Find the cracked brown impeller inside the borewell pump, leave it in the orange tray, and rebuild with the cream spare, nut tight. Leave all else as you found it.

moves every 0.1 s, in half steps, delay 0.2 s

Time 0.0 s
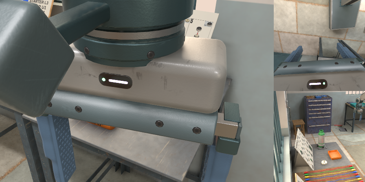C530 R498547286499600501404499528110e424441293

hold
B505500500
B518500500
B533500500
B542500500
B540500500
B529500500
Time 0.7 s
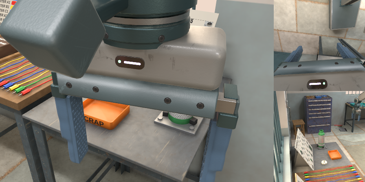C530 R501547295499600501404499528110e426441300

hold
hold
hold
hold
hold
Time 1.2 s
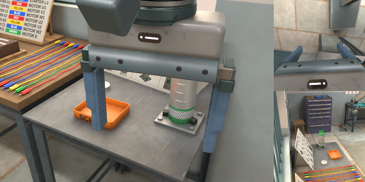C530 R504547304499600501404499528110e430441311

hold
R504500517500504500460
R511500538499510498460
R519500564499518498469
R523500581500522500500
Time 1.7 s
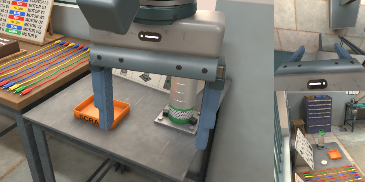C530 R504547306499600501405499530080e430441312

R524500592500524500500
R526500596502526499500
R526500596502526499500
R527500597502526499500
R527500597500526500500
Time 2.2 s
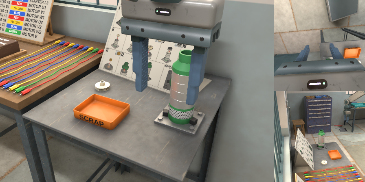C530 R510547329500600500413500549064e434443318

R527500597500528500500
R527500597502528499500
R527502597502526499500
R526500596500526500500
R526500596500526500500
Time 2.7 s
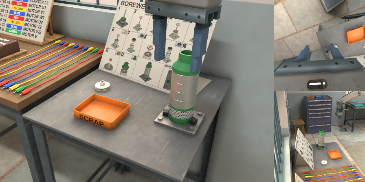C530 R517547354500600500428500569064e442448329

R526500596502526499500
R526502596502526499500
R527506597502526499500
R527510597500526500500
R524512592500526500500
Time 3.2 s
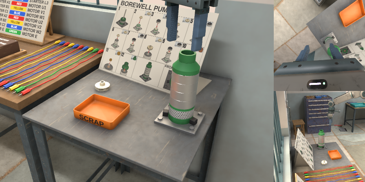C530 R524547380500600500447500585064e449456342

R523514584502524499500
R518512565502518499500
R512510543502512499500
R506504520
R502502506
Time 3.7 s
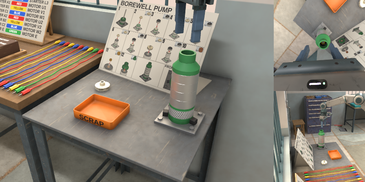C530 R530550401500600500465500594064e457470356

hold
hold
R502512503
R506524508
R508536512
R508542512
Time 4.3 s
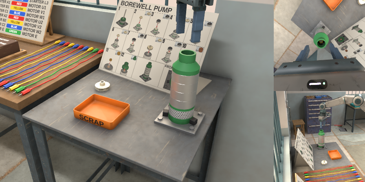C530 R530552403500600500466500594064e458472358

R506542508
R501540504
R499532503
R500524500
R500512500
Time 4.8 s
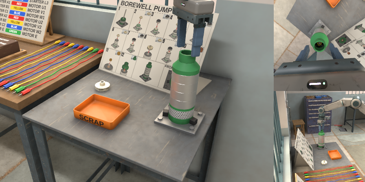C530 R532562405500600500466500594064e461477360

hold
hold
R500500500500500500469
hold
hold
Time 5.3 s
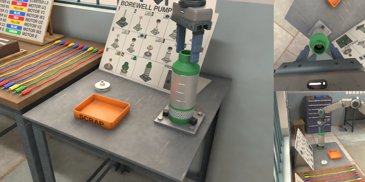C530 R532565405500600500466500594064e461478361

hold
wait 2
R500480500
R497460499
R493440504
R482436510500504500500
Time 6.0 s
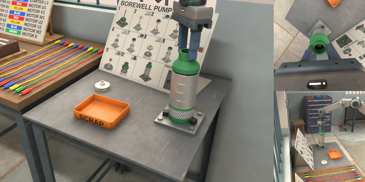C530 R532563405500600500466500594042e461478361

R459456528500516500500
R434488542500528500500
R428524546500532500500
R434552542500534500500
R451574531501534502500
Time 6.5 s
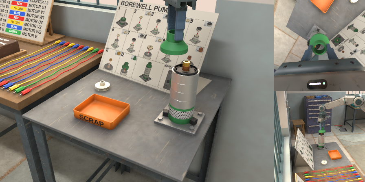C530 R522554412500600500480500598042e454472362

R464588525501534502500
R470594520500534500500
R473596518500534500500
R477590516500530500500
R482586510500524500500
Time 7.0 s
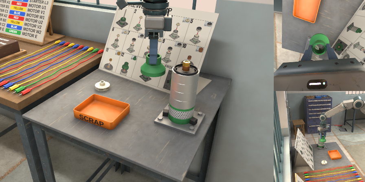C530 R510576419500600500511500599042e449475370

R487580506502514499500
R491574504
R495568503
R498562501
R500546500
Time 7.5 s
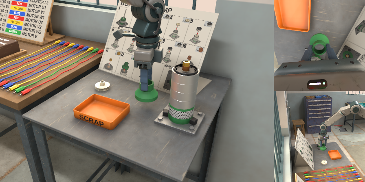C530 R506598421500600500526500597042e450485378

R500530500
R500514500
hold
hold
R500498500
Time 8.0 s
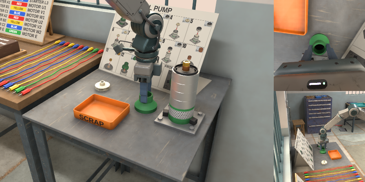C530 R506607422500600500526500597042e453492380

hold
hold
hold
R500500500500500500521
hold
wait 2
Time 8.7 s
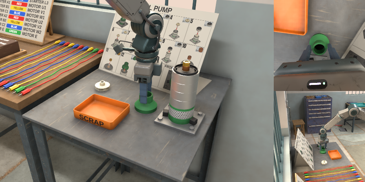C530 R506607422500600500526500597063e453492380

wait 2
R500484500
R501464497500504500500
R502442496500520500500
R506430494500542500500
R517416489500562500500
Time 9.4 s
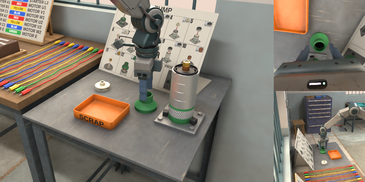C530 R507602421500600500528500596063e452490379

R528410481500574500500
R534408479501580502500
R535410476501582502467
R536408475500582500500
R538410474500580500500
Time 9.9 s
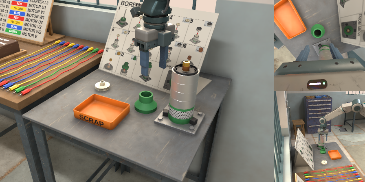C530 R513579418500600500579500562063e447480377

R546422471500578500500
R554440466500574500500
R561470461500568500500
R558498461500558500500
R538522474500534500500
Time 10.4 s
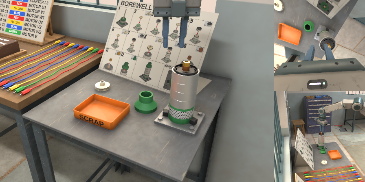C530 R525559410500600500600500495030e447478374

R517532489
R502524499
hold
hold
hold
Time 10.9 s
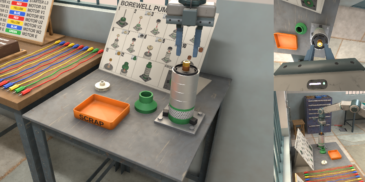C530 R532564405500600500597500474030e453483374

R501512502500526500500
R503526501500548500500
R503530501500536500500
R500524500
R499512498500502500500
R500506500500500500469
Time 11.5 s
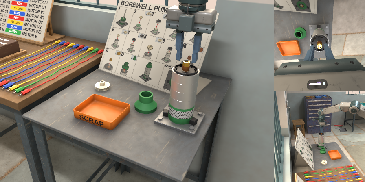C530 R532568405500600500589500454030e453485375

hold
hold
hold
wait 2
R500500500500452500500
R500500500500402500500
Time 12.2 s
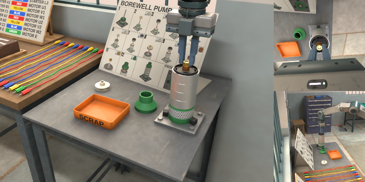C530 R532570405500600500588500453016e453486376

R500500500498380501500
R500500500498380501500
R500500500500380500500
R500500500500380500500
R500500500498380501500
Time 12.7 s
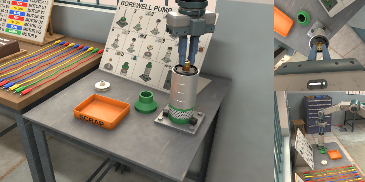C530 R532570405500600500592500539016e456483371

R500500500498380501500
R500500500498380501500
R500500500498380501500
R500498500498380501500
R500498500498378501500
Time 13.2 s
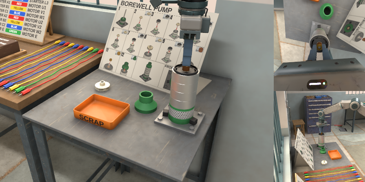C530 R532570405500600500507500600016e460481365

R501498502500378500500
R501498502500380500500
R501498502500380500500
R501498502497380499500
R501498502497380499500
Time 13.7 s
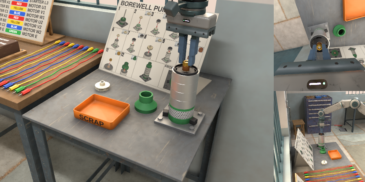C530 R532570405500600500414500551016e464480359

R501498502500380500500
R501498502500380500500
R500498500500380500500
R500498500498380501500
R500498500498380501500
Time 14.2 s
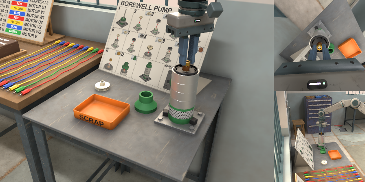C530 R532570405500600500416500446016e468480353

R500498500498380501500
R500498500500388500500
R500498500500428500500
R500500500500472500500
hold
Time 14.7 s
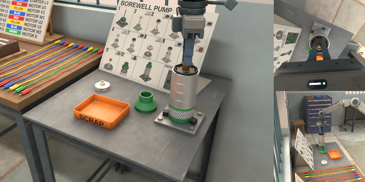C530 R532570405500600500504500400016e473482347

hold
R500500500500500500511
hold
hold
hold
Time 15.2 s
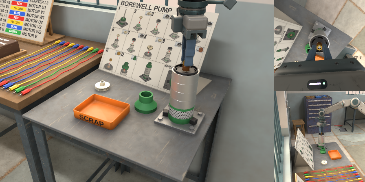C530 R532569405500600500509500400027e473482346

R500500500500508500500
R500500500500550500500
R500498500500594500500
R498498501502614499500
R500500500502618499500
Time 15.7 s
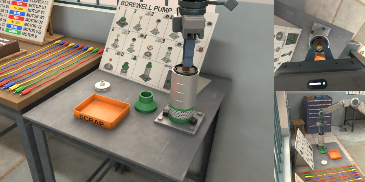C530 R532570405500600500485500401027e473482347

R500500500501618502500
R500500500501620502500
R500500500502620499500
R498498501502618499500
R498500501500618500500
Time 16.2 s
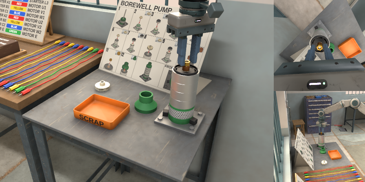C530 R532570405499600500406500467027e468481353

R500500500500620500500
R500500500500620500500
R499500498502618499500
R500502500502618499500
R500500500502618499500
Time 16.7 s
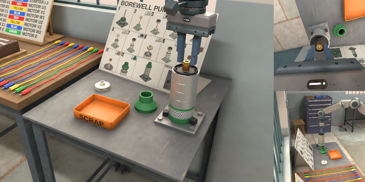C530 R532569405500600500427500568027e464480359

R498500501503618501500
R500500500503620501500
R500500500500620500500
R500500500500618500500
R498500501502618499500
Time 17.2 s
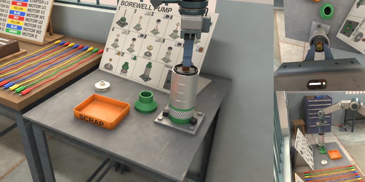C530 R532570405500600500527500596027e460481365

R499500498502620499500
R500500500502620499500
R500500500503618501500
R500500500501618502500
R499500498500612500480
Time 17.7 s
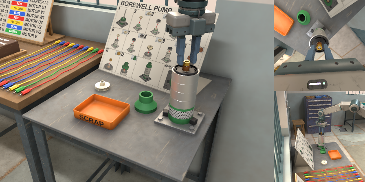C530 R532570405500600500598499521027e456483372

R498500501499570498500
R500500500500526500500
hold
R500500500500492500500
R500500500500452500500
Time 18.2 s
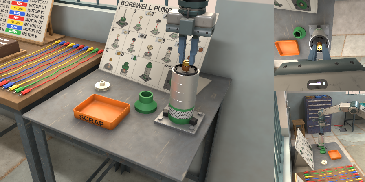C530 R532570405500600500591500458016e453486376

R500500500500408500500
R500500500500384500500
R500498500500380500500
R500498500498382501500
R500498500498382501500
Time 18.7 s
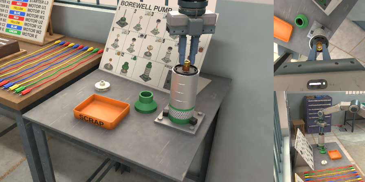C530 R532570405500600500597500523016e455484372

R500498500498380501500
R500498500500380500500
R500498500500380500500
R500498500498382501500
R500498500498382501500
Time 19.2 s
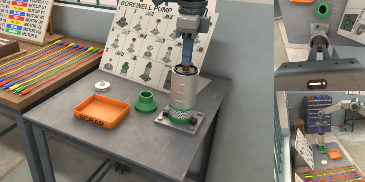C530 R532570405500600500524500597016e459481366

R500498500498380501500
R501498502500380500500
R501498502500382500500
R501498502499382498500
R501498502499380498500
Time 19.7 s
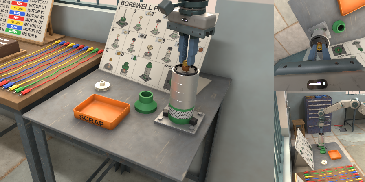C530 R532570405500600500425500566016e463480360

R501498502497380499500
R500498500498382501500
R500498500500382500500
R500498500500380500500
R500498500500380500500
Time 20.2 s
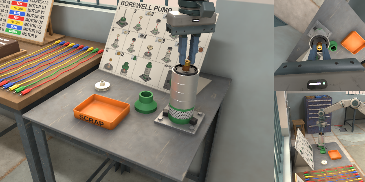C530 R532569405500600500406500465016e467480354

R500498500498382501500
R500498500498382501500
R500498500498388501500
R500498500500428500500
hold
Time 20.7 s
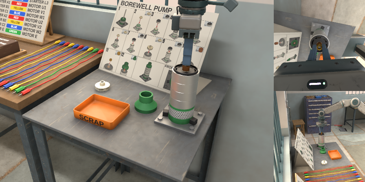C530 R532569405500600500488500401016e472481348

hold
R500498500500500500500
hold
R500498500500500500511
hold
R500500500
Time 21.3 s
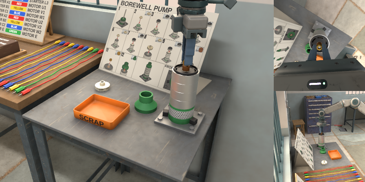C530 R532569405500600500509500400019e473482346

hold
R500502500500508500500
R500500500500548500500
R500500500502592499500
R498500501502614499500
R499500498500620500500
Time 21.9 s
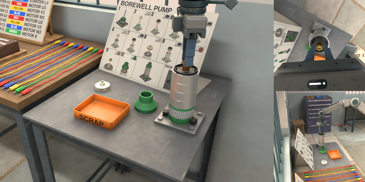C530 R532569405500600500495500400027e472482347

R500498500500620500500
R500498500502618499500
R500498500502618499500
R499500498503620501500
R498502501501620502500
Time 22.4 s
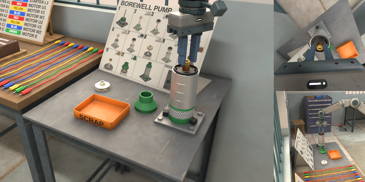C530 R532569405500600500410500456027e468480353

R498500501500618500500
R500500500500618500500
R500500500502620499500
R500500500502620499500
R498500501502618499500
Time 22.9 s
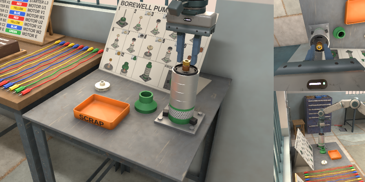C530 R532569405500600500420500560027e464480359

R500500500501618502500
R500500500501618502500
R500500500502620499500
R498500501502620499500
R499500498502618499500
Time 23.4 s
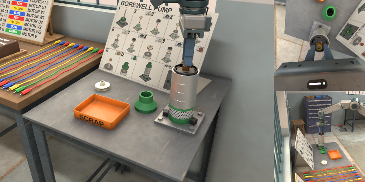C530 R532569405499600500516500599027e460481365

R502500499500618500500
R500500500500620500500
R498500501502620499500
R499500498502618499500
R500500500502610499480
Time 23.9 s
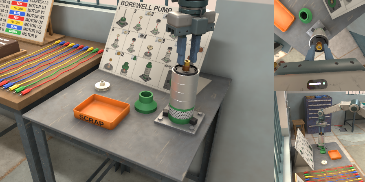C530 R532569405500600500595500531027e456483372

R501500502500570500500
R500500500500526500500
R500500500500504500500
R500500500500492500500
R500500500500452500500
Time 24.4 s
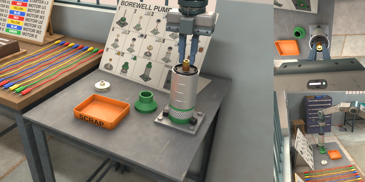C530 R532569405500600500591500458016e453486376

R500500500500408500500
R500500500498386501500
R500500500498380501500
R500500500498380501500
R500500500500380500500
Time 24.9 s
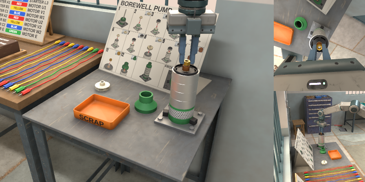C530 R532569405500600500599500512016e455484373

R500500500500382500500
R500500500498382501500
R500500500498380501500
R500500500498380501500
R500500500498382501500
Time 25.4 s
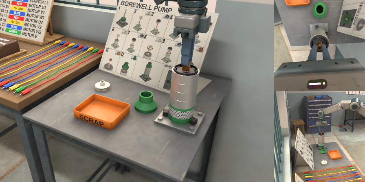C530 R532569405500600500535500594016e459481366

R503500501498382501500
R503500501498380501500
R501500502499380498500
R501500502500382500500
R501500502500382500500
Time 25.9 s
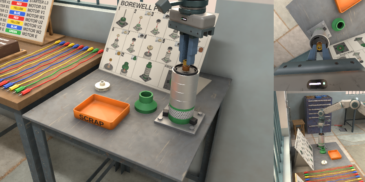C530 R532569405499600500433500574016e463480360

R501498502500380500500
R501498502500380500500
R501498502499382498500
R500498500499382498500
R500498500497380499500
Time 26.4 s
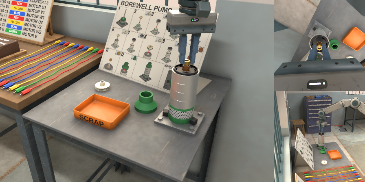C530 R532569405500600500403500475016e467480354

R500498500498380501500
R500500500498382501500
R500498500498390501500
R500498500500428500500
hold
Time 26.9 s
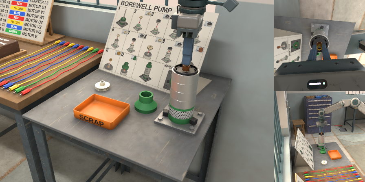C530 R532569405500600500477500403016e472481348

R500500500500496500500
hold
R500500500500500500511
hold
hold
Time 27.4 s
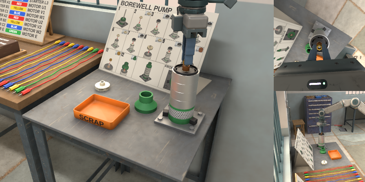C530 R532569405500600500509500400016e473482346

hold
R500500500500508500500
R500500500500548500500
R500498500500592500500
R498498501502616499500
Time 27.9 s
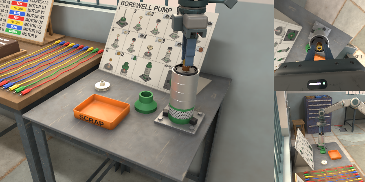C530 R532569405500600500503500400027e473482346

R500500500502620499500
R499500498502618499500
R500500500500618500500
R500500500501620502500
R500500500503620501500
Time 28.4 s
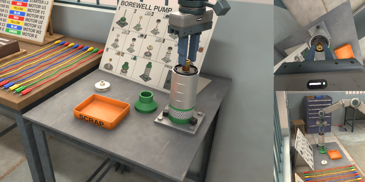C530 R532569405500600500415500447027e469480352

R500500500502618499500
R498498501500618500500
R498500501500620500500
R500500500500620500500
R500500500502618499500
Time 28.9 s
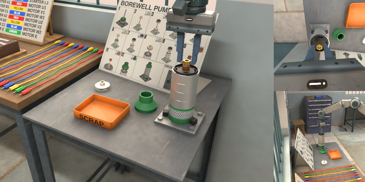C530 R532569405500600500414500551027e464480358

R500500500502618499500
R500500500503618501500
R500500500503620501500
R499500498500620500500
R497500499500618500500
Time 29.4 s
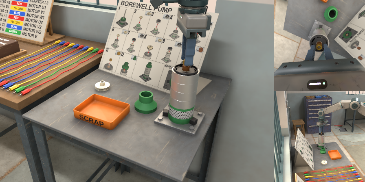C530 R532569405500600501505499600027e460480364

R498500501502618499500
R500500500502620499500
R500502500500620500500
R500500500500618500500
R500500500502618499500
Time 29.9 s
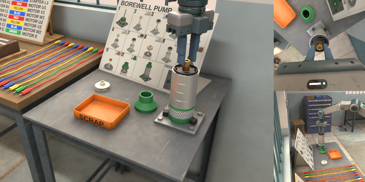C530 R532569405500600500591500541027e456482370

R500500500502610499480
R500500500502570499500
R500500500500528500500
hold
R500500500500492500500
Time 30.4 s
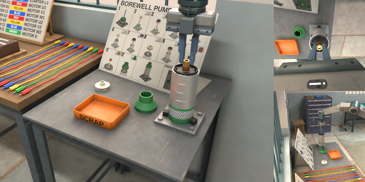C530 R532569405500600500591500458016e453485375

R500500500500450500500
R500500500500406500500
R500500500498386501500
R500500500498382501500
R500500500498380501500
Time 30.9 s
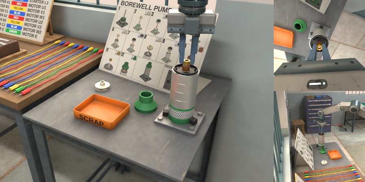C530 R532569405500600500600500501016e454484374

R500500500500380500500
R500500500498382501500
R500500500498382501500
R500500500498380501500
R500498500498380501500
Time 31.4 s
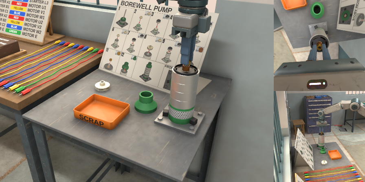C530 R532569405500600500545500589016e458481368

R500498500498382501500
R500498500498382501500
R500498500498380501500
R500498500500380500500
R500498500500382500500
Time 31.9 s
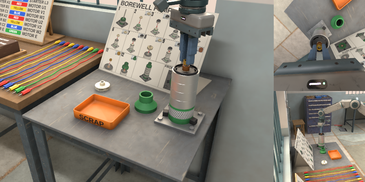C530 R532569405500600500442500581016e462480361

R500498500497382499500
R500498500497380499500
R500498500500380500500
R500498500500382500500
R500498500498382501500
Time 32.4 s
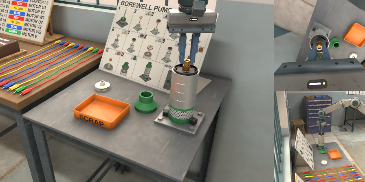C530 R532569405500600500401500485016e466480355

R500498500498380501500
R500498500500380500500
R500498500500382500500
R500498500498390501500
R500498500500428500500
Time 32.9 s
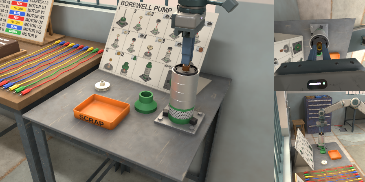C530 R532569405500600500467500406016e471481349

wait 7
R500498500500500500511
hold
hold
hold
hold
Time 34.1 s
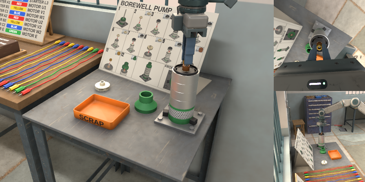C530 R532569405500600500509500400016e473482346

hold
hold
R500500500
R500500500500526500500
R500500500500572500500
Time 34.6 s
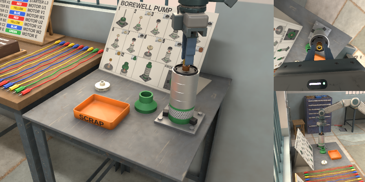C530 R532568405500600500509500400027e473482346

R500500500500606500500
R498500501502618499500
R500498500502618499500
R499498498500618500500
R500500500500620500500
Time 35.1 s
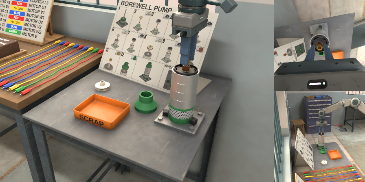C530 R532568405500600500437500423027e470480350

R498500501500620500500
R500500500502618499500
R500500500502618499500
R500500500503620501500
R498500501501620502500
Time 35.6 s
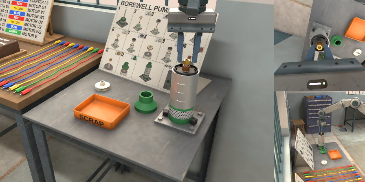C530 R532568405500600500402500520027e465479356

R500500500500618500500
R500500500500618500500
R499500498502618499500
R499500498502620499500
R500500500502620499500
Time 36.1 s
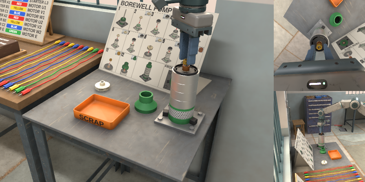C530 R532568405500600500473500596027e461480362

R500500500501618502500
R500500500501618502500
R500500500502620499500
R498500501502620499500
R500500500500618500500
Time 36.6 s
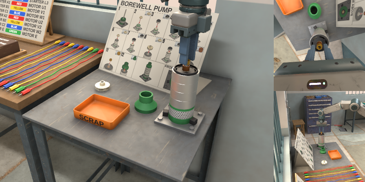C530 R532569405500600500573500568027e458482368

R500500500500618500500
R500500500502618499500
R498500501502594499480
R500500500500548500500
hold
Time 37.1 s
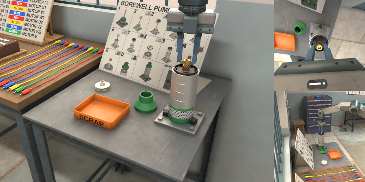C530 R532569405500600500595500469026e454485374

hold
R500500500500472500500
R500500500500426500500
R500500500500394500500
R500500500498382501500
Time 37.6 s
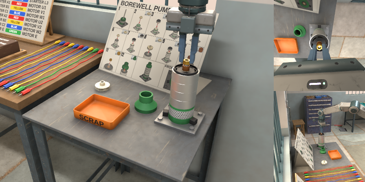C530 R532568405500600500596500471016e453485375

R500500500498382501500
R500500500498382501500
R500500500500380500500
R500500500498380501500
R500500500498382501500
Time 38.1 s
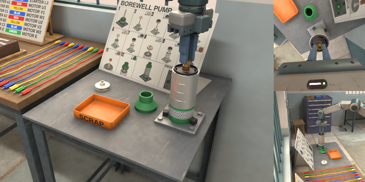C530 R532568405500600500571500570016e457482369

R500500500498382501500
R500500500498380501500
R500500500498380501500
R500500500498382501500
R500500500500382500500
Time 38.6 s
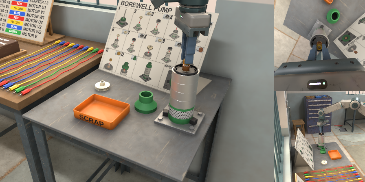C530 R532568405500600500471500596016e461480363

R500500500499380498500
R500500500497380499500
R500500500498382501500
R500500500498382501500
R500500500500380500500
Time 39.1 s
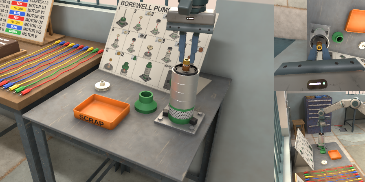C530 R532568405500600500402500518016e465479357

R500500500500380500500
R502500499498382501500
R502500499497382499500
R500500500499380498500
R500500500500380500500
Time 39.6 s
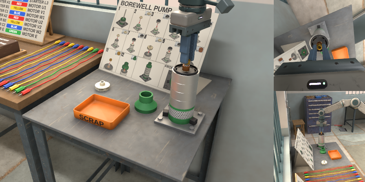C530 R532568405500600500438499421016e469480351

R500498500498408501500
R500494500500454500500
hold
hold
R500500500
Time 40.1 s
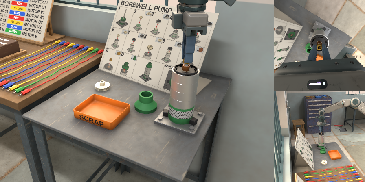C530 R532567405500600500509500400016e472481346

hold
hold
R500482500
R495466496
R471466479500504500500
R449486460500510500500
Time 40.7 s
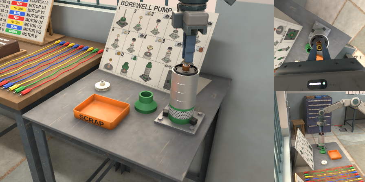C530 R532566405500600500509500400016e472481346

R440520454500514500500
R443554459499514503500
R455578465499516503500
R463588470500516500500
R465592473500516500500
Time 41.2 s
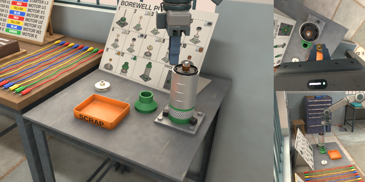C530 R521567396500600500500500400016e466469340

R464592476500516500500
R468592478500516500500
R472588480500514500500
R480584485500510500500
R488578489
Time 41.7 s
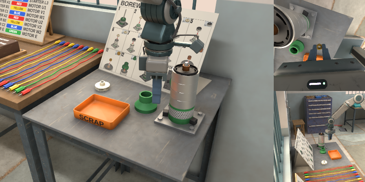C530 R511591389500600500485500401016e468472341

R494570494
R499562498
R498546501
R498532501
R500514500
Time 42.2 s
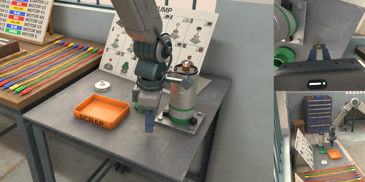C530 R508611387500600500481500402016e473482346

hold
hold
R501502502
hold
hold
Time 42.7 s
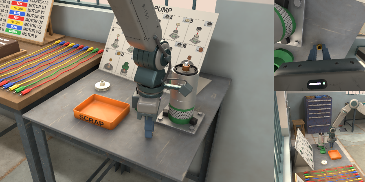C530 R508614387500600500481500402016e474485347

hold
R500500500
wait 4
R500500500500500500515
hold
hold
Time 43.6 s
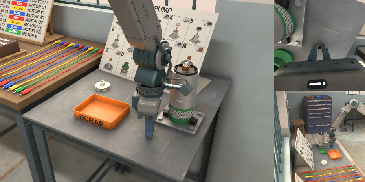C530 R508614387500600500481500402016e474485348

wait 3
R499488498
R501472497
R502452499500504500500
R504436502500506500500
R511420509500510500500
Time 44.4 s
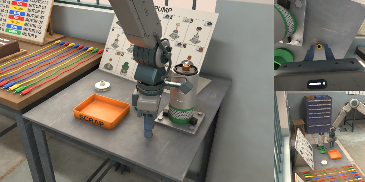C530 R508612387500600500481500402031e473483347

R520412515500512500500
R525410519500512500500
R527410523500512500500
R529410521500512500500
R529412521500514500500
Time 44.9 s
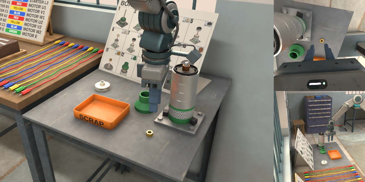C530 R512591390500600500472500404031e467473343

R530412523500514500500
R531414525500512500500
R537426530500512500500
R546446536500512500500
R552478542500510500500
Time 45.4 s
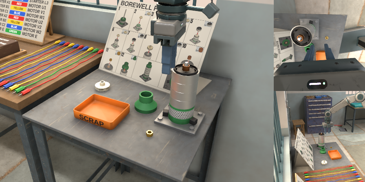C530 R520568396500600500461500408031e463468342

R551506540500508500500
R534526525
R514532510500502500500
R503520501
hold
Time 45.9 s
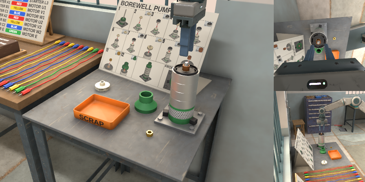C530 R532563405500600500454500411031e469478349

hold
hold
R500516500
R502532499
R502536499
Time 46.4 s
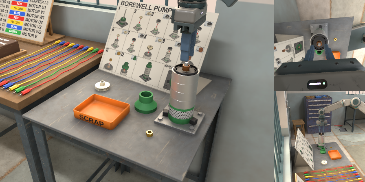C530 R532566405500600500453500412031e470479349

R500526500
R498514501
R500506500
hold
R499500498500500500478
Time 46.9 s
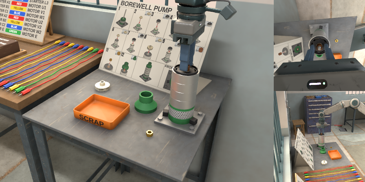C530 R532573405500600500453500412031e471482350

hold
hold
hold
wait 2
R500482500
R500462500
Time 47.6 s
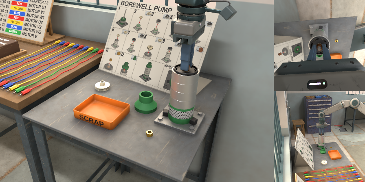C530 R532573405500600500453500412018e471482350

R499442496
R498440487500502500500
R499460460500516500500
R497492432500530500500
R498532426501540502500
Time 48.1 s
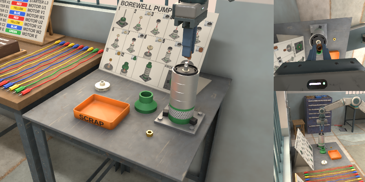C530 R532562403500600500452500412018e469478348

R498562436501542502500
R498582453500542500500
R499588460499544498500
R499590462500544500500
R500590464500542500500
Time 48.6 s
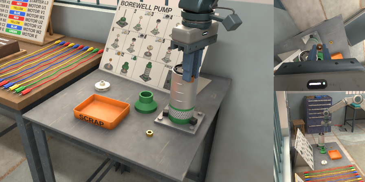C530 R531575387500600500424500435018e468473342

R499590467500542500500
R498586472500540500500
R499580481500524500500
R499574488500510500500
R498568494
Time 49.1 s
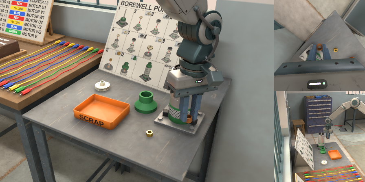C530 R531598378499600500405499468018e473481344

R501560497
R500544500
R500528500
R500514500
hold
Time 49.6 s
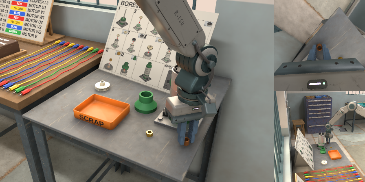C530 R531613377499600500405499470018e478491346

hold
R500500500
hold
hold
hold
R500500500500500500514
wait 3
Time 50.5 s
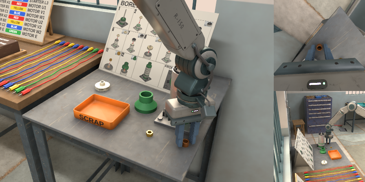C530 R531614377499600500405499470032e479492346

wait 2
R500482500
R500462500499498498500
R500442500496492498500
R499430498491484497500
R500414500487478495500
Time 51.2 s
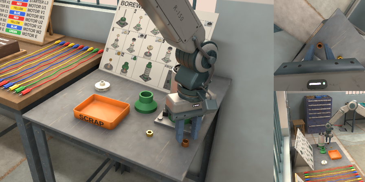C530 R531609377500600499405500469032e478489346

R500404500483474492500
R500400500482470491500
R501400497482470491500
R501400497482470491500
R502400499482470488500
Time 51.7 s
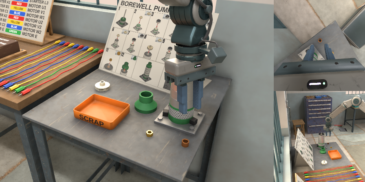C530 R531585377509599487414501448032e468476348

R502400506484470487500
R502408513484472487500
R501442540485472486500
R503480573488472486500
R503498587488474486500
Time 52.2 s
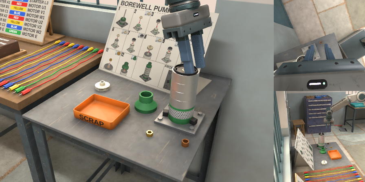C530 R532560379525594477432500427032e455463348

R505500586488476486540
R502506581491476487540
R502516574494478487538
R502526547
R502530521498496497500
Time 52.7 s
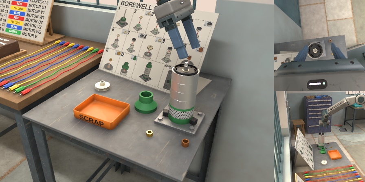C530 R532560400541588476450500413072e451468359

R501522504
hold
hold
hold
hold
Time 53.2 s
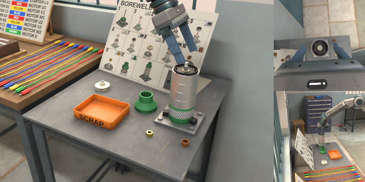C530 R533565405544586476454500411088e452472364

hold
R501516497
R502534496
R502550499
R500552500
R500544500
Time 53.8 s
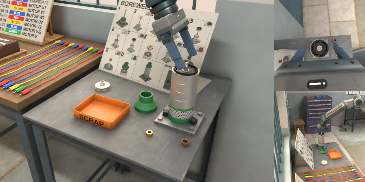C530 R533570404544587476453500412088e452473365

R500530500
R500516500
hold
hold
R500498500502500499474
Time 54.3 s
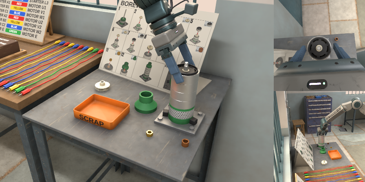C530 R533578404544587476453500412088e454478368

hold
hold
hold
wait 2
R500480500
R500460500
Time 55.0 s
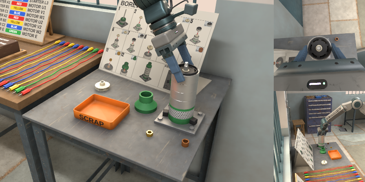C530 R533578404545586477453500412072e454477368

R499438498
R498428497
R494428487
R487440470
R475470445
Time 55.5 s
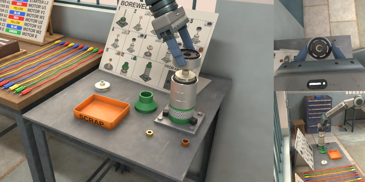C530 R533565404545586477454501411072e452472364

R465502423
R462534419
R466558429
R472576441499500503500
R476586451
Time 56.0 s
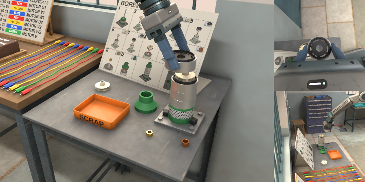C530 R525564387545586477454501411072e445461356

R479590454
R478590457
R483586463
R485584471
R490582482
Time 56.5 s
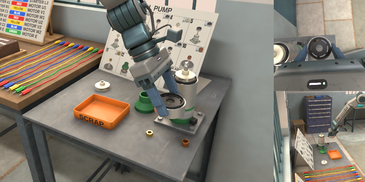C530 R519587374544587477453500411072e447465360

R492576488
R497570495
R499564498
R499550498
R500532500
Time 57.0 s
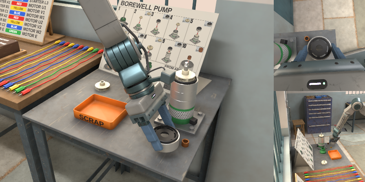C530 R518608371544587477453500412072e449478373

R500514500
hold
hold
R500500500
hold
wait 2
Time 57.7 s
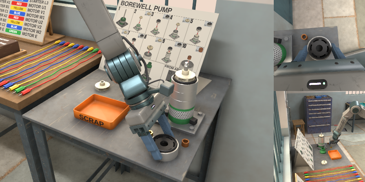C530 R518613370544587477453500412072e449485378

hold
hold
hold
hold
R500500500500500500516
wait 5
R500482500
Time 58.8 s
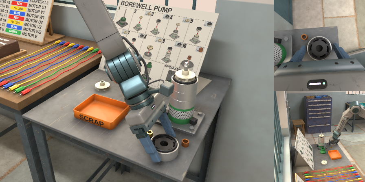C530 R518613370544587477453500412088e449485378

R500462500
R501438502
R502422506
R508408516
R512402525
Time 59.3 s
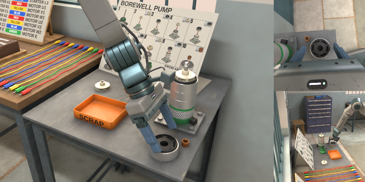C530 R518604371544587477453500412088e449479374

R517402537
R522404543500500500460
R523404545500500500460
R522406548500500500460
R524416554500500500476
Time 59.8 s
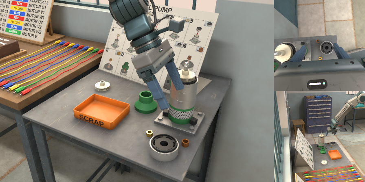C530 R522578380544587477454500411073e447464359

R528430563
R534454571
R535480573
R529514565
R521542549
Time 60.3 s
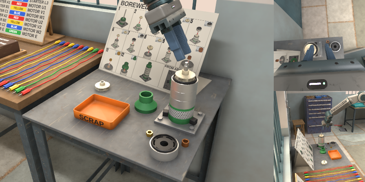C530 R529560396544587477454500411034e447463357

R512560525
R506564508
R501552502
R498536501
R499518498
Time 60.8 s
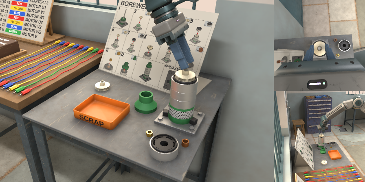C530 R533573404544587477454500411034e453474365

hold
hold
R500500500500500500475
hold
R500500500
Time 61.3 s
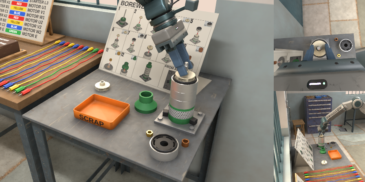C530 R533576404544587477454500411028e454476367

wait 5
R500502500
hold
hold
R500482500
R500460500
R500436500
R496428498
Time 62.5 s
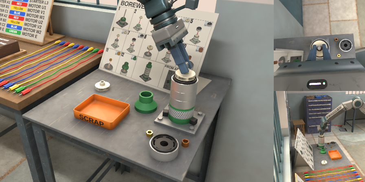C530 R533574405544587477454500411018e454476367

R483430497
R463444496
R438484494
R421528493
R428566493
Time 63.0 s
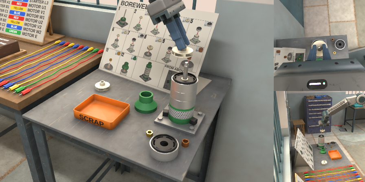C530 R528558404544587477454501411018e448467361

R442586496
R451598495
R453598495
R453598495
R459596496
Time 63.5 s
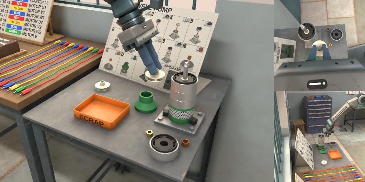C530 R511577402544587477454500411018e442466366

R469590497
R480582499
R489576498
R494570499
R498554501
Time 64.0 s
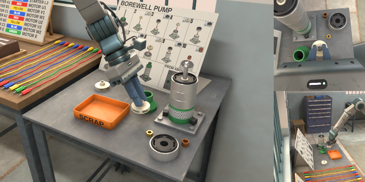C530 R503601401544586477453500412018e441477378

R500534500
R500514500
hold
hold
R500500500
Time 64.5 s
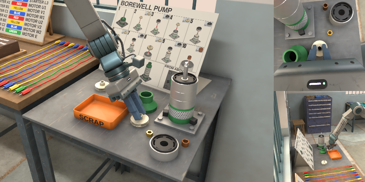C530 R502611401545586477453500412018e442485383

hold
hold
hold
R500500500500500500516
hold
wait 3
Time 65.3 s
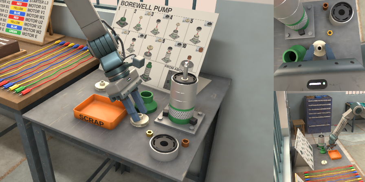C530 R502611401544586477453500411034e442485383

hold
R500484500
R500466500
R503446501
R507430500
R520416501
R532410500
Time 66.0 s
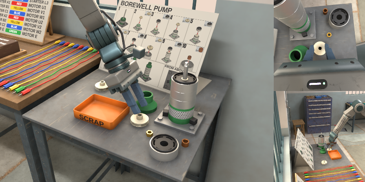C530 R503602401545587477454500411034e441480380

R540408502
R542408505500500500540
R544408504500500500540
R544410504500500500540
R551416504500500500515
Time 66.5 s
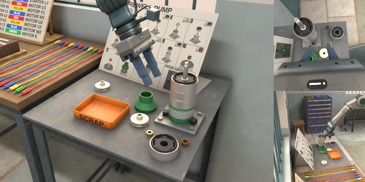C530 R512579402544587477454500411061e442469369

R557426505
R568452507
R572480507
R555522506
R531552503
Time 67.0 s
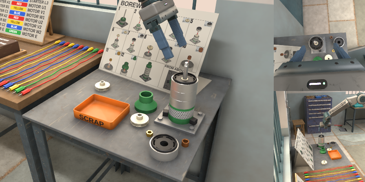C530 R527561404544587477454500411088e447466362

R511570502
R503574501
R500572500
R500564500
R500546500
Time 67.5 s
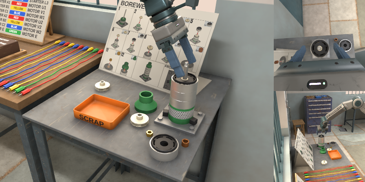C530 R533576404544587477454500411088e454475366

R500530500
R498516501
R498506501
hold
R500498500500500500473
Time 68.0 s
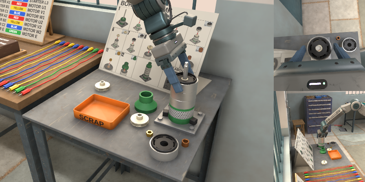C530 R533585404544587477454500411088e456481370

hold
R500500500
hold
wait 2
R500480500
R500458500
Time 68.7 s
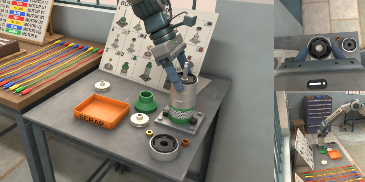C530 R533585404544587477454500411072e456481370

R499436498
R499424498
R502418499
R497422502
R482438520
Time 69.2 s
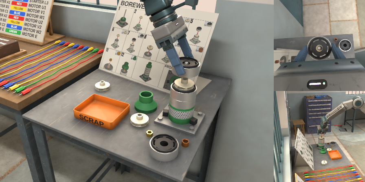C530 R533571405544587477454500411072e453475366

R462460540
R447496557
R441530566
R441556566
R443568562
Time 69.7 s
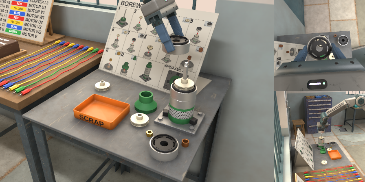C530 R524561413544587477454500411072e448470366

R445572559
R447572557
R447572557
R447574557
R449574556
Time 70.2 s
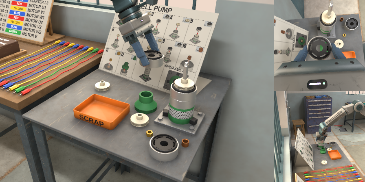C530 R510580429544587477454500411072e444481379

R451576552
R462576540
R473576528
R487574516
R494568506
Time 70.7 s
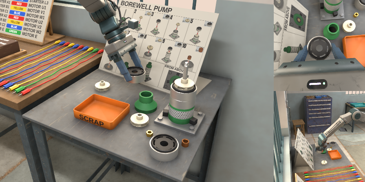C530 R498600442544587476454500411072e439496391

R498552501
R500534500
R500514500
R500504500
hold
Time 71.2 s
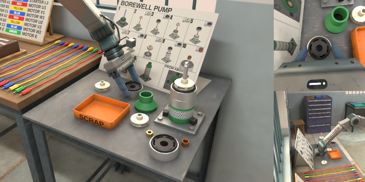C530 R496613444544587477454500411072e440508395

hold
R500500500
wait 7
R500500500500500500516
hold
hold
hold
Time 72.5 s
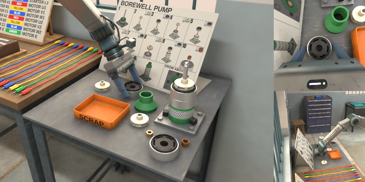C530 R496614444544587477454500411088e439508395

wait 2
R500484500
R502464499
R504442495
R508430487
R523424473
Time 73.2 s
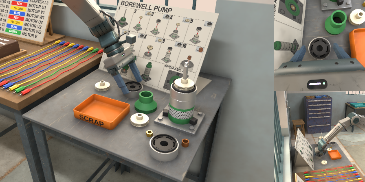C530 R497609443544587477454500411088e439506394

R539424457
R549424448
R549426448500500500460
R549426448500500500460
R550428445500502500461
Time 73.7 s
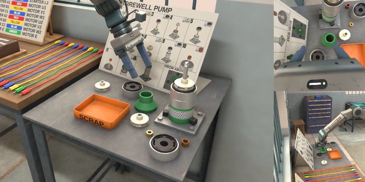C530 R505589434544587477454500411087e441490386

R550428445
R550428445
R550428445
R551434444
R553450443
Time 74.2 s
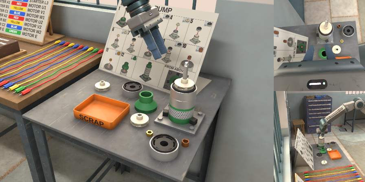C530 R518570420544587477453501411034e445476374

R553472443
R546504450
R535534462
R520558479
R507570493
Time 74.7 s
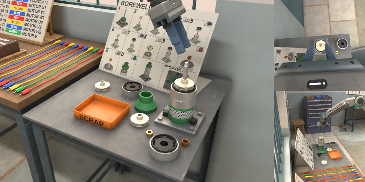C530 R531563406544587477453501412034e450470364

R500572500
R498564501
R500548500
R500532500
R499516503500498500500
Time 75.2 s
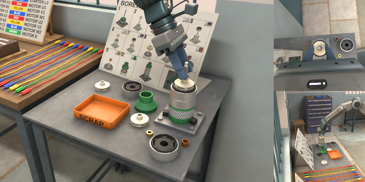C530 R533580404544587477453500412034e454478368

hold
hold
R499500498500500500475
hold
hold
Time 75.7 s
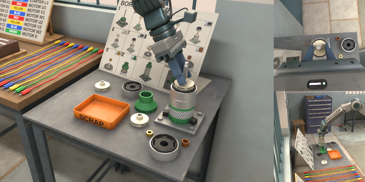C530 R533583405544587477454500411029e455480369

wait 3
R500480500
R500460500
R500440500
R500430500
R500424500
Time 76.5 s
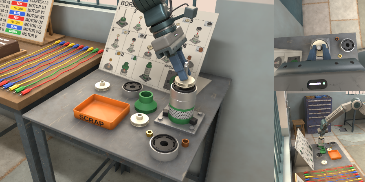C530 R533579404544587477454500411018e454478368

R498424497
R485434488
R467452476
R445486462
R431522452
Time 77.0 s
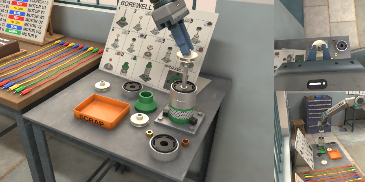C530 R532560404544587477454500411018e450468362

R433552454
R439570459
R445578462
R445578462
R445578462
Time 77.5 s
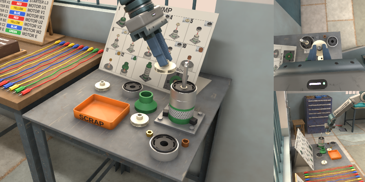C530 R516567393545587477454501411018e441460359

R447578464
R449580467
R453582469
R464580476
R477576484
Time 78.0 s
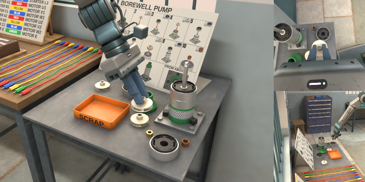C530 R502588383545587477454500411018e437464367

R487570492
R494564499
R498548501
R500532500
R500514500
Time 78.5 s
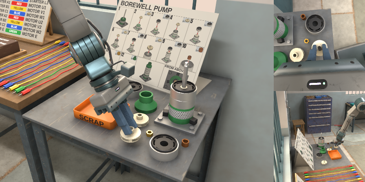C530 R496607379545586477453500411018e434477382

R500506500
hold
hold
R500500500
hold
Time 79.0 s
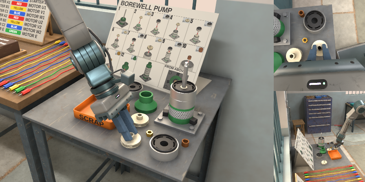C530 R496611379545586477454500411018e434481385

hold
hold
R500500500500500500516
hold
hold
hold
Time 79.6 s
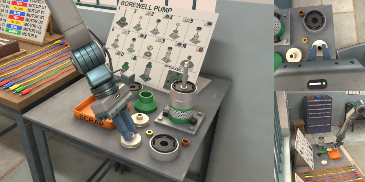C530 R496611379545586477454500411027e434480385

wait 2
R500484500
R500466500
R506442501
R512426507
R530418519
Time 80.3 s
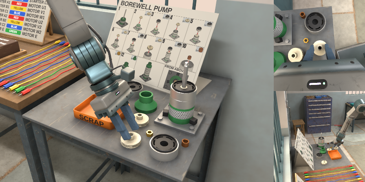C530 R496608379545586477454500411034e434477382

R545416530
R553416536
R556418537500500500540
R556418537500500500540
R556418537500500500540
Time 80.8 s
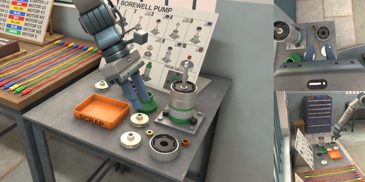C530 R505587385545586477454500411034e439464366

R557418538500500500516
R558424540
R564442544
R565464546
R558498540
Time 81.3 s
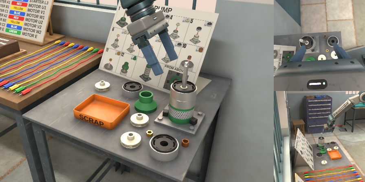C530 R520565395544587477454500411088e443462359

R546530532
R527556518
R510570508
R501576502
R498578501
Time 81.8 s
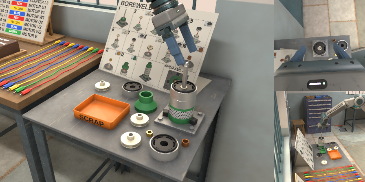C530 R533567404544587477454500411088e452472364

R500576500
R499568498
R500552500
R498534501
R500516500
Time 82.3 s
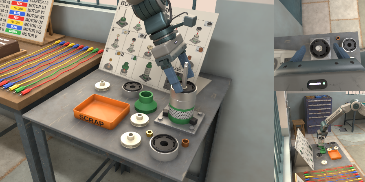C530 R533587404544587477454500411088e456482370

hold
hold
R500500500500500500473
hold
hold
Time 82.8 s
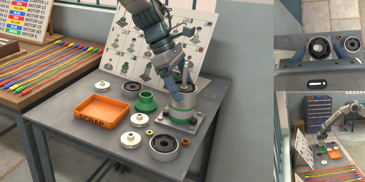C530 R533592404544587477454500411088e457485372

hold
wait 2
R500480500
R500456500
R499434498
R499424498
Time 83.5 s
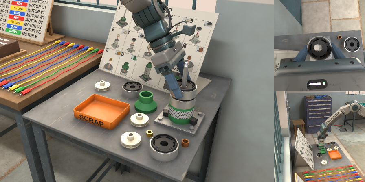C530 R533589404544587477454500411072e456484371

R500420500
R500418500
R499418498
R491424501
R463448513
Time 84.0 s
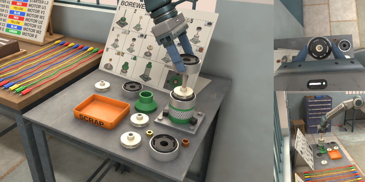C530 R533569404544587477454500411072e453474366

R430478525
R410508532
R405528531
R406542529
R408548531
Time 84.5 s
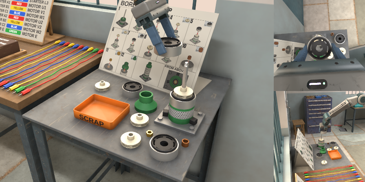C530 R518562409545587477454500411072e444466364

R409550533
R409550530
R408550528
R408548531
R409548533
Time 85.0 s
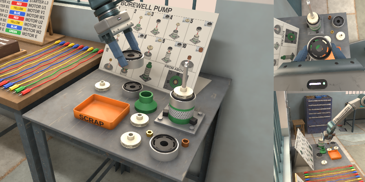C530 R494574417545586477454500411072e434466372

R409550530
R409550530501500502500
R408548531
R409550530
R413554528
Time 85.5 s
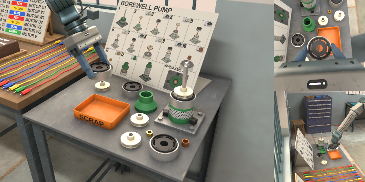C530 R469588425544587477454500411072e424471381

R429562524
R451568516
R474572508
R488568503
R497552502
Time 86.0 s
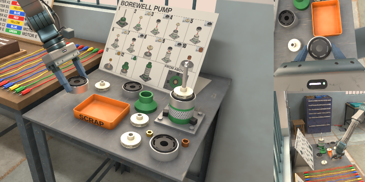C530 R451604431544587477454500411072e415481391

R500534500
R502516499
hold
hold
R500500500
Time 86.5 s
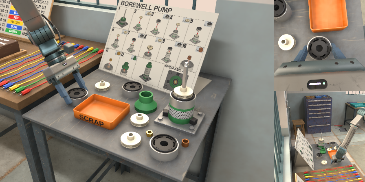C530 R450613431544587477454500411072e414490396

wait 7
R500500500500500500516
hold
hold
hold
hold
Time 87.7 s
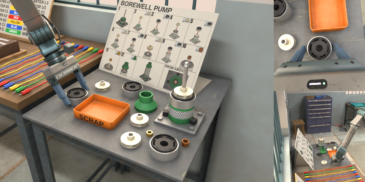C530 R450613431544587477454500411088e414489396

hold
R500484500
R502464499
R509444496
R522432493
R548432485
R570440475
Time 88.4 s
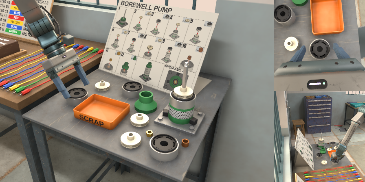C530 R452605431544587477454500411088e414485393

R585446472
R587448472500500500460
R586450471500500500460
R588450470499500498467
R588448470
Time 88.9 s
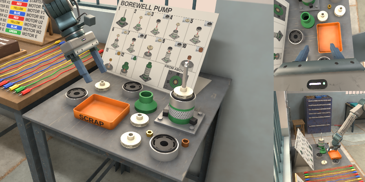C530 R471590424544587477454500411052e423474384

R588448470
R586450471
R587450472
R586450471
R588448470
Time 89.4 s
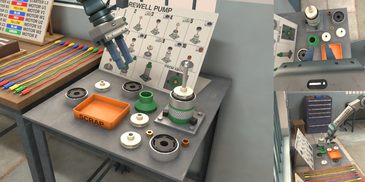C530 R494576417544587477454500411034e432468374

R588448470
R586452471
R585460472
R583474473
R577494475
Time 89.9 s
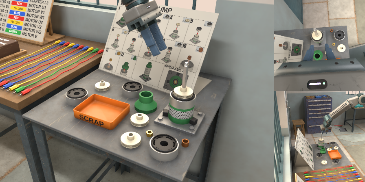C530 R517563409544587477454500411034e442466366

R565516478
R540546488
R515566497
R501576502
R500576500
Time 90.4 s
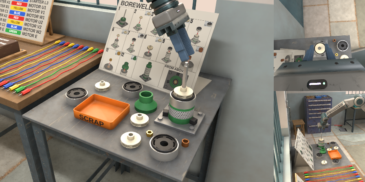C530 R533567404544587477454500411034e451472364

R500574500
R498568501
R498550501
R500532500
R500516500
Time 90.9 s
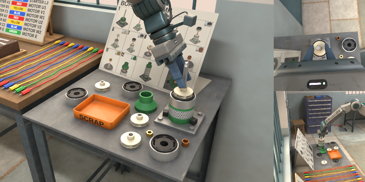C530 R533586404544587477454500411034e455481370

hold
hold
R500500500500500500475
hold
hold
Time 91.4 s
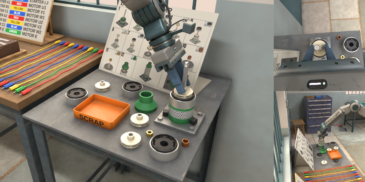C530 R533589404544587477454500411034e456483371

hold
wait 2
R500480500
R500458500
R499436498
R501426497
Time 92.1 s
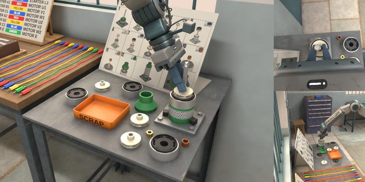C530 R533588404544587477454500411018e456483371

R499422498
R499422498
R499422498
R498424504
R485446532500502500500
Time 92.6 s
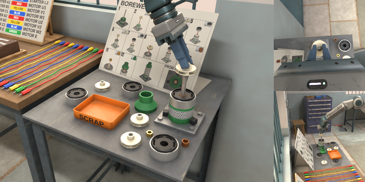C530 R533569404544587477454500411018e452473365

R473478560
R466520574
R466552574
R470574566
R474584558
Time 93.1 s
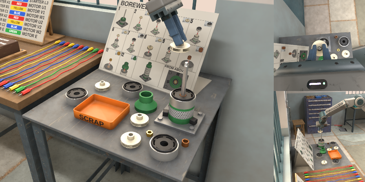C530 R528560415544587477453500412018e449473368

R475588553
R475588553
R475590553
R478590549
R483586536
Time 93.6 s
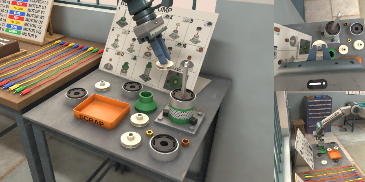C530 R521581430544587476453500412018e449489381

R488580522
R493574512
R497568507
R499552503
R500534500
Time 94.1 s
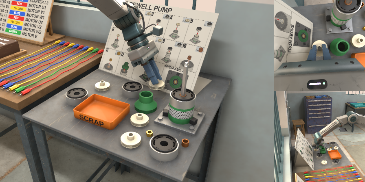C530 R517604438544587476453500412018e449507389

R500516500
hold
hold
R500500500
hold
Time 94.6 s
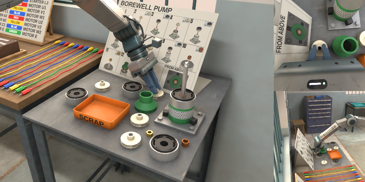C530 R517611439544587476453500412018e450513391

hold
hold
R500500500500500500516
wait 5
R500484500
R499466498
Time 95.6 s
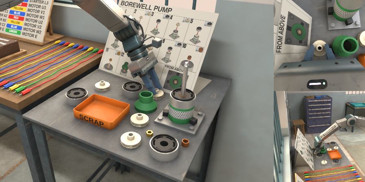C530 R517611439544587477453500412034e450513391

R501444494
R505430489
R513418477
R518412462
R521412452
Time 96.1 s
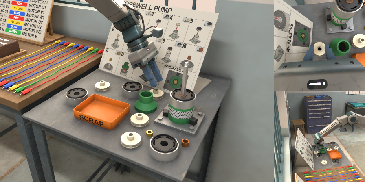C530 R517601438544587477453500412034e449505389

R524414450500500500540
R524416450500500500540
R525416447500500500533
R524416445
R527422443
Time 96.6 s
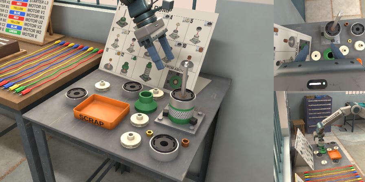C530 R523578426545587477454501411074e449485378

R529440439
R530464434
R527500440
R522530454
R514556474
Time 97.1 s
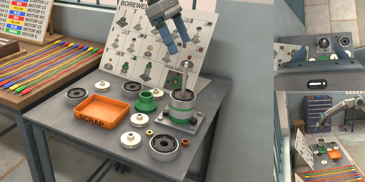C530 R530561411545587478454501411088e449471366

R506570491
R500576500
R498576501
R498574501
R500574500
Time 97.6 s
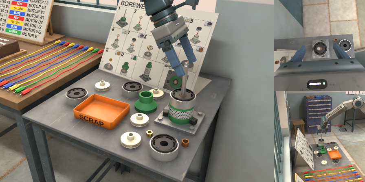C530 R533575404544587477454500411088e453476367

R500570500
R500562500
R500546500
R500532500
R500516500
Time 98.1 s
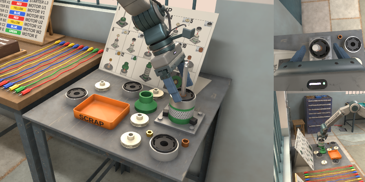C530 R533594404544587477454500411088e456486373

hold
hold
R498498501500500500474
hold
hold
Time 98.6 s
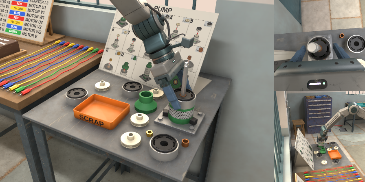C530 R533598404545587477454501411088e457489374

hold
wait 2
R500480500
R500458500
R499436498
R501426497
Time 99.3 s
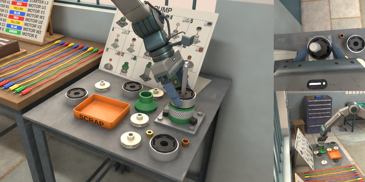C530 R533596404545587477454500411072e457488374

R502420499
R500420500
R498422501
R500422500
R497422502
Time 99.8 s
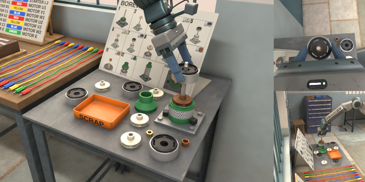C530 R533576404544587477454501411072e453477368

R490428509
R465454531500498500500
R441486552498494501500
R428514565498492501500
R425528568500492500500
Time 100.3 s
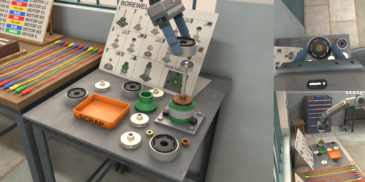C530 R528560408544587478455501411072e449469364

R426538565500492500500
R425542565500492500500
R428544565500492500500
R428544565500492500500
R425544565500492500500
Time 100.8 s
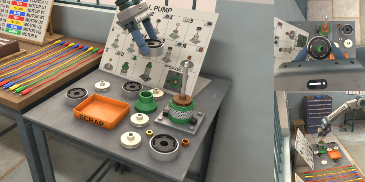C530 R508569426546587481461500408072e440471373

R425544565502492499500
R428542565502492499500
R428542565501492502500
R427542564501492502500
R427542564500492500500
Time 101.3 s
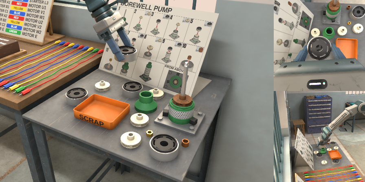C530 R489580443548586484468500405072e432479384

R427542564500492500500
R428544565500492500500
R429546563500492500500
R432548560502492499500
R446556549
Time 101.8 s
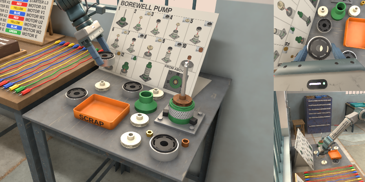C530 R470592459548587487475500403072e424491394

R462566533500496500500
R481570518
R491566508
R498550501
R500534500
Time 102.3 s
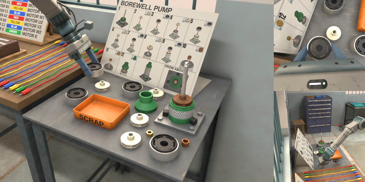C530 R459608469549587489478500402072e418508402

R500514500
hold
hold
R500500500
hold
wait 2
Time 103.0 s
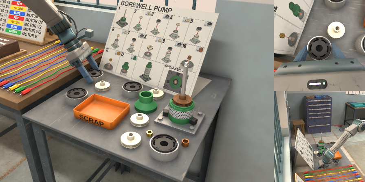C530 R459614469549587489478500402072e418513404

R500500500500500500516
hold
hold
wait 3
R502484499
R502466496
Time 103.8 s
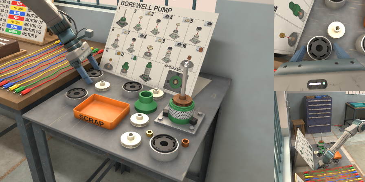C530 R459614469549587489479500402088e418513404

R507446493500502500500
R514434485500504500500
R536436468500506500500
R556444450500508500500
R568450440500508500500
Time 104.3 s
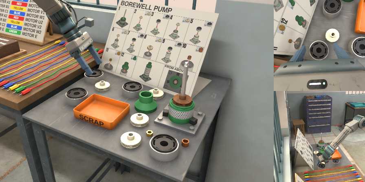C530 R461602467549587489477500403088e419505401

R570454439500506500460
R570456439500506500460
R570456439498508501464
R571454437498508501500
R570454436500508500500
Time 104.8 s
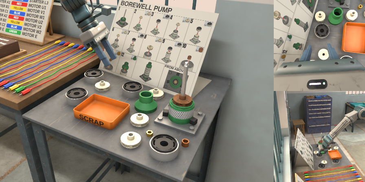C530 R479589452548587486471501404035e426489393

R568456437500508500500
R570456439500506500500
R570456439500506500500
R568454437500508500500
R570454439498508501500
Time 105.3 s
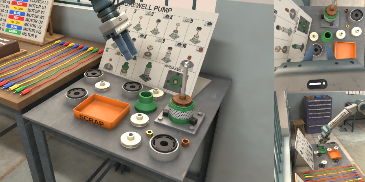C530 R498577435547587483465501406034e435478382

R570456439497508499500
R571456437499508498500
R568456437500506500500
R568462440500506500500
R566474441500506500500
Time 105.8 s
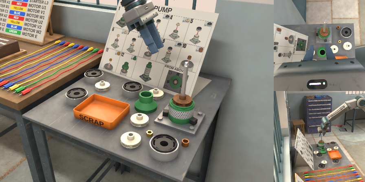C530 R516566419546587479458500409034e442471372

R562492446500506500500
R556508450500506500500
R535538469
R514564488
R502576499
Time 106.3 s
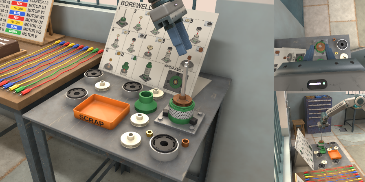C530 R532563405544587477453500411034e449470365

R500576500
R500574500
R498574501
R498572501
R500564500
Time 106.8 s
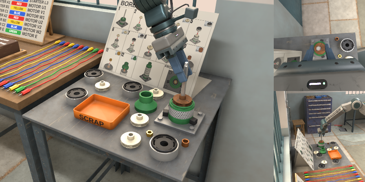C530 R533583404544587477453500412034e454479369

R500548500
R500532500
R500516500
hold
hold
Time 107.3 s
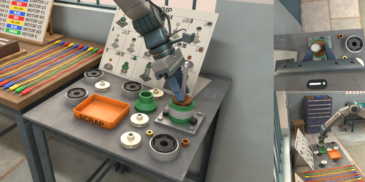C530 R533596404544587477453500412034e456487374

R498500501500498500475
hold
hold
hold
hold
hold
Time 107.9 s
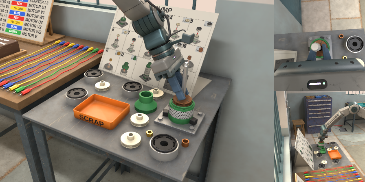C530 R533596404544587477454500411018e456487374

R502482499
R502462499
R500440500
R499428498
R500424500500502500500
R501424497
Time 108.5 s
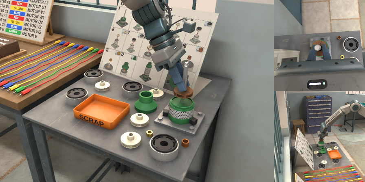C530 R533587404544587477454500411018e455483372

R501424497
R499424498
R499424498
R493428500
R465450502
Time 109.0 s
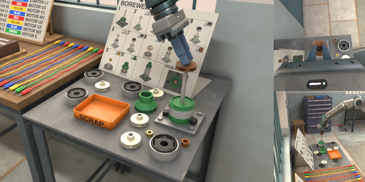C530 R533567404544587477454500411018e452473366

R434476506
R416508508
R411532507
R415552507
R418560507
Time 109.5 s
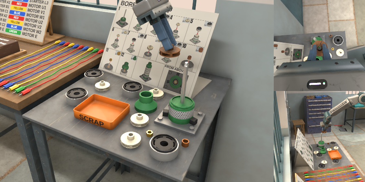C530 R519560405544587477454500411018e443464363

R418564507
R418564507
R420564506
R420564506
R422566507
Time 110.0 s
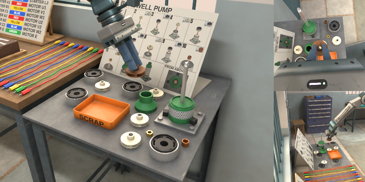C530 R497576407544586477454500411018e434464369

R428568508
R445570504
R463568503
R479558502
R491542501
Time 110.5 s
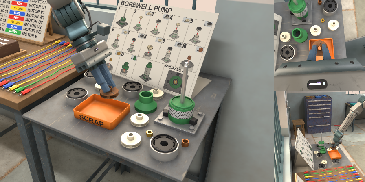C530 R479594408545586476453500412018e426470379

R497522499
hold
hold
hold
R500512500
R500526500
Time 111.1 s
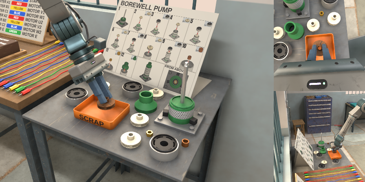C530 R477601408544586476453500412018e425475384

R500536500
R500536500
R500530500503498501500
R500522500
R499512498500500500500
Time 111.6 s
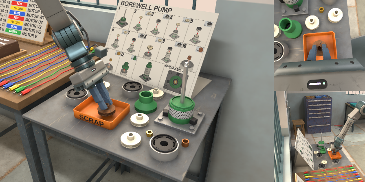C530 R478608408544586476453500412018e426480388

hold
hold
R500500500500500500500
hold
hold
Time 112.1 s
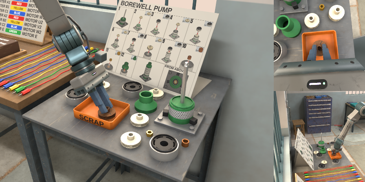C530 R478610408545586477454500411018e425482389

hold
R500500500500500500516
hold
hold
hold
hold
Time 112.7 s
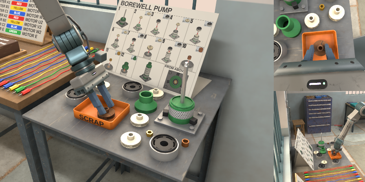C530 R478610408545586477454500411034e425482389

hold
R500484500
R498466501
R496446512500496500500
R493440529500490500500
R488454561500486500500
R483474589500484500500
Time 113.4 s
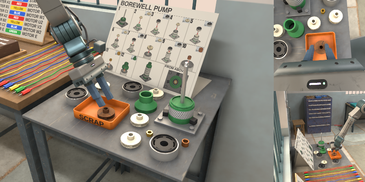C530 R477602410545586478456500410034e425477386

R480488606500484500500
R480490606500484500500
R478490604500482500500
R479494601500482500500
R481514590500486500500
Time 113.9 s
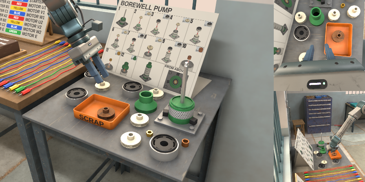C530 R472596434548587485469500405034e423479387

R486534572500490500500
R491544544
R498540518
R499524503
hold
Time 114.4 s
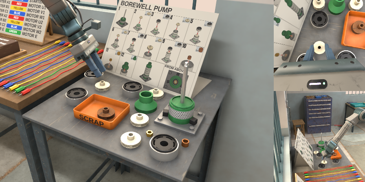C530 R468602452549587488478499402034e423492395

hold
hold
hold
hold
R504516499500474500500
R507530500500452500500
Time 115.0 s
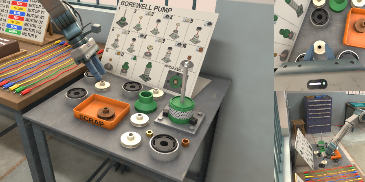C530 R468604452549587489478500402034e423494396

R504534499500462500500
R500530500
R500520500
R500506500503500501475
hold
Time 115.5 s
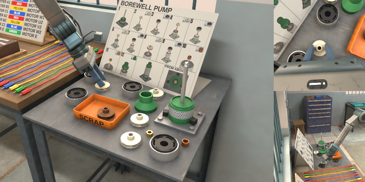C530 R469611452550587500502500400034e423494396

R501502502500500500500
hold
hold
hold
R500484500
R502464499500502500500
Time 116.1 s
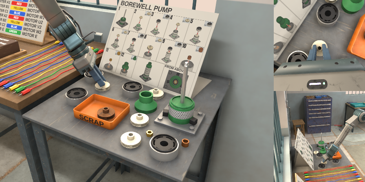C530 R469611452550587501502500400018e423494396

R503440498500504500500
R509428492500508500500
R525424480500512500500
R544426465500514500500
R561434454500516500500
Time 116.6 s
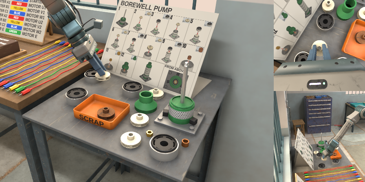C530 R470598451550587499498500400018e423487392

R568442447500516500500
R570448446498514501500
R571448447500514500500
R572448446500516500500
R571448445500516500500
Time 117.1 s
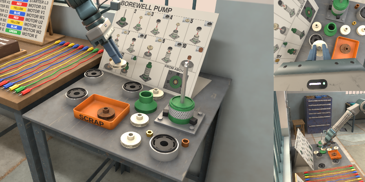C530 R487582439549587493484500401018e430475382

R570448446499516498500
R570448446499514498500
R570448446500514500500
R571448447500516500500
R571450447500516500500
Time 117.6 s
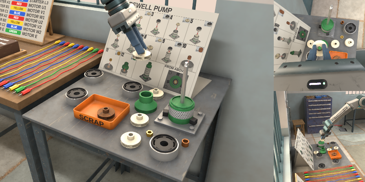C530 R506569425548587486471500404018e437469373

R571452447500514500500
R570460446500514500500
R568474447500512500500
R561498454499510498500
R551518461499508498500
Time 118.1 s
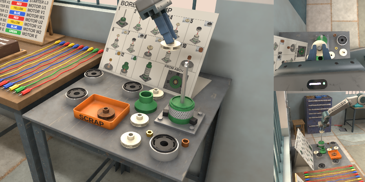C530 R524557411545587480458501409018e444466365

R529532478
R510536493500502500500
R500522500
hold
hold
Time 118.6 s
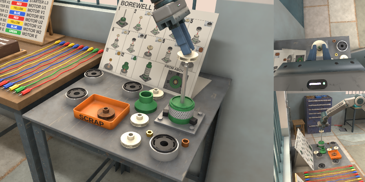C530 R533563404544587477454500411017e450470364

R500500500
hold
R500504500
R500508500
R500510500
R500510500
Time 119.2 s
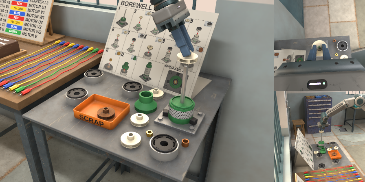C530 R533563404544587477454500411017e451471364

R500508500
R498508501
R498510501
R500510500
R500510500
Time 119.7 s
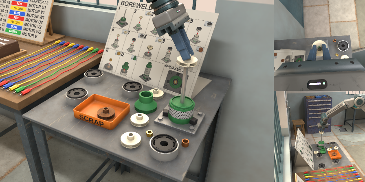C530 R533566405545587477454500411017e451472365

R500508500
hold
R500502500
hold
hold
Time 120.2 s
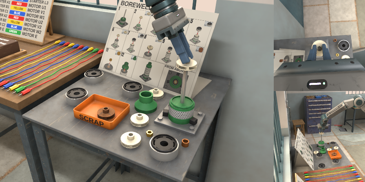C530 R533568405544587477454500411017e451473366

R500520500
R500540500
R500558500
R500564500
R500570500
R500570500
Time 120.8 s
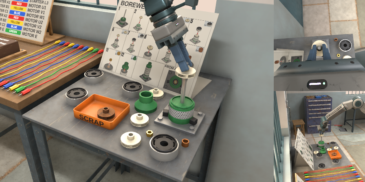C530 R533575405544587477454500411017e453476368

R500564500
R500556500
R500542500
R500528500
R500512500
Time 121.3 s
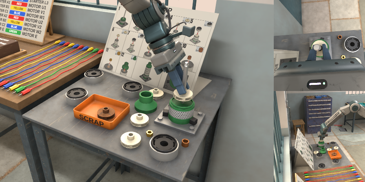C530 R533593404544587477454500411017e456485373

R500504500
hold
hold
R500500500
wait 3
R500500500500500500516
hold
hold
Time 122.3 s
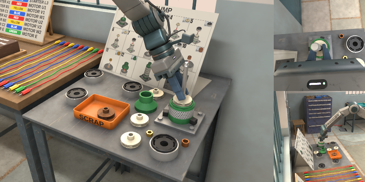C530 R533596404545587477454500411017e456488374

hold
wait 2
R500482500
R500460500
R500438500
R499426498
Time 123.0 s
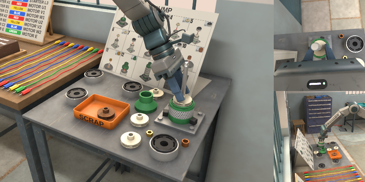C530 R533595404544587477454500411033e456487374

R500422500
R499420498
R502420499
R498422501
R482436517500498500500
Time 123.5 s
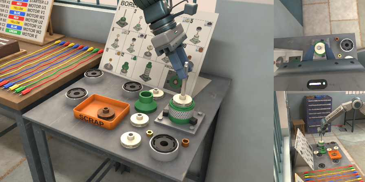C530 R533576405545587477454501411033e453476368

R462454533
R441484552500494500500
R429510563500492500500
R423526569498492501500
R423534569498494501500
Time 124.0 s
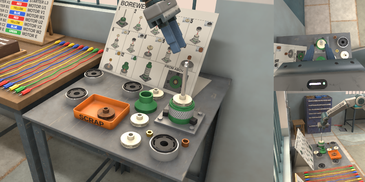C530 R526562411545587479456501410033e447469366

R423538569500492500500
R423538569500492500540
R425536568500492500540
R425538568500492500540
R425538568501492502540
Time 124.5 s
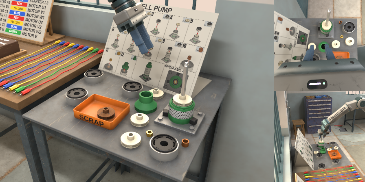C530 R505570429546587481462500407033e438473376

R422536567501492502540
R424536566500492500540
R425536568502492499540
R423538569502492499516
R424538566500492500500
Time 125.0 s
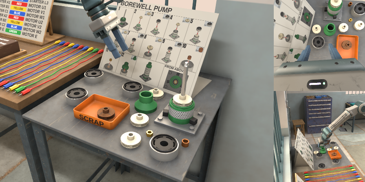C530 R485580446547587485469500405072e430481387

R424538566500492500500
R427542564500492500500
R439552553500492500500
R458562538
R478556522
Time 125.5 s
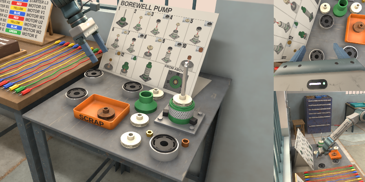C530 R465590464549587488476500403088e421494397

R490544509
R497524502
hold
hold
hold
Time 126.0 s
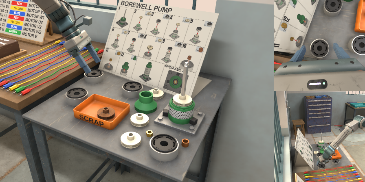C530 R459603469549587489478500402088e418506402

hold
R501514502500490500500
R501528502500482500500
R500540500500486500500
R500540500
R500536500
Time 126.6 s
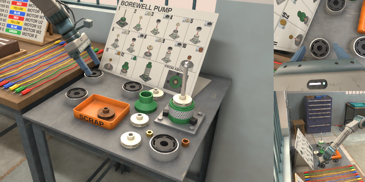C530 R459606469549587492484500401088e418506402

R500526500
R500514500
hold
hold
R500498500500498500474
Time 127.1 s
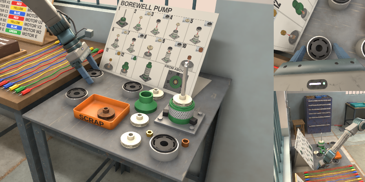C530 R459614469550587493486500401088e418511403

hold
R500500500
hold
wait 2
R500482500
R502460499
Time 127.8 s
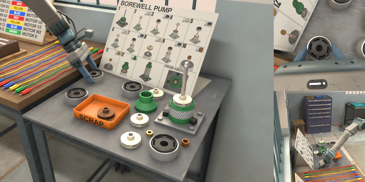C530 R459614469550587494487500401072e418511403

R505436497500504500500
R511424488500506500500
R531422472500508500500
R551428454500510500500
R566440444500510500500
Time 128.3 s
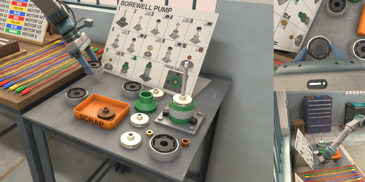C530 R460602468550587493485500401072e418502401

R570450439500510500500
R572454435500510500500
R573454434498510501500
R574454435498510501500
R573456436500510500500
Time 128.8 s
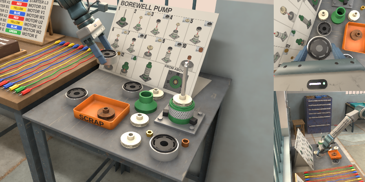C530 R476587454549587489477501403072e425486391

R572456435500508500500
R572454435500508500500
R573454436499510498500
R573454436499510498500
R572456435500510500500
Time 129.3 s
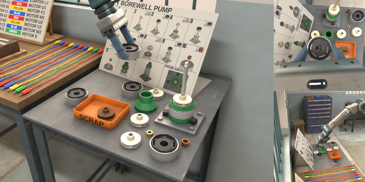C530 R496575437547587485469501405072e434475381

R573454434500510500500
R572454435500510500500
R571456437500510500500
R571464437500508500500
R568476440499508498500
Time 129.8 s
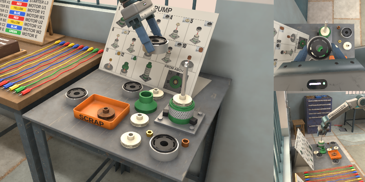C530 R515563420546587481461500408072e441469370

R561498447499508498500
R550520456
R530534473500502500500
R510536491
R498524501
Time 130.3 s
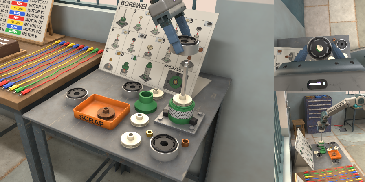C530 R532560406545587477454500411072e449470364

hold
hold
hold
R500516500
R500534500
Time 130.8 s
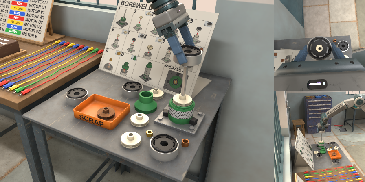C530 R533565404545587477454500411072e451472365

R500552500
R498562501
R498566501
R500566500
R500566500
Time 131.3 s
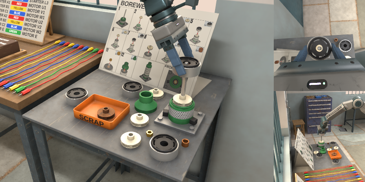C530 R533575404545587477454500411072e452476368

R500566500
R500560500
R498552501
R498538501
R500524500
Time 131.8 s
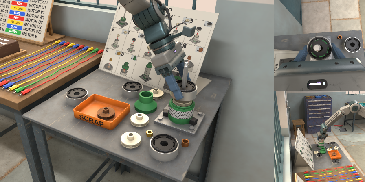C530 R533593404545586477454500411072e456486373

R500512500
R500504500
hold
hold
R500500500
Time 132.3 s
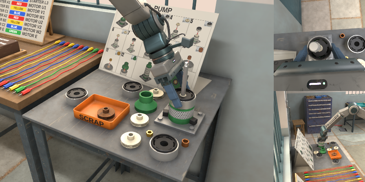C530 R533598404545587477454500411072e457489375

hold
hold
hold
R500500500500500500516
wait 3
R500500500
hold
hold
R500482500
R499460498
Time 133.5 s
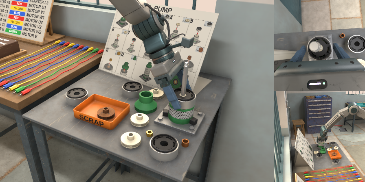C530 R533598405545587477454500411088e456489375

R499438498
R499426498
R500420500
R500420500
R502420499
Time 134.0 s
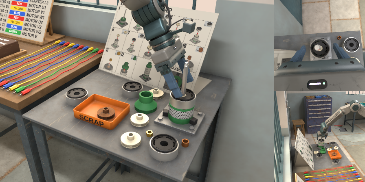C530 R533587404545586477454500411088e454482372

R500420500
R495426511
R488438525
R475474553
R465512577
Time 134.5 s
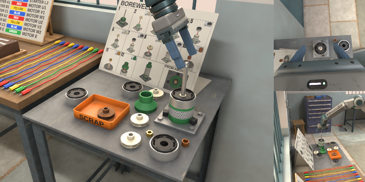C530 R533566405545587477454501411088e451472366

R463550581
R466572571
R470582563
R472584562500500500460
R473588560501500502460
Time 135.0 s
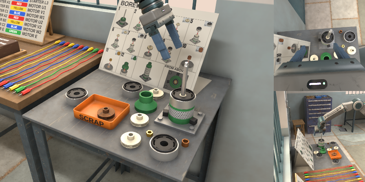C530 R525571422544587477454500411088e448480375

R474588554501500502460
R480584542502500499479
R486578529
R493564514
R497548507
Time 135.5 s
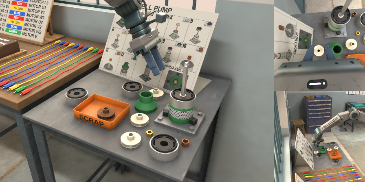C530 R518594437544587477453500411033e448499387

R499526503
hold
hold
hold
R502516499
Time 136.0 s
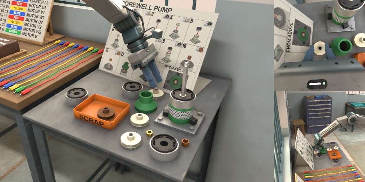C530 R517604439544587477454500411033e448507390

R500532500
R499536498
R500528500
R500516500
hold
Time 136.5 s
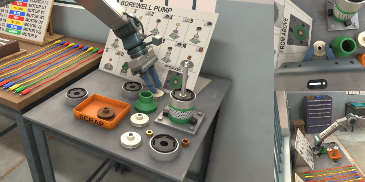C530 R517610438544587477453500411033e449511391

hold
R499500498498500501475
hold
hold
hold
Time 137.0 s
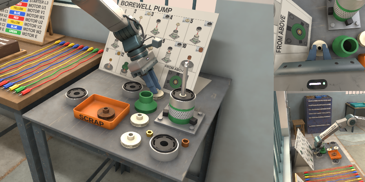C530 R517611439544587477454500411018e449513391

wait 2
R500482500
R502462499
R501438497
R503426493
R509412484
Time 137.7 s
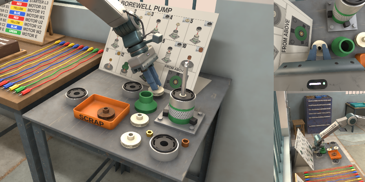C530 R517606438544587477454500411018e449510390

R514406471
R520406458
R522410451
R523412448
R523412448
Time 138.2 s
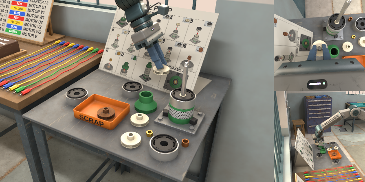C530 R520583431544587477454500411018e448492384

R523414448
R525418447
R529430439
R533450434
R533484434
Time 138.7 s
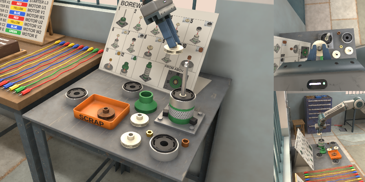C530 R527561418544587477454500411018e448475372

R527514443
R515532466
R505534487
R502524499
hold
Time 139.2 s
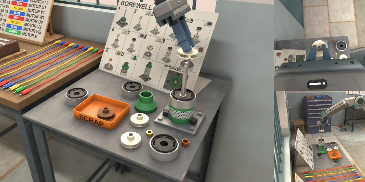C530 R533561404544587477454500411018e450470364

R500500500
hold
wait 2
R500502500
R498506501
R498508501
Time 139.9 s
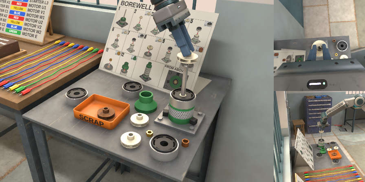C530 R533563404544587477454500411018e450471365

R500508500
R500510500
R500510500
R500510500
R500510500
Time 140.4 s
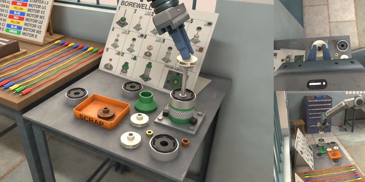C530 R533565405544587477454500411018e451472365

R500510500
R500510500
R499506498
hold
R500500500
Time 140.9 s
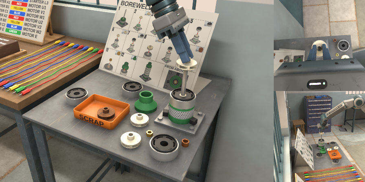C530 R533568405544587477454500411018e451473366

hold
hold
R500514500
R500530500
R500546500
R500552500
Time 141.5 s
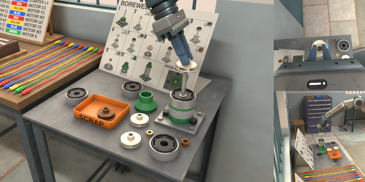C530 R533570405544587477454500411018e451473366

R500558500
R500556500
R500548500
R500540500
R500530500
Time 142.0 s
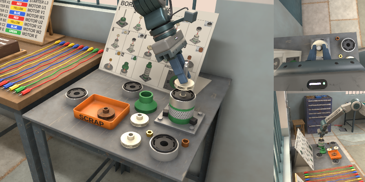C530 R533584404544587476454500411018e454480371

R500520500
R500508500
hold
hold
R500504500500500500516
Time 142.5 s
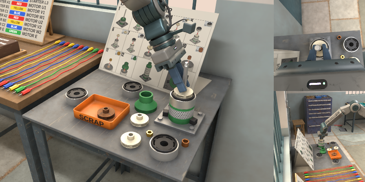C530 R533589404544587477453500411018e455484373

hold
hold
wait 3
R500484500
R500464500
R500440500
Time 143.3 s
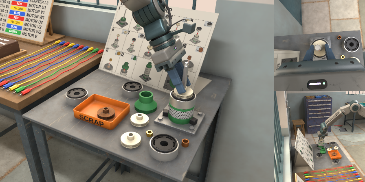C530 R533589404544587477453500411034e455484373

R499428498
R500422500
R499424498
R493428500
R482434505
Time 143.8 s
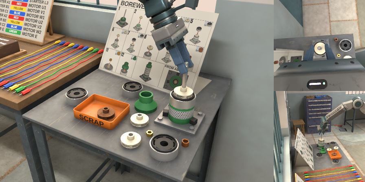C530 R533573405544587477454500411034e452476368

R454460517
R426492526
R409516530
R408528531500500500500
R409536530
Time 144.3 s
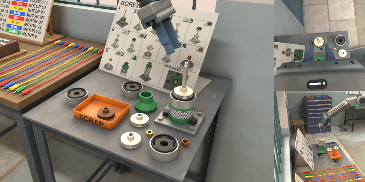C530 R521562408544587477454500411034e445468366

R409540530500500500540
R409540530500500500540
R409540530501500502540
R409540530501500502524
R411540529
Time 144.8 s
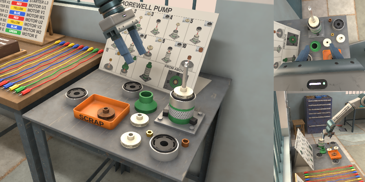C530 R497572416545586477454500411074e433466372

R409540530
R410540532
R409540530
R411540529
R411542529
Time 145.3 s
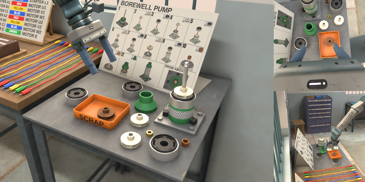C530 R473582424544587477454501411088e423469379

R417546527
R434554523
R455562516
R477556508
R489542502
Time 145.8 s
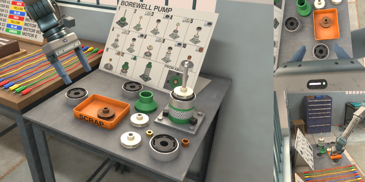C530 R453595430545587477454500411088e413476388

R497522499
hold
hold
hold
R500500500
R500502500
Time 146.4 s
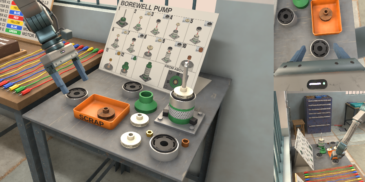C530 R450603431544587477454500411088e412482392

R500514500
R500528500
R500538500
R500540500
R500534500
R500526500
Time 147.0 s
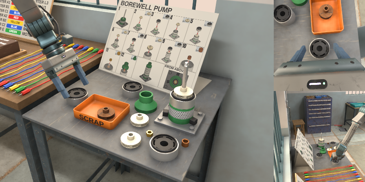C530 R450608431544587477453500411088e412485394

R500514500
hold
hold
R498500501500500500474
hold
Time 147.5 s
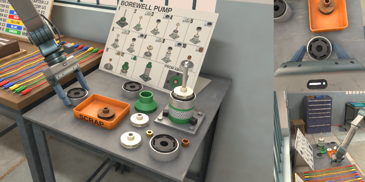C530 R451613431544587477454500411088e412489396

hold
hold
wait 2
R500480500
R502460499
R507436496
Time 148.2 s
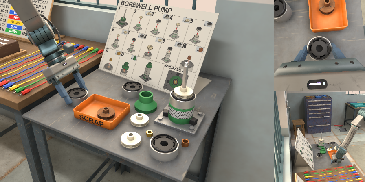C530 R450613431544587477454500411072e412490396

R514424493
R538420489
R563426479
R580436472
R586444471
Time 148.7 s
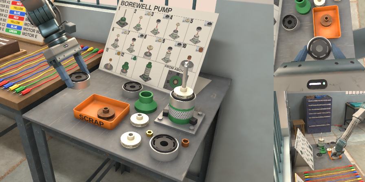C530 R456595429544587477454500411072e413478389

R589450471
R591450470
R591448470
R588448470
R589450471
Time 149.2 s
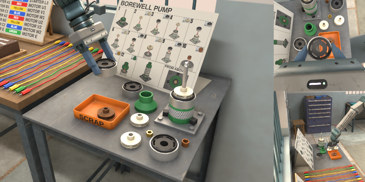C530 R479581422544587477454500411072e424469379

R591450470499500498500
R591450470
R589450471
R588450470
R588450470
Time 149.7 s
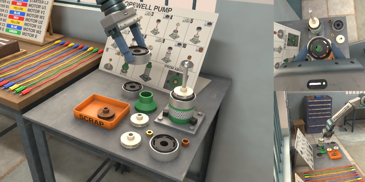C530 R503568414544587477454500411072e434465371

R588458470
R586472471
R579496473
R568516479
R540530488
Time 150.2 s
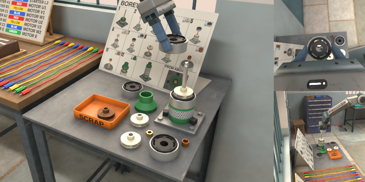C530 R526558407544587477454500411072e444466364

R514534495
R500524500
hold
hold
hold
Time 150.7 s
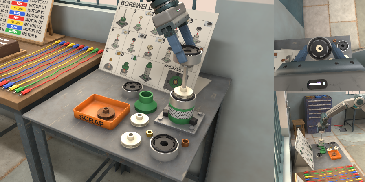C530 R533565404545587477454500411072e450471365

hold
hold
R500516500
R500534500
R500554500
R500562500
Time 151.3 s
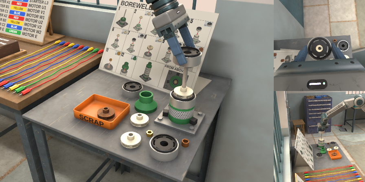C530 R533567404544587477454500411072e451472366

R500566500
R500566500
R498562501
R498554501
R500540500
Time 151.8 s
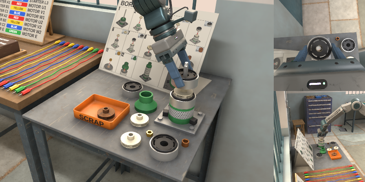C530 R533584404544587477454500411072e454480370

R500526500
R500512500
hold
R500502500498500501500
hold
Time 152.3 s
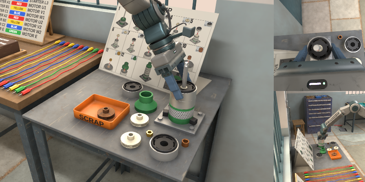C530 R533592404545587477454501411072e455485373

hold
R500502500500500500516
hold
hold
hold
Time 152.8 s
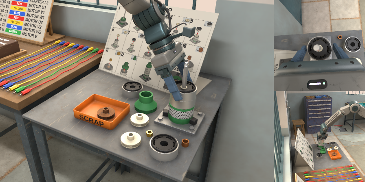C530 R533592404544587477454500411088e455485373

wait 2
R500482500
R499460498
R499438498
R500428500
R500424500
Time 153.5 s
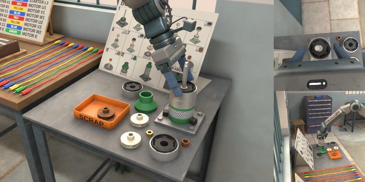C530 R533586404544587477454500411088e455483372

R499424498
R499424498
R494428494
R468452478
R442482460
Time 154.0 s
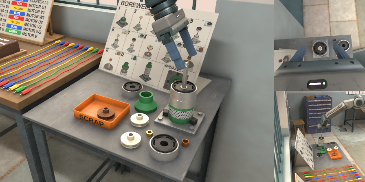C530 R533566404544587477454500411088e451473366

R429516452
R430544451
R435564454
R438570458498500501460
R439574459498500501460
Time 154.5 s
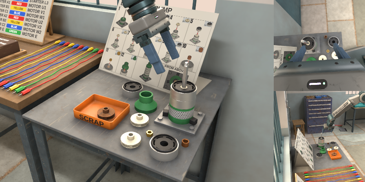C530 R518568393545587477454500411088e442462361

R440576458501500502460
R442576460501500502484
R445576462
R458576473
R470574481
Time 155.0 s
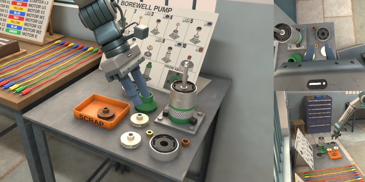C530 R502588382544587477454500411034e436463367

R486560490
R493544497
R499524498
hold
hold
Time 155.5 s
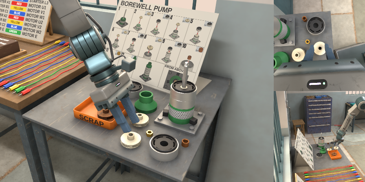C530 R497603379544587477454500411034e433473379

hold
R498516501500496500500
R500532500500494500500
R500536500
R501528502500498500500
R500516500
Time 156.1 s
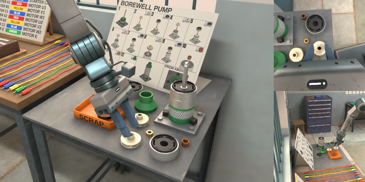C530 R497607378545587478456500410034e432477383

hold
R500500500
hold
R500500500500500500475
hold
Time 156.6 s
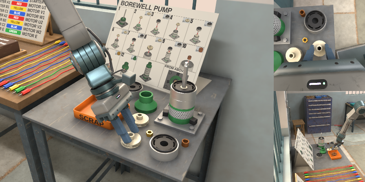C530 R497611379545587478457500410034e432481386

hold
hold
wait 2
R500480500
R500458500
R504436502
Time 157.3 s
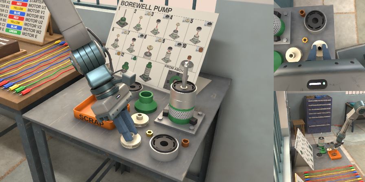C530 R497611378545587478457500410018e432481386

R509422506
R522412514500502500500
R535408523
R547410531
R553414536500502500500
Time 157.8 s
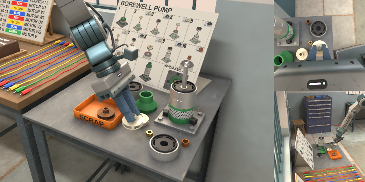C530 R499594380545587478456500410018e434467372

R556416540
R556416540499502498500
R557416538
R557420538
R562432542500502500500
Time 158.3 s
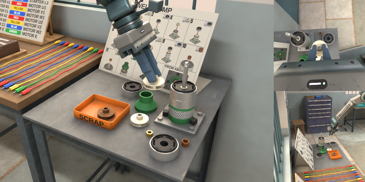C530 R512571390544587477455500411018e439459360

R565450546
R565482546
R557510538
R536532524
R512538511
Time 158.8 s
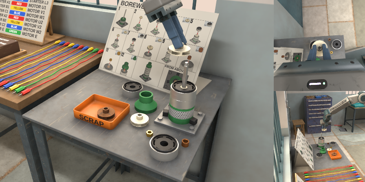C530 R528556401544587477454499411018e446465361

R501524502
hold
hold
hold
R499502498
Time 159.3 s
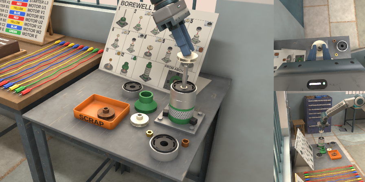C530 R533563404544587477454500411018e450471364

R499506498
R500508500
R498510501
R500510500
R500510500
R500508500
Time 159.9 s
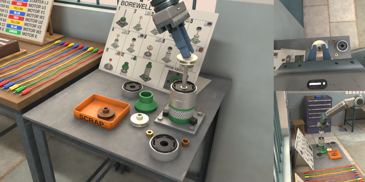C530 R533564404544587477454500411018e450471365

R500508500
R500510500
R500510500
R500508500
hold
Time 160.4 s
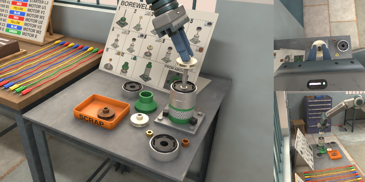C530 R533567404544587477454500411018e451472365

hold
hold
R500514500
R500530500
R500546500
R500550500
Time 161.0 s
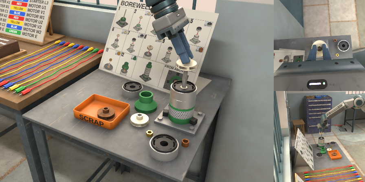C530 R533569404544587477454500411018e451473366

R500546500
R500538500
R499528498
R500520500
R500510500
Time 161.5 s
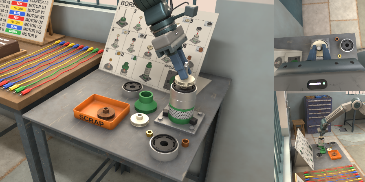C530 R533580404544587477454500411018e454479370

hold
hold
R500502500500500500516
hold
hold
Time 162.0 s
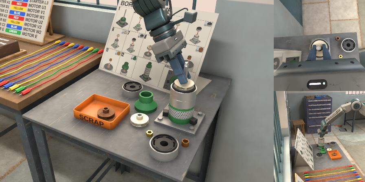C530 R533583404544587477454500411018e454480370

hold
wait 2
R499482498
R499458498
R500434500
R498424501
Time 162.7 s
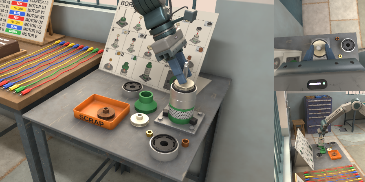C530 R533581404544587477454500411034e454479370

R495422503
R489430512
R467460537
R443496562
R434530574
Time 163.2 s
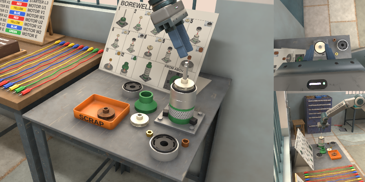C530 R531562406544587477454500411034e450471365

R436550570
R440560565
R440564565500500500540
R441566566500500500540
R443566565500500500536
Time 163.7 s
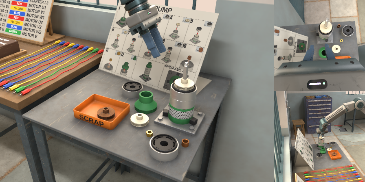C530 R515572424544587477454500411036e444476375

R443568562
R444570557
R456574546
R469572533
R483562518
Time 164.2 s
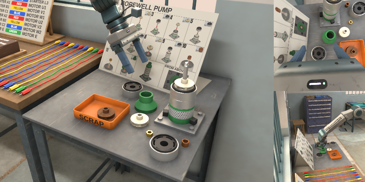C530 R499590440544586476454499411088e438490388

R494546509
R498524501
R500508500
hold
hold
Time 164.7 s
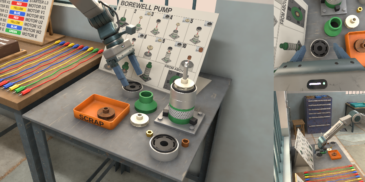C530 R496603444544586476454499411088e437501394

R502514499
R502528499
R500540500
R500540500
R499536498
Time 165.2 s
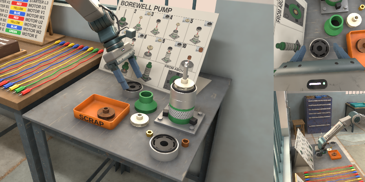C530 R497607443544586476454500411088e438503394

R500526500
hold
R500504500
hold
R500500500502500499474
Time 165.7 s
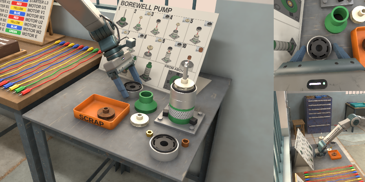C530 R496613443544586476454499411088e438508396

hold
hold
hold
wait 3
R500480500
R502460499
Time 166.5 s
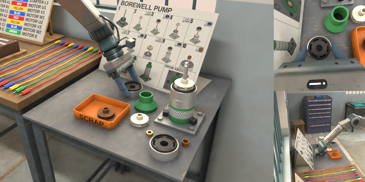C530 R496614443545586477454500411072e438508396

R502440496
R506428491
R517416482
R530414465
R542418455
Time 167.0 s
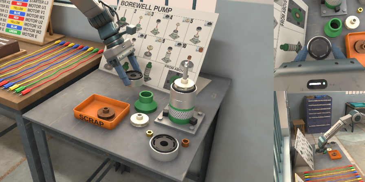C530 R497600442545586477454501411072e437500393

R547424449498500501500
R550428445
R550428445
R550428445
R551428446
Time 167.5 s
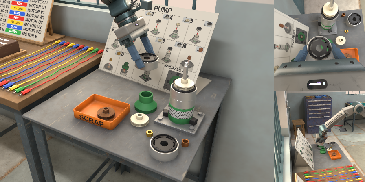C530 R509580430544587477454500411072e441483383

R551430444
R551432444
R552444441
R555462441
R551492446
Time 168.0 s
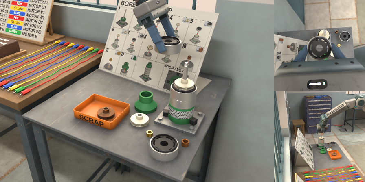C530 R523561416544587477454500411072e445472370

R544518454
R524534472
R509534489
R500522500
hold
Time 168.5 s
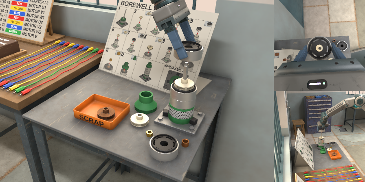C530 R533563404544587477454500411072e450470364

hold
hold
hold
R498518501
R498536501
R500556500
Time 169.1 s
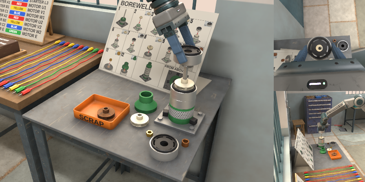C530 R533565404544587477454500411072e450472365

R500564500
R500564500
R500556500
R500542500
R500526500
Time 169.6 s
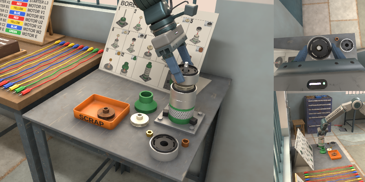C530 R533580405544587477454500411072e453478369

R498512501
hold
hold
R500500500
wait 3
R500500500500500500516
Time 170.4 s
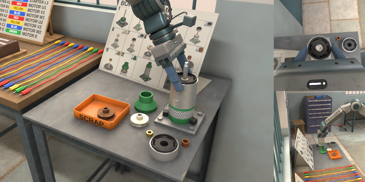C530 R533585405545587477454500411072e454481371

hold
hold
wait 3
R500484500
R500466500
R499446498
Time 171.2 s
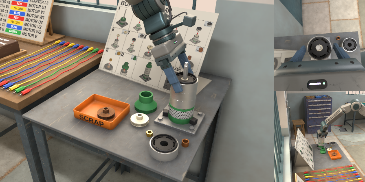C530 R533585405545587477454500411088e454481371

R499434498
R500428500
R497430499
R482440498
R461454495
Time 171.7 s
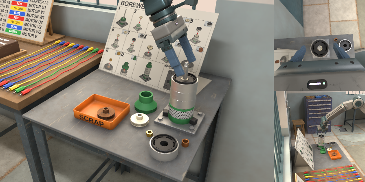C530 R533571405545587477454500411088e451474367

R438488494
R424526491
R430558492
R441576494
R451584495
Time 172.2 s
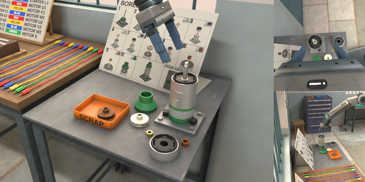C530 R521564403545586477454500411088e443465364

R452588496501500502460
R454586497501500502460
R461586495500500500460
R472580497500500500482
R482572498
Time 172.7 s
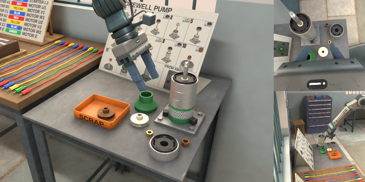C530 R507586401544587477454500411052e439470372

R490556500
R494540499
R498520501
hold
R500500500
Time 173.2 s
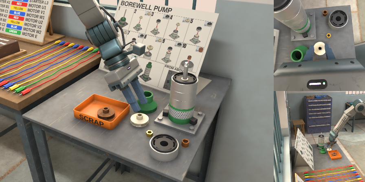C530 R503603401544587477454500411034e439479381

hold
R500502500
R500516500498498501500
R500530500
R500534500500498500500
R500528500
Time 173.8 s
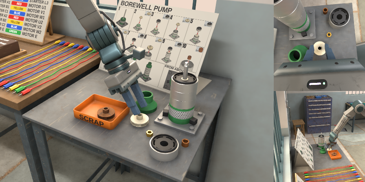C530 R502606401544587477454500411034e439481382

R500516500
hold
hold
R500498500500500500475
hold
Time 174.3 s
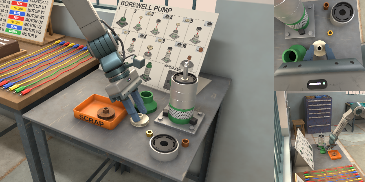C530 R503611401545587477455500411034e440486385

hold
hold
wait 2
R500482500
R500464500
R502444499
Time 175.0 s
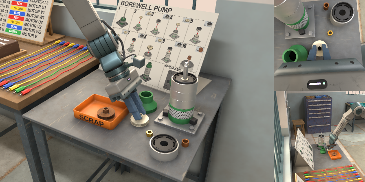C530 R503611401544587477455500411018e440485385

R503430498
R512416499
R521408503
R531408503500502500500
R538410503
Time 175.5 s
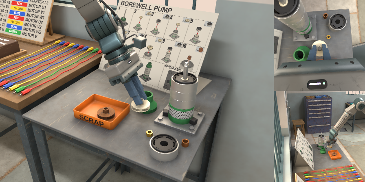C530 R504595401545587478455500411018e439475377

R543410503
R543410503
R542410505
R547414505
R557430505499502498500
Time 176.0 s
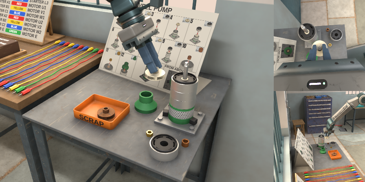C530 R513571402544587477454500411018e440465366

R565454507
R568488507
R561516505500500500500
R537532504
R511532502
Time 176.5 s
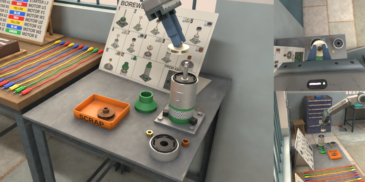C530 R528556404544587477454500411018e446466362

R498520501
hold
hold
hold
R500500500
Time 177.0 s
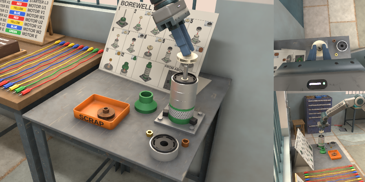C530 R533563404544587477454500411018e450471364

R500504500
R500508500
R500510500
R500508500
R500508500
R500508500
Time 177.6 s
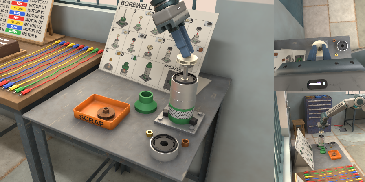C530 R533564404544587477454500411018e450471365

R500510500
R500510500
R500510500
R500508500
R499506498
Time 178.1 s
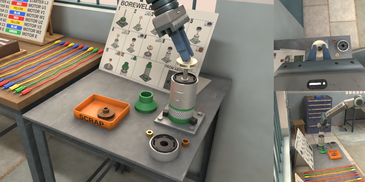C530 R533566404544587477454500411018e451472366

hold
hold
hold
R500514500
R500526500
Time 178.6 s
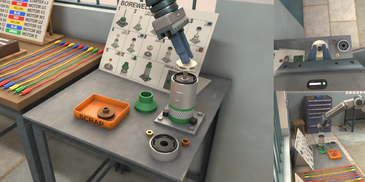C530 R533568404544587477454500411018e451473366

R500534500
R500530500
R500526500
R500520500
R500510500
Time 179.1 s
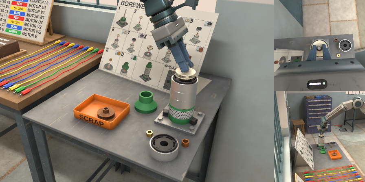C530 R533575404544587477454500411018e452476368

hold
hold
R500504500500500500516
hold
hold
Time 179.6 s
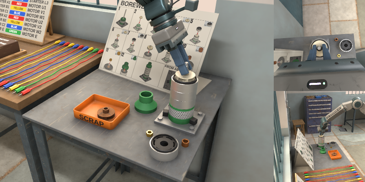C530 R533576404544587477454500411019e453477369

R500500500
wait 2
R500482500
R500464500
R499442498
R498436494
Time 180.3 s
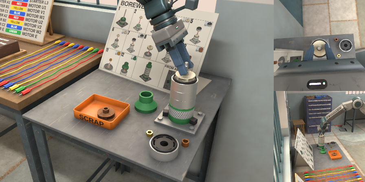C530 R533574405544587477454500411034e452476368

R489446473
R479468451
R470500434
R465532427
R467560433
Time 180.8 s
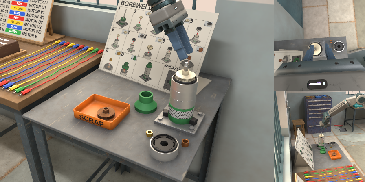C530 R530562397545586477454500411034e448467362

R471572440
R475578445
R475578445501500502540
R476578446501500502540
R478578452500500500540
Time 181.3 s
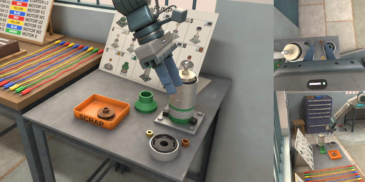C530 R522579380545586477454500411034e445464360

R482578466498500501515
R488572479
R495556486
R497540495
R499520498
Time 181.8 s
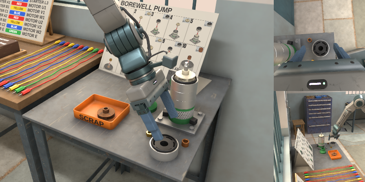C530 R518599371544587477454500411088e447472369

hold
hold
hold
R499514503
R501528502
R500538500
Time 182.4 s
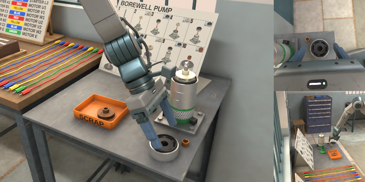C530 R518602370544587477454500411088e448476372

R500540500
R498536501
R500526500
R500512500
hold
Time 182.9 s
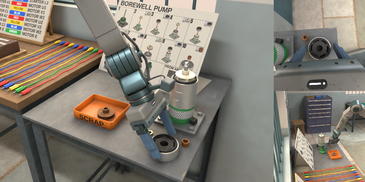C530 R518611370544587476454499411088e449484378

hold
R500500500502500499473
hold
R500500500500500500500
hold
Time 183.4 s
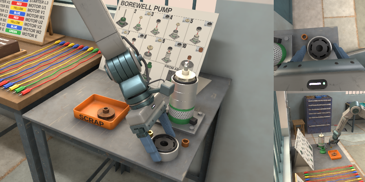C530 R518613370544587477454500411072e448486379

hold
hold
R500482500
R500460500
R501438502
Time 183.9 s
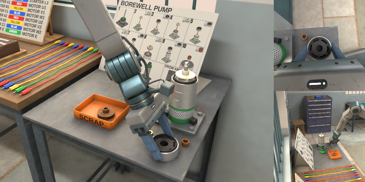C530 R518613370544587477454500411072e448486379

R502426506
R507414514
R512408525
R519408538
R521412546
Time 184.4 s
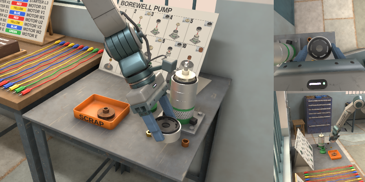C530 R518597372544587477454500411072e447472369

R522412550
R524412549
R525414551
R524418554
R528430559
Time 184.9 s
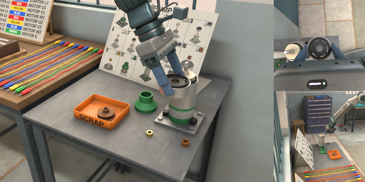C530 R524573384544587477454500411072e446463358

R529450565
R529486565499500498500
R526514560
R517530537
R506534513
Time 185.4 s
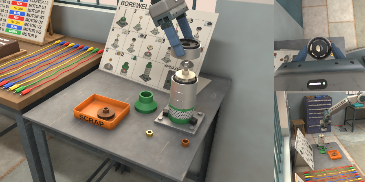C530 R531559400544587477454500411072e448466360

R500522500
hold
hold
hold
R502512499
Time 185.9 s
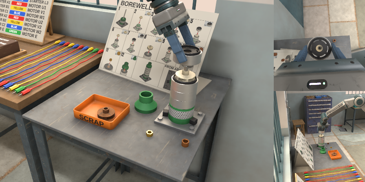C530 R533565405544587477454500411072e451472365

R502524499
R501540497
R499546498
R498544501
R499534503
R500526500
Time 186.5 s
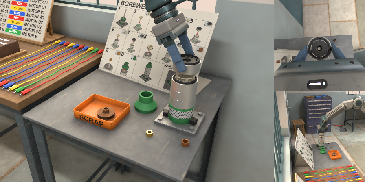C530 R533572404544587477454500411072e452475367

R500518500
hold
R500502500
hold
hold
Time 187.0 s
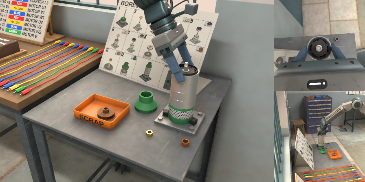C530 R533578404544587477454500411072e453478369

R500500500
hold
hold
hold
R500500500500500500516
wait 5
R500480500
R500460500
R501438497
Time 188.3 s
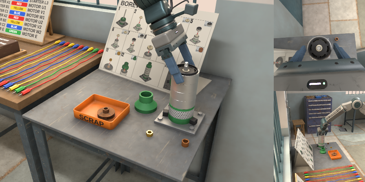C530 R533578404544587477454500411088e453478369

R500430493501502502500
R498438472504512507500
R497458446508524512500
R496492423513536520500
R495526414518544524500
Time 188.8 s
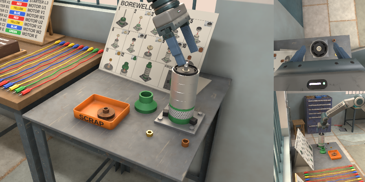C530 R533564402542588477451500413088e451471363

R496558426521548524500
R496580445525548522500
R496592462526548521500
R497596471527546518460
R499596477526544514460
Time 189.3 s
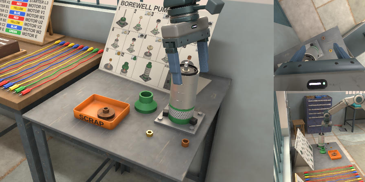C530 R532572384516597481421501438088e460470352

R498592479526540509460
R497586485516524506482
R500578490
R501564497
R501546497
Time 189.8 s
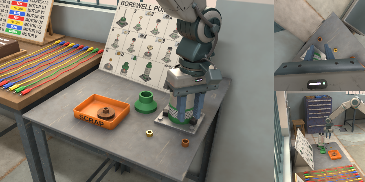C530 R531597377500600499405500470031e473481345

R499522498
R500506500
hold
hold
R498516501
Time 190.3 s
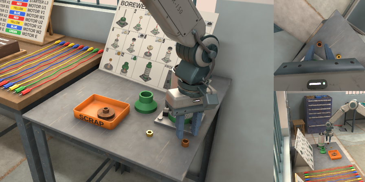C530 R531607377500600500405500470031e476487346

R499532503
R499536503
R500528500
R499516498
hold
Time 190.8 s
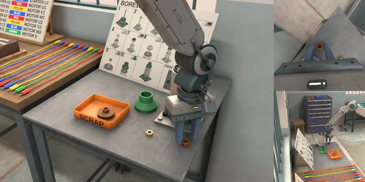C530 R531613377500600500405500470031e478490347

R500500500
R500500500500500500477
hold
hold
hold
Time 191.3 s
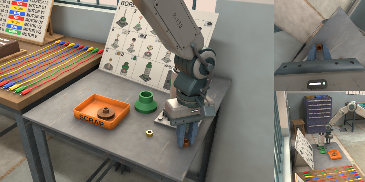C530 R531614377500600500405500470018e478492347

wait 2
R500482500
R500464500
R498444501500492500500
R499432503500484500500
R500418510500474500500
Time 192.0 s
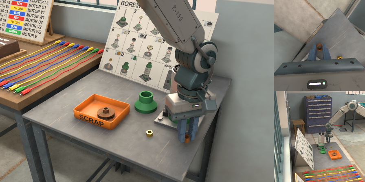C530 R531609377500600500405500469018e477489347

R501410519500468500500
R501406526500464500500
R502406532500464500500
R502408535500464500500
R500410536498464501500
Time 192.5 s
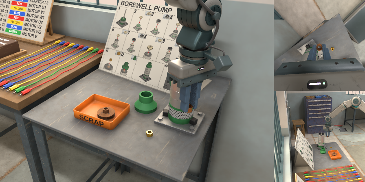C530 R531587382501600500417501445018e471478343

R501412538498464501500
R502414542501466502500
R501432552500468500500
R502454564500470500500
R502490567500474500500
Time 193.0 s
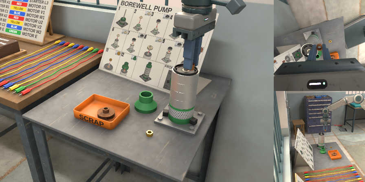C530 R532563392500600500438500421018e467472342

R503518558500480500500
R504534534500488500500
R502534513
R500520500
hold
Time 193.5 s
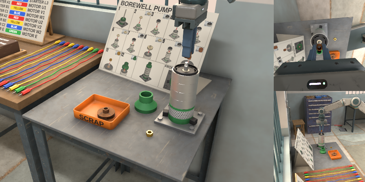C530 R532565405500600500454500411018e469479349

R500500500
hold
R500502500
R500506500
R500510500
R500510500
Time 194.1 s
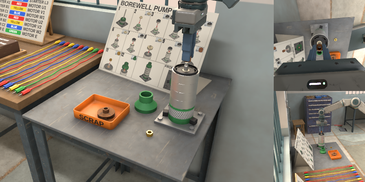C530 R532566405500600500454500411018e470480350

R500510500
R499512498
R499512498
R500510500
R500510500
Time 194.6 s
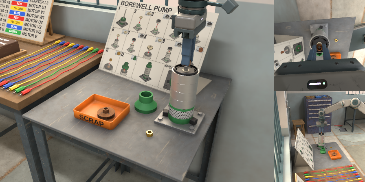C530 R532570405500600500454500411018e470481350

R500512500
R500512500
R500512500
R500512500
hold
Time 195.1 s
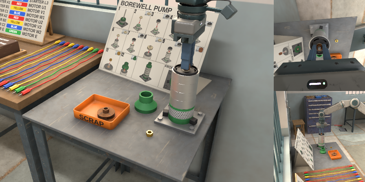C530 R532572405500600500454500411018e471482350

R500500500
hold
hold
hold
hold
hold
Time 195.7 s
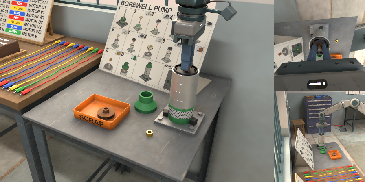C530 R532573405500600500454500411018e471482350

R500500500500500500514
hold
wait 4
R500480500
R497460499
R489446491
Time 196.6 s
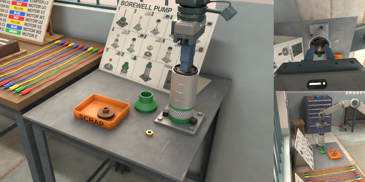C530 R532573405500600500454500411032e471482350

R475448481500496500500
R454478464500490500500
R437518453500486500500
R440558454498484501500
R451580463498482501500
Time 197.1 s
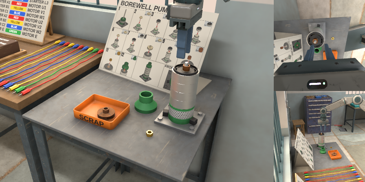C530 R527563401500600500457501410032e466472346

R461592471500482500500
R464592471500482500500
R465594473500482500500
R469594475500484500500
R475588481500488500500
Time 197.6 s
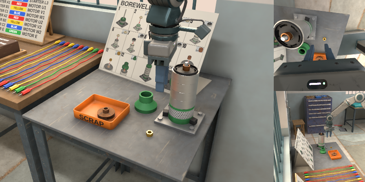C530 R514583391500600500471500404032e465470342

R482578488
R491562494500498500500
R496544498
R499524498
hold
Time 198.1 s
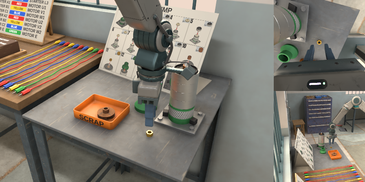C530 R508605387500600500480500402032e471478345

hold
hold
R501514502500498500500
R502530503
R501534502
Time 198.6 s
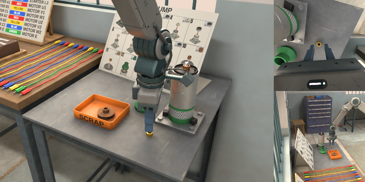C530 R508608387500600500480500402032e472480345

R500526500
R500514500
hold
hold
R499500498500500500476
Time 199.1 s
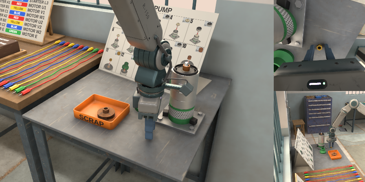C530 R509614387500600500481500402032e474484347

hold
hold
hold
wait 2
R500482500
R500464500
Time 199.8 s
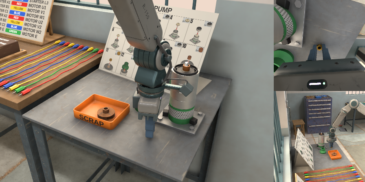C530 R508614387500600500481500402016e474484347

R500444500500498500500
R502432503500494500500
R508418509498490501500
R516410513498488501500
R524408518500488500500
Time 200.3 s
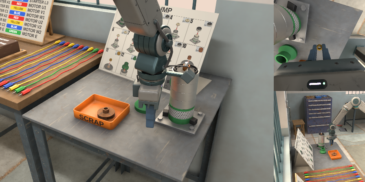C530 R509604387500600500483500401016e471478344

R529410521500488500500
R533410524500486500500
R532410526500486500500
R532412526500488500500
R535418527500488500500
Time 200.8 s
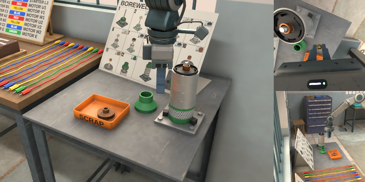C530 R515580392500600500494500400016e466470339

R544434533500488500500
R552454537498488501500
R551488540498490501500
R546518536500494500500
R529534521
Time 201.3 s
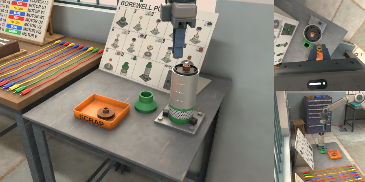C530 R526561400500600500506500400016e468472341

R510534508
R500520500
hold
hold
hold
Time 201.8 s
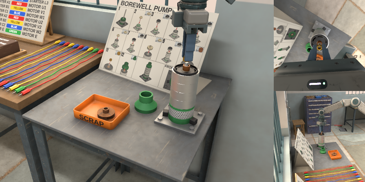C530 R532567405500600500509500400016e472481346

R500502500
R500506500
R502508499
R500510500
R498510501
R500500500
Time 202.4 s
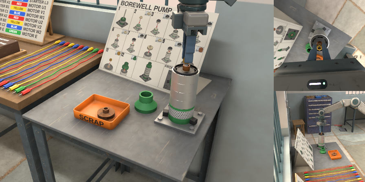C530 R532568405500600500509500400016e473482346

hold
hold
hold
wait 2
R500500500500548500500
R500500500502596499500
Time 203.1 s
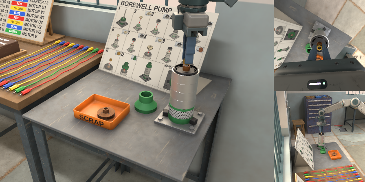C530 R532568405500600500509500400016e473482346

R498500501502616499500
R498500501502618499500
R499500503503618501500
R499500503502618499500
R499500503502620499500
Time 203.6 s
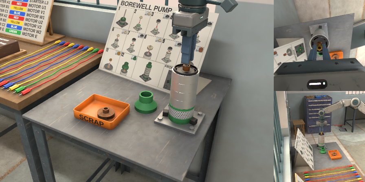C530 R532568405500600500437500422016e470480350

R501500502502620499500
R502500503502618499500
R502500503502618499500
R502500503503620498500
R502500503503620498500
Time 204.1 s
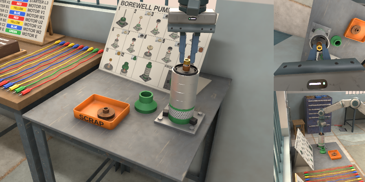C530 R532568405499600499402500520016e465480357

R502500503502618499500
R504500502502618499500
R504500502501620497500
R504500502501620497500
R504500502501618497500
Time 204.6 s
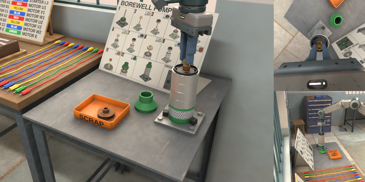C530 R532568405499600500472500596016e461480363

R503500501502618499500
R503500501502620499500
R503500501501620497500
R503500501501620497500
R502500499501620497500
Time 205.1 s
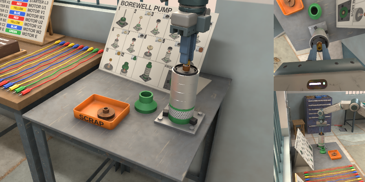C530 R532569405499600500573501569016e457482369

R500500500501618497500
R500500500501610497500
R500500500501570497500
R499500498499528498500
hold
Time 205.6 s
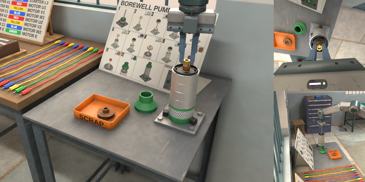C530 R532569406500600500595500469016e454485375

R499500498500500500500
hold
R499500498500500500511
hold
hold
hold
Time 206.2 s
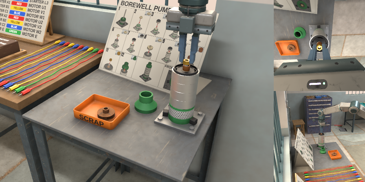C530 R532569405500600500591500458022e453485375

R500500500500492500500
R500500500498450501500
R500500500498408501500
R500500500500386500500
R500498500500382500500
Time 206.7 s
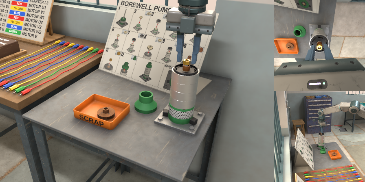C530 R532569405500600500596500471027e454485375

R500498500498380501500
R500500500498380501500
R502500499500380500500
R502500499500382500500
R500500500498382501500
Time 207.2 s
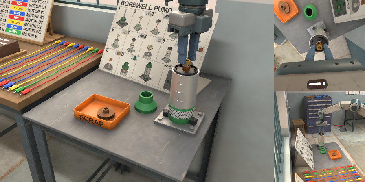C530 R532569405500600500571500570027e457482369

R500500500498380501500
R500498500500380500500
R500498500500382500500
R500500500497382499500
R500500500497380499500
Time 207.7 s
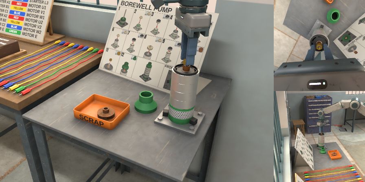C530 R532569405500600500470500595027e461480362

R500500500500380500500
R500500500500382500500
R500500500498382501500
R500500500498382501500
R500500500500382500500
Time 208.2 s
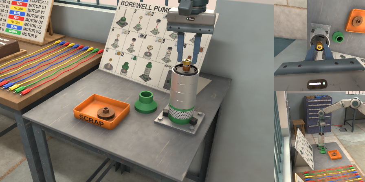C530 R532568405500600500402500518027e466479356

R499500498500380500500
R500500500497380499500
R500500500497382499500
R500500500500382500500
R500500500500388500473
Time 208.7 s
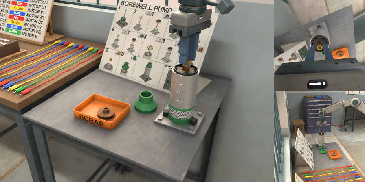C530 R532568405500600500439500421027e470481350

R500500500500428500500
hold
hold
R500500500500508500500
R500500500500548500500
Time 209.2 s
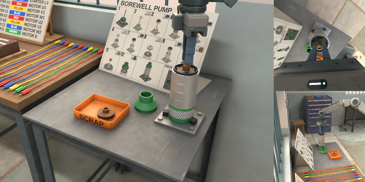C530 R532568405500600500509500400016e473482346

R500500500500594500500
R500500500502616499500
R500500500502618499500
R499500503502618499500
R499500503502618499500
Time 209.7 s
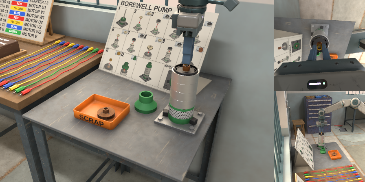C530 R532568405500600500455500411016e471481349

R499502503502620499500
R501502502502620499500
R502502503502618499500
R502502503503618498500
R502502503503620498500
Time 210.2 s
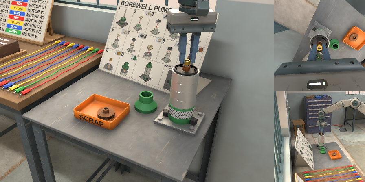C530 R532569405500600499400500499016e466480356

R502502503502620499500
R502502503502618499500
R504502502502618499500
R504502502502620499500
R504502502501620497500
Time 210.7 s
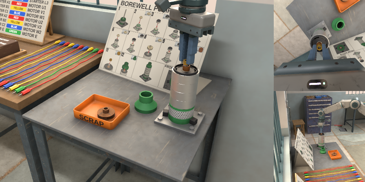C530 R532569405499600500452500588016e462480362

R504502502501620497500
R503502501501618497500
R503502501502618499500
R503502501502620499500
R503504501501620497500
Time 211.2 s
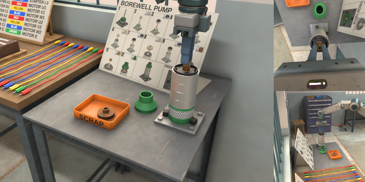C530 R532569405499600499556501583016e458482368

R500504500501620497500
R500504500501618497500
R500504500502610499500
R500504500500570500500
R500504500500528500500
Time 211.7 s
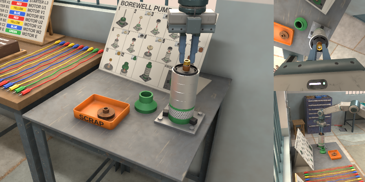C530 R532569406500600500599500488016e454485374

hold
hold
R499504498500498500511
hold
hold
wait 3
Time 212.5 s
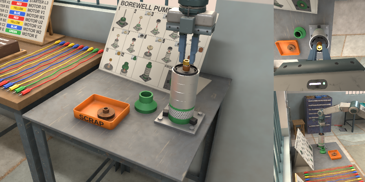C530 R532569405500600500591500458016e453486375

R500502500500492500500
R500500500500452500500
R500498500500408500500
R500498500498384501500
R500498500497380499500
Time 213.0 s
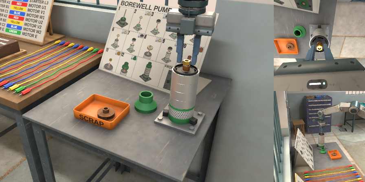C530 R532569406500600500596500471027e454485375

R502500499500380500500
R500500500500382500500
R501498497498382501500
R500498500498380501500
R500500500498380501500
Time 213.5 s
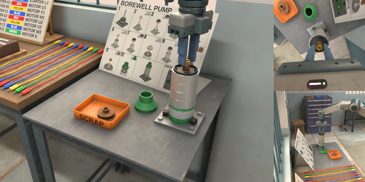C530 R532569405500600500571500570027e457482369

R500500500500382500500
R500500500500382500500
R500498500498382501500
R500500500498380501500
R500500500500380500500
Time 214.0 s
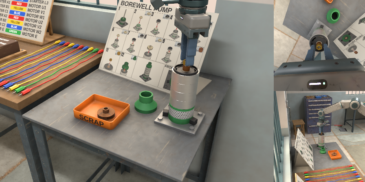C530 R532569405500600500471500596027e461480362

R500500500500382500500
R500498500499382498500
R500500500497380499500
R500500500498380501500
R500500500498382501500
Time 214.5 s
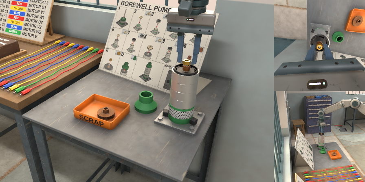C530 R532569406500600500402500518027e466480356

R500500500500382500500
R499500498500382500500
R499500498500382500500
R500500500497380499500
R500498500497388499473
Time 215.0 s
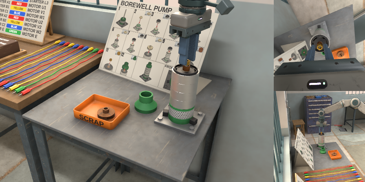C530 R532569405500600500438500421027e470481350

R500500500500430500500
R502500499500474500500
hold
R500500500500508500500
R500500500502550499500
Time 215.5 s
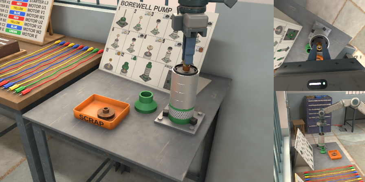C530 R532569405500600500509500400016e473482346

R500500500502594499500
R501500502503614501500
R501500502503618501500
R501500502502618499500
R501500502502620499500
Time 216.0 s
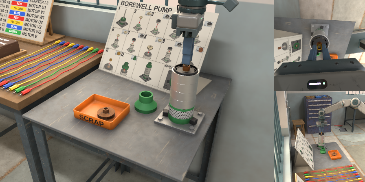C530 R532569405500600500455500411016e471481349

R501500502502620499500
R501500502502620499500
R501500502502618499500
R501500502502618499500
R501502502502620499500
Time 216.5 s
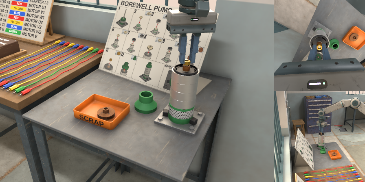C530 R532569405500600500400500499016e466480355

R502502503502620499500
R502502503502618499500
R502502503502618499500
R503502501502620499500
R503502501502620499500
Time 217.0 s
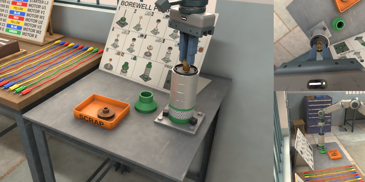C530 R532569405499600500452500588016e462480362

R503502501501620497500
R501502502501618497500
R501502502502618499500
R501502502502620499500
R501502502502620499500
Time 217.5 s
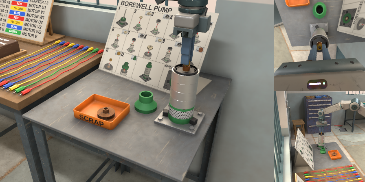C530 R532569405500600500556501583016e458482368

R500502500502620499500
R500502500501618497500
R500502500501610497500
R500502500500570500500
R500502500500528500500
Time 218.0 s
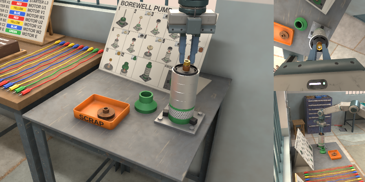C530 R532569405499600500599501488016e454485374

hold
hold
R500502500500498500511
hold
hold
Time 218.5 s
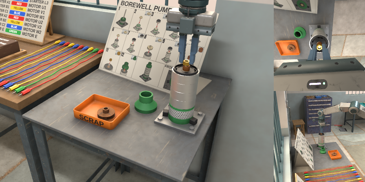C530 R532569405500600500591500458016e454486375

hold
R500498500500492500500
R500498500500452500500
R500500500499408498500
R500500500500386500500
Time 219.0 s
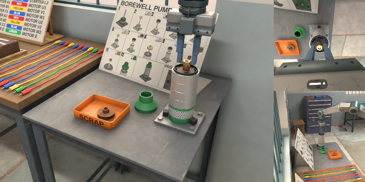C530 R532569405500600500592500460027e454486375

R500498500498382501500
R502498499498382501500
R500500500500380500500
R500500500500380500500
R499498498498382501500
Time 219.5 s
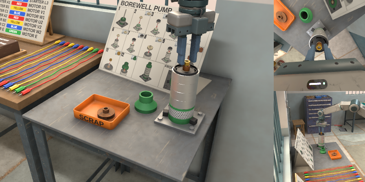C530 R532569406500600500585500553027e457483370

R500500500498382501500
R500500500500380500500
R500500500500380500500
R500498500497382499500
R500500500497382499500
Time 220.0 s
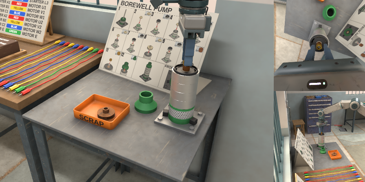C530 R532569405500600500492500600027e461481364

R500500500498382501500
R499500498498380501500
R500500500500380500500
R500500500500382500500
R502500499498382501500
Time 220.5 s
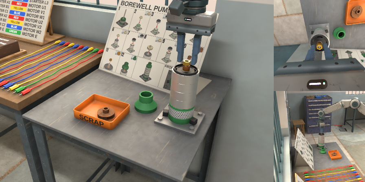C530 R532569405500600500408500539027e465480358

R500500500498380501500
R500500500500380500500
R500500500500382500500
R500500500499382498500
R500500500497382499500
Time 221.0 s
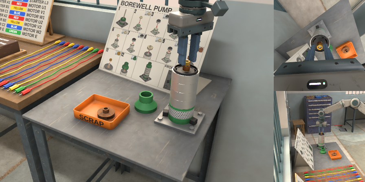C530 R532569406500600500423500436027e469480351

R499500498498388501473
R500500500500428500500
hold
hold
R500500500500508500500
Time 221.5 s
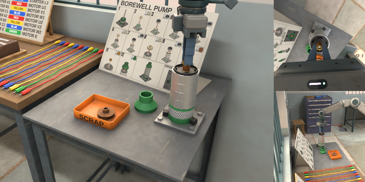C530 R532569405500600500508500400016e473482347

R500500500500548500500
R500500500501594502500
R500500500502616499500
R500500500502618499500
R501500502502618499500
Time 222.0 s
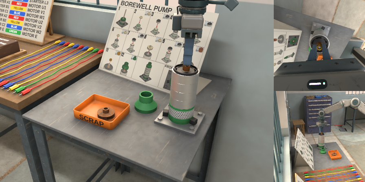C530 R532569405500600500475500403016e472482348

R501500502502618499500
R501500502502620499500
R501500502502620499500
R502500503502620499500
R502500503502618499500
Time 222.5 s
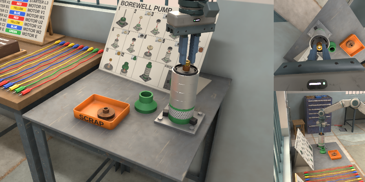C530 R532569405500600500403500477016e467480354

R502500503502618499500
R502500503502620499500
R502500503502620499500
R504500502501618497500
R504500502501618497500
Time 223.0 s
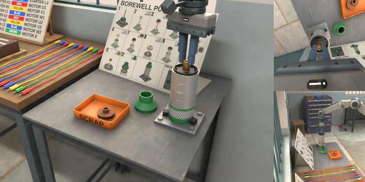C530 R532569405499600500435500576016e463480361

R504500502501620497500
R503500501501620497500
R503500501501618497500
R503500501501618497500
R503500501502620499500
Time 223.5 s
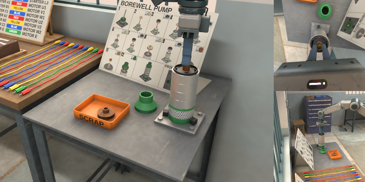C530 R532569405499600499537501593016e459482367

R503500501502620499500
R500500500501620497500
R500500500501618497500
R500500500501610497500
R500500500502570499500
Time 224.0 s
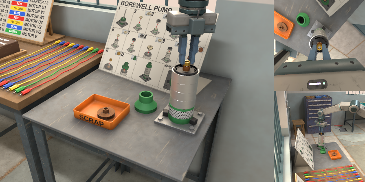C530 R532569405499600500600501510016e455485373

R500500500500528500500
hold
hold
R500500500500500500511
hold
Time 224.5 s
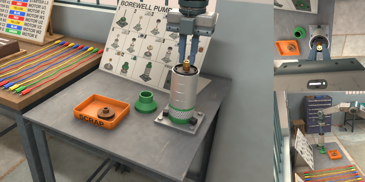C530 R532569405500600500591500458016e454486375

hold
hold
R499500498499490498500
R499500498499450498500
R500500500498408501500
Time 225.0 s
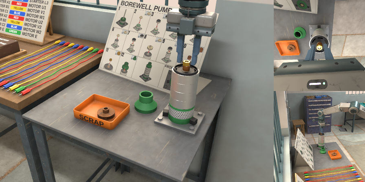C530 R532570406500600500591501458027e454486375

R500500500498386501500
R502500499500382500500
R500498500500380500500
R500500500498380501500
R500500500498382501500
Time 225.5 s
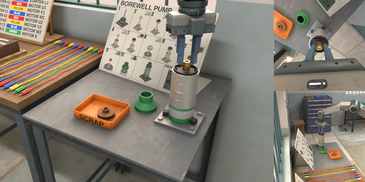C530 R532570406500600500594500533027e456483371

R500498500498382501500
R500498500498382501500
R500500500500380500500
R500500500500380500500
R499498498498382501500
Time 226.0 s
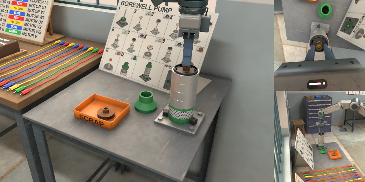C530 R532569405500600500514500599027e460481365

R500500500498382501500
R500500500500380500500
R502500499500380500500
R500500500497382499500
R500502500497382499500
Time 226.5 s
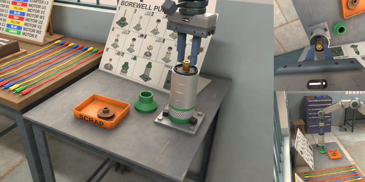C530 R532569406500600500418500558027e464480359

R500500500500382500500
R501500497500382500500
R500500500498380501500
R498500501498380501500
R500500500500382500500
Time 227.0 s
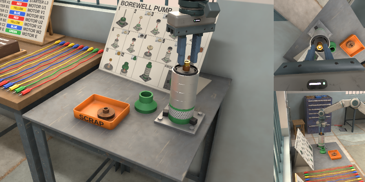C530 R532569405500600500411500455027e468480353

R501498497500382500500
R500500500499388498473
R499500503499428498500
hold
hold
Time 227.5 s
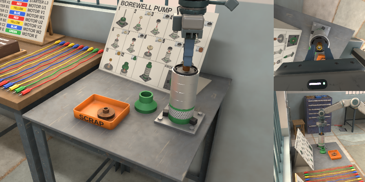C530 R532569405500600500497500400018e473482347

R500500500500508500500
R500500500501546502500
R500500500501590502500
R498500501500612500500
R498500501502616499500
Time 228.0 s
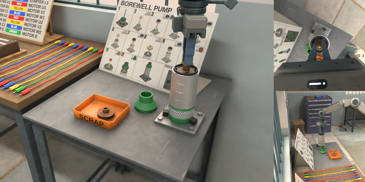C530 R532569405500600500496500400016e473482347

R499500503502614499500
R499502503502614499500
R499502503502616499500
R499502503502616499500
R502502503502614499500
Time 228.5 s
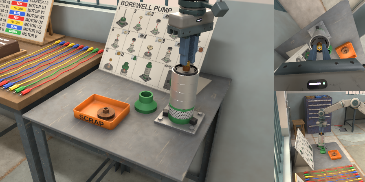C530 R532569405500600500412500453016e468480353

R502502503502614499500
R502502503502616499500
R502502503503616498500
R502502503502616496500
R502502503501616497500
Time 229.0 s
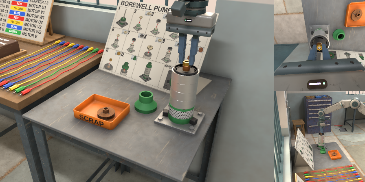C530 R532570405499600499416500554016e464480359

R504502502502614499500
R504502502502614499500
R504502502502616499500
R504502502502616499500
R503502501501616497500
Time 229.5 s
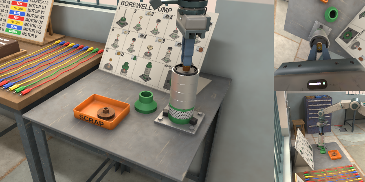C530 R532570405499600500505500600016e460481365

R503504501501608497500
R503502501502578499500
R502502499502544499500
R502502499500526500500
R502502499500522500500
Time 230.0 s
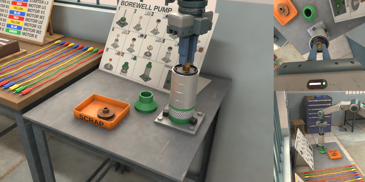C530 R532570406500600500584501554016e457483370

R502502499500522500500
R502502499500520500500
R502502499500516500500
R502502499499512498500
R502502499499508498500
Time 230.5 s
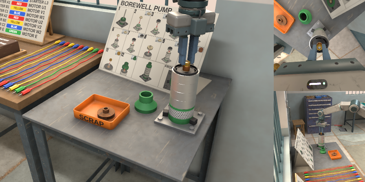C530 R532570406499600500593501536016e456484372

R502502499500508500500
R502502499500508500500
R502502499500508500500
R502502499500508500500
R502502499500510500500
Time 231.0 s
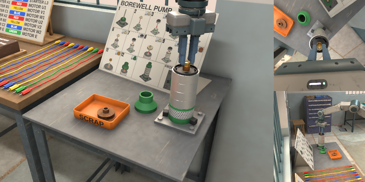C530 R532570406499600500596501529016e456484372

R502502499499510498500
R502502499501508497500
R502502499502508499500
R502502499500510500500
R502502499500510500500
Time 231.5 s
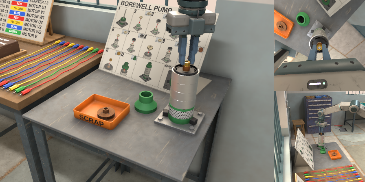C530 R532570406500600500597500523016e455484372

R502502499500510500500
R502502499500508500500
R502502499500508500500
R500500500500498500500
hold
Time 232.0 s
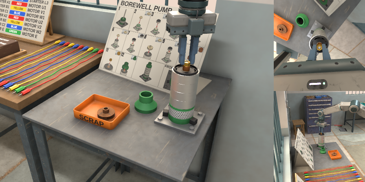C530 R532570406500600500599500516016e455484373

R500500500500498500500
hold
hold
R500500500500500500515
hold
hold
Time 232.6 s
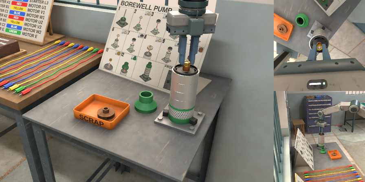C530 R532570406499600500599501517016e455484372

hold
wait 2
R500480500
R497460502500498500500
R479452512500484500500
R457464526500466500500
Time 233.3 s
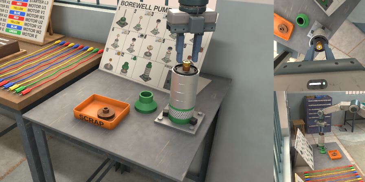C530 R532567406499600500599500517031e455484372

R440498540500444500500
R431534544500428500500
R436566541498420501500
R444580535498418501500
R452590532500418500500
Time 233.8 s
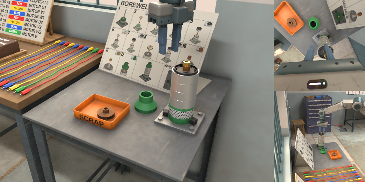C530 R519566414500600500581500559031e448477373

R455590530500422500533
R464586522500442500500
R476580514500464500500
R490564507500482500500
R495546503
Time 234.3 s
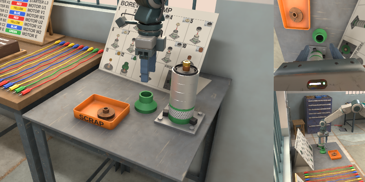C530 R507589421500600500530501595064e448482377

R498524501
hold
hold
hold
R500512500
R500524500
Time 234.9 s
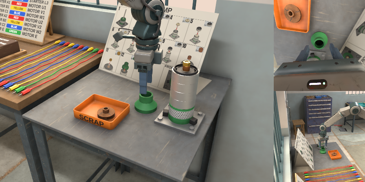C530 R506598422499600500525501597064e450487379

R500532500
R502532499
R502528499
R500522500
hold
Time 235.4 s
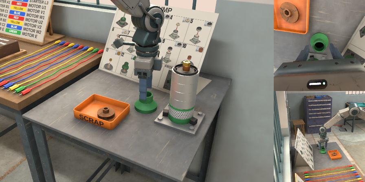C530 R506604422499600499525501597064e451491380

hold
R500500500502500499469
hold
hold
hold
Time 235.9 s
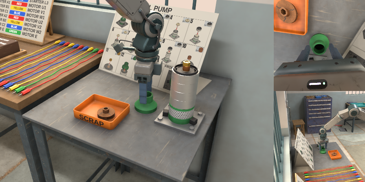C530 R506607422500600500525500597046e452492381

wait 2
R500482500
R500462500
R502440499500494500500
R502426496500486500500
R507412496500480500500
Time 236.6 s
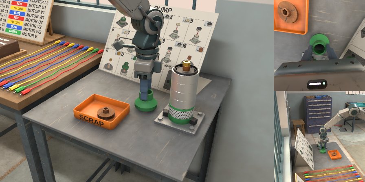C530 R506603422500600500525500597042e451490380

R510402493498476501500
R517400489498474501500
R522402485500474500500
R527402482500474500500
R530404480500474500500
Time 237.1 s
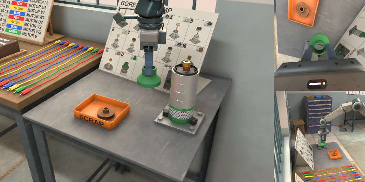C530 R509580420499600500507500600042e448478373

R535410476500474500500
R540416473500474500500
R550438466499474498500
R561462461499478498500
R564492459500480500500
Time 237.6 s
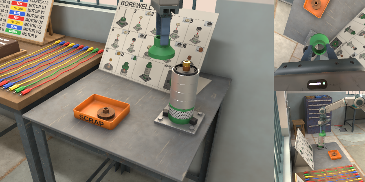C530 R517556415499600500483500598042e450471365

R559510462500482500500
R536526475
R515530490
R502522499
hold
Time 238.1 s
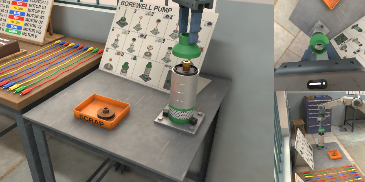C530 R532554406500600500467500594042e459475360

hold
hold
hold
R499510498
R499522498
R500526500
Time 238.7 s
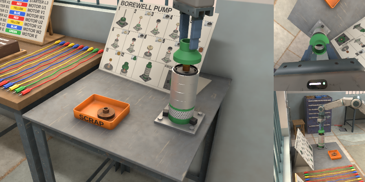C530 R532558406500600500467500594042e459476361

R500522500
R500520500
R499520498
hold
R500502500
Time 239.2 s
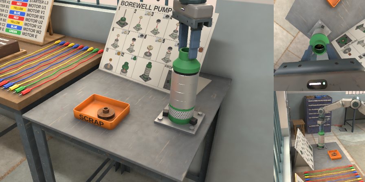C530 R532564405500600500467500594042e460478362

hold
hold
R500502500500498500521
hold
hold
hold
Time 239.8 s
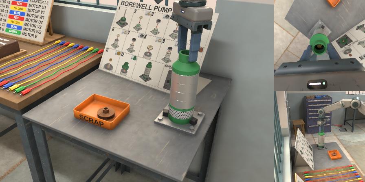C530 R532565405500600500466500594062e461478362

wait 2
R500480500
R500460500
R495440496
R487432492
R468432478
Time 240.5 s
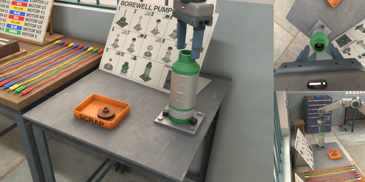C530 R532561405500600500466500594063e460477361

R448444463
R434454453
R433464454
R445474462
R463484474
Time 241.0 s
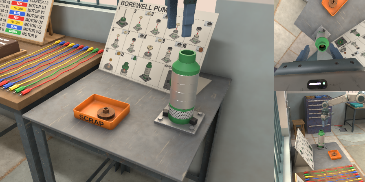C530 R522546398500600500466500594063e450463354

R482492488
R493498497
hold
hold
hold
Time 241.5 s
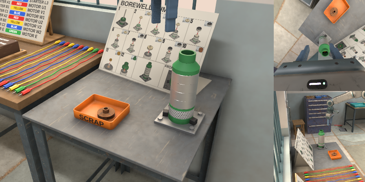C530 R514542392500600500466500594063e442455349

hold
hold
hold
hold
hold
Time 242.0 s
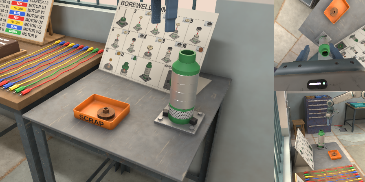C530 R514542392500600500466500594063e442455349

hold
hold
hold
hold
hold
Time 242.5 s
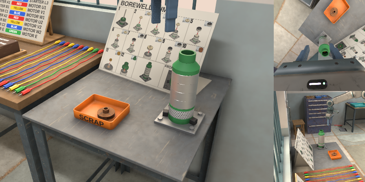C530 R514542392500600500466500594063e442455349

done
